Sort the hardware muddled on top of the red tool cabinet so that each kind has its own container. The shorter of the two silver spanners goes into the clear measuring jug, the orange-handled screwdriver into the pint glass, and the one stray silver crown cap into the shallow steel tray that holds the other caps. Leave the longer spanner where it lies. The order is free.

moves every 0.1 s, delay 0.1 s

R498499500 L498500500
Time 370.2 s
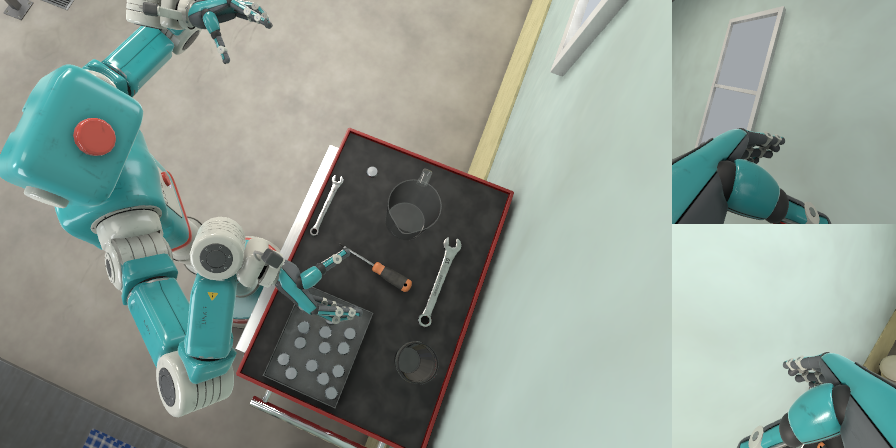C575 R507642269595516527519540410063t510492581i514569582m503570583r492570580l481569568e455661239 L470643356563519425424533444063t510508581i514431582m503430583r492430580l481431568e425689397

R498502501 L498502500
R498507501e497503500 L498507501e494505505
R498515501e494509499 L498515501e491510507
R498521500e494515499 L498522501e491516507
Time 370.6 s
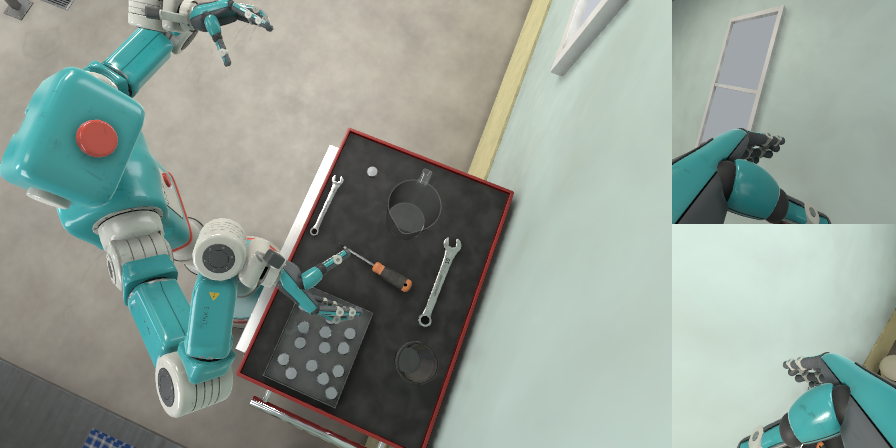C575 R508644269595516527519540410063t510492581i514569582m503570583r492570580l481569568e454662239 L471646356563519425424533444063t510508581i514431582m503430583r492430580l481431568e424690398

R498526500e495519498 L498526501e491521505
R498525500e496518498 L498525500e493521504
R498520500e497516500 L498520500e497518502
R498519501e498516501 L499519500e498518502
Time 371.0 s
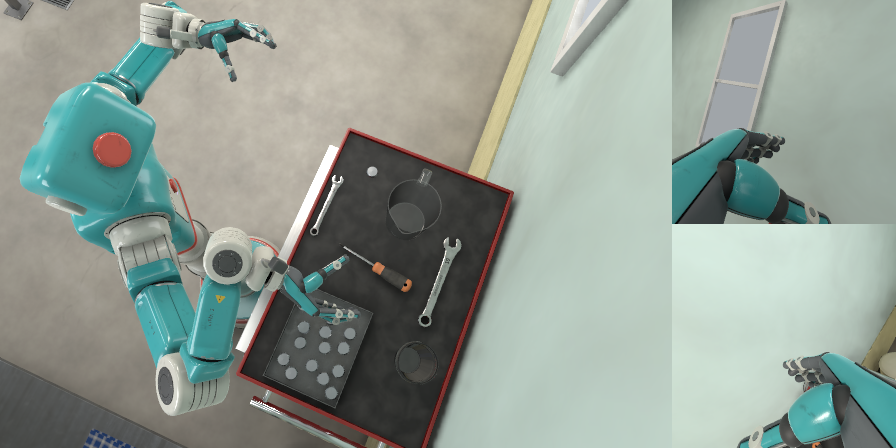C575 R507655269595516527519540410063t510492581i514569582m503570583r492570580l481569568e452670238 L470656356563519425424533444063t510508581i514431582m503430583r492430580l481431568e420698401

R499520501e498517501 L499520500e498519502
R498520500e497517501 L498520500e498519502
R498521500e497518500 L498521500e498520502
R498519500e497516500 L498520500e498519502
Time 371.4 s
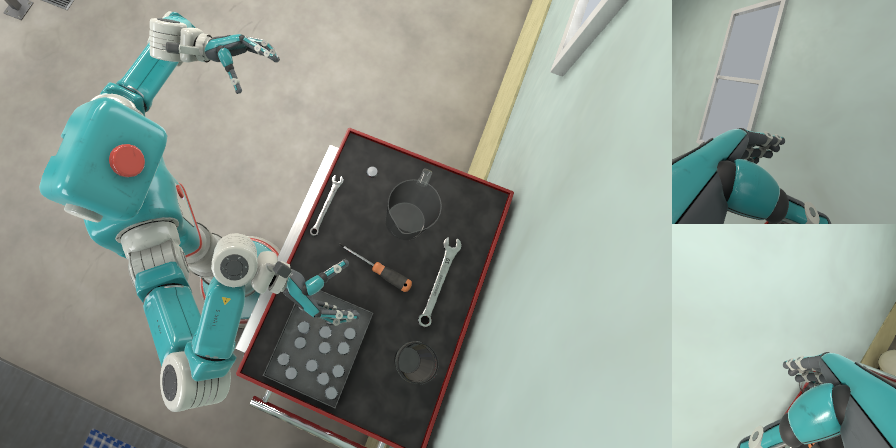C575 R508664269595516527519540410063t510492581i514569582m503570583r492570580l481569568e450677238 L471665356563519425424533444063t510508581i514431582m503430583r492430580l481431568e419705402

R498514500e496512502 L498514500e500514501
Re495505502 L497507500
R498501500
L498499501
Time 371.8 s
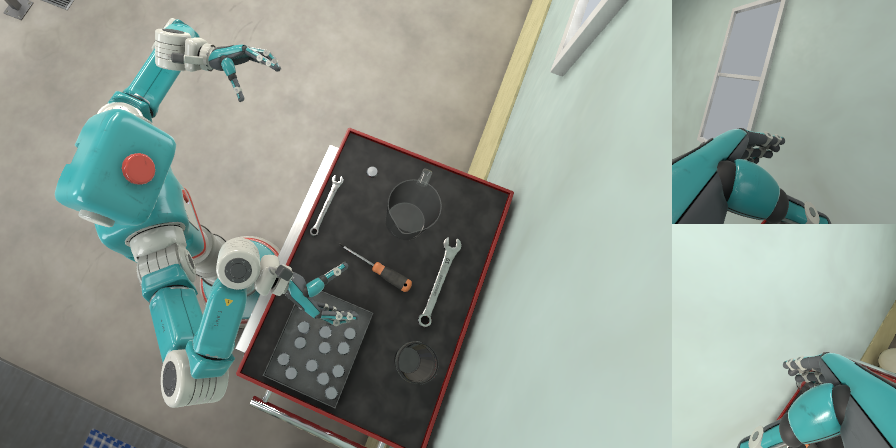C575 R508669269595516527519540410063t510492581i514569582m503570583r492570580l481569568e449683238 L470670356563519425424533444063t510508581i514431582m503430583r492430580l481431568e419711402

hold
hold
hold
hold
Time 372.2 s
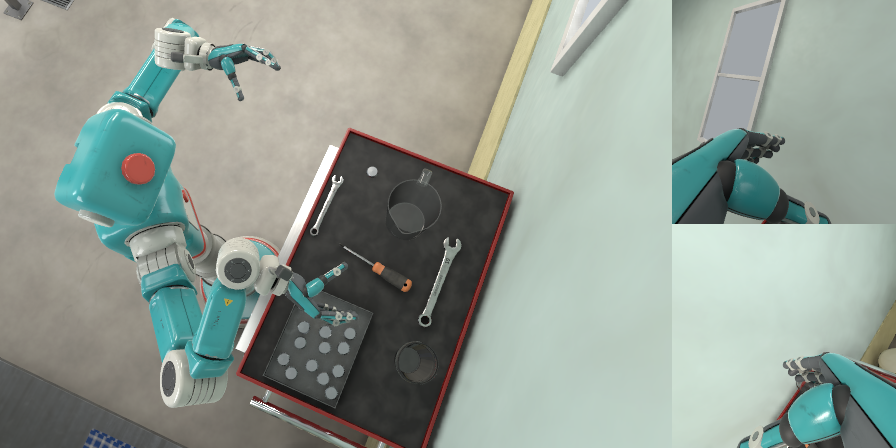C575 R507669269595516527519540410063t510492581i514569582m503570583r492570580l481569568e448682238 L470670357563519425424533444063t510508581i514431582m503430583r492430580l481431568e418711403

R500502497499499502500
R502506493497498505500
R505510490495496507500e499505497
R507514487494495510500e499507496
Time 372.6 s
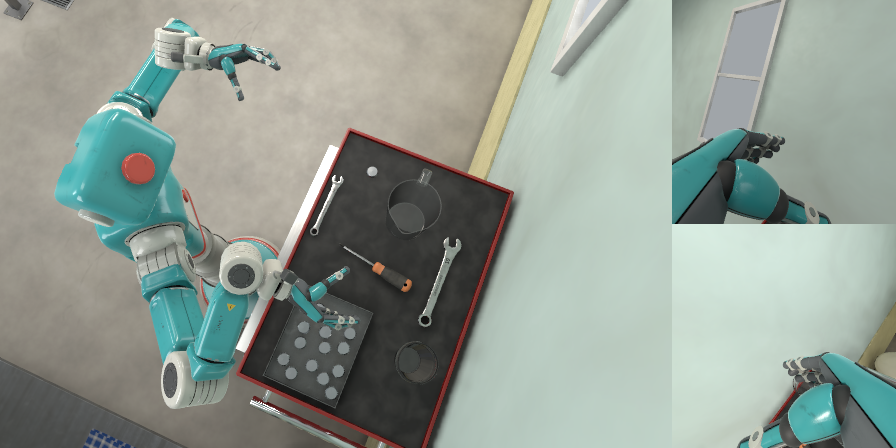C575 R509671267593522529519538409063t510492581i514569582m503570583r492570580l481569568e448684238 L470670357563519425424533444063t510508581i514431582m503430583r492430580l481431568e418711403

R509519484492493512500e499510495
R511524483491490514500e500514494
R512529482491487516500e501516494
R513534483490483517500e502518495
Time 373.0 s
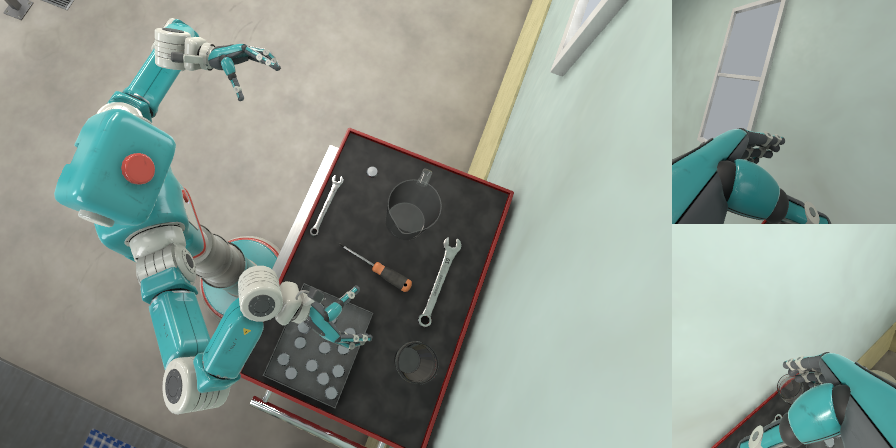C575 R513680260583542536524531408063t510492581i514569582m503570583r492570580l481569568e448688235 L470670357563519425424533444063t510508581i514431582m503430583r492430580l481431568e418711403

R513539485490479517500e501520495
R513544488489476516500e504522497
R512548492489473514500e506524498 L498500500
R511551497489469512500
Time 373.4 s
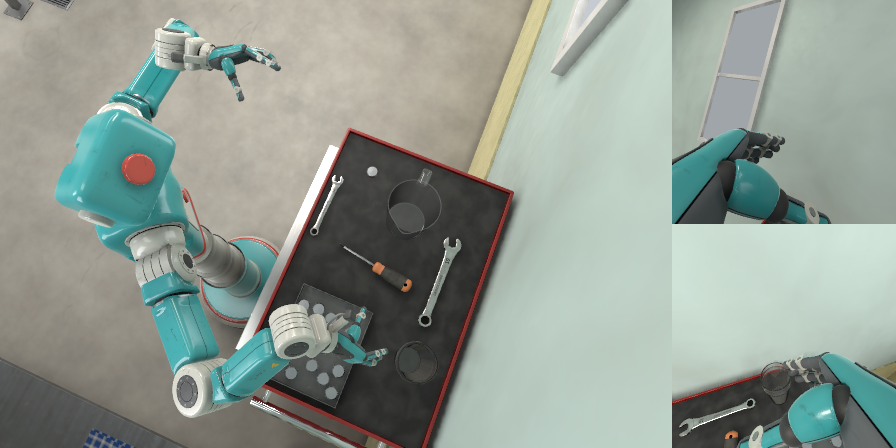C575 R519699255555566550546526415063t510492581i514569582m503570583r492570580l481569568e449697233 L470670356563519425424533444063t510508581i514431582m503430583r492430580l481431568e418711403

R511552503489465510500
R510554510488463507500e510519505
R509553515487462504500e512520508
R508551520487460501500e516521512
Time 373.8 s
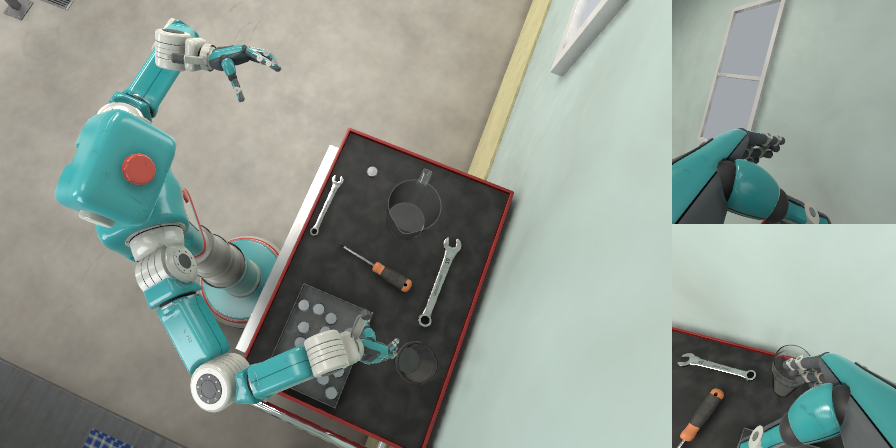C575 R524722257517580557580522444063t510492581i514569582m503570583r492570580l481569568e453708234 L470670356563519425424533444063t510508581i514431582m503430583r492430580l481431568e418711403

R508548525487459497500e518521515
R507545528486459494500e518519517
R507541530485460492500e519517520
R507536530485461490500e519512521
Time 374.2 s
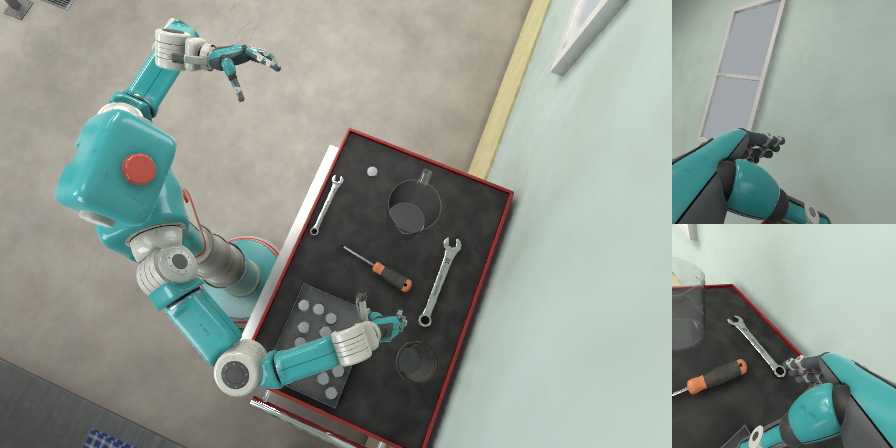C575 R528743267491590542599511496063t510492581i514569582m503570583r492570580l481569568e460716240 L470670356563519425424533444063t510508581i514431582m503430583r492430580l481431568e418711403

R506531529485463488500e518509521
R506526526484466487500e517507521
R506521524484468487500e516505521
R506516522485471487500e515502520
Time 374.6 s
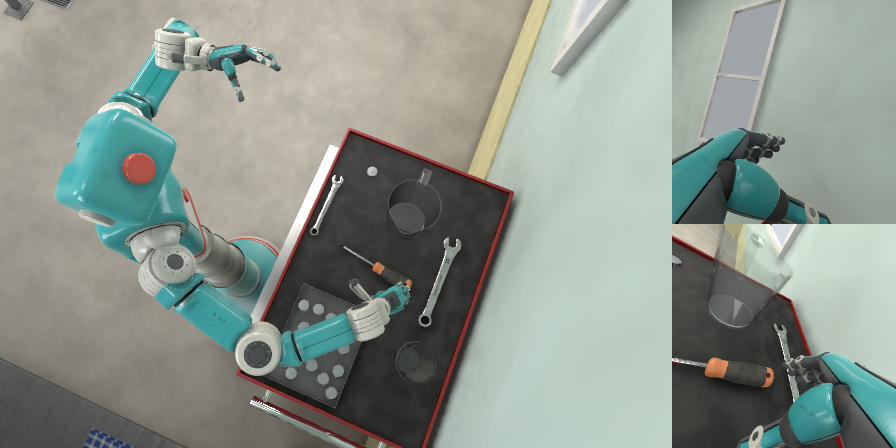C575 R532756278492599515589500546063t510492581i514569582m503570583r492570580l481569568e467720248 L470670356563519425424533444063t510508581i514431582m503430583r492430580l481431568e418711403

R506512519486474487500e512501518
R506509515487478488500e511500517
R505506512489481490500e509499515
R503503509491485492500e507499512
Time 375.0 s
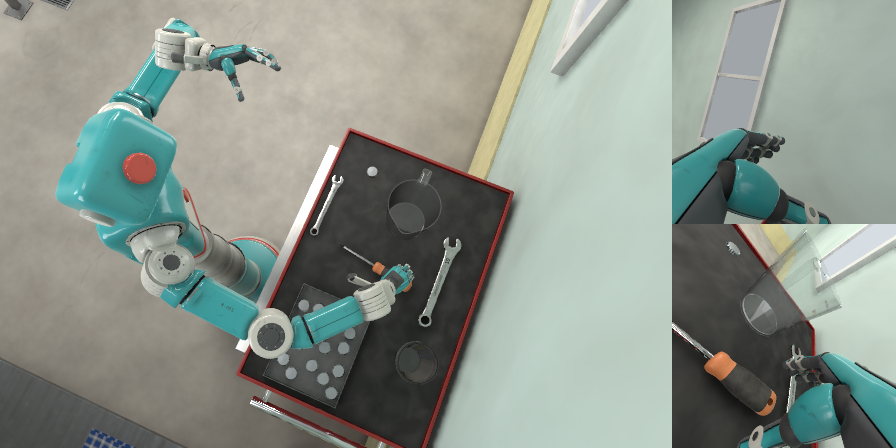C575 R535761285508600495566498575063t510492581i514569582m503570583r492570580l481569568e471720255 L470670356563519425424533444063t510508581i514431582m503430583r492430580l481431568e418711403

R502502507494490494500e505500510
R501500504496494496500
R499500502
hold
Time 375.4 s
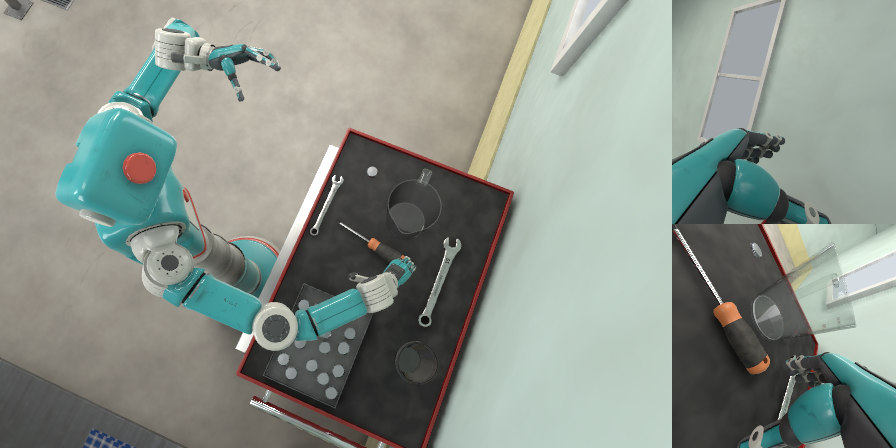C575 R537762288517598489555500584063t510492581i514569582m503570583r492570580l481569568e473720258 L470670356563519425424533444063t510508581i514431582m503430583r492430580l481431568e418711403

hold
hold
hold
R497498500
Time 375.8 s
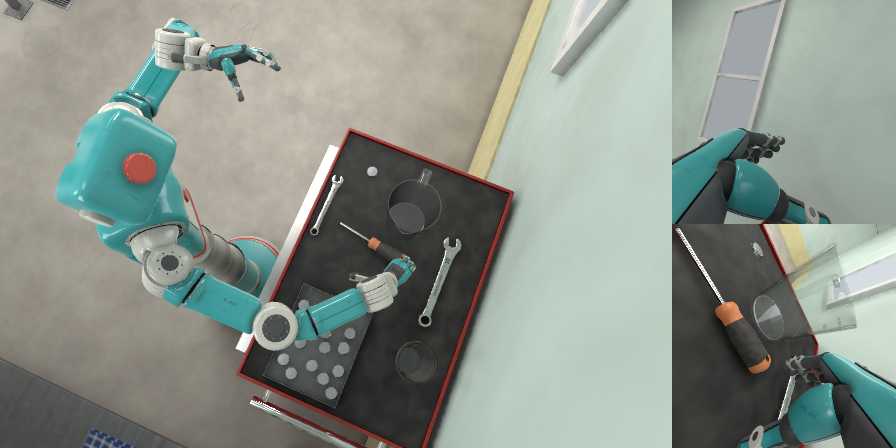C575 R537762288517598489555500584063t510492581i514569582m503570583r492570580l481569568e473720258 L470670356563519425424533444063t510508581i514431582m503430583r492430580l481431568e418711403

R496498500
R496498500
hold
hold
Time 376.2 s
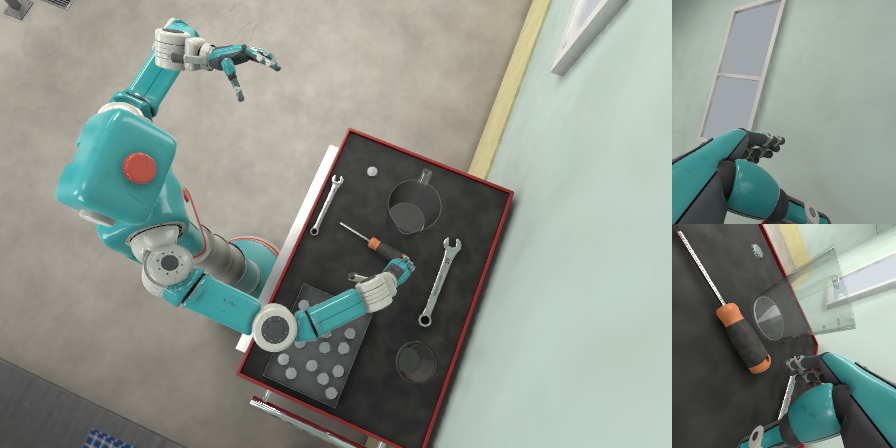C575 R537762288517598489555500583063t510492581i514569582m503570583r492570580l481569568e473720257 L470670356563519425424533444063t510508581i514431582m503430583r492430580l481431568e418711403

R497500503501500500500t500504501i500497501m500495500r500495500l500497502
R496501507503499499500t500508501i500492501m500499500r500494500l500496502
R495502511506499498500t500513503i500493502m500496501r500494500l500495502
R495502514508500498500t500503500i500498500m500495500r500496500
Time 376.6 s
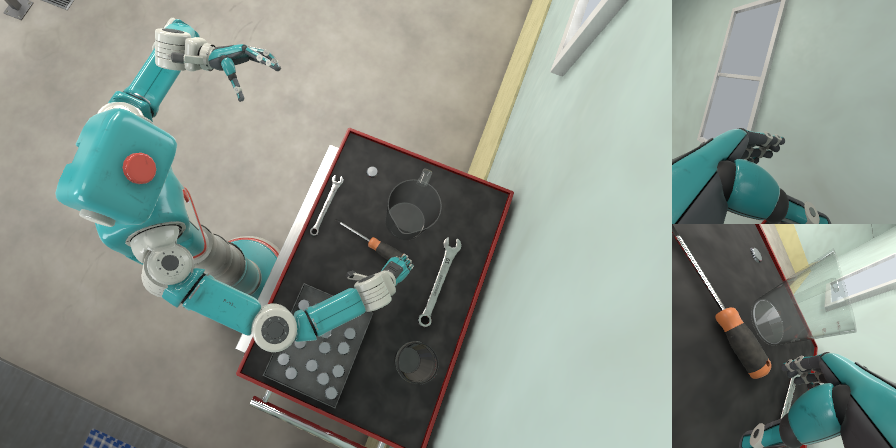C575 R536763290518598492554497584058t510498583i514564583m503567583r492565580l481565569e473720257 L470670356563519425424533444063t510508581i514431582m503430583r492430580l481431568e418711403

R494503517510500498500t500501499i500498499m500491500r500495500l500497501
R494503518510500497500t500498499i500497499m500496500r500495500l500496502
R494504518510500497500t500501499i500495499m500496500
R495505517510500498500t500503499i500499499
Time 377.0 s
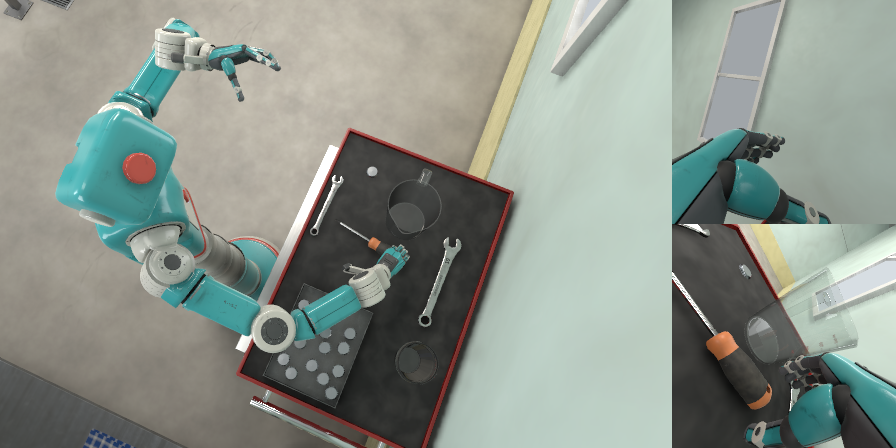C575 R535764297521598505554484582050t510501582i514560583m503560583r492559580l481561571e472723257 L470670356563519425424533444063t510508581i514431582m503430583r492430580l481431568e418711403

R496508515508500498500t500509500i500497500m500497499
R497511513506500498500t501525496i500488499m500492498
R499515509t500499500i500499500m500499500
R500517505502500500500t500493500i500503500m500502501
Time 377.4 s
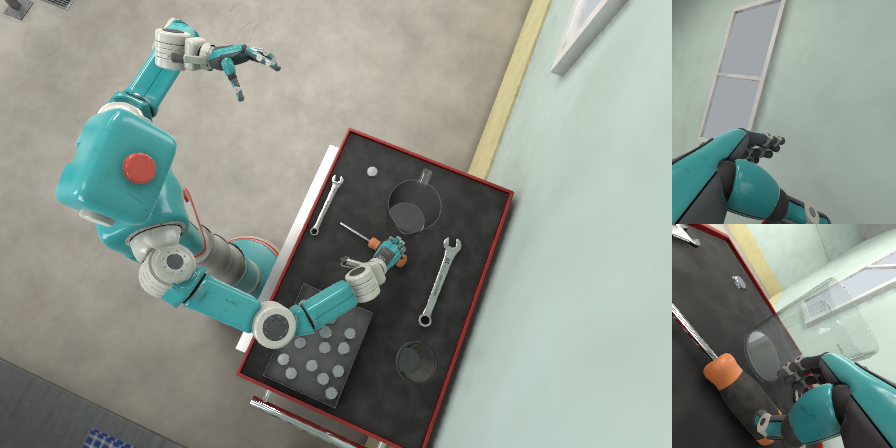C575 R534769303524596516554473580027t510516581i514552583m503554582r492558580l481559572e471727259 L470670356563519425424533444063t510508581i514431582m503430583r492430580l481431568e418711403

R500516502501500500500m500504501
R499513501
R498508501
R498504500
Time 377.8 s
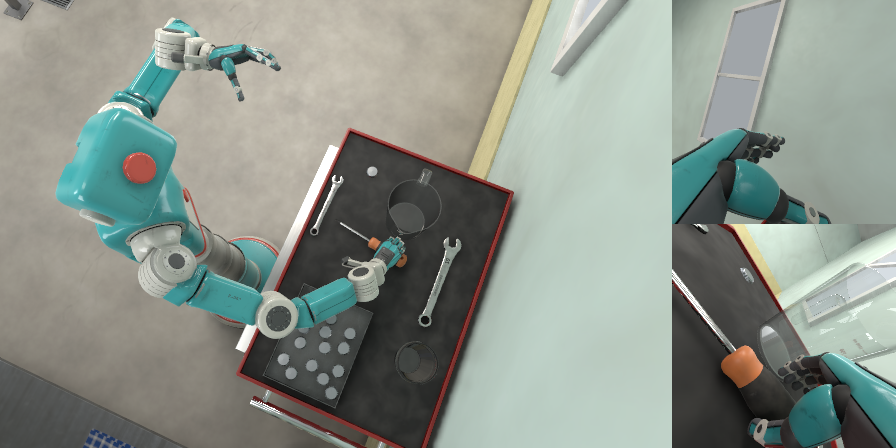C575 R535775304524596517553472580043t510505582i514558583m503558583r492558580l481559572e471731264 L470670357563519425424533444063t510508581i514431582m503430583r492430580l481431568e418711403

hold
hold
Rt500499500
Rt500506500i500496500m500495500r500495500l500496500
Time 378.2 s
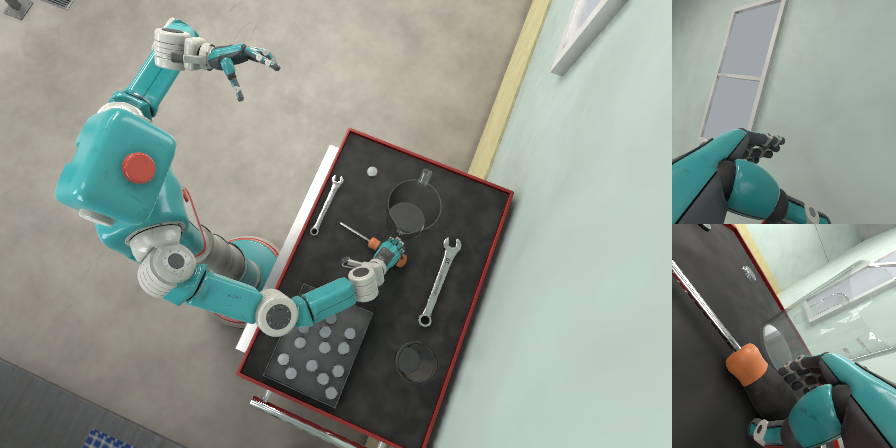C575 R535776304524596517553473580043t510505582i514558583m503558583r492558580l481559572e471732265 L470670357563519425424533444063t510508581i514431582m503430583r492430580l481431568e418711403

Rl500495500
Ri500496500m500495500r500495500l500496500
Rt500505500i500495500m500495500r500495500l500496500
Rt500504500i500495500m500495500r500495500l500495500
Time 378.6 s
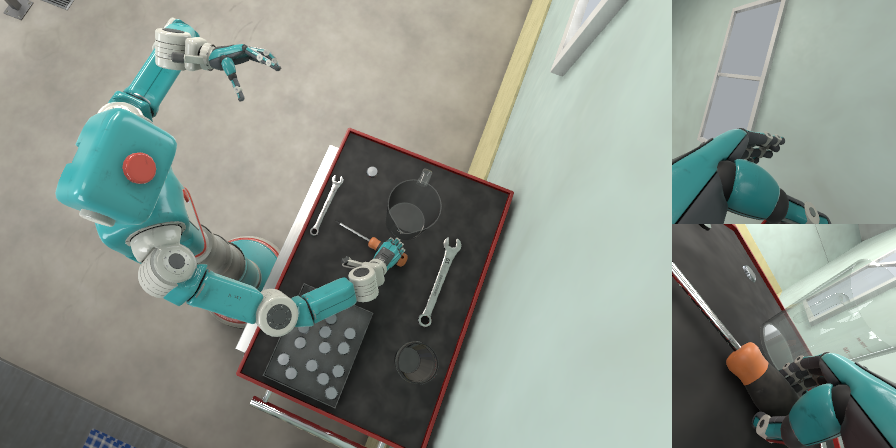C575 R535776304524596517553473580033t510510582i514554583m503553583r492553580l482554572e471732265 L470670357563519425424533444063t510508581i514431582m503430583r492430580l481431568e418711403

Rt500499500i500495500m500495500r500495500
Ri500494500m500500499r500501500l500495500
Ri500494500r500501500l500495500
Rt500503500i500499500m500499500r500499500l500495500
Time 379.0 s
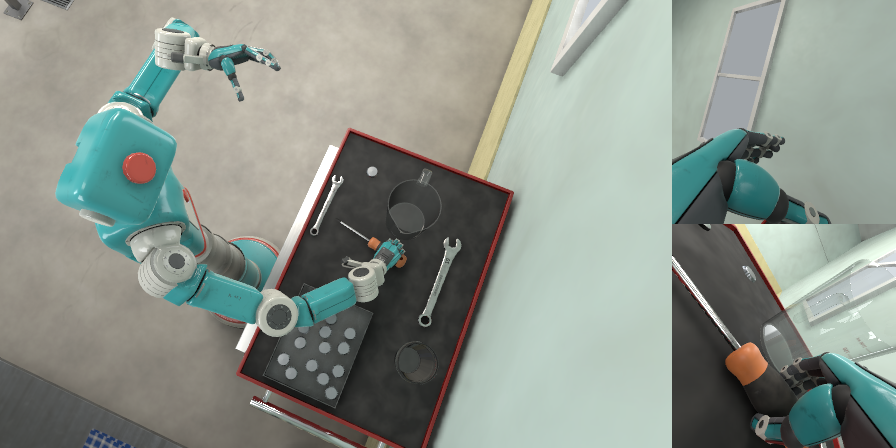C575 R535776304524596517553472580031t510508582i514548583m503550583r492551580l481548572e471732265 L470670357563519425424533444063t510508581i514431582m503430583r492430580l481431568e418711403

Rt501519496i500492498m500494499
Rt503533489i500485495m500490498r500496499
Rt504539481i499479491m500488496r500494499
Rt504537482
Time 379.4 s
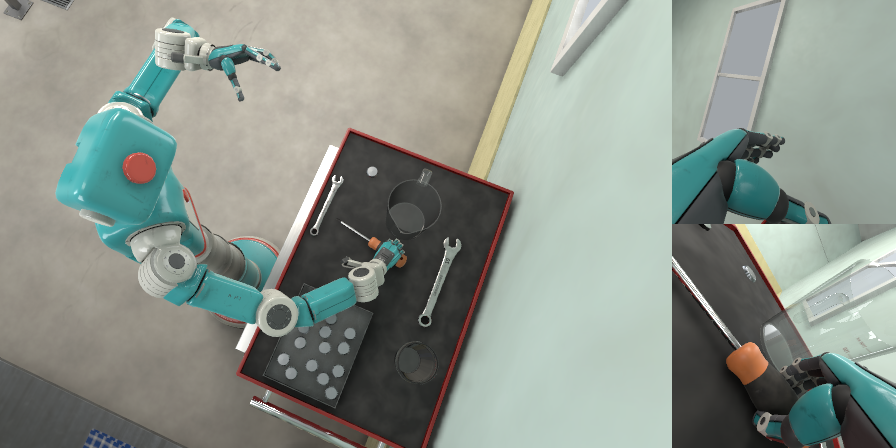C575 R535776304524596517553473580027t511511582i514547583m502549583r492550580l481545572e471732265 L470670356563519425424533444063t510508581i514431582m503430583r492430580l481431568e418711403

Rt504537481i500477491m501486496r501494499l501497499
Ri503475490r501494499
Rt501536481
Rt499537480i499476490l501499500
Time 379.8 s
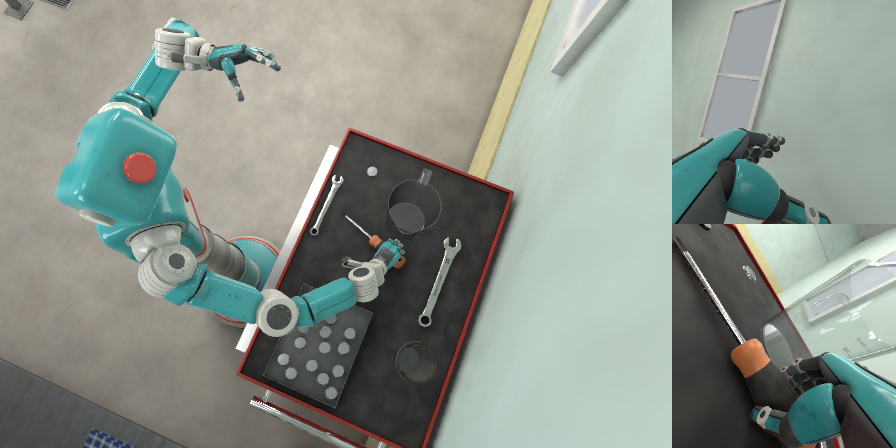C575 R535776304524596517553473580025t514512582i514547583m503547583r492547580l481543571e471732265 L470670356563519425424533444063t510508581i514431582m503430583r492430580l481431568e418711403

hold
hold
R497494499i497478491m500488496r500494499l501498500
R496488497
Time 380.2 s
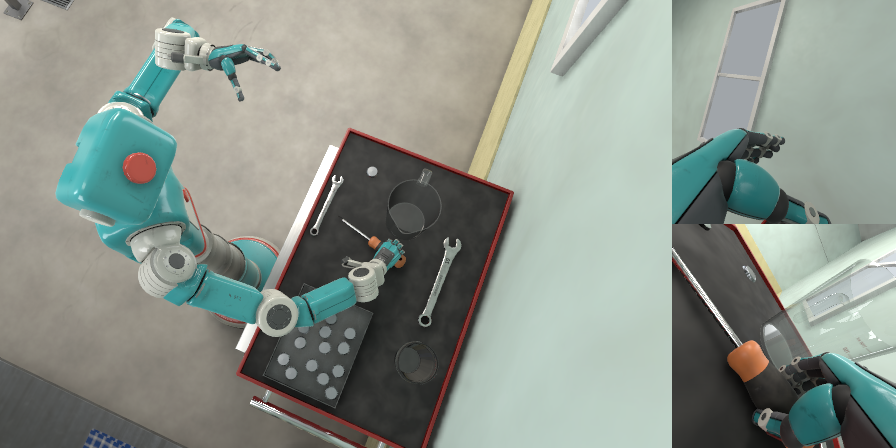C575 R535776304524596517554473580025t512511582i516546583m503547583r492548580l482544572e471732265 L470670357563519425424533444063t510508581i514431582m503430583r492430580l481431568e418711403

R494479494
R494470490499501499500
R495462487497502498500e499477479
R497457484496502497500e499474480
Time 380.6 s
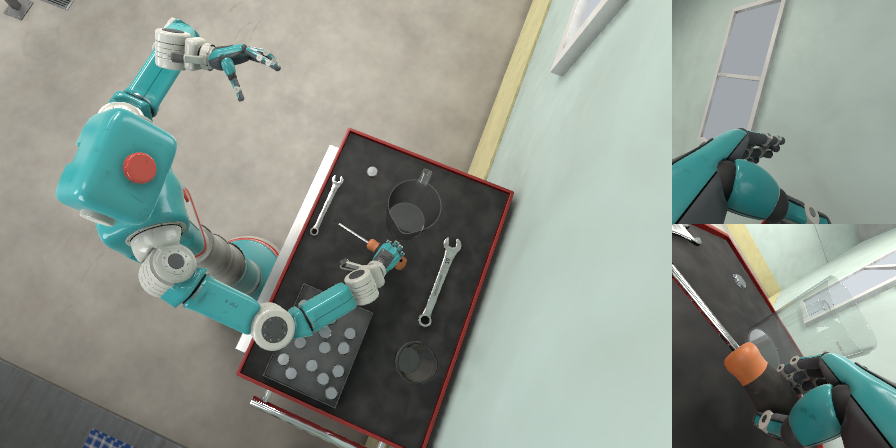C575 R534766301525596515554473580025t510511582i518545583m503546583r492548581l482544572e470728258 L470670356563519425424533444063t510508581i514431582m503430583r492430580l481431568e418711403

R499454482495503496500
R501452480493504495500
R502452479492504494500
R503452479492504494500
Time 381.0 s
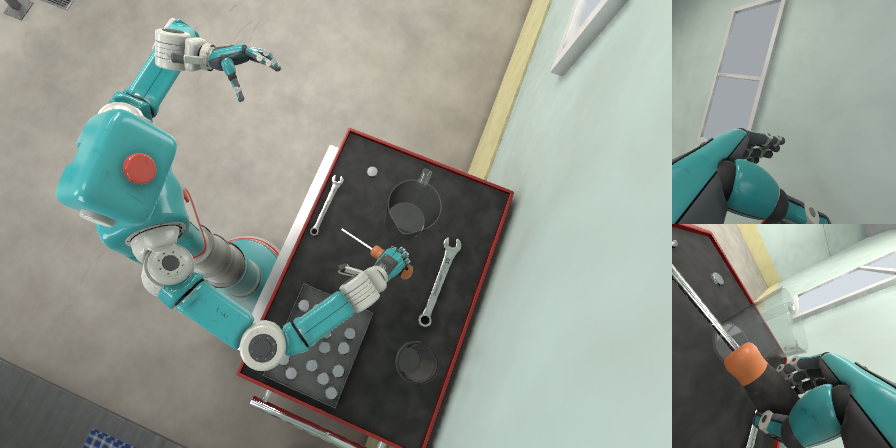C575 R535747292532595506556476579025t510511582i518545583m503546583r492548581l482544572e469717249 L470670356563519425424533444063t510508581i514431582m503430583r492430580l481431568e418711403

R503452479491504494500
R503452479491504494500t504539480m500489496r500493498
R503452479492504494500
R503452479492505494500
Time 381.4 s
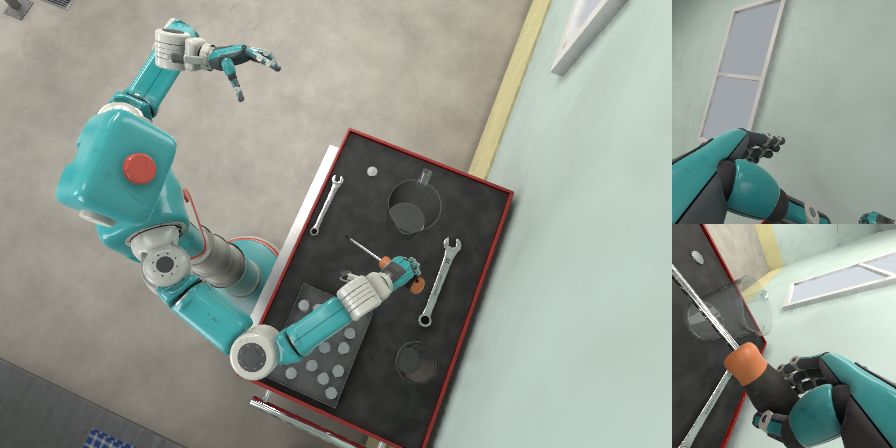C575 R537726283540591492559481579025t510511582i518545583m503546583r492548581l482544572e468710247 L470670356563519425424533444063t510508581i514431582m503430583r492430580l481431568e418711403

R502452479491505493500
R502452479491504493500t504539480i495479490r500494498
R503453479492504494500
R503456478491505494500
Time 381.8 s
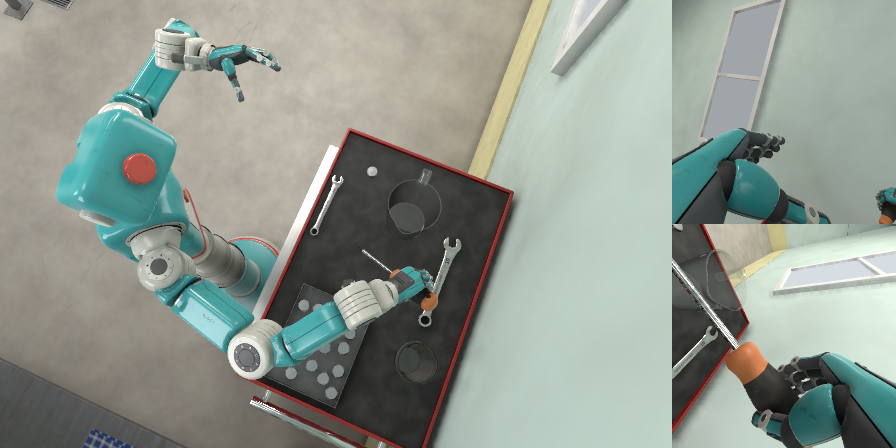C575 R539706273548585478562485577025t512511582i516545583m503546583r492547580l482544572e469704248 L470670356563519425424533444063t510508581i514431582m503430583r492430580l481431568e418711403

R503464476490505493500
R504474474489505492500
R505487471488506491500
R506498468487507490500
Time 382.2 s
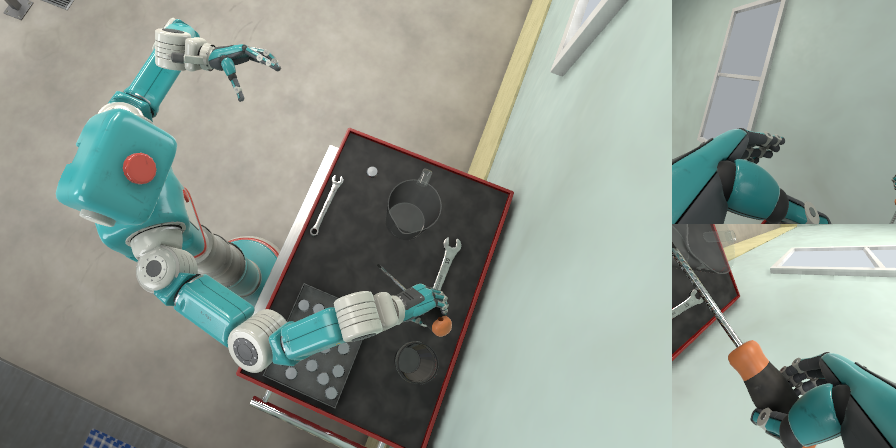C575 R542692262554575462567489574025t513511582i515546583m503546583r492547580l482543572e470697251 L470670356563519425424533444063t510508581i514431582m503430583r492430580l481431568e418711403

R506504466487507490500
R506507465487507490500
R506508465486507490500t501539480i499478491e494505491
R506508466486507490500
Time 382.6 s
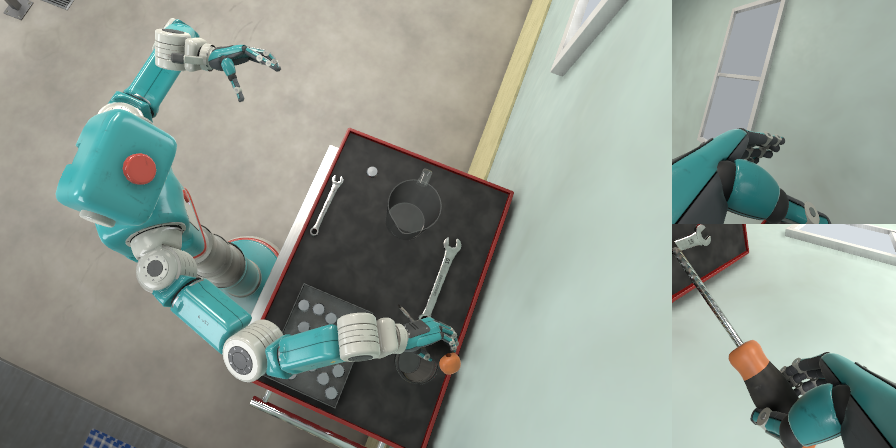C575 R546694246559557443573493568025t513511582i514546583m503546583r492547580l482543572e468699248 L470670356563519425424533444063t510508581i514431582m503430583r492430580l481431568e418711403

R505506469488506491500
R504506474489505492500t500538480i502478491m501488495r501496499l503499500
R503504482492504494500
R501502488495503496500
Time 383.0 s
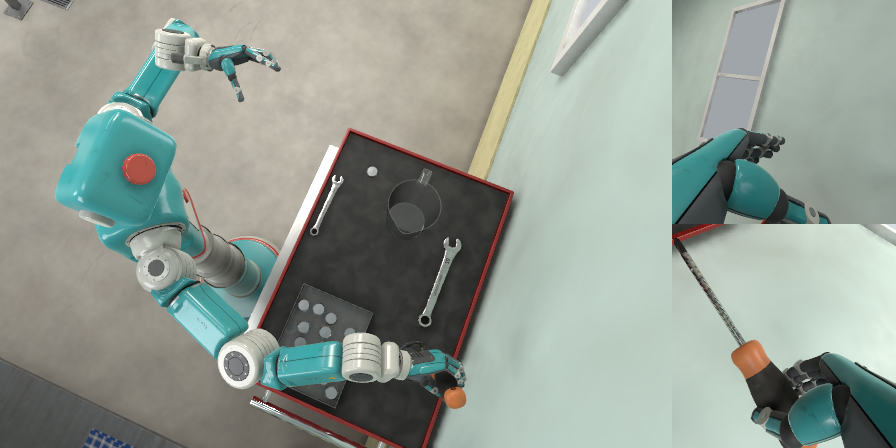C575 R549697233560538430578495563025t513512582i514546583m503546583r492547580l482542572e465702244 L470670356563519425424533444063t510508581i514431582m503430583r492430580l481431568e418711403

R499500495t499538481i497477490l501499499
hold
hold
hold
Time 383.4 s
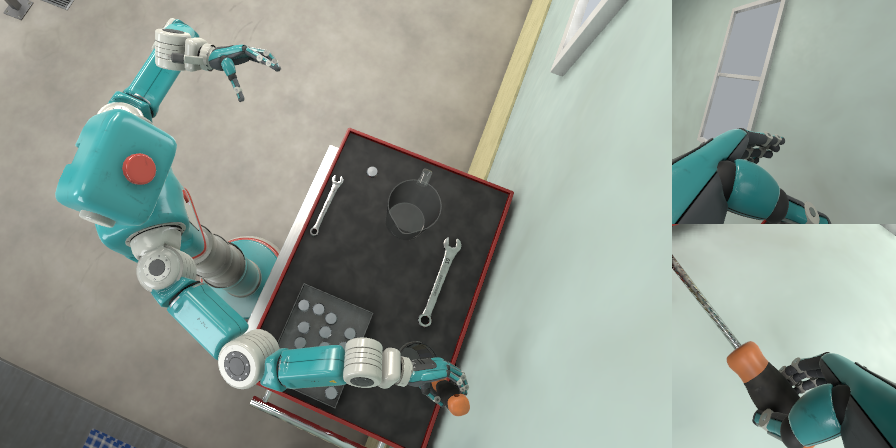C575 R550697230559535427579495562025t511511582i515546583m503547583r493548580l482544572e465702244 L470670356563519425424533444063t510508581i514431582m503430583r492430580l481431568e418711403

hold
hold
R498499502
hold
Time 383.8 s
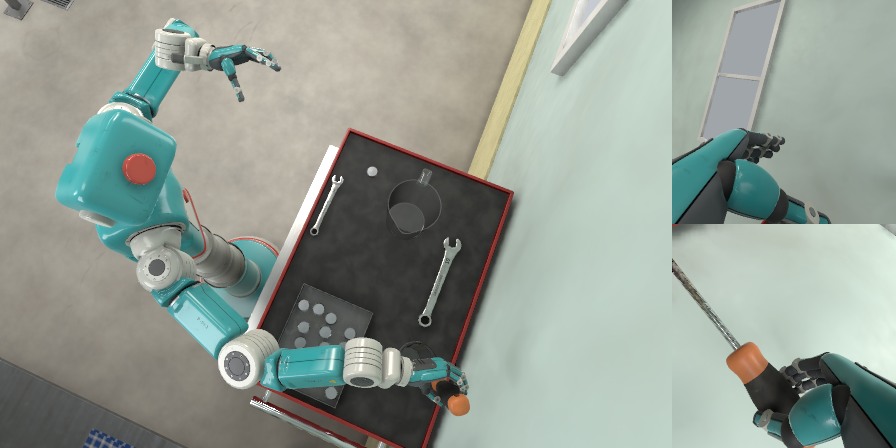C575 R550697230559535427579495562025t510511582i515546583m503547582r493548580l482544572e465702244 L470670356563519425424533444063t510508581i514431582m503430583r492430580l481431568e418711403

hold
hold
R497505502498500499500
R496512503496500497500t502538480i498478490m500489495l500499500
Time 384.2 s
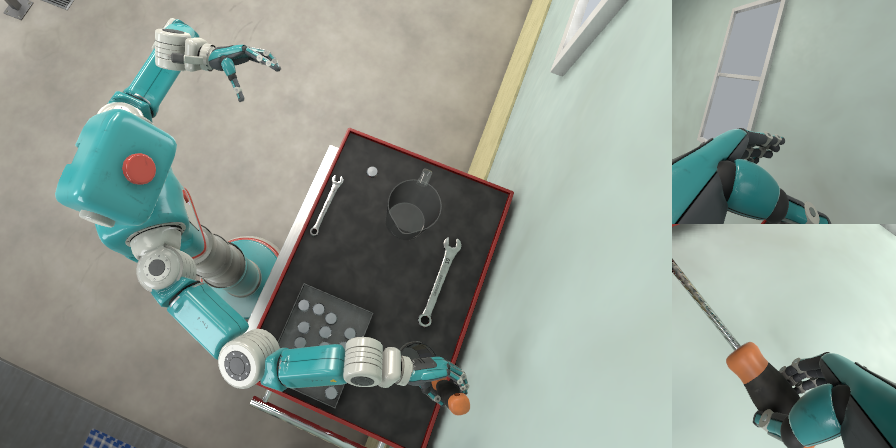C575 R550697231559535427579495562025t510511582i515546583m503547582r493548580l482544572e466702244 L470670356563519425424533444063t510508581i514431582m503430583r492430580l481431568e418711403

R496523505494500496500
R495533507492501495500
R495541508493500496500
R495545508496500497500
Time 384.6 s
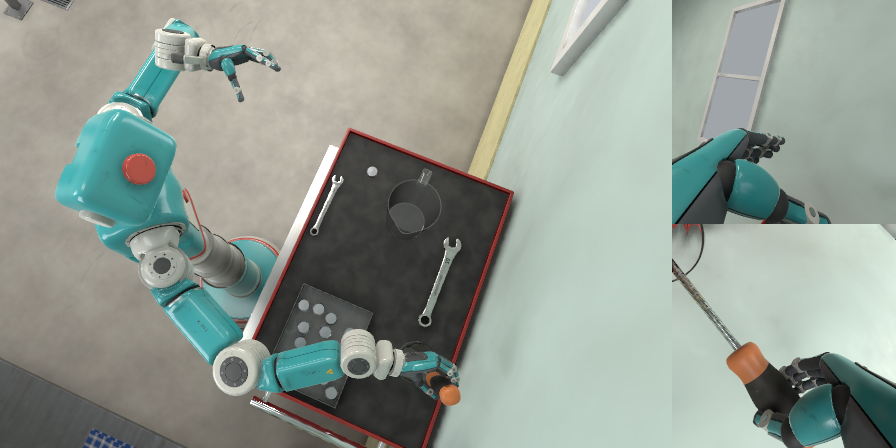C575 R549709233560524424579496561025t510511582i515546583m503547582r493548580l482545572e462706241 L470670356563519425424533444063t510508581i514431582m503430583r492430580l481431568e418711403

R496547506498500498500
R496546505
R496541505
R497533504
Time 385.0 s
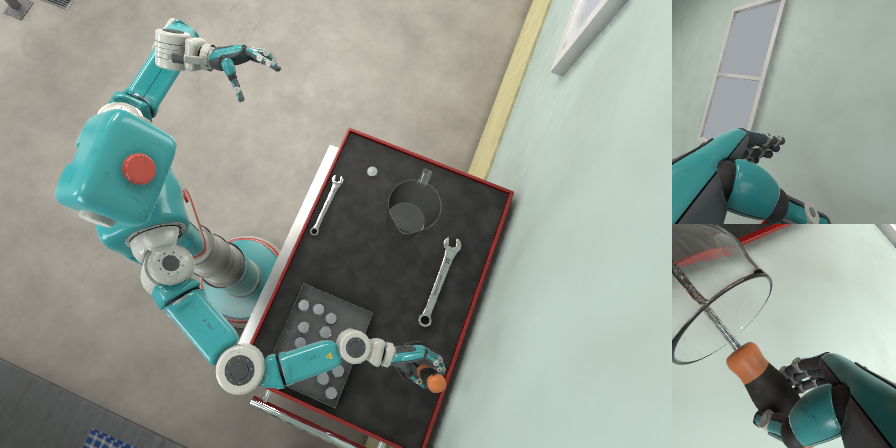C575 R548729235561520424578496562025t510511582i515546583m503547582r493548580l482545572e460712240 L470670356563519425424533444063t510508581i514431582m503430583r492430580l481431568e418711403

R497523503
R497515502t504538480m500488496l501497500
R497509501
R498504501
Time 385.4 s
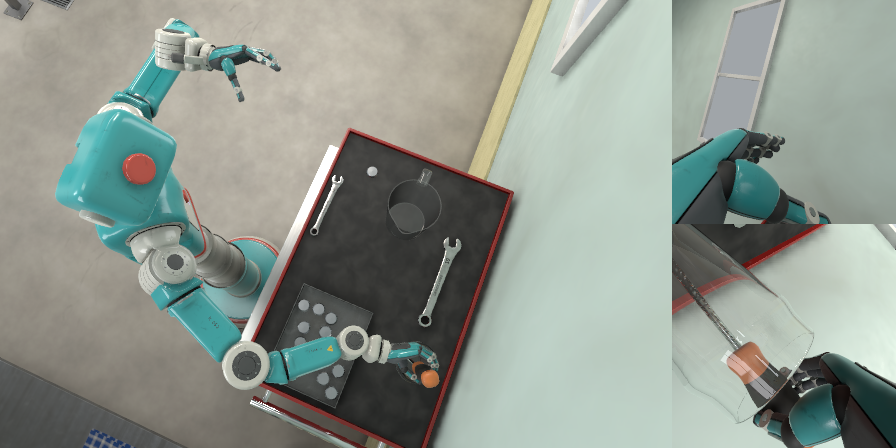C575 R548738236561520424579496562025t511511582i515546583m504547582r493548580l482544572e461716241 L470670356563519425424533444063t510508581i514431582m503430583r492430580l481431568e418711403

hold
hold
hold
Rt500522493i498488496m500494498r500497500l500499500
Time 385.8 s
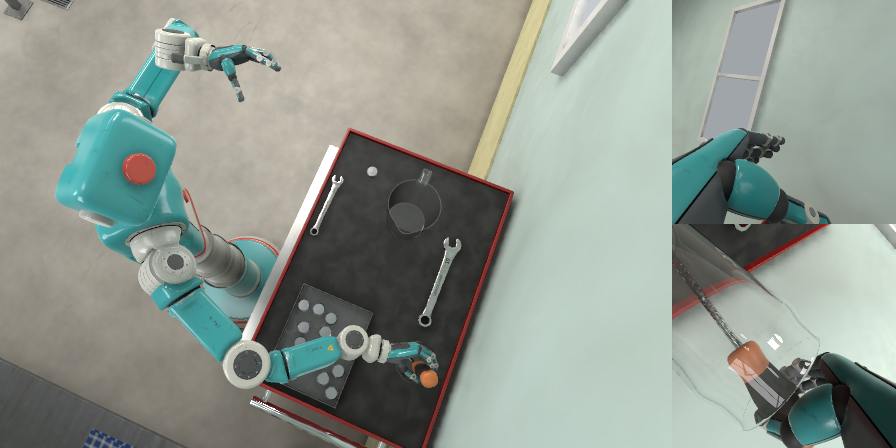C575 R548739236561521424579496562025t512511582i515546583m504547582r493548580l482544572e461717241 L470670356563519425424533444063t510508581i514431582m503430583r492430580l481431568e418711403

Rt499500500i500499500m500499500r500499500l500501500
Rt500498500i500502500m500502500r500502500l500502500
Rt500497500i501504500m500504500r500505500l500504500
Rt500492499i500510500m500511500r500510500l500512500
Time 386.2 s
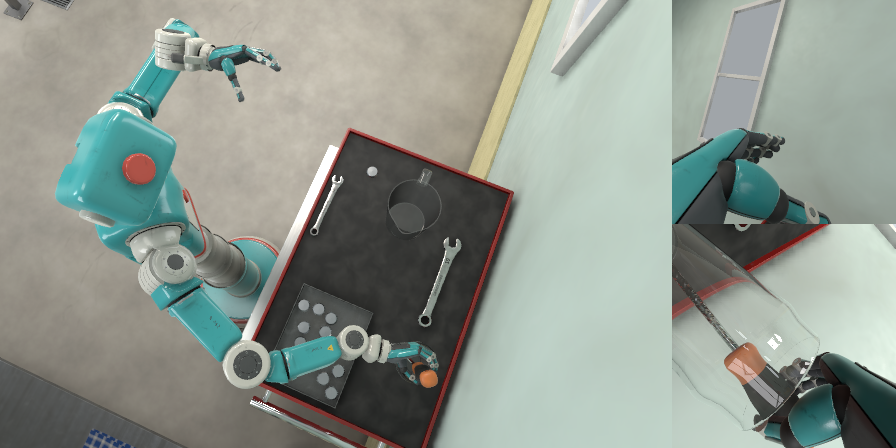C575 R548739236561521424579496562030t512508582i515548583m504548582r493549580l482545572e461717241 L470670356563519425424533444063t510508581i514431582m503430583r492430580l481431568e418711403

Rt499488499i500514499m500514500r500512500l499517498
Rt498493500i499510500m499509500r499508500l500513498
Rt498498500l500506499
Rt499502500i499501500
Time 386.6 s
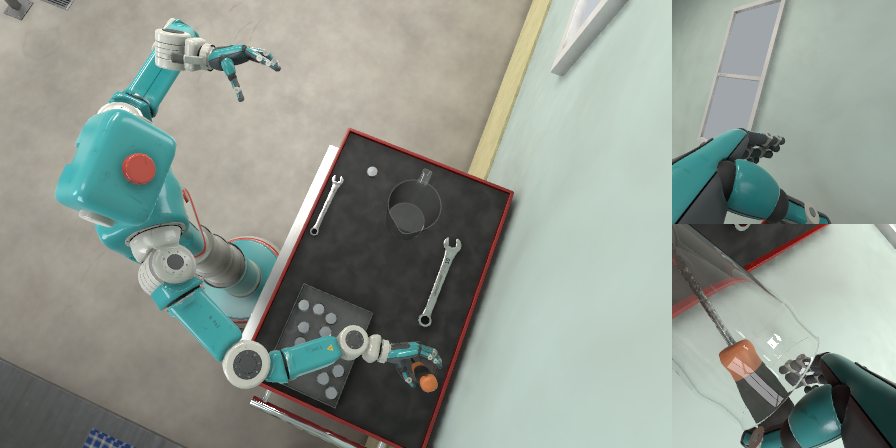C575 R548739236561521424579496562053t510498582i515561583m503561582r492560580l482561571e461717241 L470670356563519425424533444063t510508581i514431582m503430583r492430580l481431568e418711403

Rt500502500
R497498502
R494497505
R490494510
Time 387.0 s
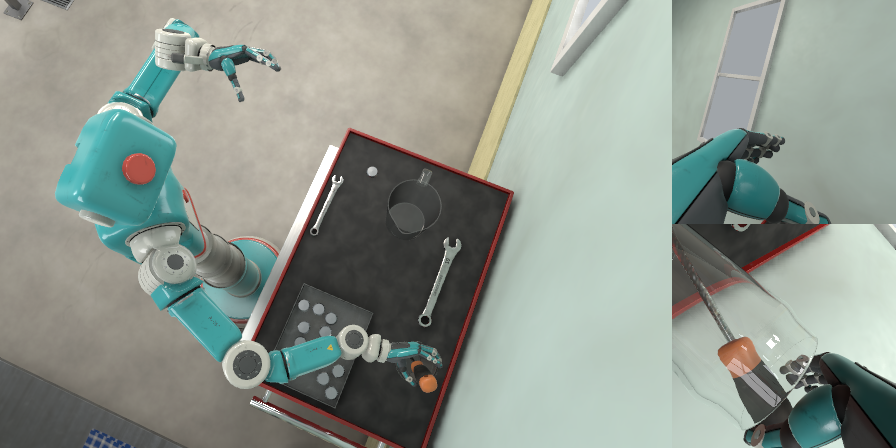C575 R547739236561521424579496562050t510501582i514561583m503561582r492561580l482562571e461717241 L470670356563519425424533444063t510508581i514431582m503430583r492430580l481431568e418711403

R486491516
R483489520
R482488521
R484490518
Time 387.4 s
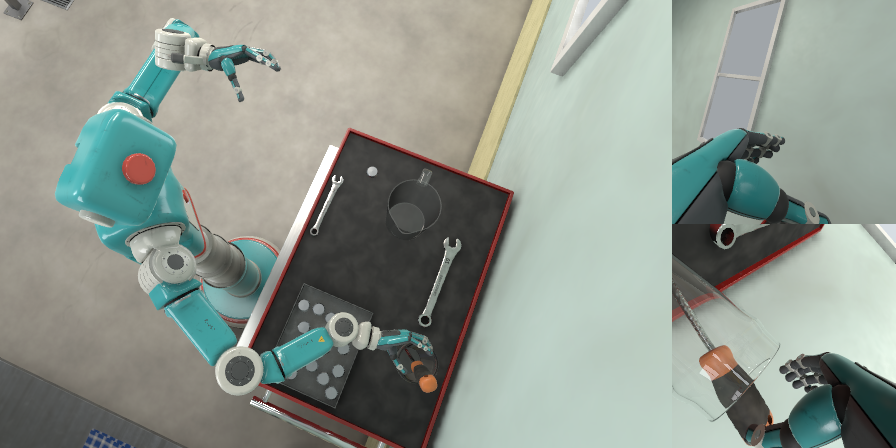C575 R542735243561521424579496562050t510501582i514561583m503561582r492561580l482562571e459714239 L470670356563519425424533444063t510508581i514431582m503430583r492430580l481431568e418711403

R489493512
R493496507
hold
R498498501
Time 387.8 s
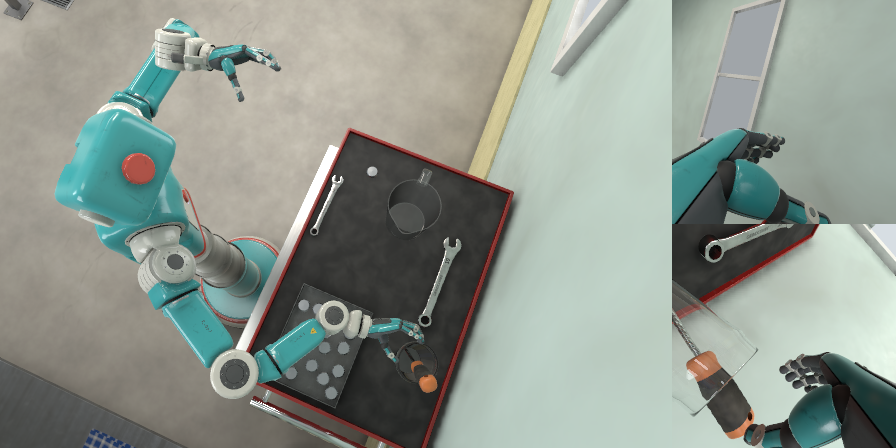C575 R538733248561521424579496562050t510501582i514561583m503561582r492561580l482562571e457713237 L470670356563519425424533444063t510508581i514431582m503430583r492430580l481431568e418711403

hold
hold
hold
hold
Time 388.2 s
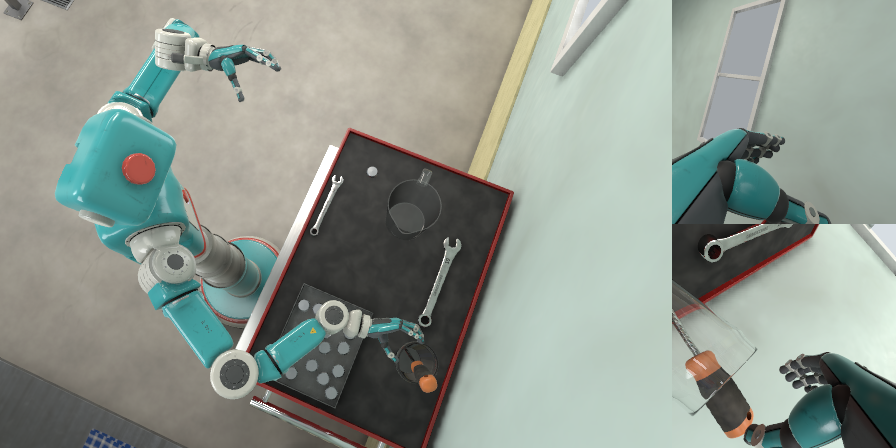C575 R538733248561521424579496562050t510501582i514561583m503561582r492561580l482562571e457713237 L470670356563519425424533444063t510508581i514431582m503430583r492430580l481431568e418711403

hold
R499499500
hold
hold
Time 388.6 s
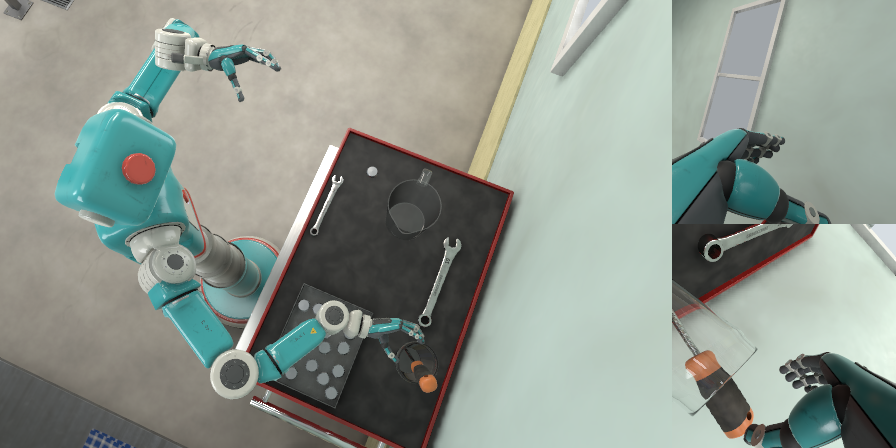C575 R538733247561521424579496562050t510501582i514561583m503561582r492561580l482562571e457713237 L470670356563519425424533444063t510508581i514431582m503430583r492430580l481431568e418711403

hold
hold
Rt500498500i500503500m500502500r500496499l500499500
Rt500495500i501506500m501504500r500481494l501487502
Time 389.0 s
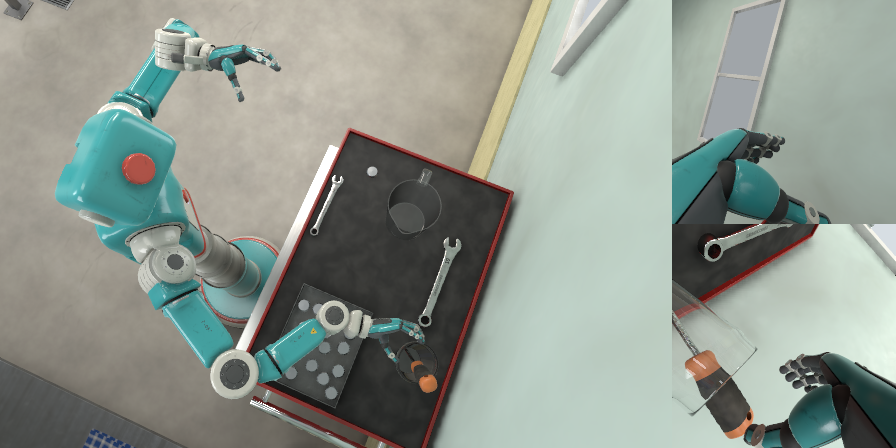C575 R538733247561521424579496562050t510501582i514561583m503561582r492561580l482562571e457713237 L470670356563519425424533444063t510508581i514431582m503430583r492430580l481431568e418711403

Rt500493500i501507500m501507501r501468479l503470494
Rt500494499i501505499m501507500r502472470l504466477
Rr501486471l503479469
Rl500494475
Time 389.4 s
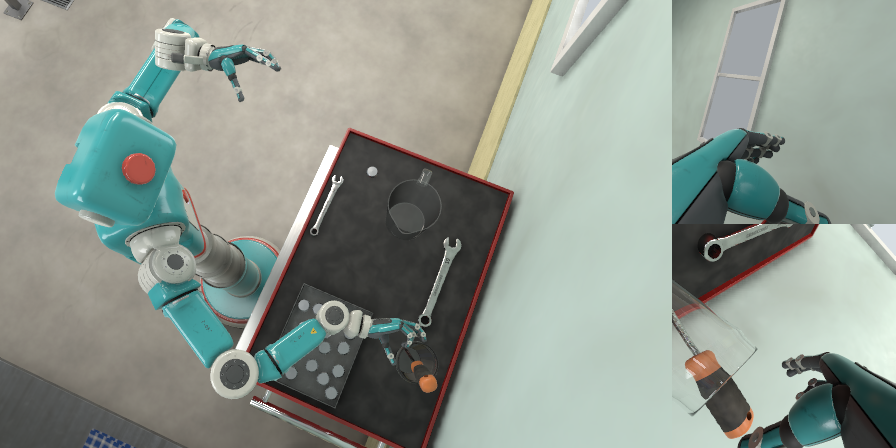C575 R538733247561521424579496562063t510494581i515568582m504568583r493527555l486527558e457713237 L470670356563519425424533444063t510508581i514431582m503430583r492430580l481431568e418711403

Rt500499500l500501489
Rl501500498
Rr500500499l500500499
Rl500500499
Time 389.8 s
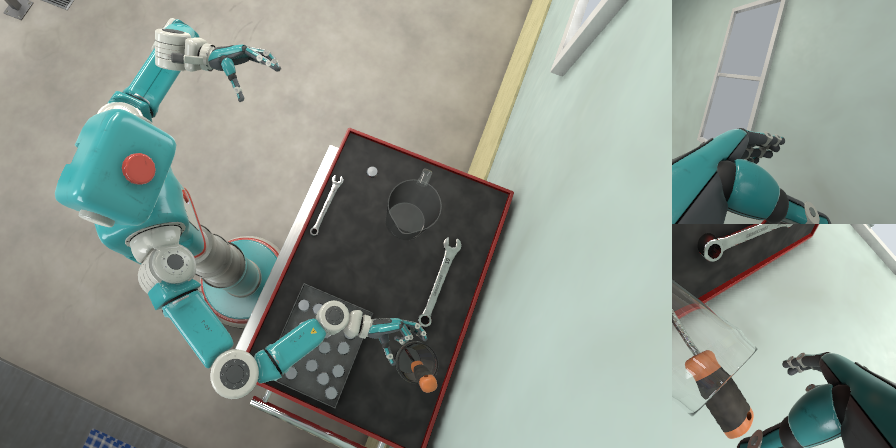C575 R538733247561521424579496562063t510492581i515569582m504570583r493527544l486525541e457713237 L470670356563519425424533444063t510508581i514431582m503430583r492430580l481431568e418711403

hold
R497500502501500500500t500515501i500485501m500488500
R496503505503501501500
R495507511506502503500t500513500i500487500m500488500
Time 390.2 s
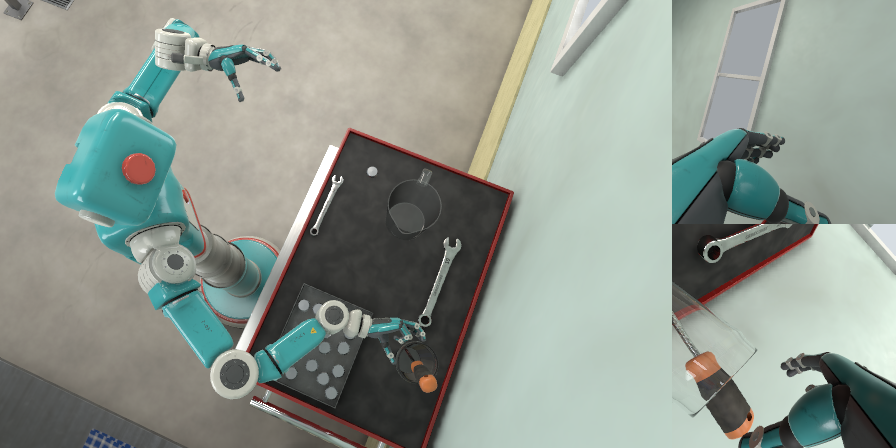C575 R538733248561522424579496561053t510499582i515561583m504563583r493527544l486526540e457713237 L470670356563519425424533444063t510508581i514431582m503430583r492430580l481431568e418711403

R493511517509503504500t500509500i500496500m500490500
R490514522512504505500i500496500m500495500
R487517527514505506500m500495500e510506509
R485518530516506507500t500511498i500495499m500497499r500500499l500500499e511506510
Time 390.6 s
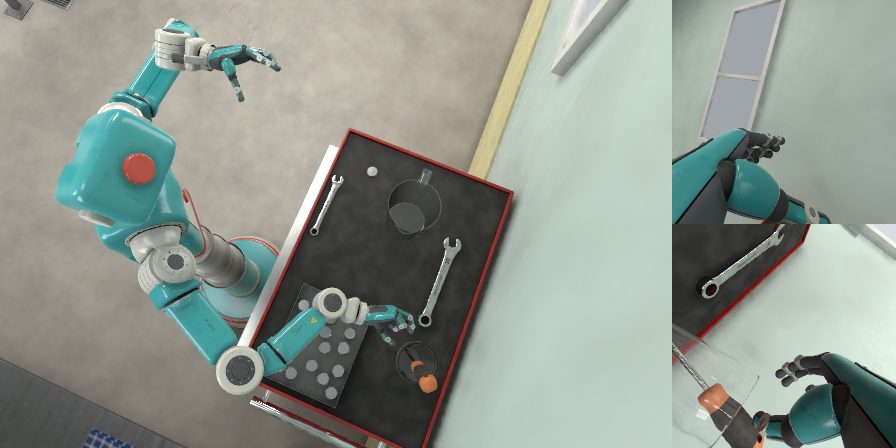C575 R535739255555537425582492556032t510511582i515552583m504553583r493527544l486526540e459715239 L470670356563519425424533444063t510508581i514431582m503430583r492430580l481431568e418711403

R484518532516506507500t500501500i500499500m500499500r501500500
R483517532516505507500t500498500m500499500
R481517532516505507500
R480516533517506507500
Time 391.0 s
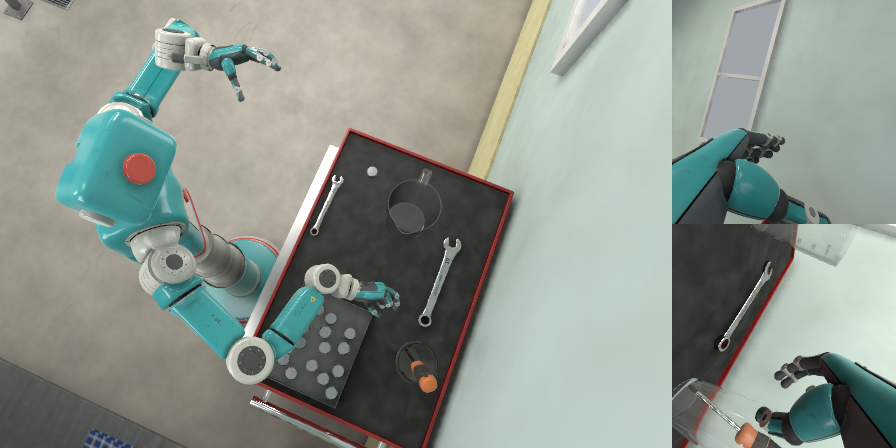C575 R528748269544559432587489547028t510513582i515550583m504550583r494527544l486526539e463718243 L470670356563519425424533444063t510508581i514431582m503430583r492430580l481431568e418711403

R478515534517506507500r499500500
R477514534516506507500
R476512534516505507500
R475511533516505507500
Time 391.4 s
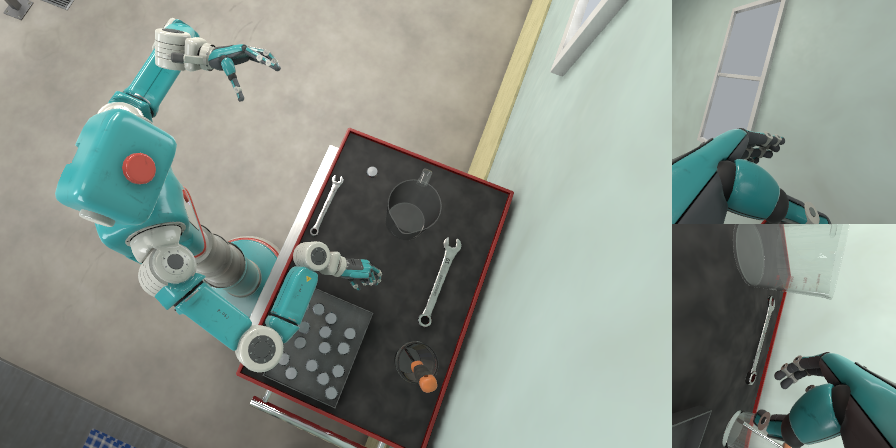C575 R519755284531578446592488536029t510512582i515551583m504550582r493527544l486526539e466722248 L470670356563519425424533444063t510508581i514431582m503430583r492430580l481431568e418711403

R475510533516506507500
R474509532516506507500e506510515
R473508532517506507500
R473506531517505507500
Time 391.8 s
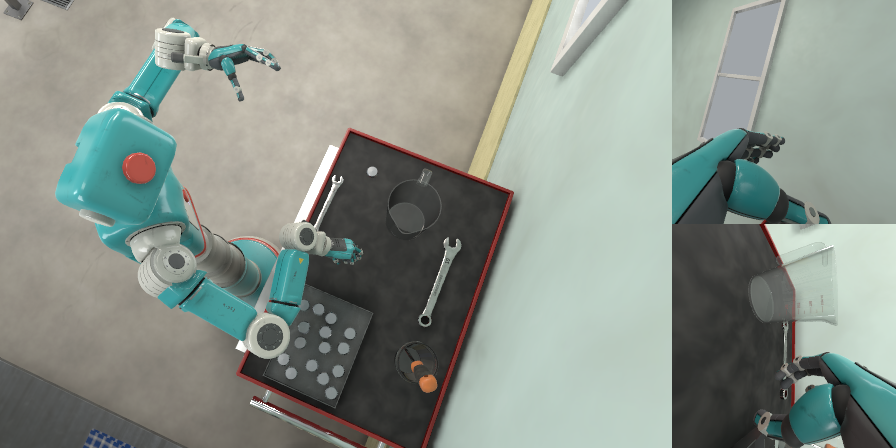C575 R508760298518592464596491526029t510511582i515551583m504550583r493527544l486526539e468727254 L470670357563519425424533444063t510508581i514431582m503430583r492430580l481431568e418711403

R473505530516505507500
R473504528515506507500
R474505526515506506500
R477507522514504505500
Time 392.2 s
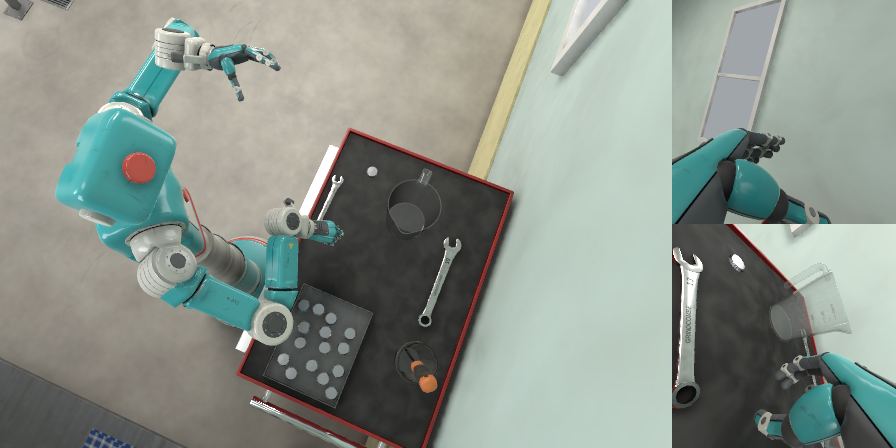C575 R496762312506599486599496516029t510511582i515551583m504550582r493527544l486526539e468733260 L470670357563519425424533444063t510508581i514431582m503430583r492430580l481431568e418711403

R482511516511503504500
R488512510507502503500
R494512504503501502500
R498508500
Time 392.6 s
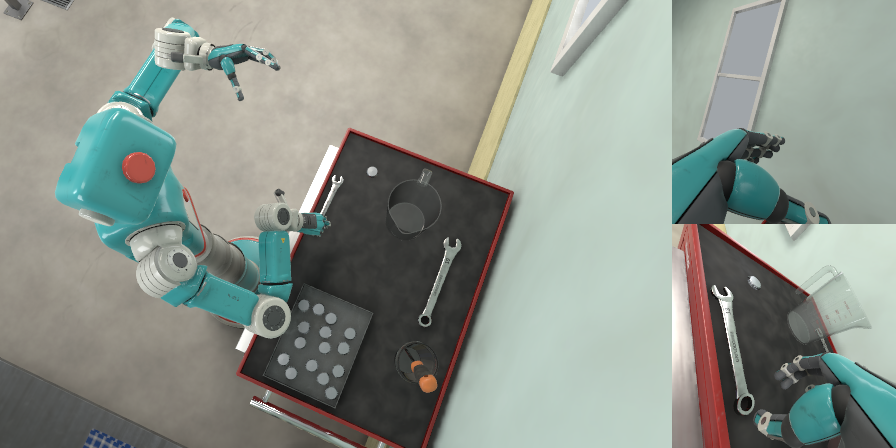C575 R490767319500600500599500512029t510511582i515551583m504550582r493527544l486526539e466738263 L470670357563519425424533444063t510508581i514431582m503430583r492430580l481431568e418711403

R499504499
hold
hold
hold
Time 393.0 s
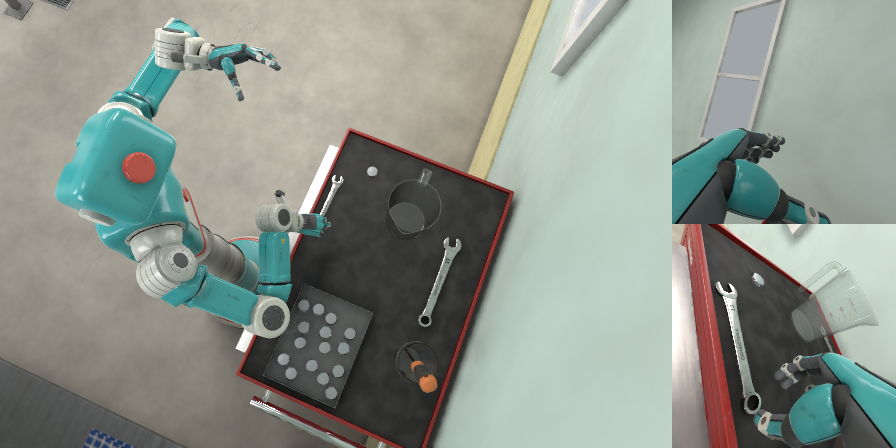C575 R490769319500600500599500511029t510511582i515551583m504550582r493527544l486526539e466739263 L470670357563519425424533444063t510508581i514431582m503430583r492430580l481431568e418711403

hold
hold
R500499499
hold
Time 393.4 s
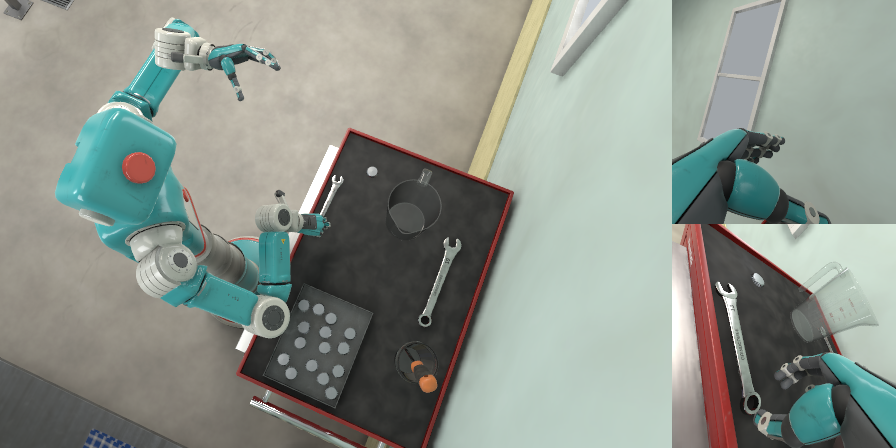C575 R490769319500600500599500511029t510511582i515551583m504550582r493527544l486526539e466739263 L470670357563519425424533444063t510508581i514431582m503430583r492430580l481431568e418711403

hold
R499500499
hold
R499500499
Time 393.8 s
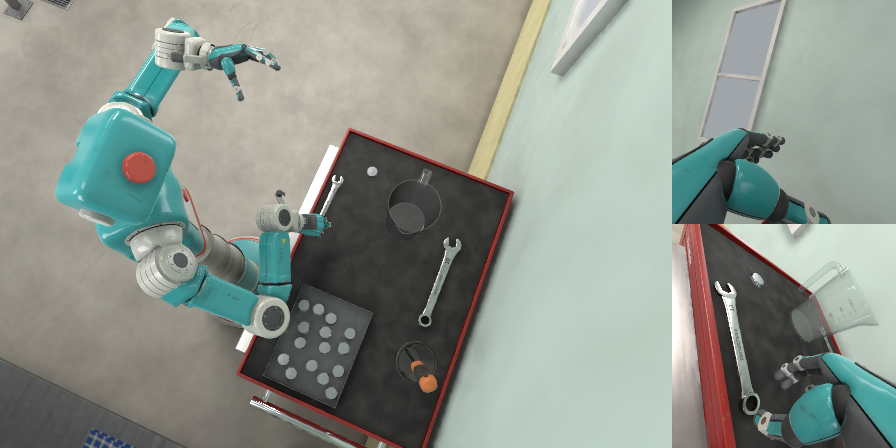C575 R490769318500600500599500511029t510511582i515551583m504550582r493527544l486526539e466739263 L470670357563519425424533444063t510508581i514431582m503430583r492430580l481431568e418711403

R499504498
R500509498
R501513498
R501516498500499500500
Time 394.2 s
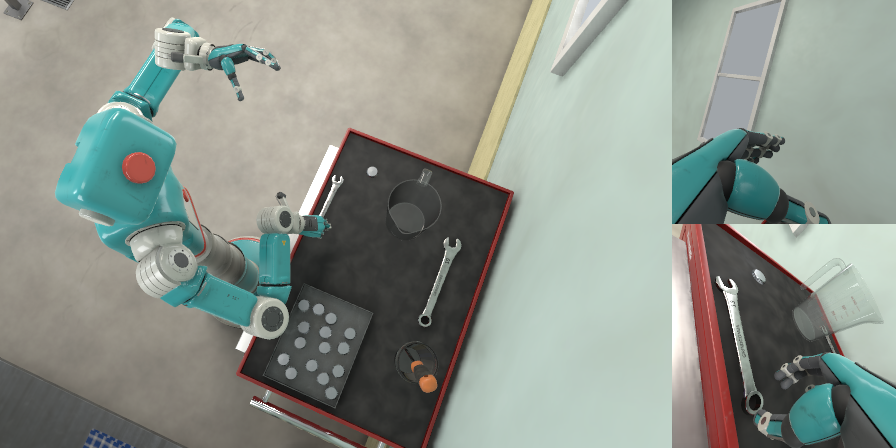C575 R490771318500600500599500511029t510511582i515551583m504550583r493527544l486526539e465740263 L470670357563519425424533444063t510508581i514431582m503430583r492430580l481431568e418711403

R500515498
R499512498
R499508499
R499504500
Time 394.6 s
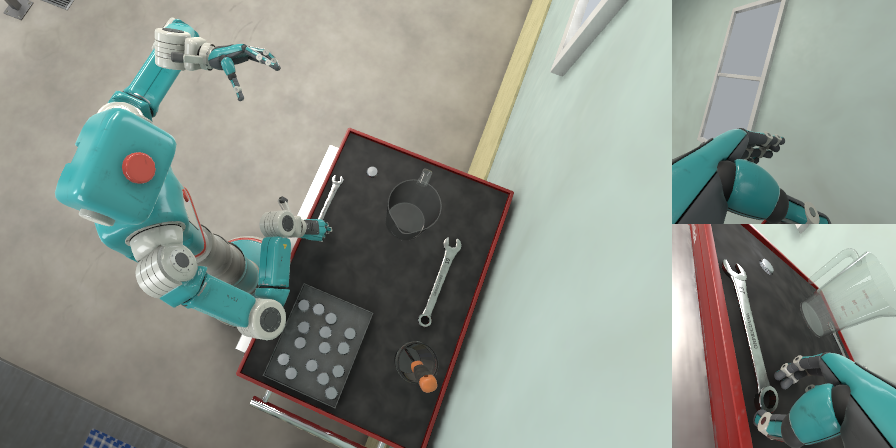C575 R491777317500600500599500512029t510511582i515551583m504550582r493527544l486526539e463741262 L470670357563519425424533444063t510508581i514431582m503430583r492430580l481431568e418711403

R499502500
hold
Rt500505500i501495500m500495500
hold
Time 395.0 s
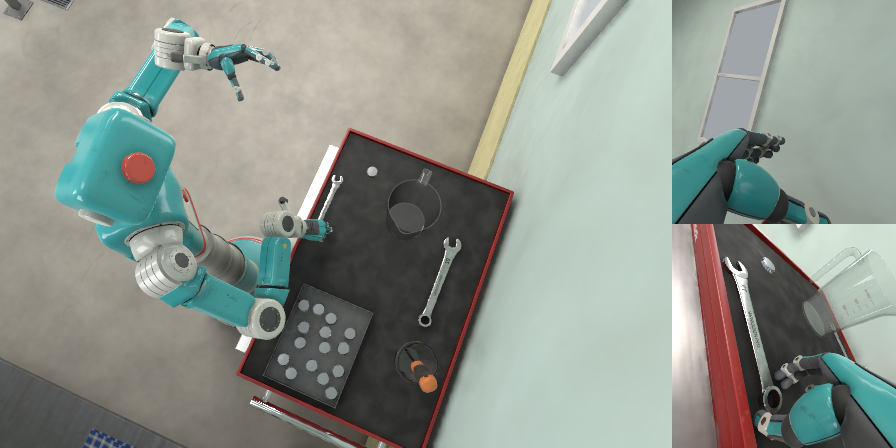C575 R491778318500600500599500512029t510511582i515551583m504550583r493527544l486526539e463742262 L470670357563519425424533444063t510508581i514431582m503430583r492430580l481431568e418711403

Rm500495500
Rt500506500i500494500m500495500
Ri500495500m500495500
Rt500506500i499494500m500495500
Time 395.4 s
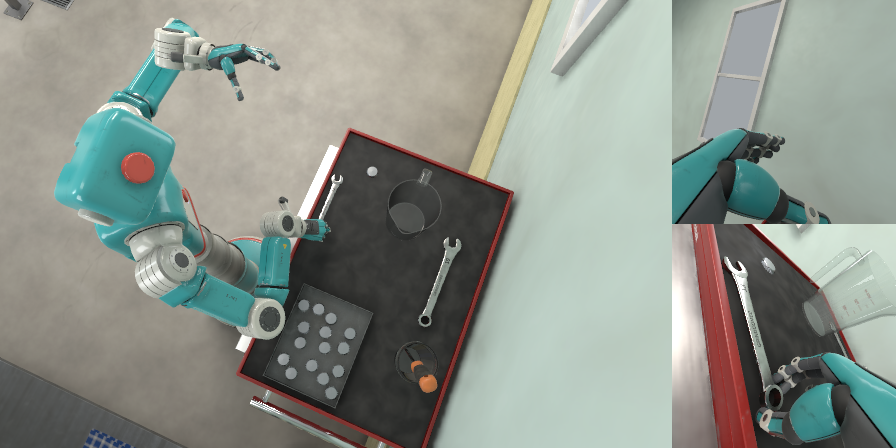C575 R491778318500600500599500512020t509514583i516545583m504543583r493527544l486526539e463742262 L470670357563519425424533444063t510508581i514431582m503430583r492430580l481431568e418711403

Rt500501499i499499499m500495500
Rm500497500
Rt501510498i499494499m500498499
Rt502517496i499491498m500496497r500500498l501500499
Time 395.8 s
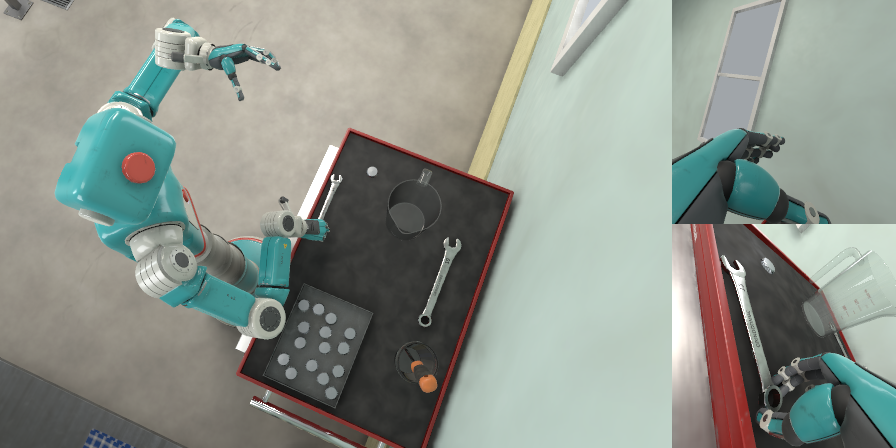C575 R491778318500600500599500512019t509513582i515544583m504540583r493527544l486526539e463741262 L470670357563519425424533444063t510508581i514431582m503430583r492430580l481431568e419711403

Rt502521494i499490498m500494497l501500498
Rm500493496
Rt502515495i499490497r500500498
Rl500500498
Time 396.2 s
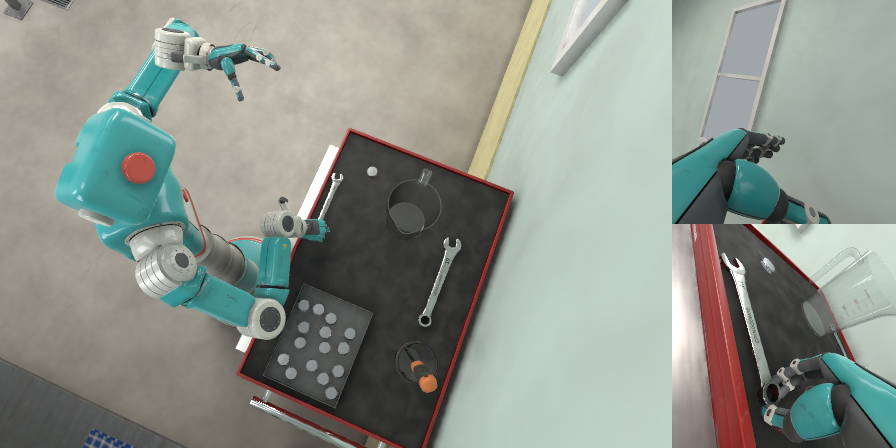C575 R491778318500600500599500512012t509519582i516543583m504539582r493526542l486526537e463742262 L470670357563519425424533444063t510508581i514431582m503430583r492430580l481431568e418711403

hold
Rt504514496r500500498
R498499500499500501500
R498496500497500501500
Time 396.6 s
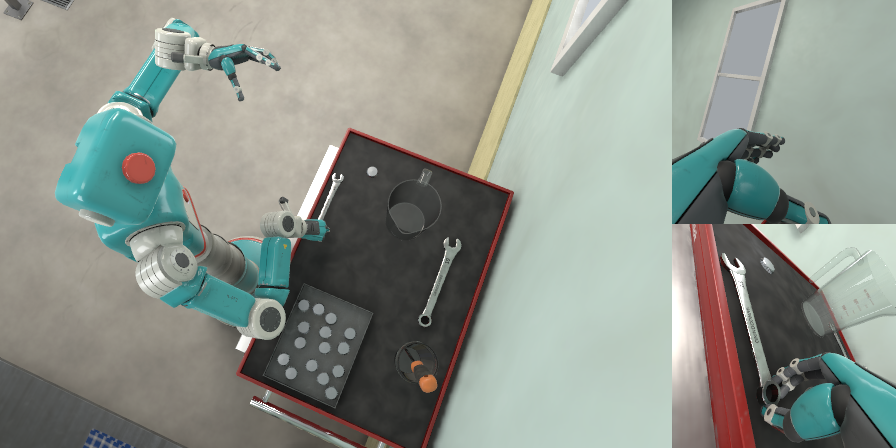C575 R491778318500600500599500512012t509519582i516543583m504538581r493526540l486526535e463741262 L470670357563519425424533444063t510508581i514431582m503430583r492430580l481431568e418711403

R499491501494500502500t503512496i498490496m500496499r500501498l500501499
R500486502491500504500t503510497i498491497m500498500e512493513
R501481503488500505500
R502477505485500506500r500501499l500501499
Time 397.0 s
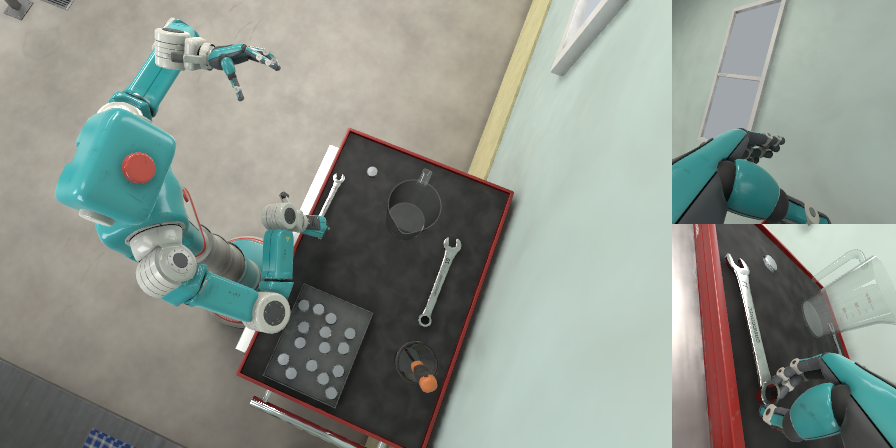C575 R491774318496599489599505512012t510518582i516542583m504538582r493527538l486527534e466740265 L470670357563519425424533444063t510508581i514431582m503430583r492430580l481431568e418711403

R502475507484500506500
R502475508483499507500
R504476509483498507500e519472529
R506477510483497506500e521459527
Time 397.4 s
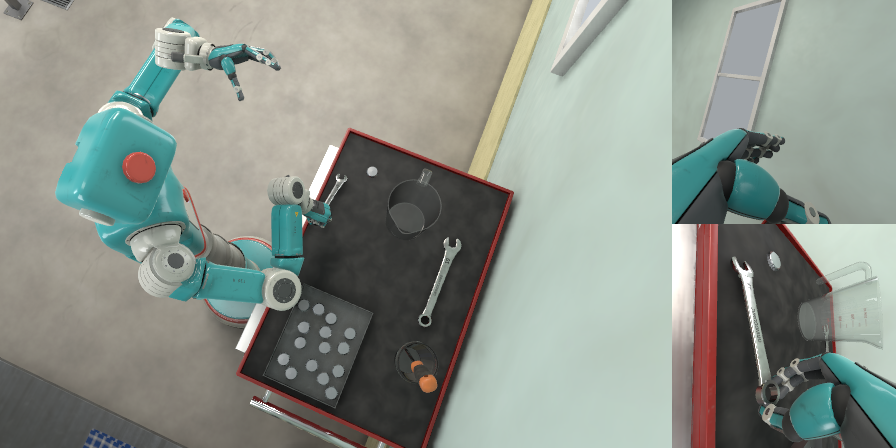C575 R492764321487593465598518510012t510518582i516543583m504538582r493528537l485527534e472736277 L470670357563519425424533444063t510508581i514431582m503430583r492430580l481431568e418711403

R508478509483496505500e516460527
R510479509484494505500e509467528
R511481510485492505500e504471527
R512483511485491504500e500473528
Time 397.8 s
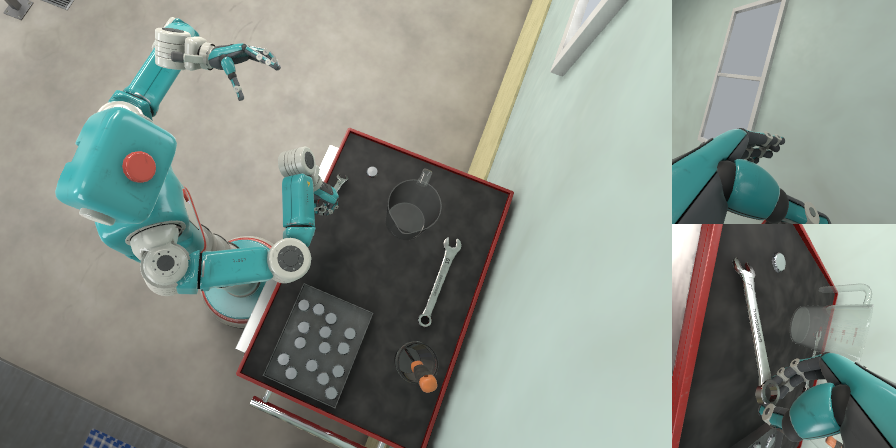C575 R496754325483580443595528512012t511518582i516543583m504538582r493528537l485527534e478720288 L470670357563519425424533444063t510508581i514431582m503430583r492430580l481431568e418711403

R512484511485489503500e497475528
R512486511486487502500e494478526
R511488511487487501500t500510497e492485526
R510489511487486501500
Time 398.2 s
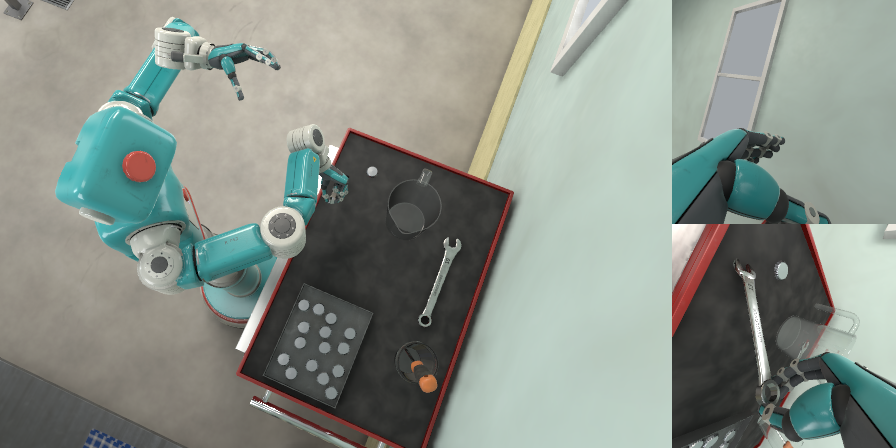C575 R502748330492565424591535521012t511518582i516543583m504538582r493528537l485527534e478709300 L470670357563519425424533444063t510508581i514431582m503430583r492430580l481431568e418711403

R509489511488485500500
R508488511489485500500
R505483508489486499500e493499515
R504477505489486499500e495497507
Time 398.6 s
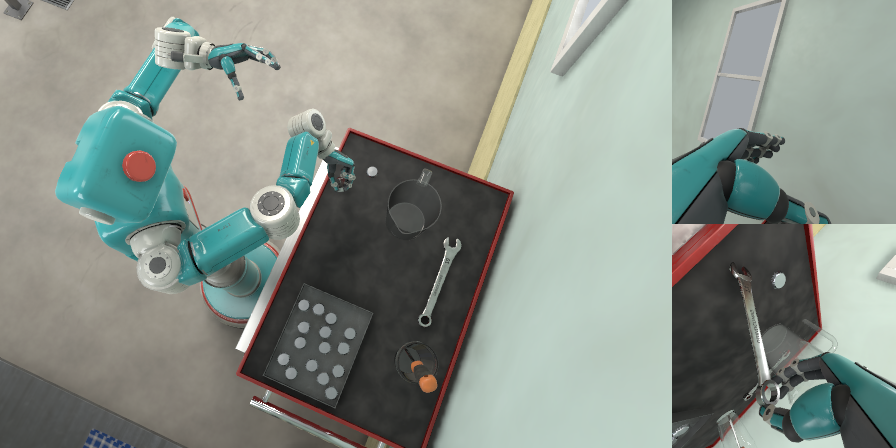C575 R507742335509550414585541533012t510518582i516543583m504538582r493528537l485527534e474706308 L470670357563519425424533444063t510508581i514431582m503430583r492430580l481431568e418711403

R507469499493487498500e501488499
R511463495497487498500t502511497i499490496e503477492
R519460491502487499500t503512497i498489496e505476485
R525458488506488500500t503514496i498488496m499497499
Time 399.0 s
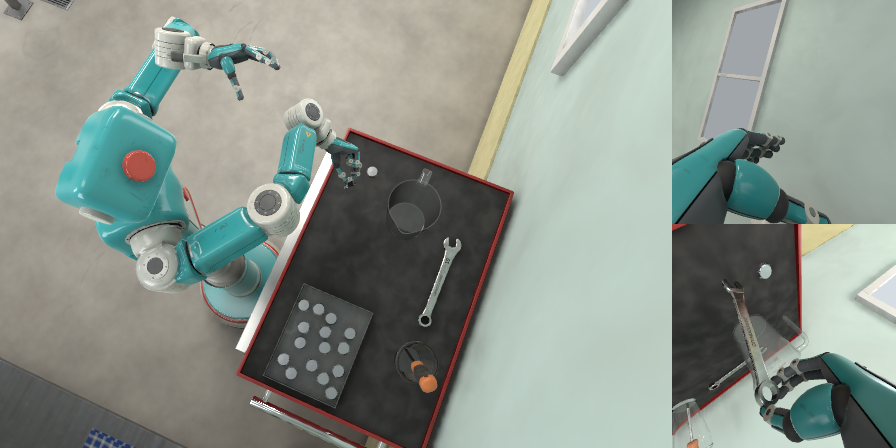C575 R512728336528542414579542546011t509519582i516542583m504538582r493528537l485527534e474701308 L470670357563519425424533444063t510508581i514431582m503430583r492430580l481431568e418711403

R529458486509488500500
R530459484509487498500
R530460481508487496500i498487495
R528462479506487493500
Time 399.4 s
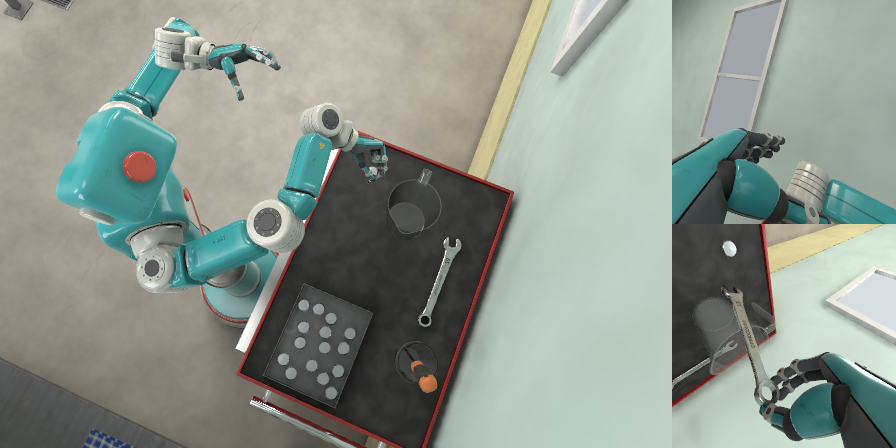C575 R525711331543551426569534564011t510519582i516543583m503537582r493528537l485527534e476692298 L470670357563519425424533444063t510508581i514431582m503430583r492430580l481431568e418711403

R522468478502487491500
R516476478499487490500t501512495i499494498m500496497
R510486479495487489500i500498500m500496498
R505493481492488489500t499497503i501502503m501499503r500499507l501498506
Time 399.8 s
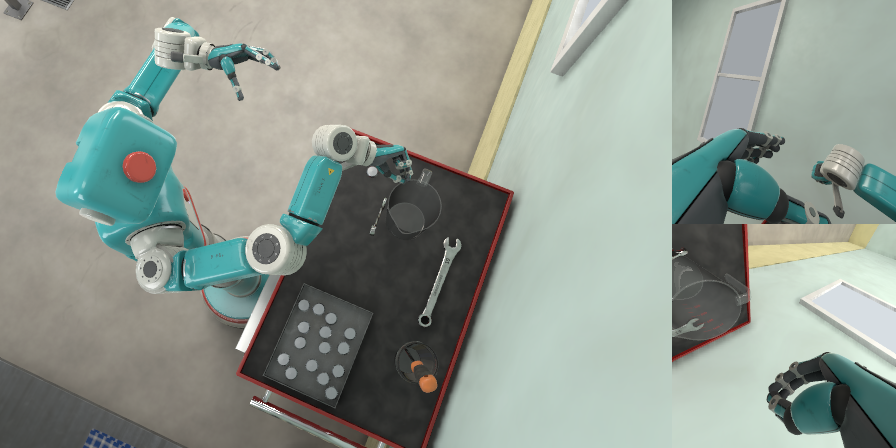C575 R535699322563546437559525577000t511529579i514534581m503534580r493528537l485527534e477688287 L470670357563519425424533444063t510508581i514431582m503430583r492430580l481431568e418711403

R501497483491489490500i501500502m501501503
R499499486491490492500t499498503i501498501m501499502r500499505
R499500489493493494500t500503501i500496500
R499500493497496497500t500505498i500497499m500497499
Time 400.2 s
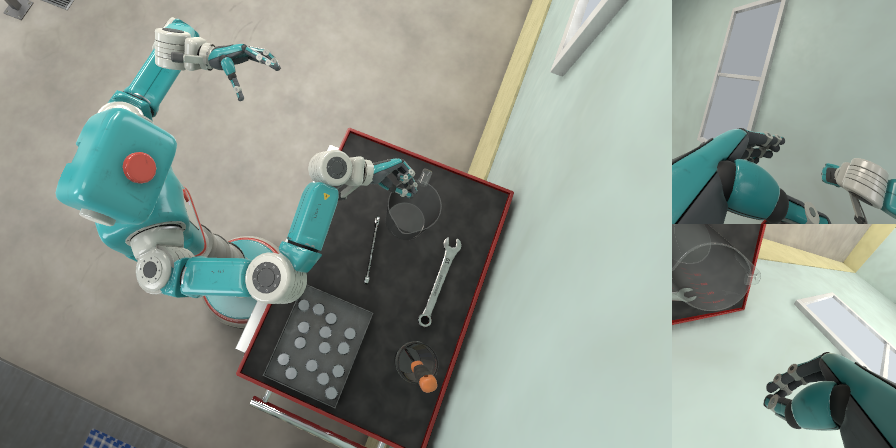C575 R537697316578528444550528582000t510526582i516534583m504533583r493527543l486525539e477689276 L470670357563519425424533444063t510508581i514431582m503430583r492430580l481431568e418711403

R499500497499498499500t501512495i498494498m499494497r500500499l500500499
Rt502516493i498492497m499492496r500500498l500500498
Rt500505498i499497499m499497498
Rm500498499r500500498l501500498
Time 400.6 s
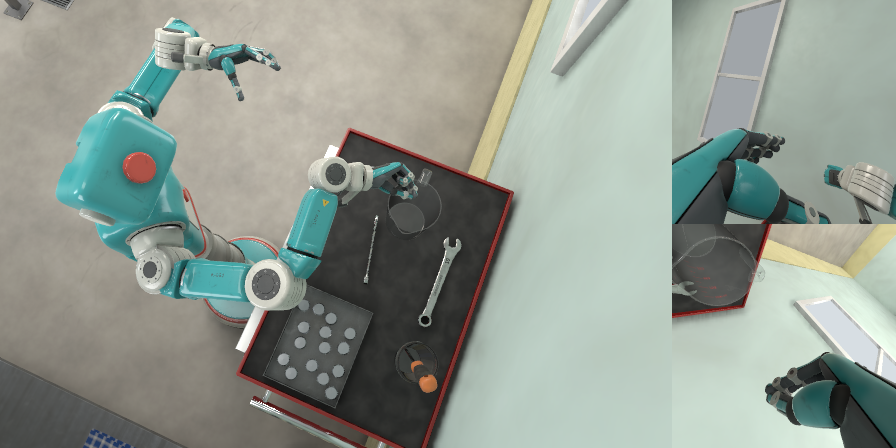C575 R537697315580526445548528583000t510530581i516532583m503531582r494527542l486525538e477690273 L470670357563519425424533444063t510508581i514431582m503430583r492430580l481431568e418711403

R498500499i499499499
R499502497502501500500t501498500i501506501m500504500r500501500l500501500
R499506495505503501500t500490500i501512501m501512500r500500501l500500501
R500511492508505503500t500486500i501516500m500516500r500500502
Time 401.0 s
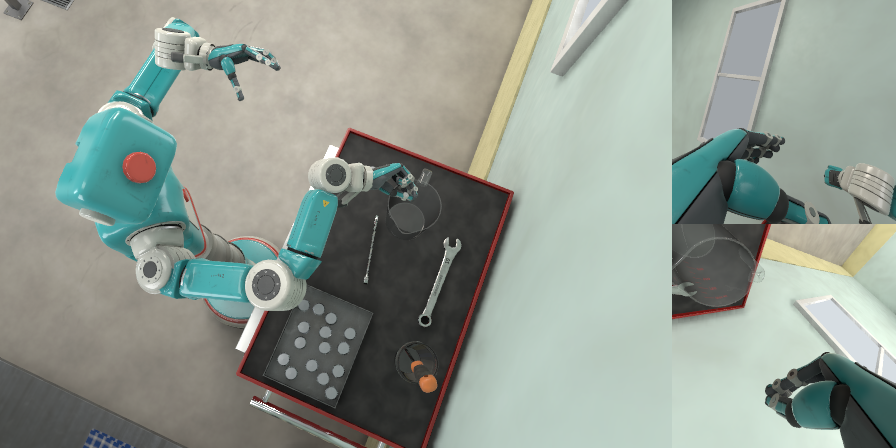C575 R537698315579527445549527583000t510527582i515533583m504534582r494527541l486526537e477690273 L470670357563519425424533444063t510508581i514431582m503430583r492430580l481431568e418711403

R500515490511507504500t500487500i500513499l500500501
R500518488514509504500m500507500l500500501
R500520487515510504500r500500501
R499521487515509505500l500500501
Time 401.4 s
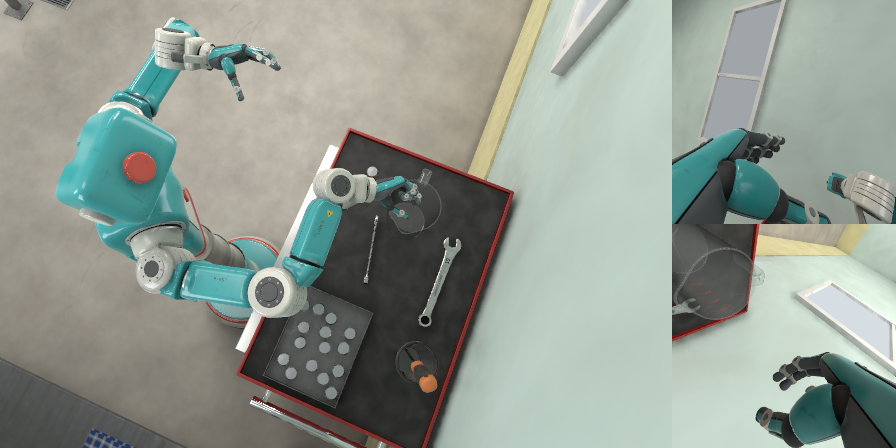C575 R538705310570541442557515581025t510513582i516548583m504548583r494527543l486526538e478693270 L470670357563519425424533444063t510508581i514431582m503430583r492430580l481431568e418711403

R499522487516509505500
R499522488516510505500
R498522488515510505500
R497522488515510505500
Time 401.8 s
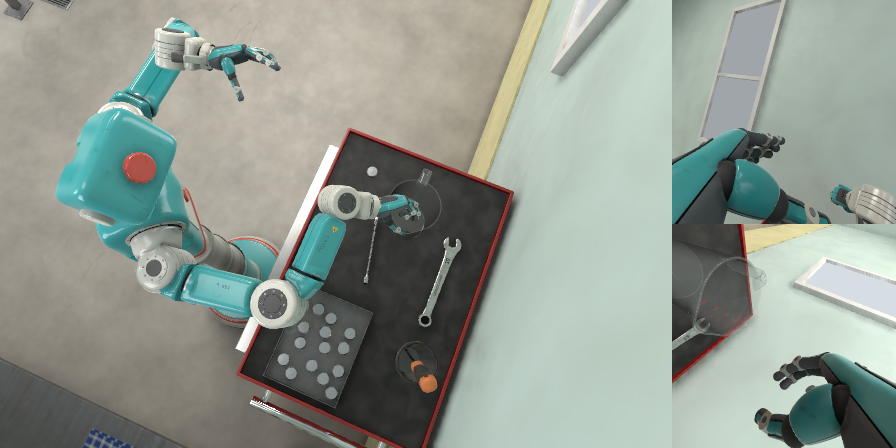C575 R538715305558560445567502574026t510513582i516549583m504549583r494527543l486526539e478698266 L470670357563519425424533444063t510508581i514431582m503430583r492430580l481431568e418711403

R497522489516510505500
R496521490516510504500
R496521490515510504500
R495521490515509505500
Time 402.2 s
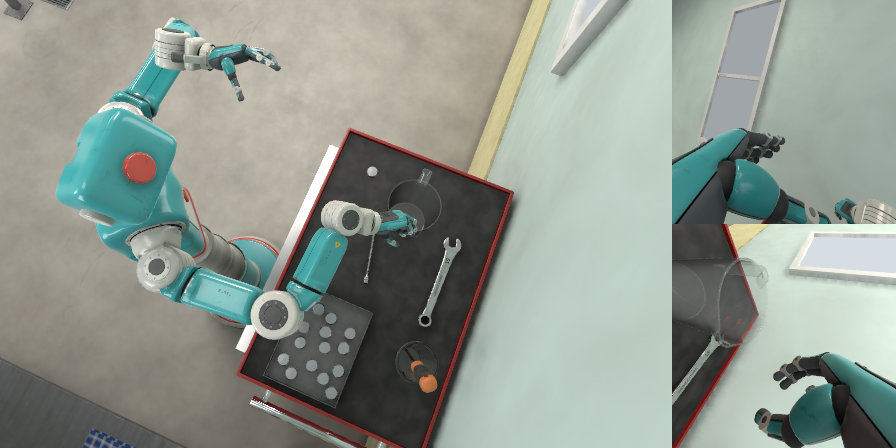C575 R537725301546575453578491562026t510513582i516549583m504549583r494527543l486526539e477703262 L470670357563519425424533444063t510508581i514431582m503430583r492430580l481431568e418711403

R495520491516509505500
R494520491516510505500
R494520491515510505500e496505492
R494519492515510505500
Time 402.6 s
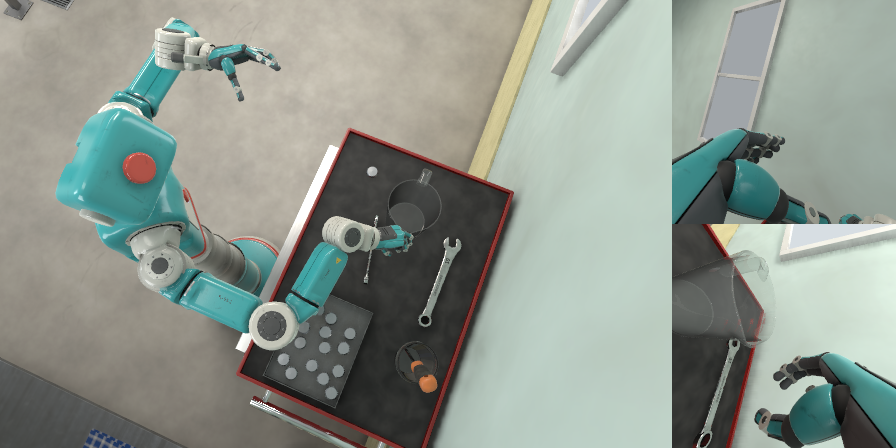C575 R535735297534588466587485547026t510513582i516549583m504549583r494527543l486526539e475708258 L470670357563519425424533444063t510508581i514431582m503430583r492430580l481431568e418711403

R493518493515510505500
R492518493515510504500
R492517494516509504500
R492517494516509505500
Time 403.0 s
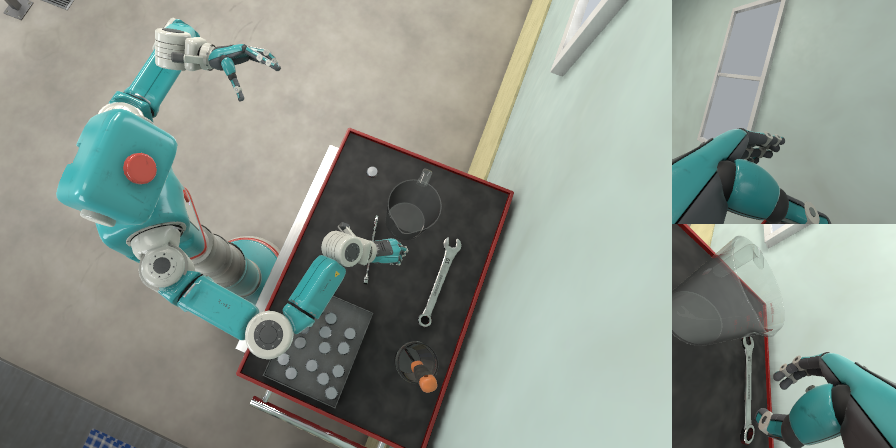C575 R532743295524596483594482530026t510513582i516549583m504549583r494527543l486526539e473710254 L470670357563519425424533444063t510508581i514431582m503430583r492430580l481431568e419711403

R492516494515510505500
R492515495515510505500
R491514495516510505500
R491513495516510504500
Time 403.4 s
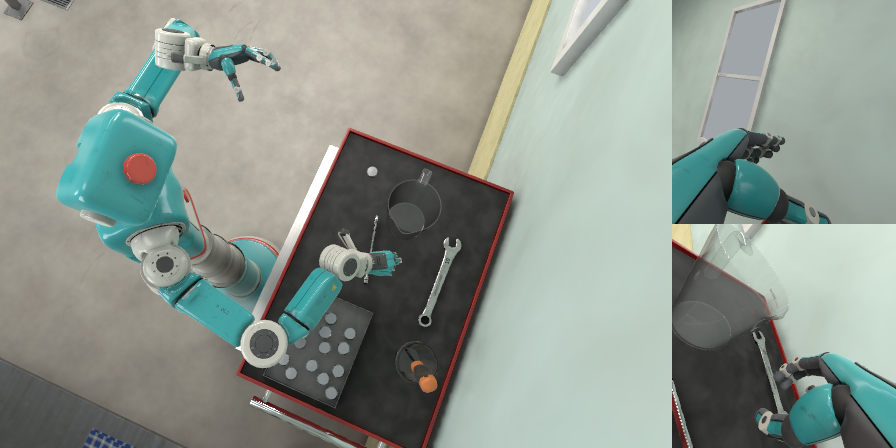C575 R529750293515599503598485513026t510513582i516549583m504549583r494527543l486526539e470713250 L470670356563519425424533444063t510508581i514431582m503430583r492430580l481431568e419711403

R491513496515509504500
R491512496515509505500
R491511497515510505500
R491511498515510505500
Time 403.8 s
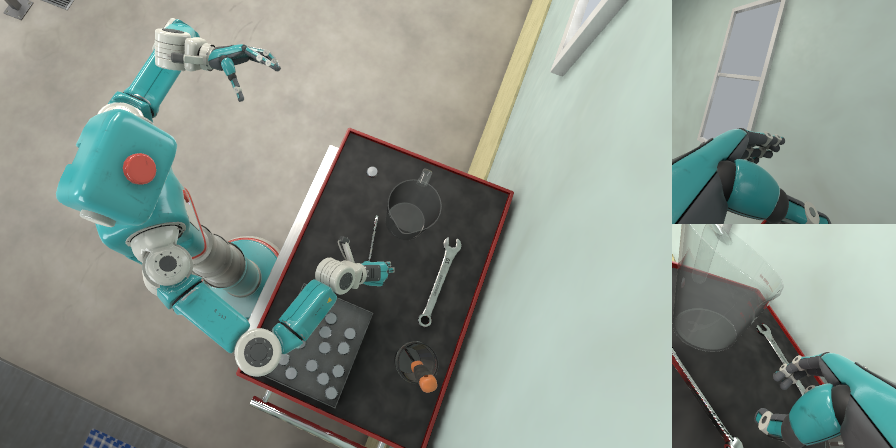C575 R526756291510597524600491496026t510513582i516549583m504549583r494527543l486526539e467715246 L470670356563519425424533444063t510508581i514431582m503430583r492430580l481431568e419711403

R491513498513508504500
R493515498510506503500
R495516498507505502500
R496514499504503501500
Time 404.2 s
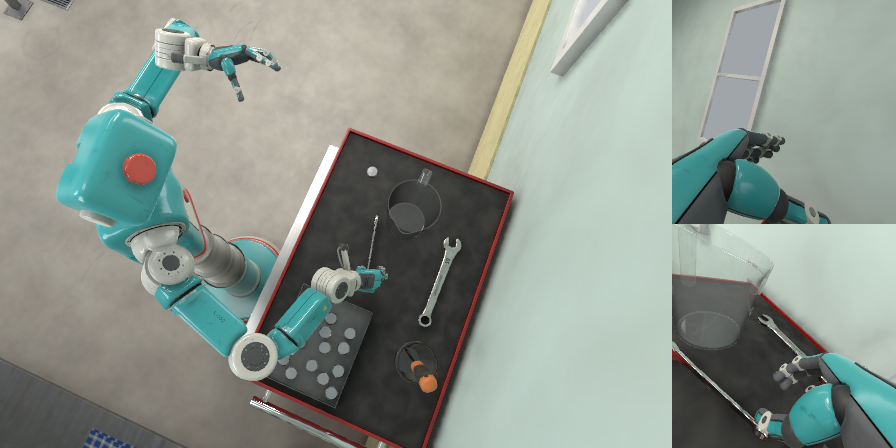C575 R523762291508592539599499483026t510513582i516549583m504549583r494527543l486526539e464717244 L470670356563519425424533444063t510508581i514431582m503430583r492430580l481431568e419711403

R497510500
R498505500
R499501501500500500500
hold
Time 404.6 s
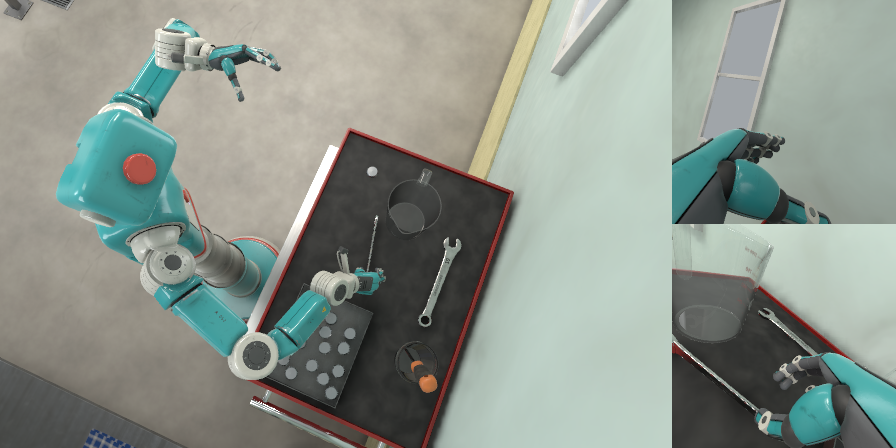C575 R523766291508591541598500482026t510513582i516549583m504549583r494527543l486526539e464718244 L470670356563519425424533444063t510508581i514431582m503430583r492430580l481431568e419711403

hold
R498499500
hold
R498503501
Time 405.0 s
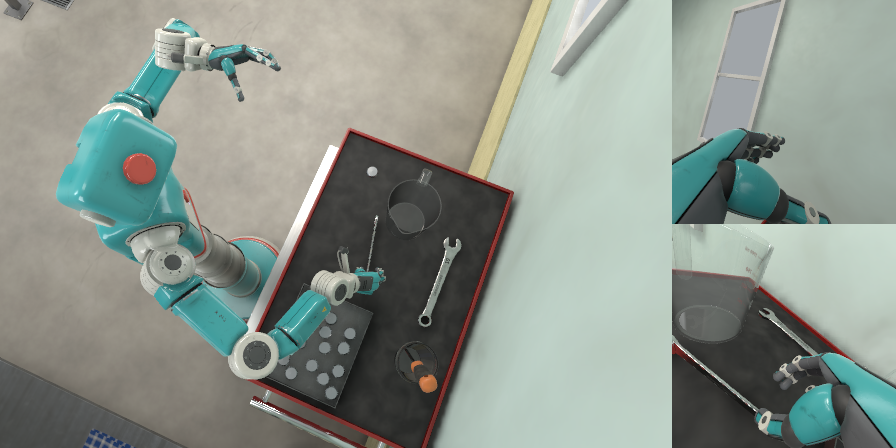C575 R523766291508591541598500482026t510513582i516549583m504549583r494527543l486526539e464718244 L470670356563519425424533444063t510508581i514431582m503430583r492430580l481431568e419711403

R499508501
R499514502
R499519502
R498518502
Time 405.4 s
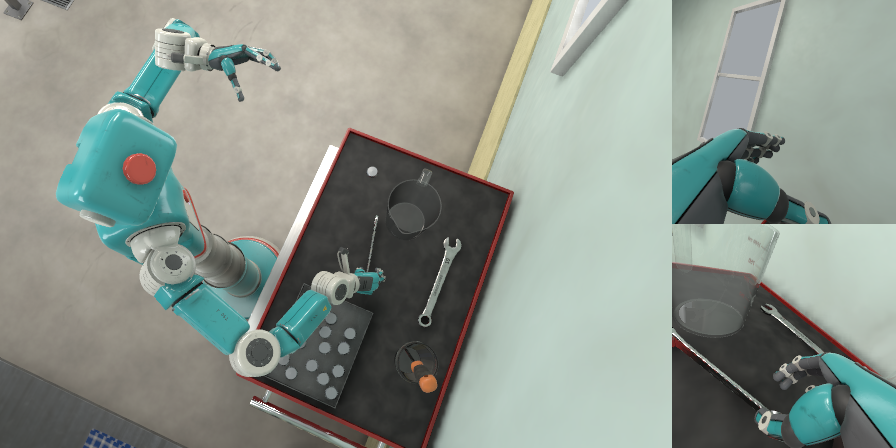C575 R523770291508591541598500482026t510513582i516549583m504549583r494527543l486526539e464720245 L470670356563519425424533444063t510508581i514431582m503430583r492430580l481431568e419711403

R498514501
R498510501
R499506500
R499503500
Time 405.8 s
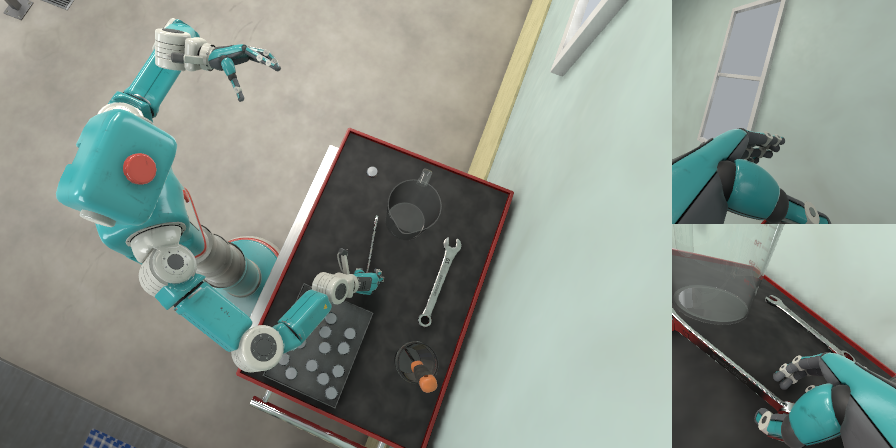C575 R523776292508591541598500482026t510513582i516549583m504549583r494527543l486526539e465723247 L470670356563519425424533444063t510508581i514431582m503430583r492430580l481431568e419711403

hold
hold
Rt500502500i500498500m500498500
Rt500505500i500495500m500495500
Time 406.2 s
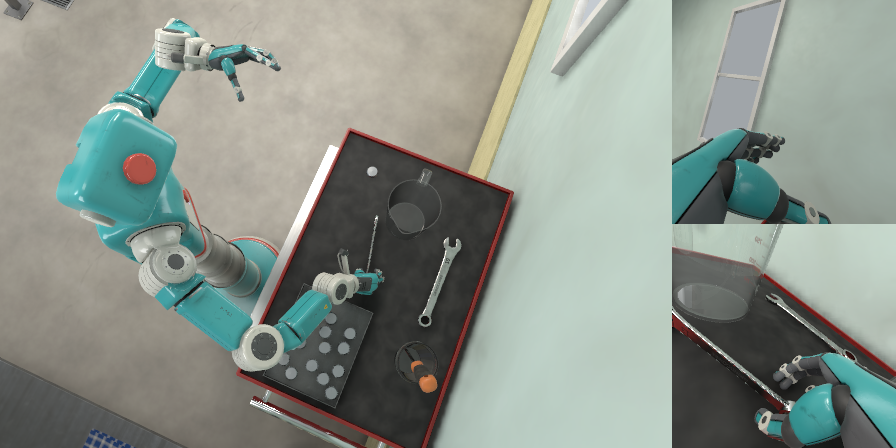C575 R523777292508591541598500482026t510513582i516549583m504549583r494527543l486526539e465724248 L470670356563519425424533444063t510508581i514431582m503430583r492430580l481431568e419711403

hold
Rt500504500i500495500m500495500
Rt500503500i500495500m500495500
Rt500503500i500495500m500495500
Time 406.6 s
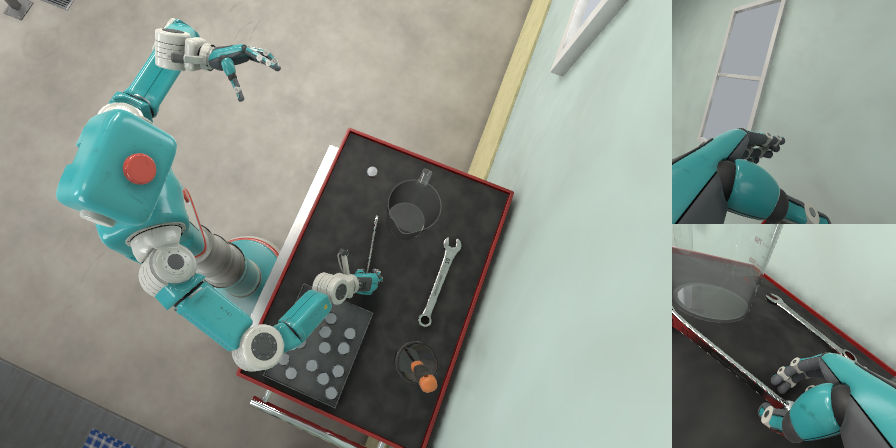C575 R523777292508591541598500482015t510518582i516543583m504543583r494527543l486526539e465724248 L470670356563519425424533444063t510508581i514431582m503430583r492430580l481431568e419711403

Rt500503500i500495500m500495500
Rt500503500i500495500m500495500
Rt500504500i500495500m500495500
Rt500504500i500494500m500495500
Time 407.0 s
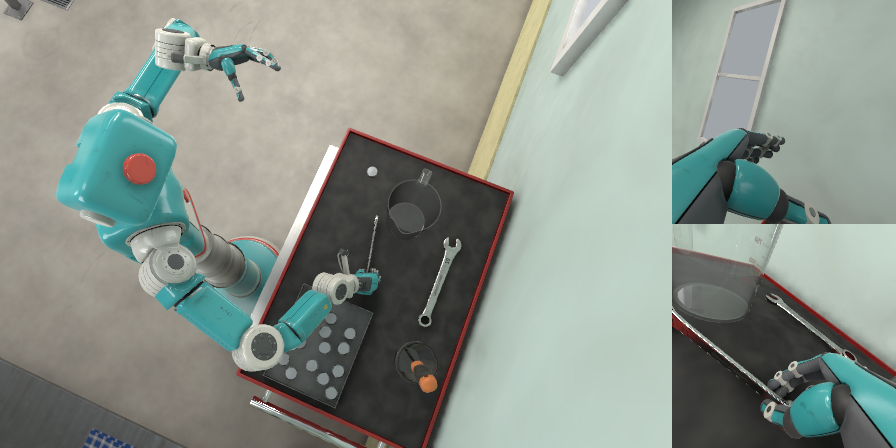C575 R523777292508591541598500482006t510521582i516537583m504537583r494527543l486526539e465724248 L470670356563519425424533444063t510508581i514431582m503430583r492430580l481431568e419711403

Rt500504500m500496500
Rt500503499i499498499m500498499
Rt502518492i497492496m499492495r500500499l500500499
Rt505530481i495486492m498486490r500500498l500500498
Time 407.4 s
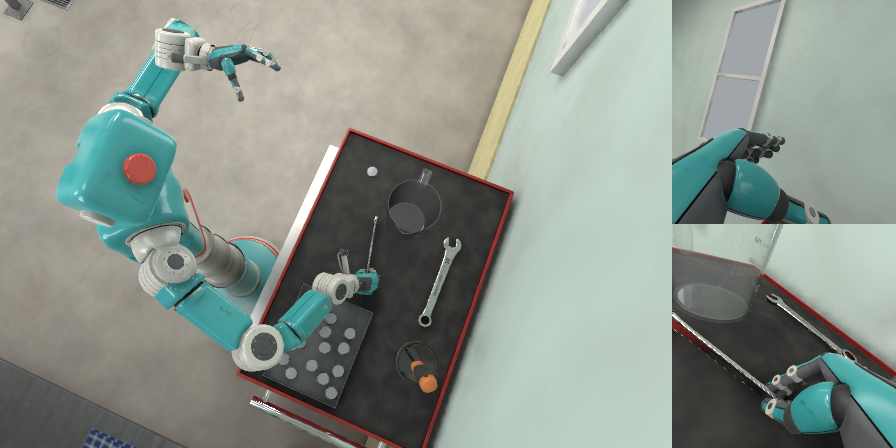C575 R523777292508591541598500482002t510522582i516534583m504534583r494527543l486526539e465724248 L470670356563519425424533444063t510508581i514431582m503430583r492430580l481431568e419711403

Rt506534475i495482489m498483487
Rt506532476r500500498l501500498
Ri494481489m498482487r500500498
Rl501500498
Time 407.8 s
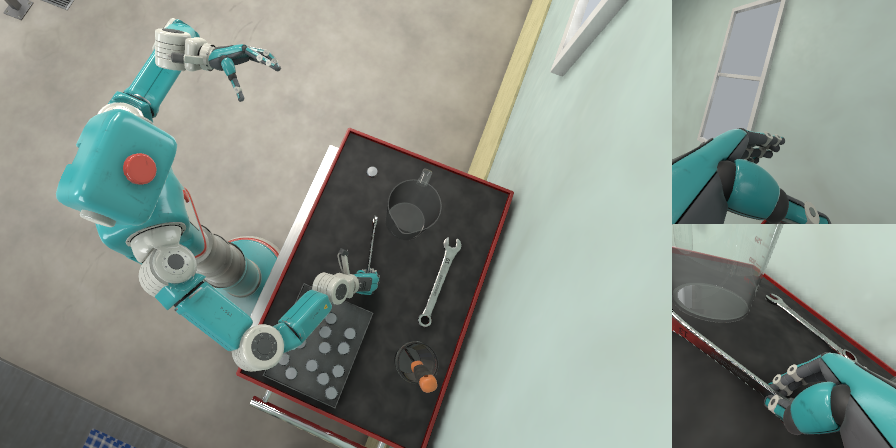C575 R523777292508591541598500482000t510526581i515534583m504534582r494527541l486526537e465724248 L470670356563519425424533444063t510508581i514431582m503430583r492430580l481431568e419711403

Rt505531477i494480487r500500498
hold
hold
R498500501
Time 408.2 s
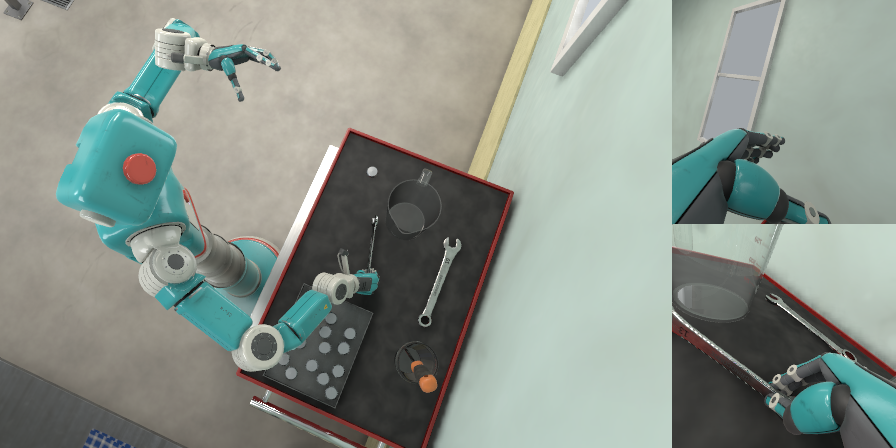C575 R523777292508591541598500482000t511526581i516534583m504534583r494527539l487526535e465724248 L470670356563519425424533444063t510508581i514431582m503430583r492430580l481431568e419711403

hold
R497499501t505530478m498481485r500501499l500501499
hold
hold
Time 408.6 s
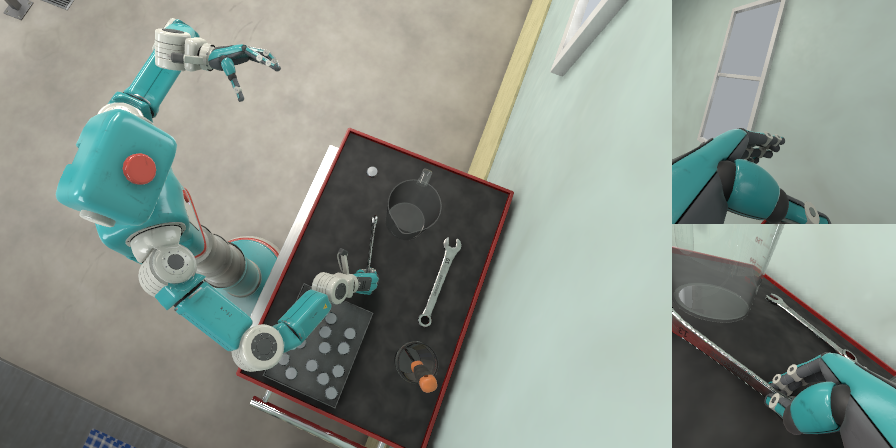C575 R523777292508591541598500482000t511526581i516534583m504534583r494527538l486526535e465724248 L470670356563519425424533444063t510508581i514431582m503430583r492430580l481431568e419711403

R498498501499500500500
R498495501497500500500
R498490502494500501500
R497485502491500502500e507489504
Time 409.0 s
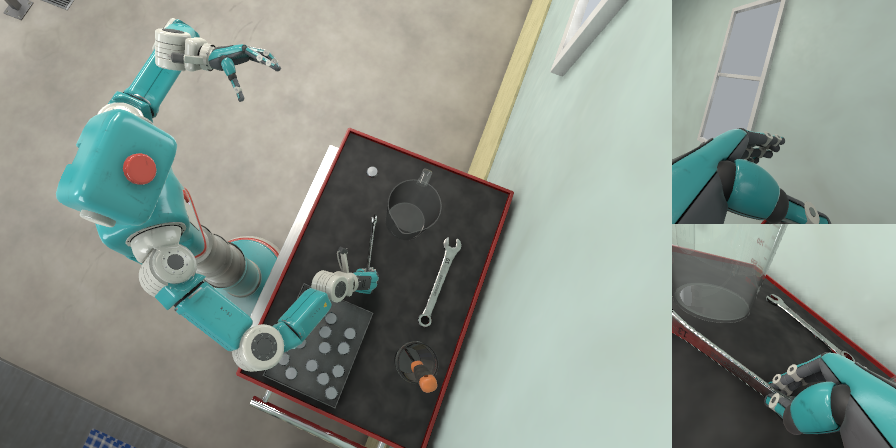C575 R523776292507592538598500482000t511526581i516534583m504534583r494527538l486527534e465724248 L470670356563519425424533444063t510508581i514431582m503430583r492430580l481431568e419711403

R496481503487500502500t504530479r499501499l500501500e508490506
R496478504484499503500e509492508
R496476505483499504500
R498475505482499503500
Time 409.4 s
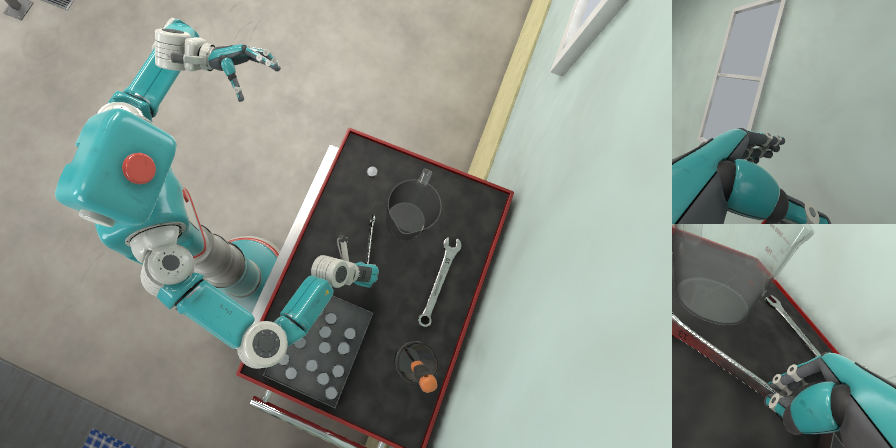C575 R522768293503598519598500482000t510526581i516534583m504533583r493528537l486527534e468720249 L470670356563519425424533444063t510508581i514431582m503430583r492430580l481431568e418711403

R499476506482498503500
R499477506482496503500
R500478506482495502500
R501479507482494502500
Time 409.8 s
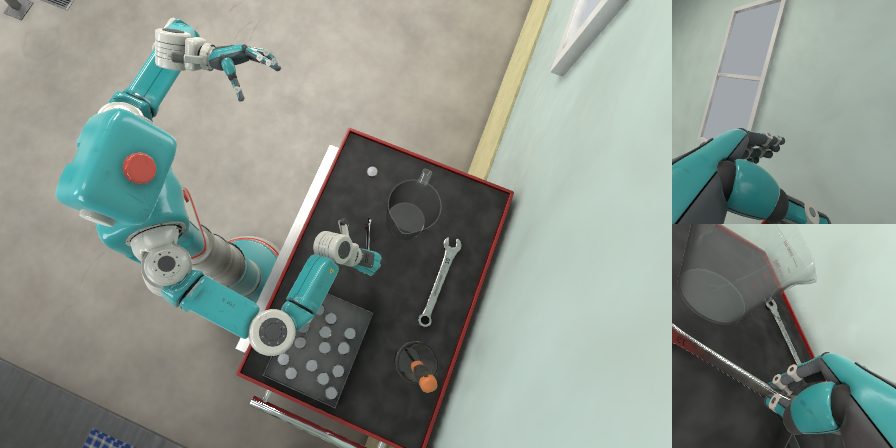C575 R522758295499600492599500487000t510526581i516534583m504533583r493528537l486528534e472716255 L470670356563519425424533444063t510508581i514431582m503430583r492430580l481431568e418711403

R502481507483493502500
R503482507483492501500
R504484507483491500500
R504485508484490500500
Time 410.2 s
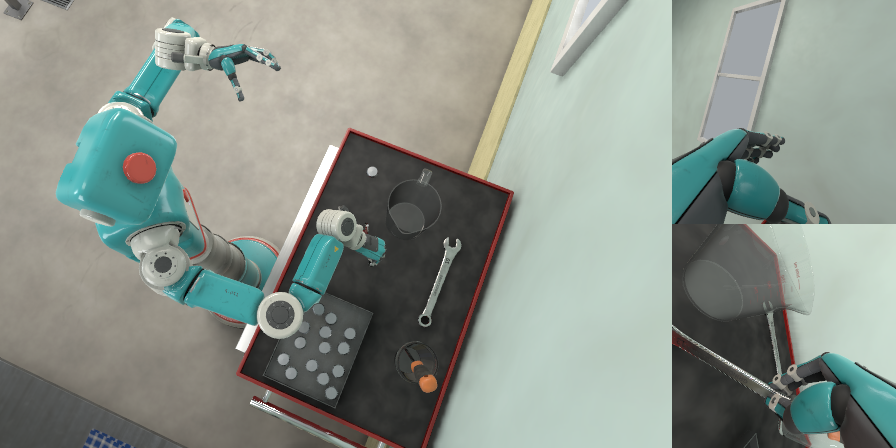C575 R523750297500594467600500498000t510526581i516534583m504533583r493528537l486528534e476713262 L470670357563519425424533444063t510508581i514431582m503430583r492430580l481431568e418711403

R503484508485490499500
R503482508486489498500
R503476507488487498500
R502468507489485498500e503483508
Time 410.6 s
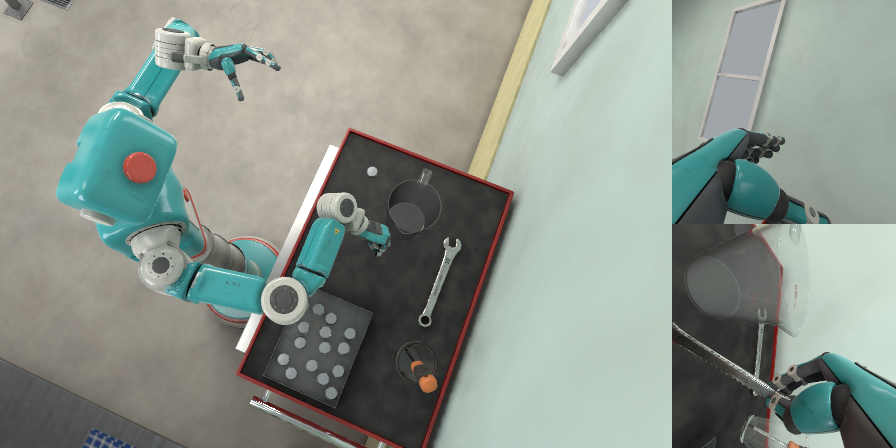C575 R526743300508585448599499514000t510526581i516534583m504533583r493528537l486528534e479710268 L470670357563519425424533444063t510508581i514431582m503430583r492430580l481431568e418711403

R502458507491484497500e502479504
R503451508494484496500e499476502
R503448507495483496500e498477501
R504448507494483497500
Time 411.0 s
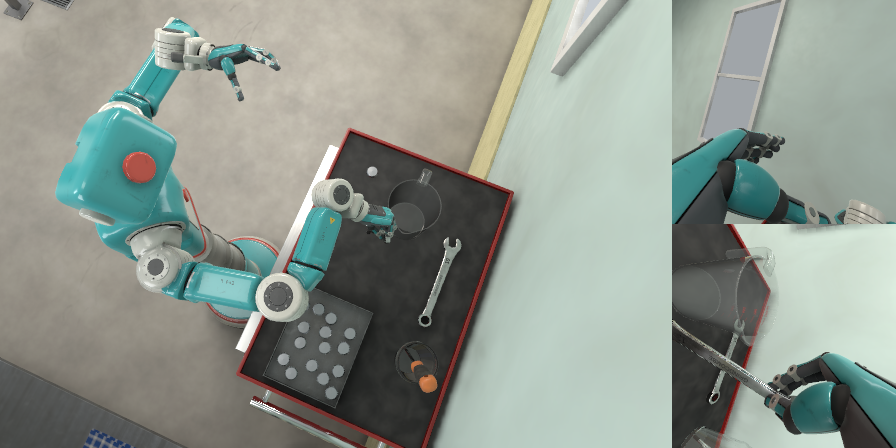C575 R528724304525577442593497537000t510526581i516534583m504533583r493528537l486528534e479701269 L470670357563519425424533444063t510508581i514431582m503430583r492430580l481431568e418711403

R508453509494483497500
R514461513495483497500
R523474517495482496500
R531485520494482496500t503530479l500500499
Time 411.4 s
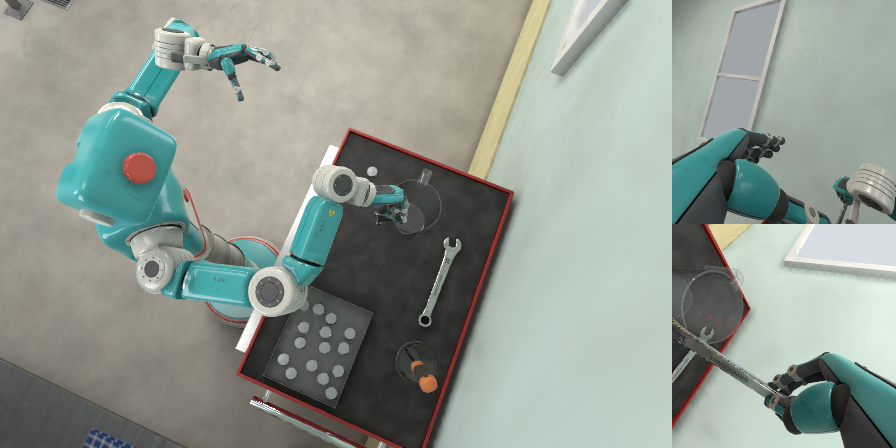C575 R534706309543571445580497559000t510526581i516534583m504533583r493528537l486528534e478694271 L470670357563519425424533444063t510508581i514431582m503430583r492430580l481431568e418711403

R534494521494484497500
R532498520495486497500
R523500514497489497500
R514501508498493498500
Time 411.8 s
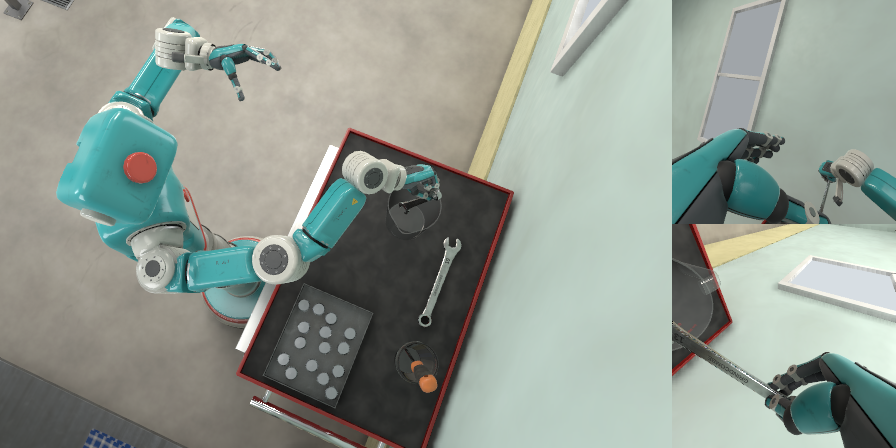C575 R549703318558564451565500576000t510526581i516534583m504533583r493528537l486527533e479693284 L470670357563519425424533444063t510508581i514431582m503430583r492430580l481431568e418711403

R505501503
hold
hold
hold
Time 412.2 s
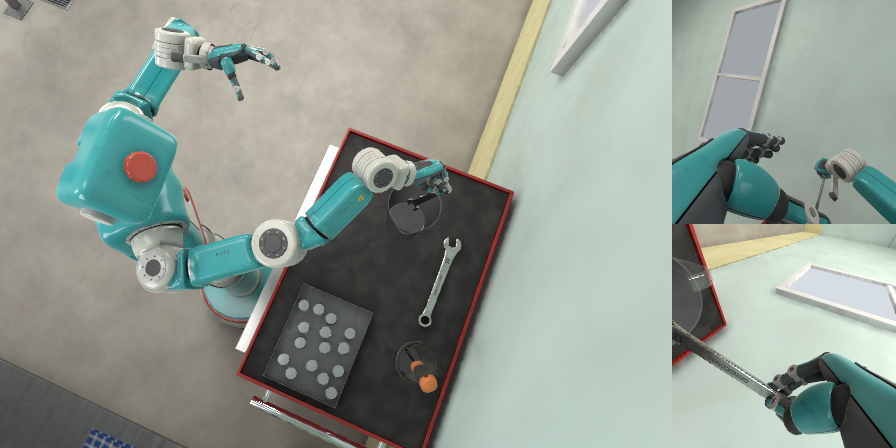C575 R552703320561563452562500579000t510526581i516534583m504533583r493528537l486527533e478693291 L470670357563519425424533444063t510508581i514431582m503430583r492430580l481431568e418711403

hold
R497504498
R496510498
R496520497501500500500t504529480m498481484
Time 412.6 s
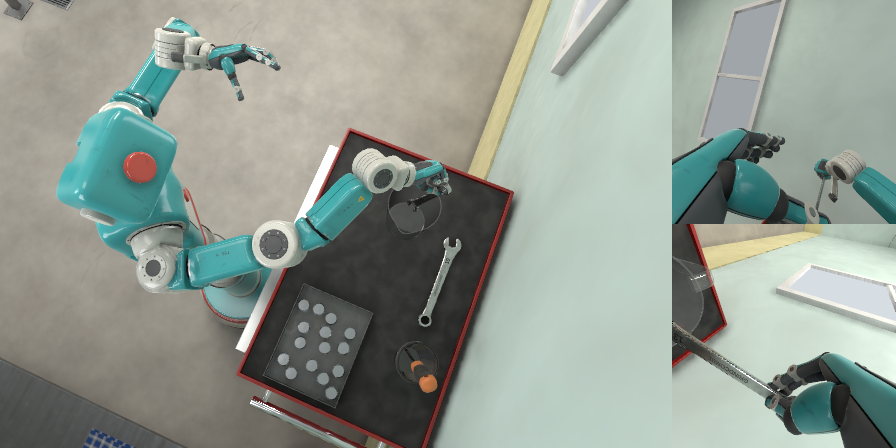C575 R552704320561563452562500579000t510526581i516534583m504533583r493528537l486527533e478693291 L470670357563519425424533444063t510508581i514431582m503430583r492430580l481431568e418711403

R496529496502500501500
R496536496503500501500
R496540497503500501500
R496542497e503518495
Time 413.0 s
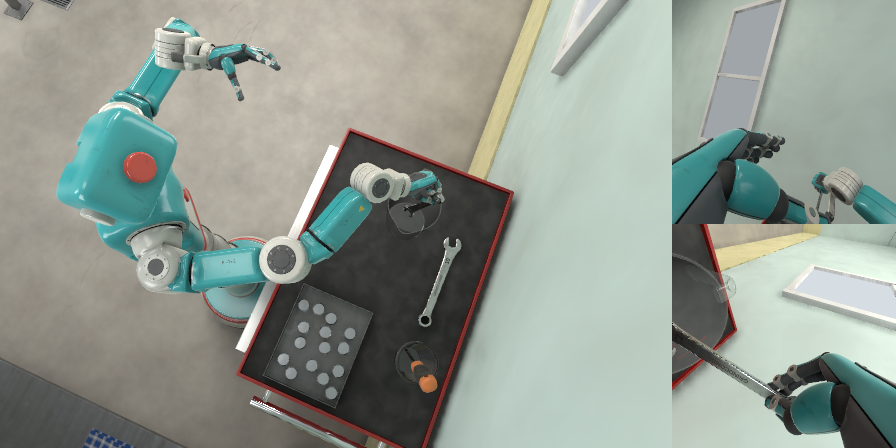C575 R551718319560565454562498579000t510526581i516534583m504533582r493528537l486527533e480699285 L470670357563519425424533444063t510508581i514431582m503430583r492430580l481431568e418711403

R497542497502501500500
R497539498
R497535499
R497528499
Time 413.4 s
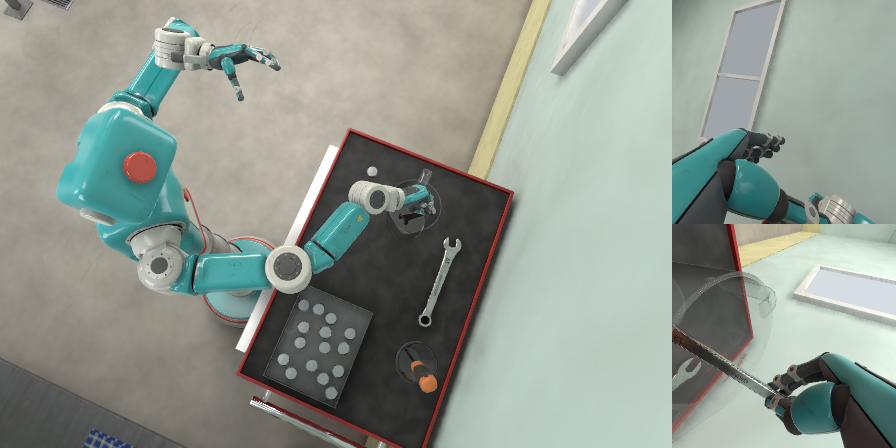C575 R551735318560566455562497578000t510526581i516534583m504533582r493528537l486527533e481707282 L470670357563519425424533444063t510508581i514431582m503430583r492430580l481431568e418711403

R498522499
R498515499
R497510499
R497505499
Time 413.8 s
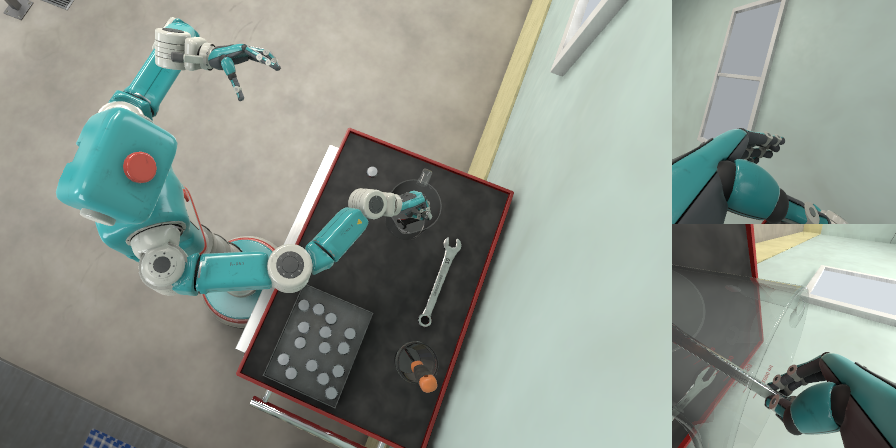C575 R551744318560566455562496578000t510526581i516534583m504533582r493528537l486527533e480713283 L470670357563519425424533444063t510508581i514431582m503430583r492430580l481431568e418711403

R497502499
hold
hold
R498500499
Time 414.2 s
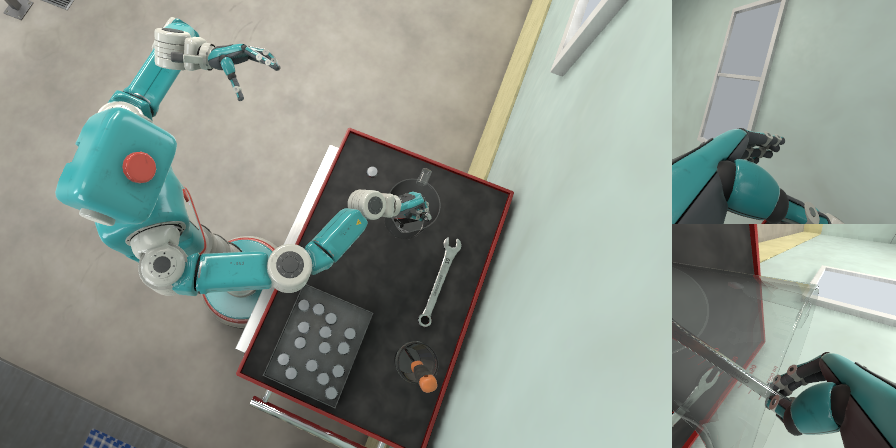C575 R551745318560566455562497578000t509525581i516533583m504533582r493528537l486527533e480714284 L470670357563519425424533444063t510508581i514431582m503430583r492430580l481431568e418711403

hold
hold
hold
hold
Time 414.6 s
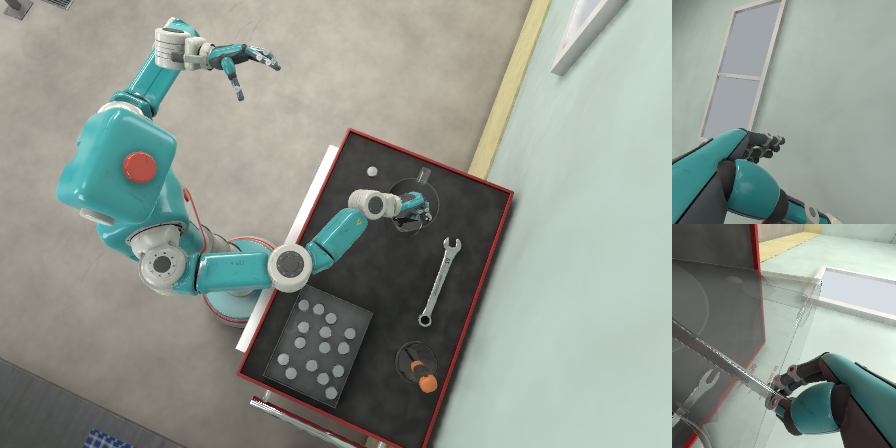C575 R551746319560566455562497578000t509525581i516533583m504533582r493528537l486527533e480714284 L470670357563519425424533444063t510508581i514431582m503430583r492430580l481431568e418711403

Rt504526485i495483490m498483487
Rt501512495i498492496m499492495
Rt500499500i500501500m500501500
Rt500498500i500503500m499503500
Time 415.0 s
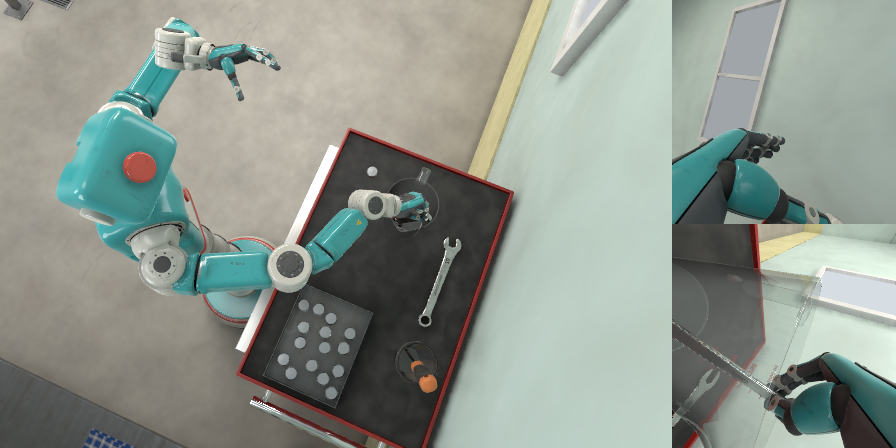C575 R551746318560566455562497578000t509524581i516533582m505533582r493528537l486527533e480714284 L470670357563519425424533444063t510508581i514431582m503430583r492430580l481431568e418711403

Rt500497499i499506500m499505500
Rt500489500i500514500m500514499r500500501l500499501
Rm500512500r500498502l500499503
Rt500494501i500508500m500508500r500499504
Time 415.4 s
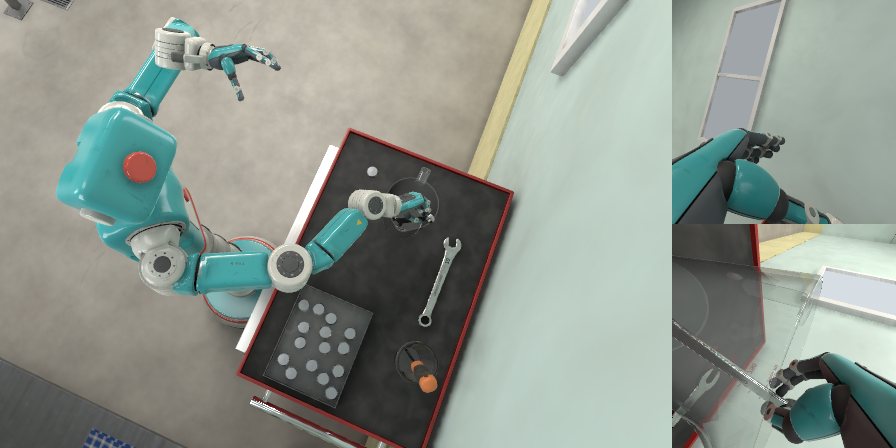C575 R551746318560566455562497578016t509517581i516543583m504543582r493528538l486527534e480714284 L470670357563519425424533444063t510508581i514431582m503430583r492430580l481431568e418711403

Rr500499502l501499504
Rr500500501
Rr500500501l500500503
R497498499l500500501
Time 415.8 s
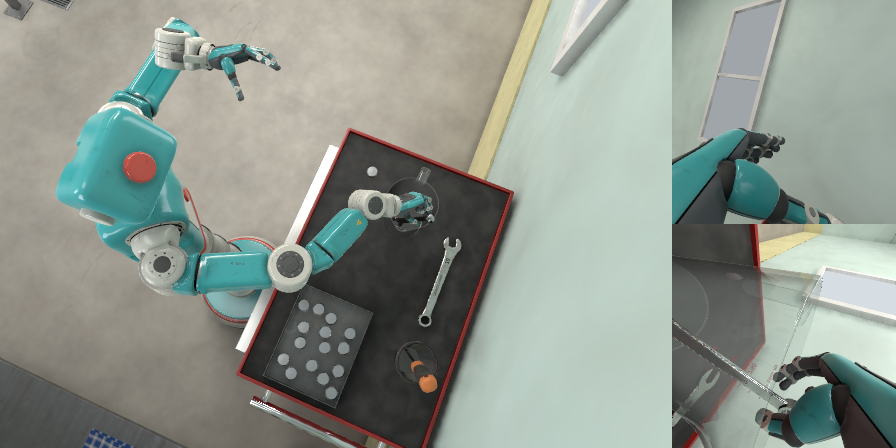C575 R551746318560566455562497578024t509513582i516547582m504548582r493527541l486526538e480714284 L470670357563519425424533444063t510508581i514431582m503430583r492430580l481431568e418711403

R496495500r500500501l500500501
R494489502r500500501
R492484503r500500501
R491479503r500500501
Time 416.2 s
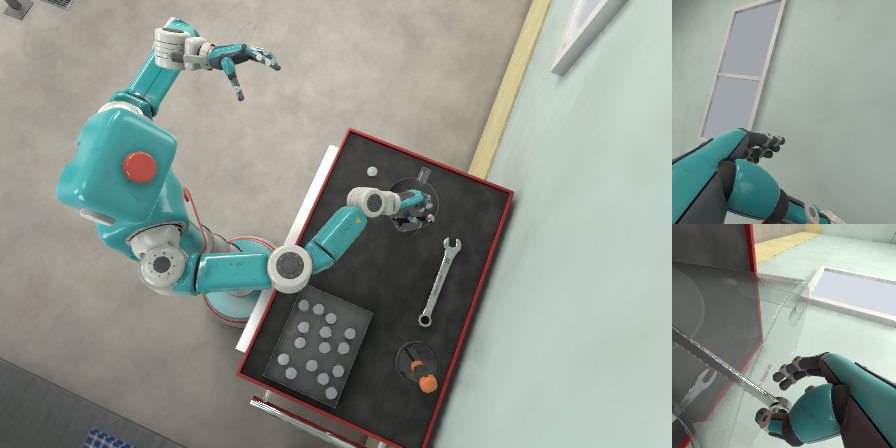C575 R550743319560566455562497578024t509513582i516547582m504548582r493527542l486526539e480713283 L470670357563519425424533444063t510508581i514431582m503430583r492430580l481431568e418711403

R491476503r500500501
R492480503
R494485502r500500501
R496491501
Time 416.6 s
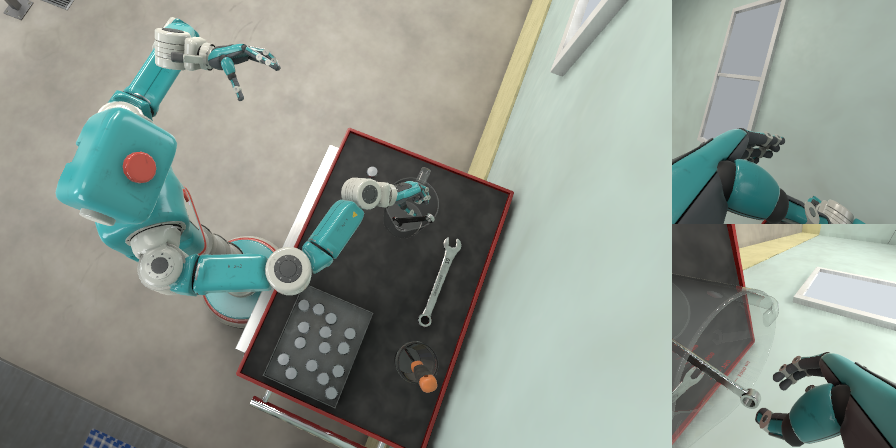C575 R547734321560566455562497578024t509513582i516547582m504548582r493527543l486526539e481709282 L470670357563519425424533444063t510508581i514431582m503430583r492430580l481431568e418711403

hold
hold
hold
hold
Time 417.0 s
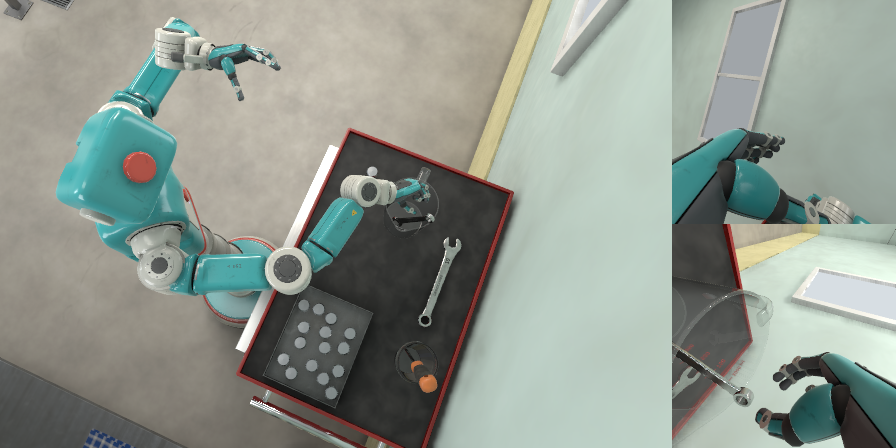C575 R547733321560566455562497578024t509513582i516547582m504548582r493527543l486526539e481708282 L470670357563519425424533444063t510508581i514431582m503430583r492430580l481431568e418711403

hold
R497500498
R497500497
hold
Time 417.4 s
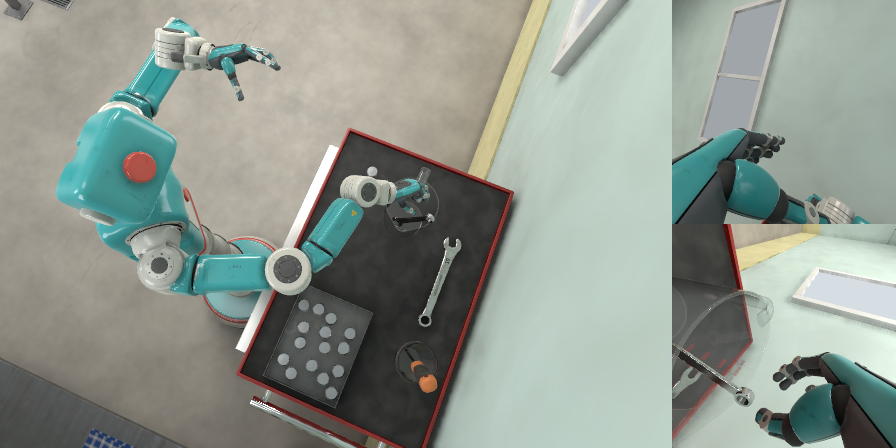C575 R547733321560566455562497578024t509513582i516547582m504548582r493527543l486526539e481708281 L470670357563519425424533444063t510508581i514431582m503430583r492430580l481431568e418711403

hold
hold
Ri500501500
Rt500497500i499506500m499495498
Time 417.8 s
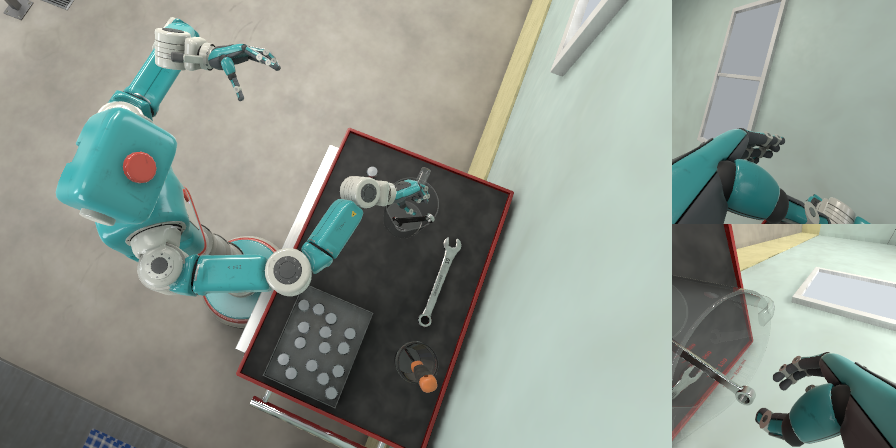C575 R547733321560566455562497578024t509513582i516547582m504548582r493527543l486526539e481708281 L470670357563519425424533444063t510508581i514431582m503430583r492430580l481431568e418711403

Rt500489500i497513500m499486488
Rt501483499i497518499m500481475
Rt501482497i496516497m500488474
Ri496510497m501496480
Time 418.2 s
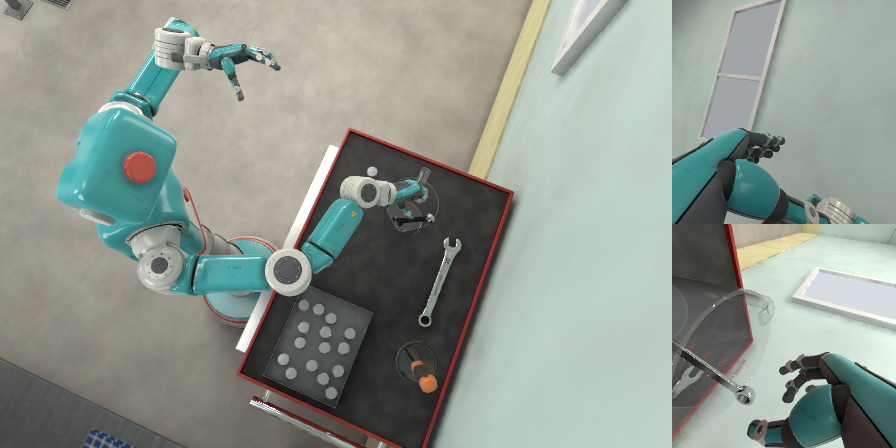C575 R547733321560566455562497578036t510501582i513563582m503530564r493527543l486526539e481708281 L470670357563519425424533444063t510508581i514431582m503430583r492430580l481431568e418711403

Rt500494498
Rm500499495
Rm500499498
R498499500501500501500t500503498i500494496
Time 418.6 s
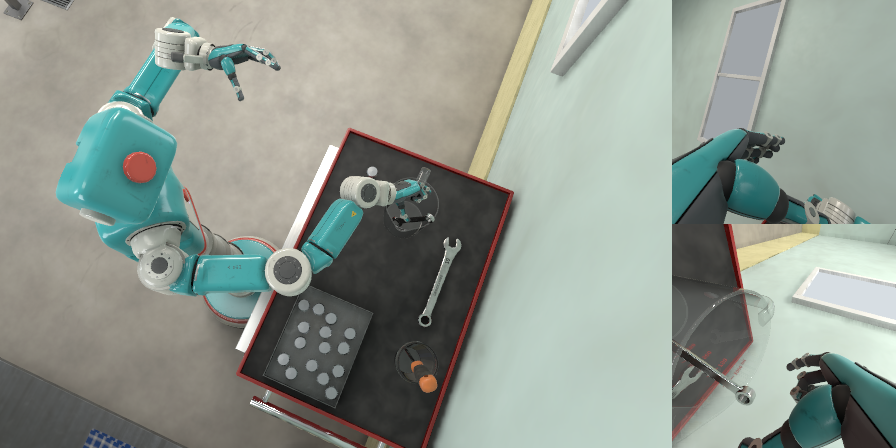C575 R547733321560566455562497578047t510492580i510570580m504529549r493527543l486526539e481708281 L470670357563519425424533444063t510508581i514431582m503430583r492430580l481431568e418711403

R497500501502501502500t500511493i500488493
R495501503504503503500t500513498i500491500
R493502507506504504500t499500499i500502500
R491502511509506506500t500501497i501498497
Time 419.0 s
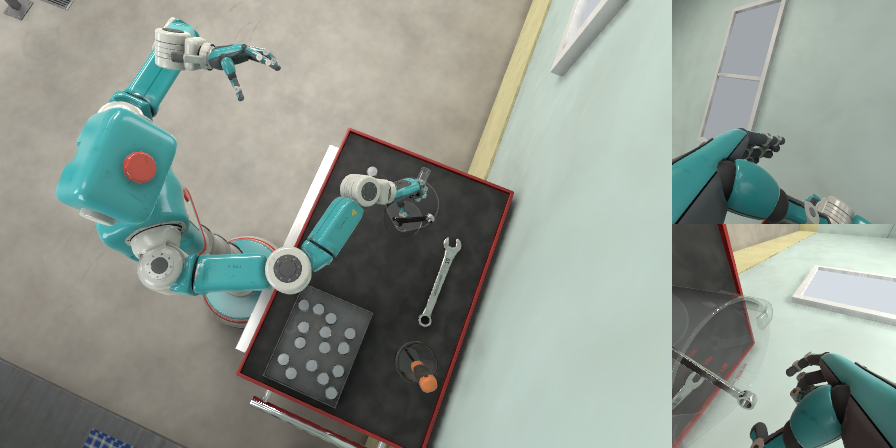C575 R546733322556570456565496576031t510503576i509560577m504528549r493527543l486526539e481708282 L470670357563519425424533444063t510508581i514431582m503430583r492430580l481431568e418711403

R489503514512508508500i500499495e500497515
R488503515513509510500t500502496i500497496
R487502516513509510500t500504499i500496499
R487502517513508509500t501514499i502485497m500500498r500500498l500500499
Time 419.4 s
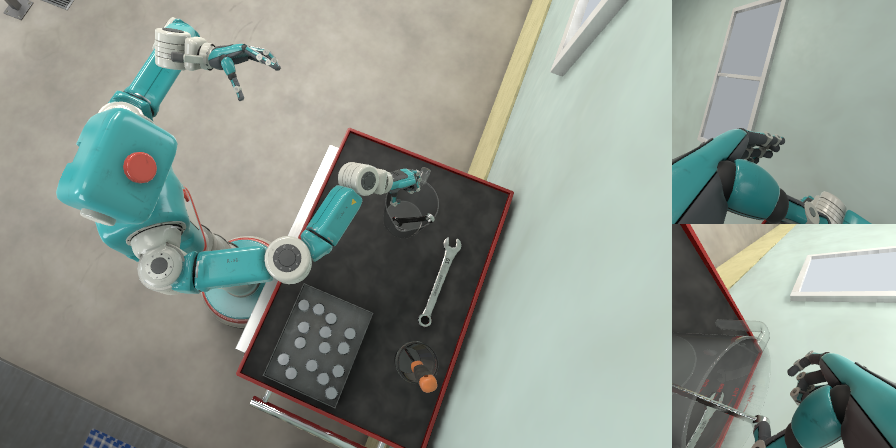C575 R542735329542583464574492567031t510503573i510558573m504528549r493527543l486526539e480707286 L470670357563519425424533444063t510508581i514431582m503430583r492430580l481431568e418711403

R487502517513508509500t500501499i500500501m500501500r500499500l501500500
R486501517513509510500t500497499i500505500m500500501r500500501
R486500518513509510500i499508501m500500501r500500501l500500501
R486500519513509509500
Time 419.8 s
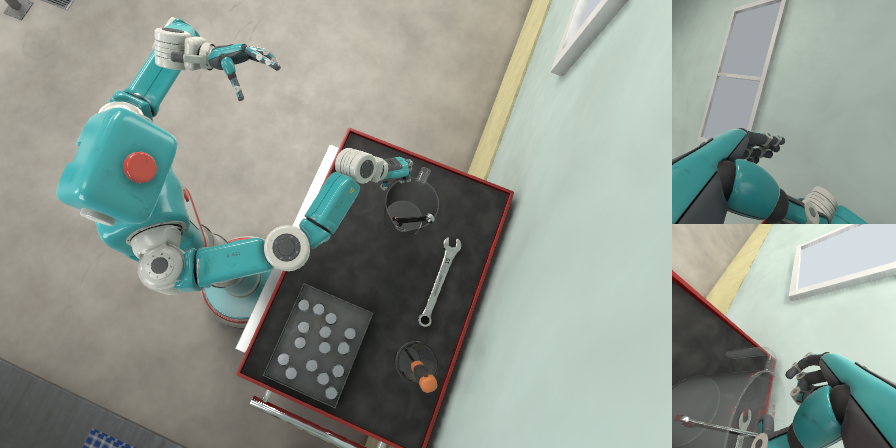C575 R537736337525594477583492555027t510506572i510556573m504529549r493526543l486526539e480707292 L470670357563519425424533444063t510508581i514431582m503430583r492430580l481431568e418711403

R485500519513509509500
R485499519513509509500
R485497520513508509500
R486497519513508509500
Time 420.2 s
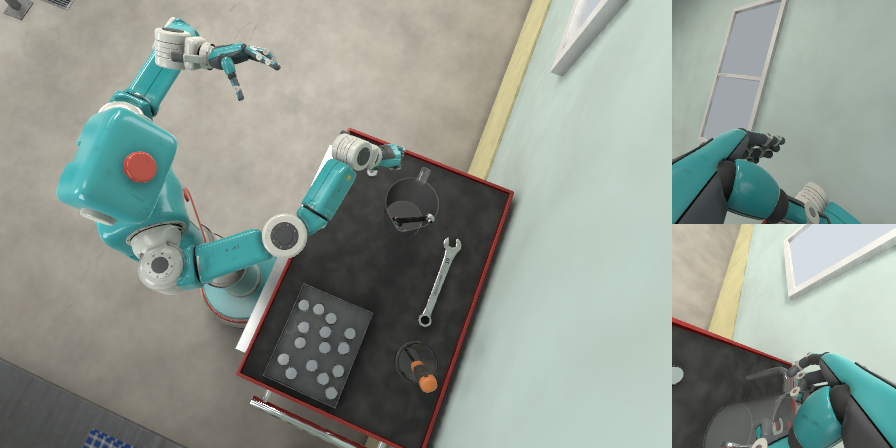C575 R531736347509599493591494542029t510504572i510558573m504529549r493527544l486526540e478708298 L470670357563519425424533444063t510508581i514431582m503430583r492430580l481431568e418711403

R487497516511507508500
R489497513509506506500
R492497509507504504500
R494498504504503503500
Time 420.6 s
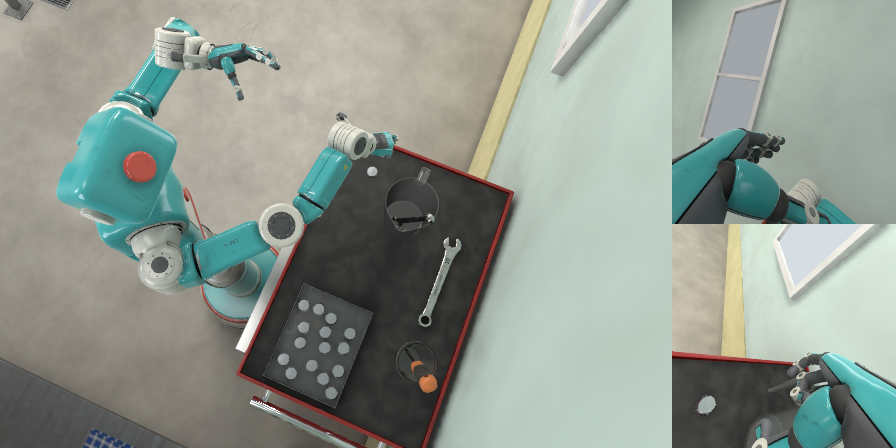C575 R526735355499600508595499532029t510504572i510558573m504529549r493527544l486526540e476707303 L470670357563519425424533444063t510508581i514431582m503430583r492430580l481431568e418711403

hold
hold
hold
hold
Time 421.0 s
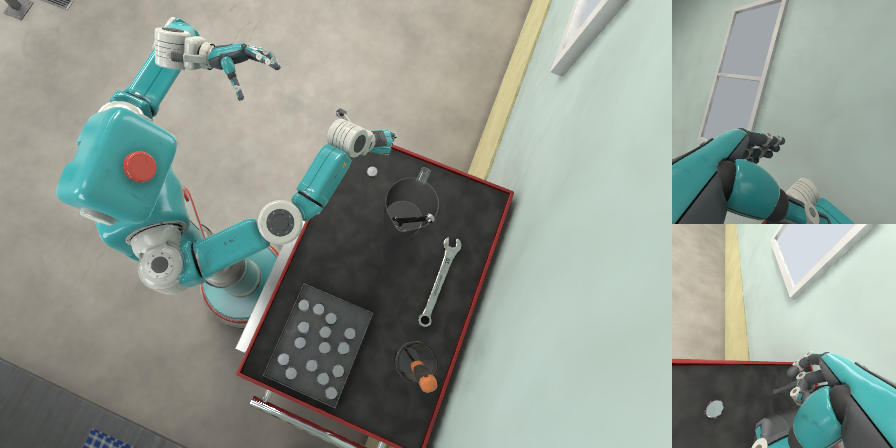C575 R526735356497599510595500531029t510504572i510558573m504529549r493527544l486526540e476707304 L470670357563519425424533444063t510508581i514431582m503430583r492430580l481431568e418711403

hold
R497500496
R497500495
hold
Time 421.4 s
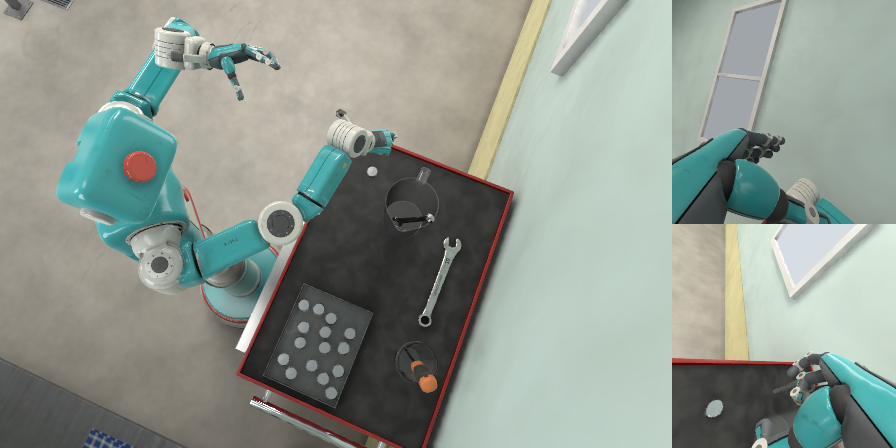C575 R525735356497599510595500531029t510504572i510558573m504529549r493527544l486526540e476707304 L470670357563519425424533444063t510508581i514431582m503430583r492430580l481431568e418711403

hold
hold
R498500498 L499501498
R498504498e499507504 L499505498e499506500
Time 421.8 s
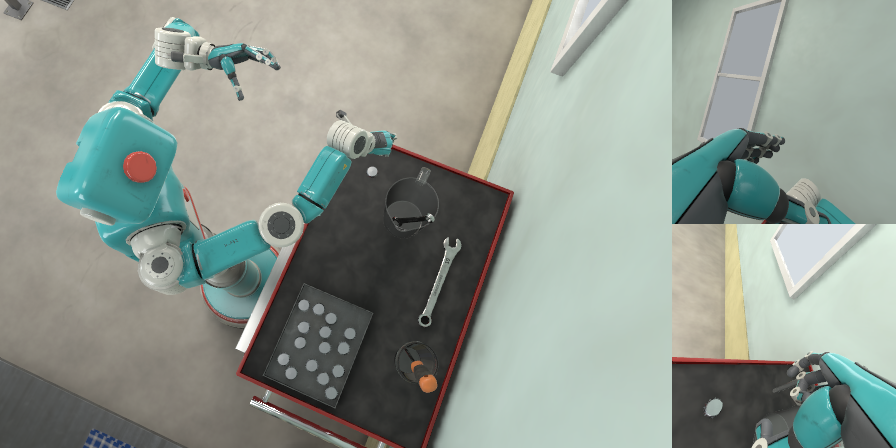C575 R525735356497599510595500531029t510504572i510558573m504529549r493527544l486526540e476707303 L470670357563519425424533444063t510508581i514431582m503430583r492430580l481431568e418711403

R497511498e499516503 L499511498e500512500
R497518497e499524503 L499517499e500518501
R498524497e499528503 L500523499e498522501
R498526497e499528503 L499525498e498524501
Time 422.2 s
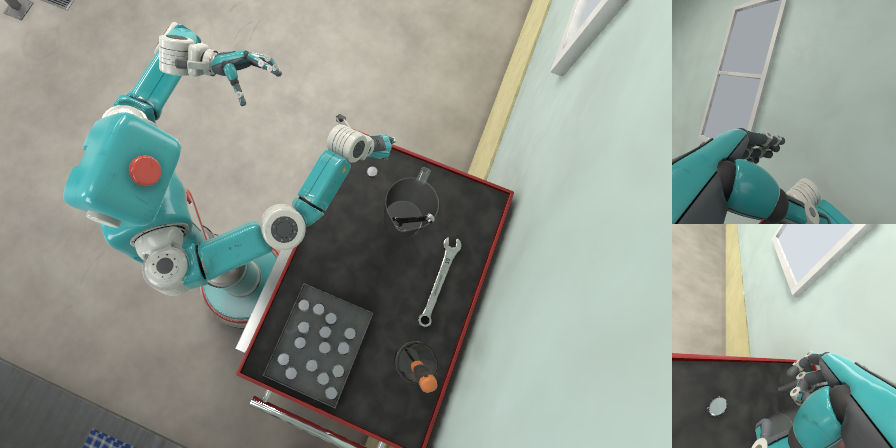C575 R525741356497599510595500531029t510504572i510558573m504529549r493527544l486526540e476713304 L470677357563519425424533444063t510508581i514431582m503430583r492430580l481431568e418715403

R498519498e500522503 L499519498e500519501
R498518498e500522503 L499518498e502519501
R498521497e500526503 L499521498e502522500
R498522497e500526503 L499522498e502523500
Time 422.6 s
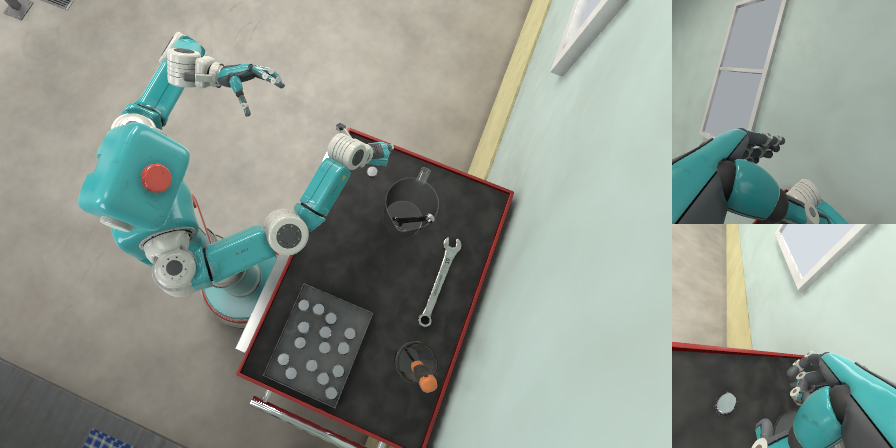C575 R526751356497599510595500531029t510504572i510558573m504529549r493527544l486526540e477725304 L470686357563519425424533444063t510508581i514431582m503430583r492430580l481431568e417724404

R498520498e500524503 L499521498e502522500
R497521498e500525503 L499521498e502522500
R497520498e500524503 L499520498e502521500
R498519498e500523503 L498519498e502520501
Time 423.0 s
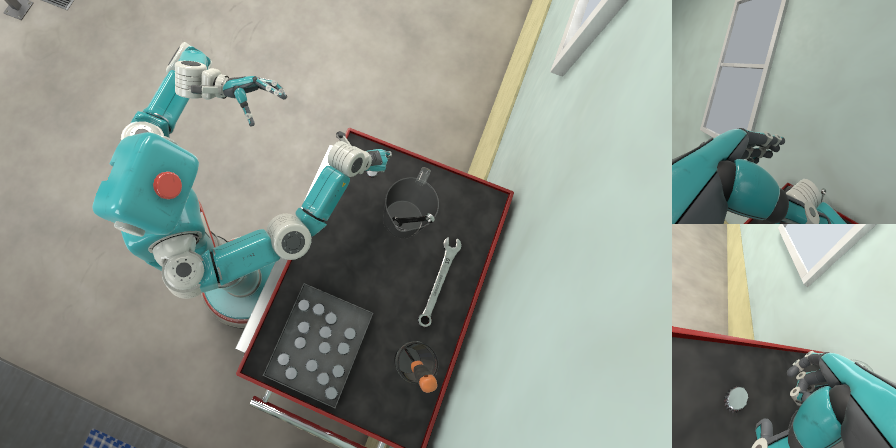C575 R525761356497599510595500531029t510504572i510558573m504529549r493527544l486526540e477736304 L471696357563519425424533444063t510508581i514431582m503430583r492430580l481431568e417733404

R498520498e500524503 L498520498e502521501
R498520498e500525504 L499520498e503522500
R498516497e500523504 L499516498e504519500
R498510497e500518504 L498510498e505513500
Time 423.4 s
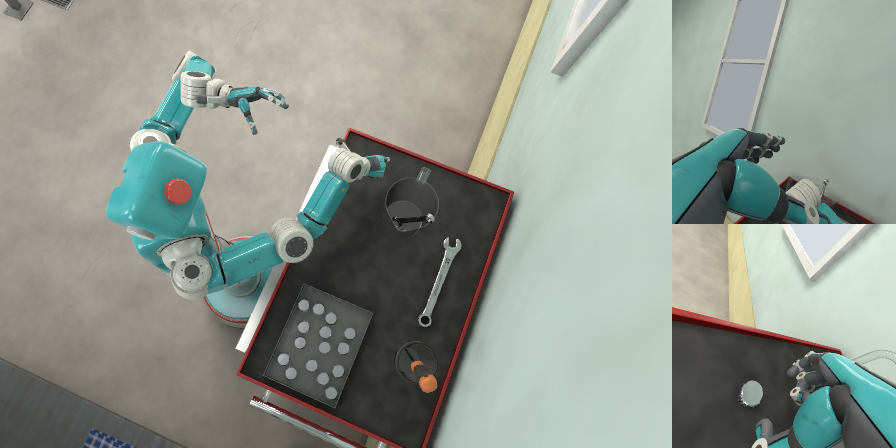C575 R525769356497599510595500531029t510504572i510558573m504529549r493527544l486526540e477747305 L470704357563519425424533444063t510508581i514431582m503430583r492430580l481431568e418742404

Re499509504
R498499498
hold
hold
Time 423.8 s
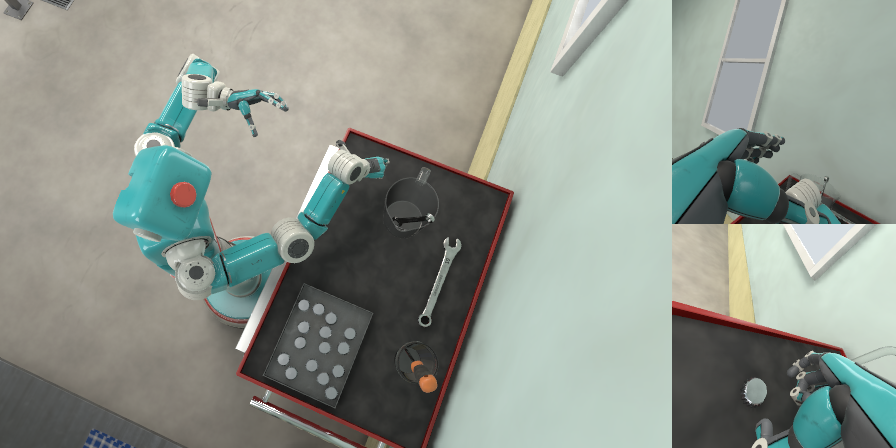C575 R525770356497599510595500531029t510504572i510558573m504529549r493527544l486526540e477752306 L470706357563519425424533444063t510508581i514431582m503430583r492430580l481431568e419745405

hold
R500505499
R501510501499499499500
R502515502497499499500
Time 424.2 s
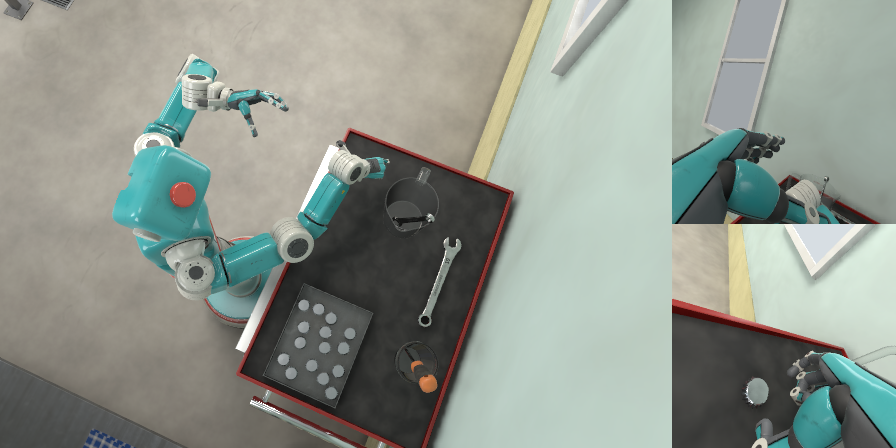C575 R526772356497600509595500531029t510504572i510558573m504529549r493527544l486526540e477752306 L470706357563519425424533444063t510508581i514431582m503430583r492430580l481431568e419745405

R503518503497499499500
R502516502498499499500
R500512500
R499508498e500497502
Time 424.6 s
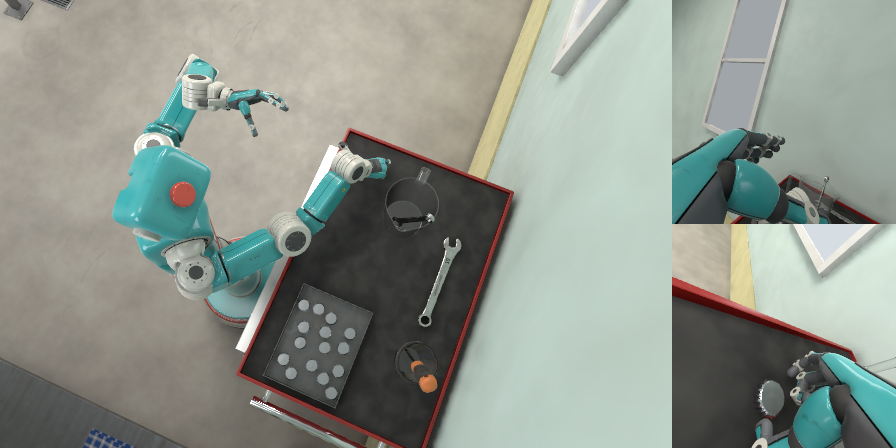C575 R527779358498600506595500532029t510504572i510558573m504529549r493527544l486526540e475752309 L470706357563519425424533444063t510508581i514431582m503430583r492430580l481431568e419745405

R498505497e501496500
R498502496500500500500
hold
hold
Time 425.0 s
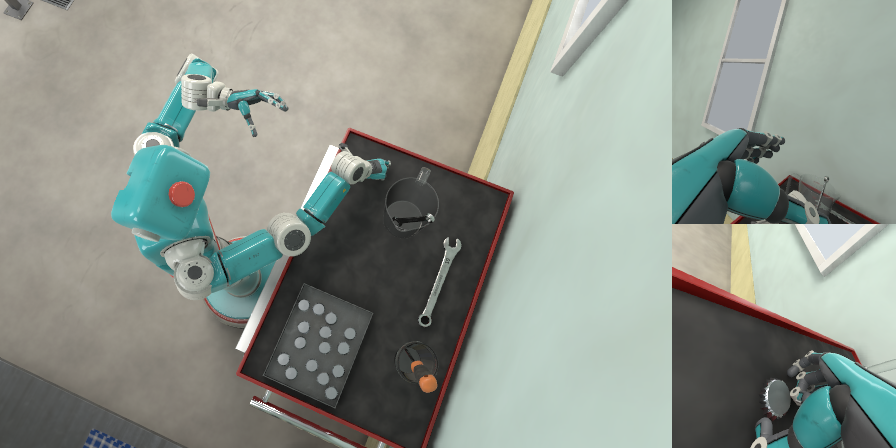C575 R528780358498600505595500533029t511504572i510558573m504529549r493527544l486526540e476752309 L470706357563519425424533444063t510508581i514431582m503430583r492430580l481431568e419745405

Rt499503500i500495500
Rt499504500
Ri500495500
R498501498t499504500i500495500
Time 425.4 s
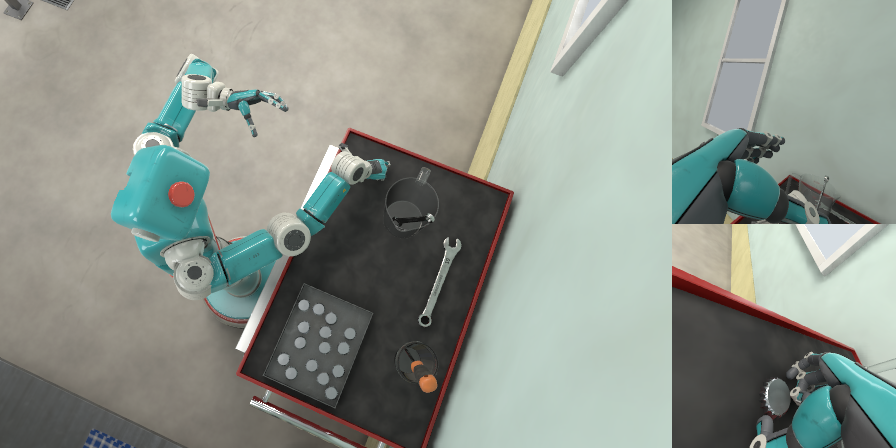C575 R528781358498600505595500533025t511506572i510554572m504529549r493527544l486526540e476752309 L470706357563519425424533444063t510508581i514431582m503430583r492430580l481431568e419745405

Rt500504500i501495500
Ri501495500
Rt500504500i500496500
Rt500502501i500497501
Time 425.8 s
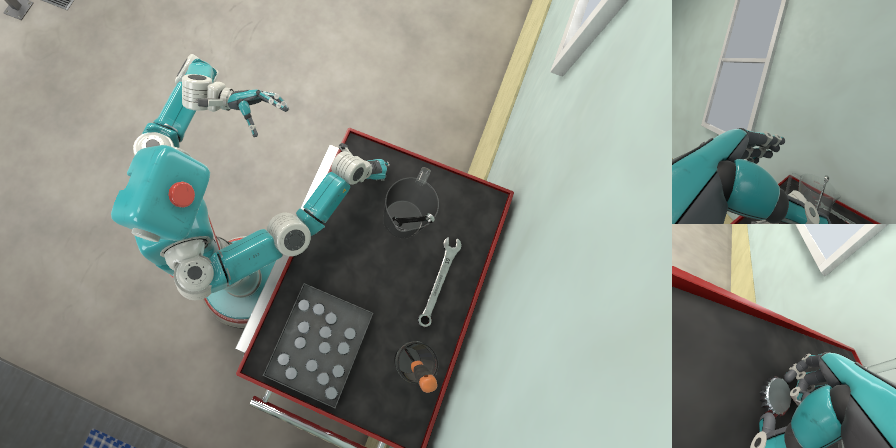C575 R528781358498600505595500533021t510508572i511549572m504529549r493527544l486526540e476752309 L470706357563519425424533444063t510508581i514431582m503430583r492430580l481431568e419745405

Rt500502500i500498500l501500499
Rt500505500i501495499m500500498r500500498l501500498
hold
Rt500506500i501494499m500500498r500500498
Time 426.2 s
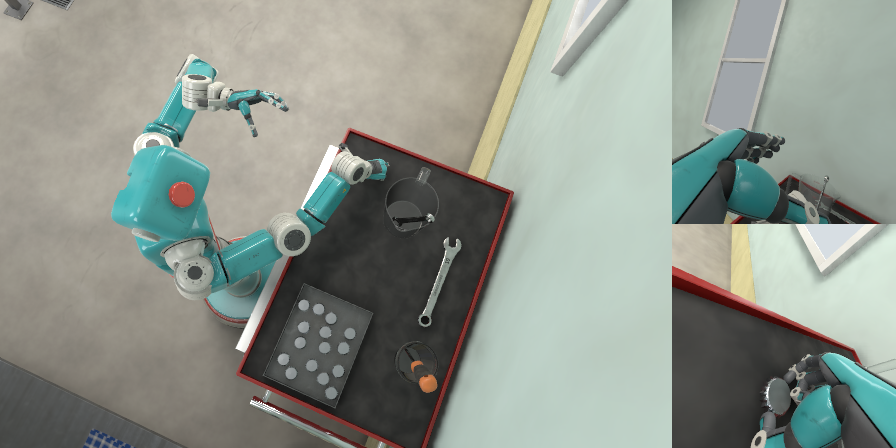C575 R528781358498600505595500533020t510509572i511548572m504529548r493527543l486526538e476752309 L470706357563519425424533444063t510508581i514431582m503430583r492430580l481431568e419745405

Rm500500498r500500498l500500498
hold
hold
R498500498t500506499m500500498r500500498l500500499
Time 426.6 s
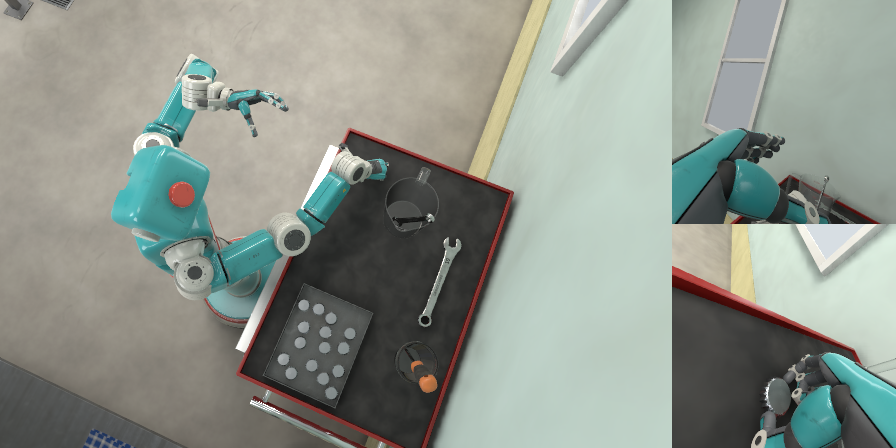C575 R528781358498600505595500533019t510509572i511548573m504529546r493526540l486526536e476752309 L470706357563519425424533444063t510508581i514431582m503430583r492430580l481431568e419745405

R498498498
R498493498
R497487497
R496480496i501494498m500500499r500501499l500501499
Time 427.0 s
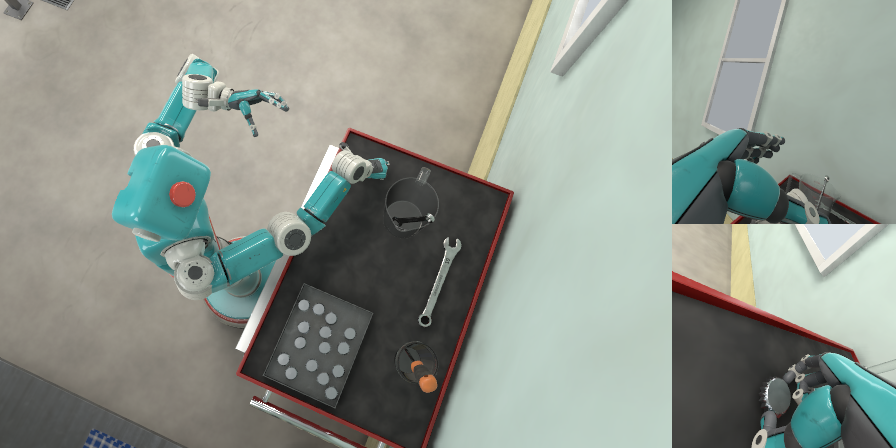C575 R528779358498600505595500533019t510510572i511548573m504529544r493526539l486526536e476751309 L470706357563519425424533444063t510508581i514431582m503430583r492430580l481431568e419745405

R496474494500501499500e504487496
R493471488501503497500
R488472480502506496500
R483477470504509494500
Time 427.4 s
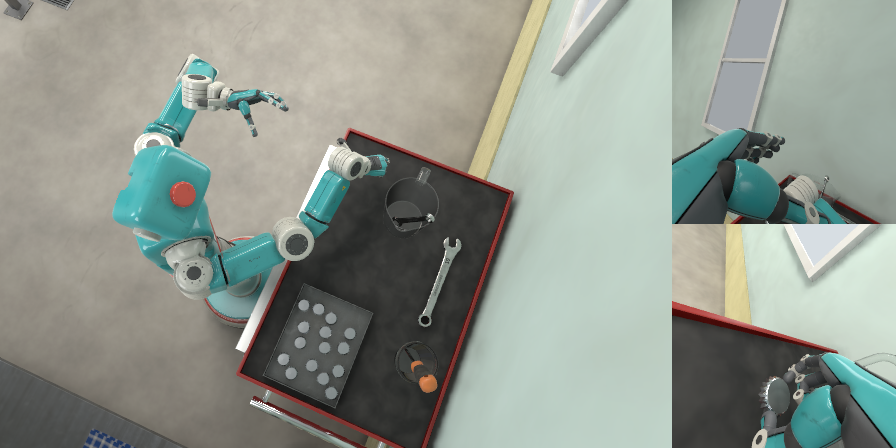C575 R526768355501600506595497530019t510510572i511548573m504529543r493527538l486527535e478748305 L470706357563519425424533444063t510508581i514431582m503430583r492430580l481431568e419745405

R478482463505512491500
R475486458505514490500
R474487456505514489500
R474487455505515489500
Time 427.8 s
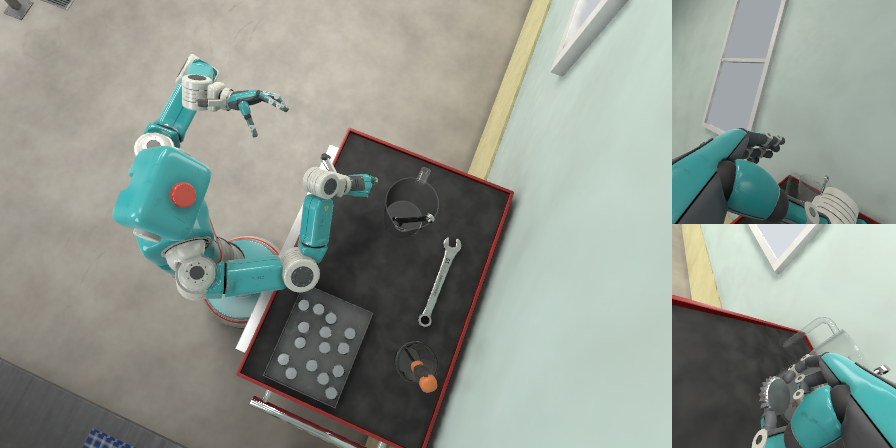C575 R518761339516598511598483511019t510510572i511548573m504529543r493527538l486527535e481754290 L470706357563519425424533444063t510508581i514431582m503430583r492430580l481431568e419745405

R474488455505515490500
R476489455505515491500e496498466
R479491455504515492500e496478456
R485496454503515497500e493472453
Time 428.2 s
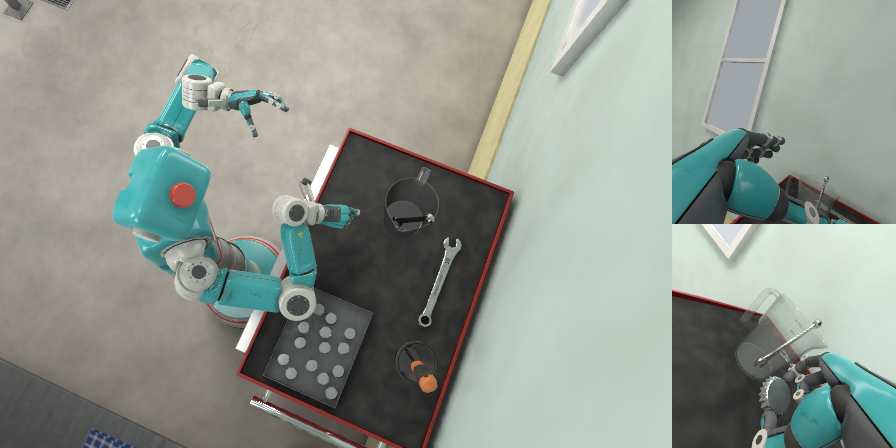C575 R508756320533594513594469488019t510510572i511548573m504529543r493527538l486527535e480757274 L470706357563519425424533444063t510508581i514431582m503430583r492430580l481431568e419745405

R492502451502515502500t501505499m500501499r500501500e487481457
R499506450501514507500e481486459
R504510450501514511500e477488461
R506512449501514513500e475494465
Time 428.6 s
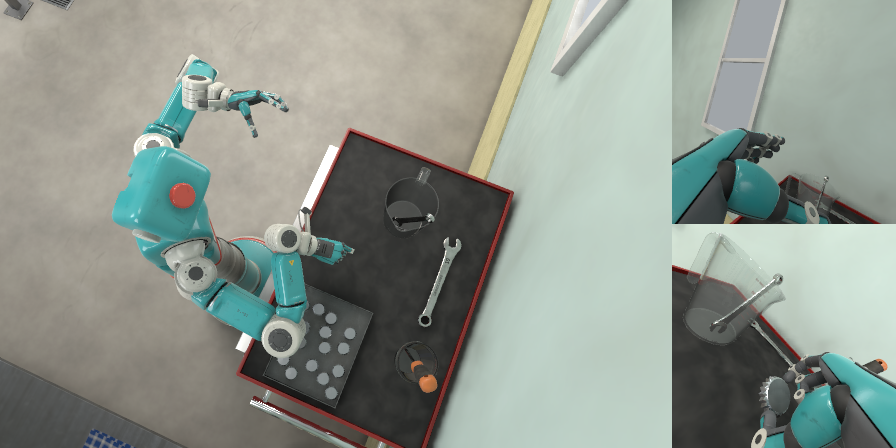C575 R506757299531595509591474467019t511510572i511548573m504530542r494528538l486527535e475748255 L470706357563519425424533444063t510508581i514431582m503430583r492430580l481431568e419745405

R506513449501514513500e475496471
R506513449500514512500e477493478
R506513451500514512500
R505514458500512510500
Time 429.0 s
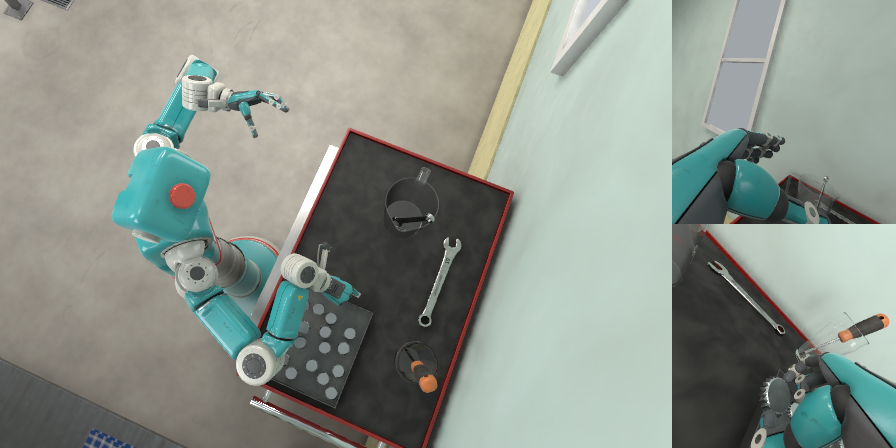C575 R509763277514599505585491449019t511510572i511548573m504530542r494528538l486527535e464745241 L470706356563519425424533444063t510508581i514431582m503430583r492430580l481431568e419745405

R504515468500509508500
R502512480500506505500
R500509490
R499505496500501501500
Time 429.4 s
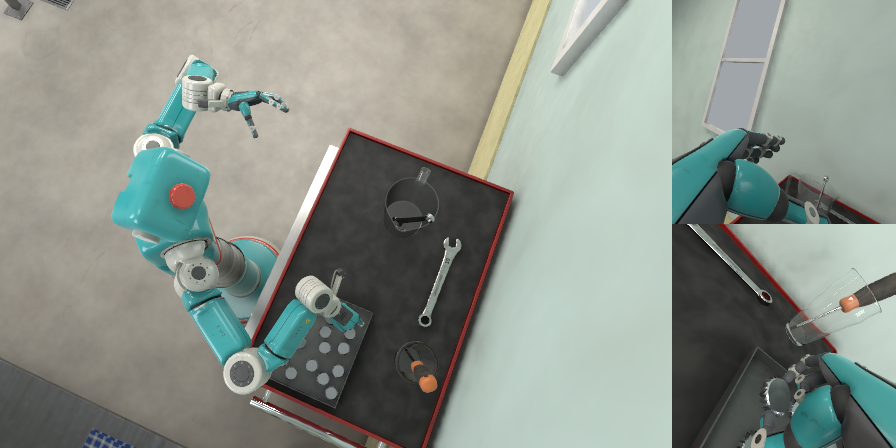C575 R511769265504600505579500439019t511510572i511548573m504530542r494528538l486527535e458743237 L470706356563519425424533444063t510508581i514431582m503430583r492430580l481431568e419745405

hold
hold
hold
hold
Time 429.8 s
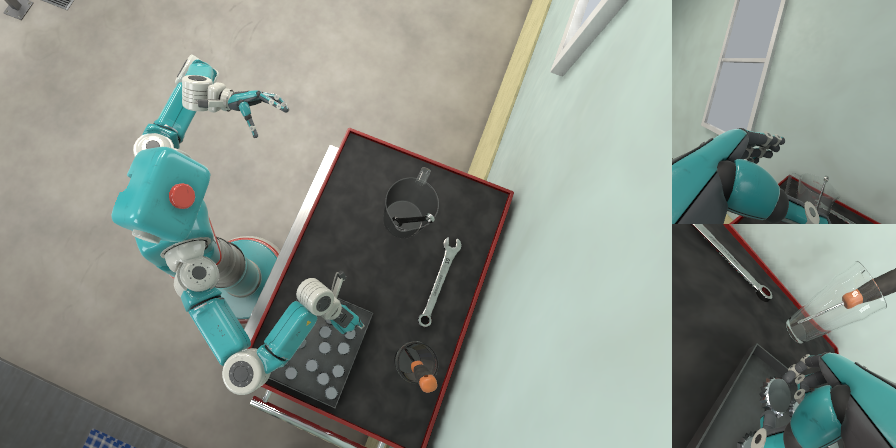C575 R511770265503600505579501438019t511510572i511548573m504530542r494528538l486527535e457743236 L470706356563519425424533444063t510508581i514431582m503430583r492430580l481431568e419745405

R499499501
R499499502
R500499503
R499499503
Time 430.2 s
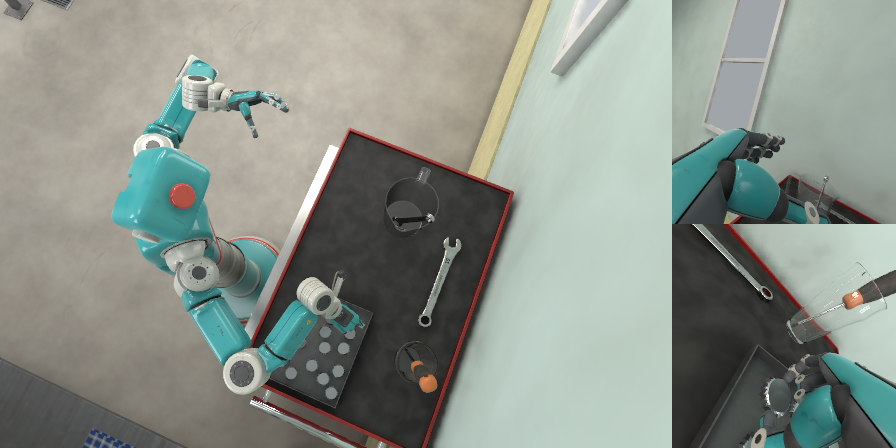C575 R511770265503600505579501438019t511510572i511548573m504530542r494528538l486527535e458743237 L470706356563519425424533444063t510508581i514431582m503430583r492430580l481431568e419745405

hold
hold
R499500500
R499502500
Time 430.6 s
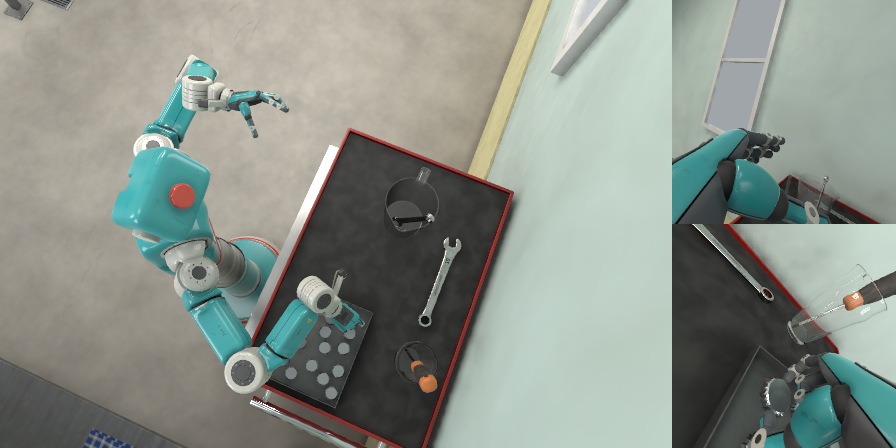C575 R511770266503600505579501438019t511510572i511548573m504530542r494528538l486527535e458743237 L470706356563519425424533444063t510508581i514431582m503430583r492430580l481431568e419745405

R498505500
R498509500
R498513500
R498515500
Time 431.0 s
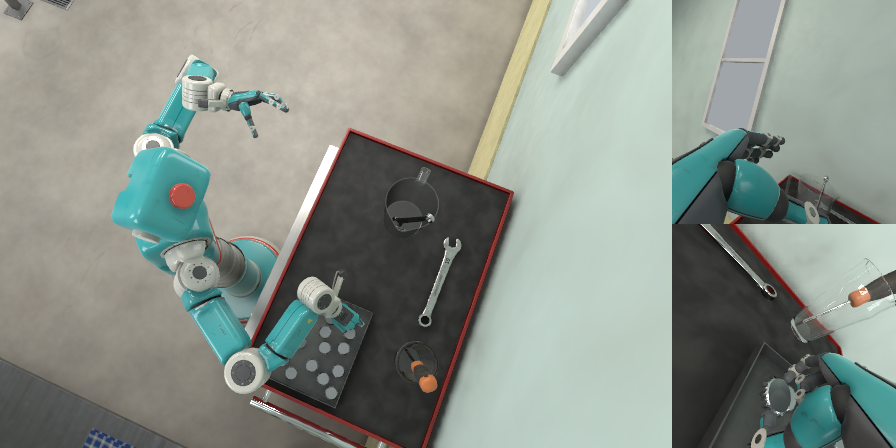C575 R511773266503600505579501438019t511510572i511548573m504530542r494528538l486527535e458744237 L470706356563519425424533444063t510508581i514431582m503430583r492430580l481431568e419745405

R498515500
R498512500
R499508500
R499504500
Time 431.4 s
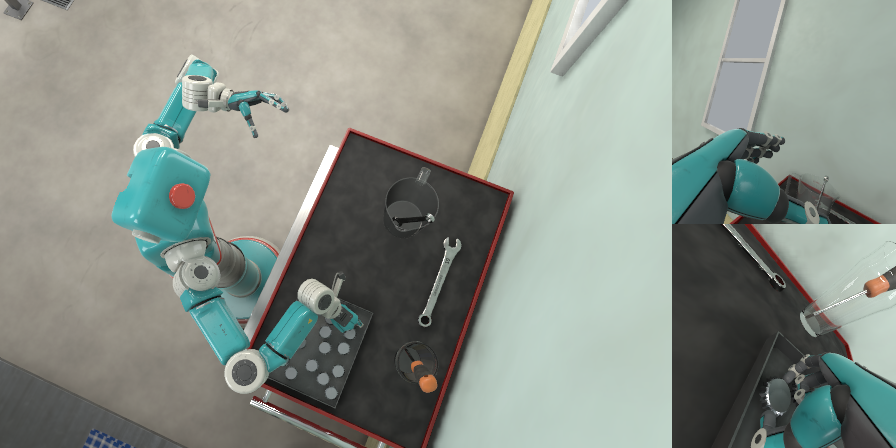C575 R511779265503600505579501438019t511510572i511548573m504530542r494528538l486527535e457744236 L470706356563519425424533444063t510508581i514431582m503430583r492430580l481431568e419745405

R499502500
hold
hold
hold
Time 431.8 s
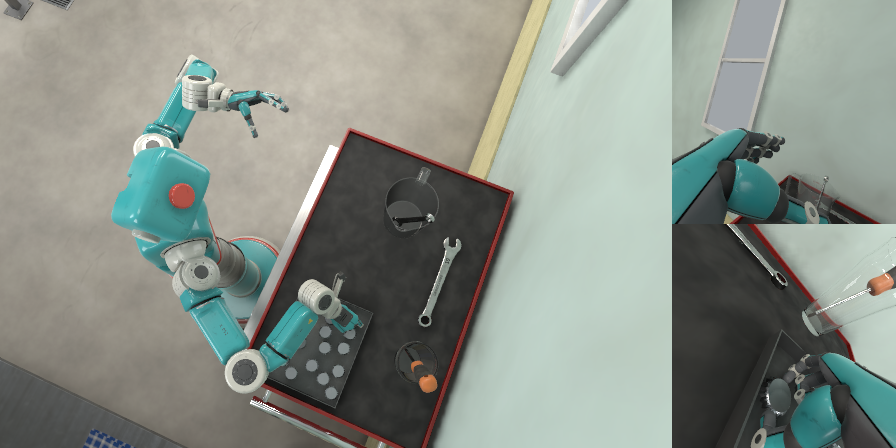C575 R511780265503600505579501438019t511510572i511548573m504530542r494528538l486527535e457744237 L470706356563519425424533444063t510508581i514431582m503430583r492430580l481431568e419745405

Rt500503500i500497499
Rt500501500i500499500
Rt500498500i500502500
Rt499495500i500504500
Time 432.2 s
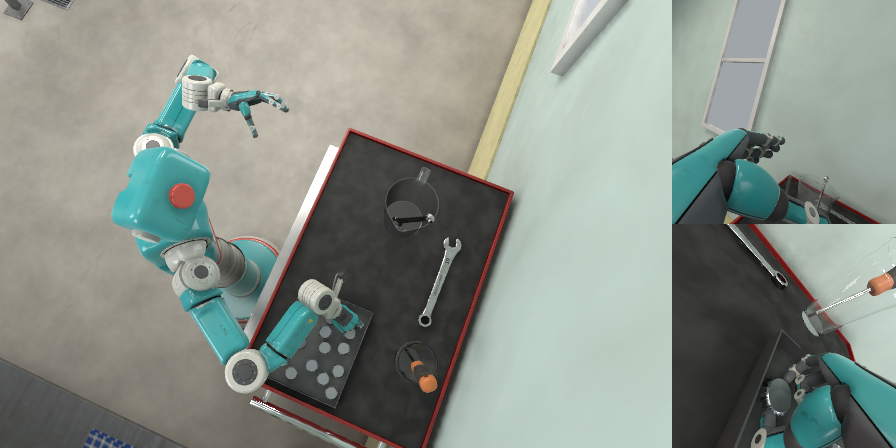C575 R511780265503600505579501438020t511510572i511549572m504530542r494528538l486527535e457744237 L470706356563519425424533444063t510508581i514431582m503430583r492430580l481431568e419745405

hold
Rt500497500
R498499500
R498497500t501498500
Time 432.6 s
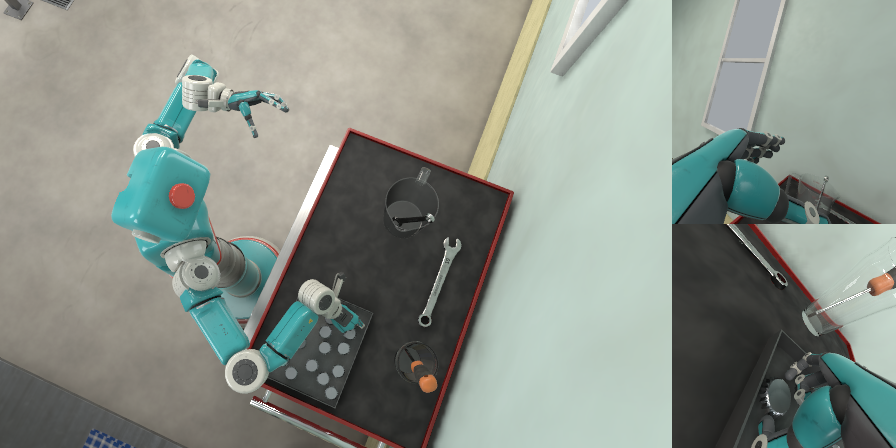C575 R511780265503600505579501438025t510506572i511552572m504530542r494528538l486527535e457744237 L470706356563519425424533444063t510508581i514431582m503430583r492430580l481431568e419745405

R498491501
R498483501t501501500i500502500m500499503r500500501l500499501
R498476501499500498500i499502500m500500504l500499502
R496470500498500495500t500502500m500500504r500498503
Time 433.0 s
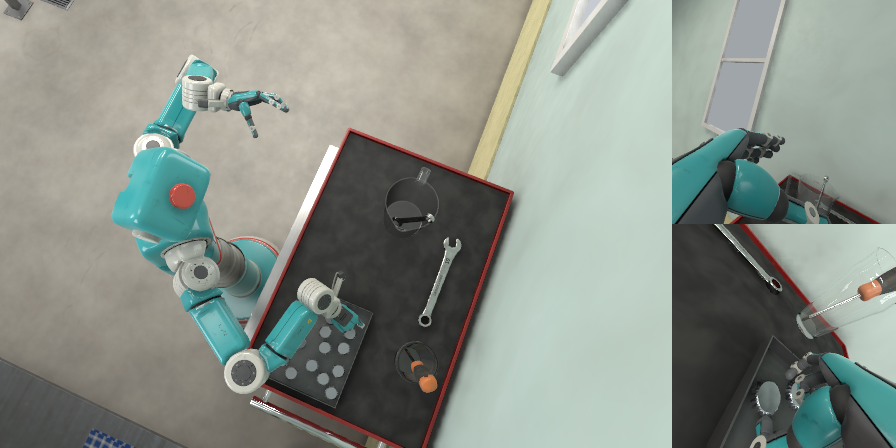C575 R511775266503600504579500438026t511506572i511554572m504529544r494528539l485526535e458744237 L470706356563519425424533444063t510508581i514431582m503430583r492430580l481431568e419745405

R494467501498500492500t499501500m500500504r500499502
R491468502497500489500l501500501
R490470503495501486500r500500503l501500503
R489471502494501485500
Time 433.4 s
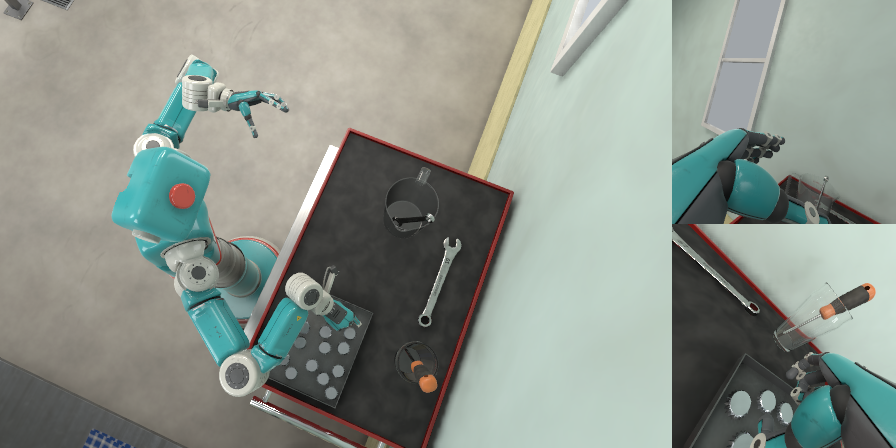C575 R509762266516599500578487438025t511507572i510554572m504529548r494527541l486526537e456742236 L470706356563519425424533444063t510508581i514431582m503430583r492430580l481431568e419745405

R489474502495501485500
R490478502496501486500
R492483502496501489500
R494488501497500493500
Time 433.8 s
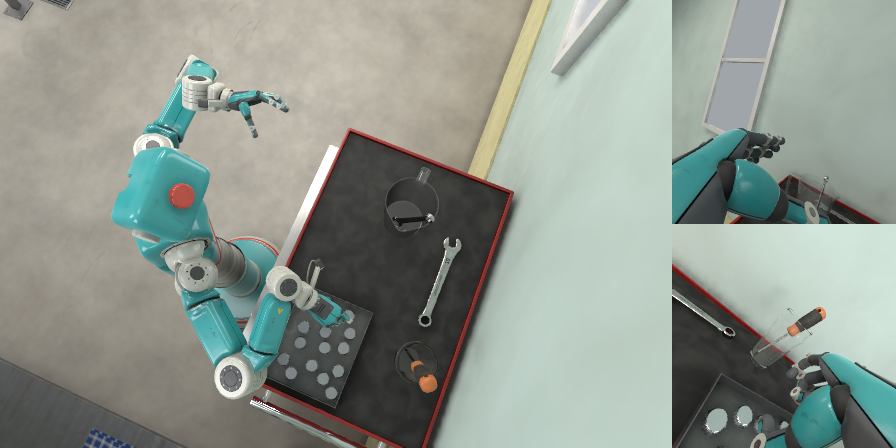C575 R505752266537593493572467439025t510507572i510554572m504529548r494527543l486526539e455740235 L470706356563519425424533444063t510508581i514431582m503430583r492430580l481431568e419745405

R496493501499500496500
hold
hold
hold
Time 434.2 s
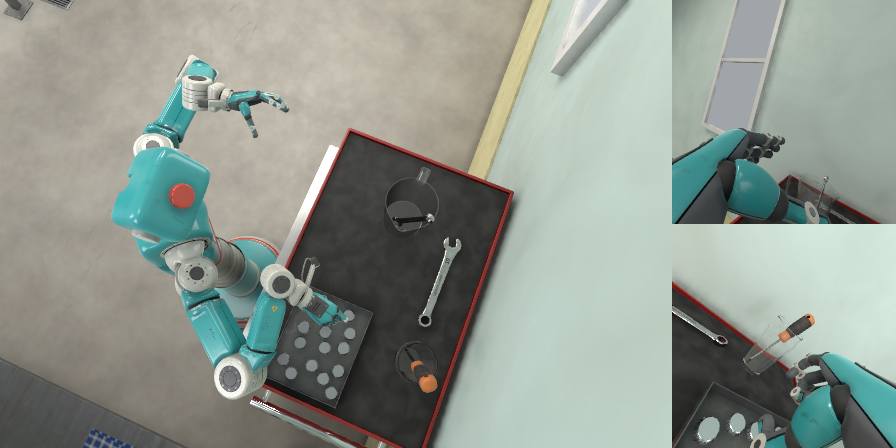C575 R505749267541591491570462439025t510507572i510554572m504529548r494527543l486526539e455740235 L470706356563519425424533444063t510508581i514431582m503430583r492430580l481431568e419745405

hold
hold
hold
hold
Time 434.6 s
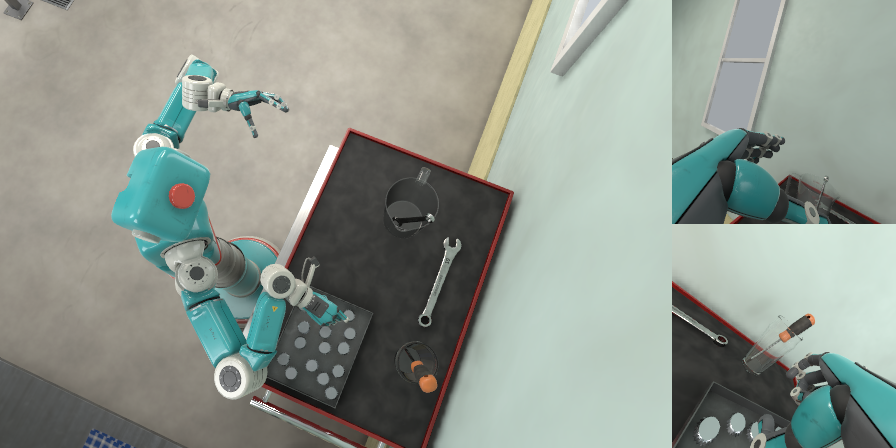C575 R505749267541591491570462439025t510507572i510554572m504529548r494527543l486526539e455740235 L470706356563519425424533444063t510508581i514431582m503430583r492430580l481431568e419745405

hold
hold
hold
hold
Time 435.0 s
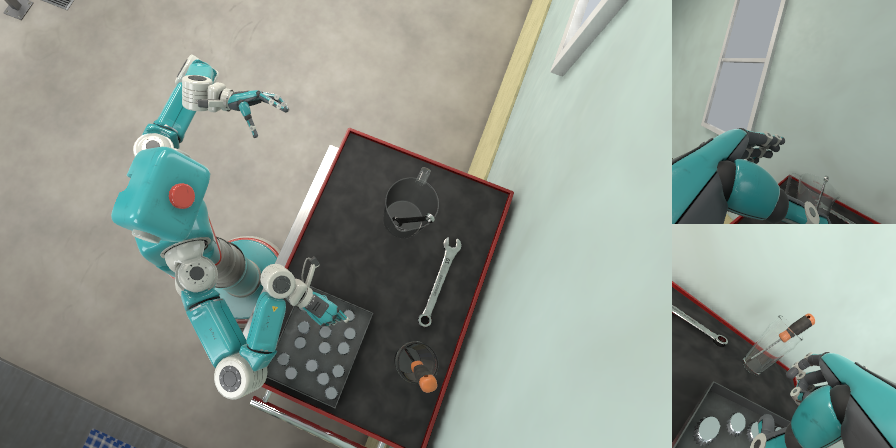C575 R505749267541591491570462439025t510507572i510554572m504529548r494527543l486526539e455740235 L470706356563519425424533444063t510508581i514431582m503430583r492430580l481431568e419745405

hold
hold
hold
hold
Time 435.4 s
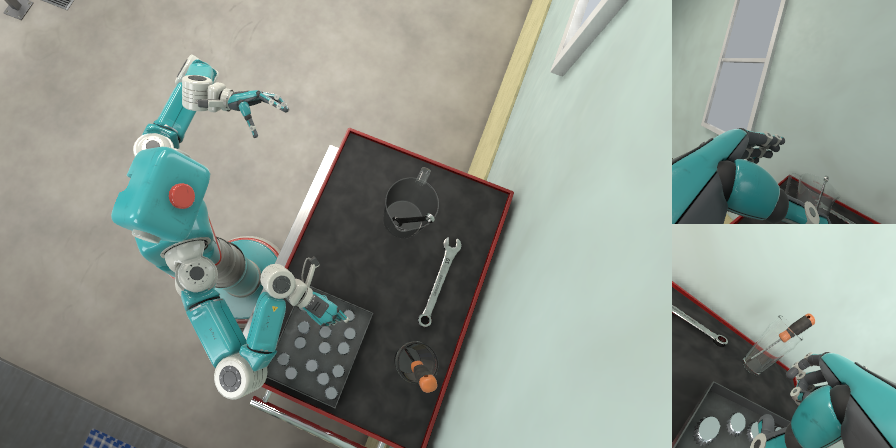C575 R505749267541591491570462439025t510507572i510554572m504529548r494527543l486526539e455740235 L470706356563519425424533444063t510508581i514431582m503430583r492430580l481431568e419745405

hold
hold
hold
hold
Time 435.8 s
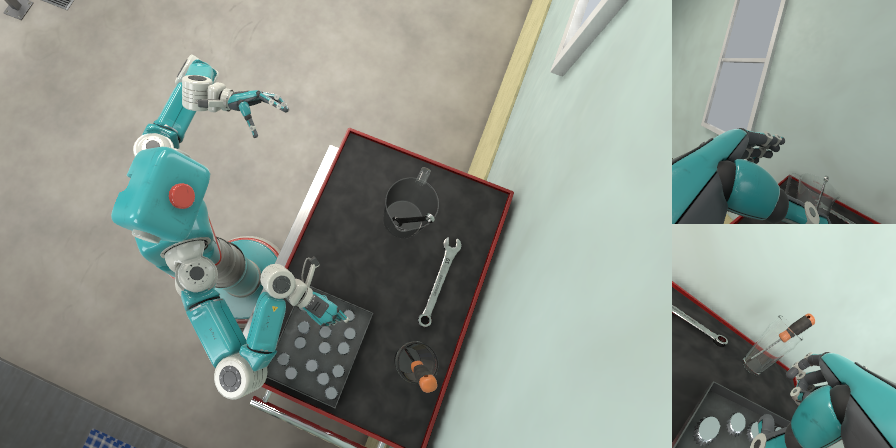C575 R505749267541591491570462439025t510507572i510554572m504529548r494527543l486526539e455740235 L470706356563519425424533444063t510508581i514431582m503430583r492430580l481431568e419745405

done
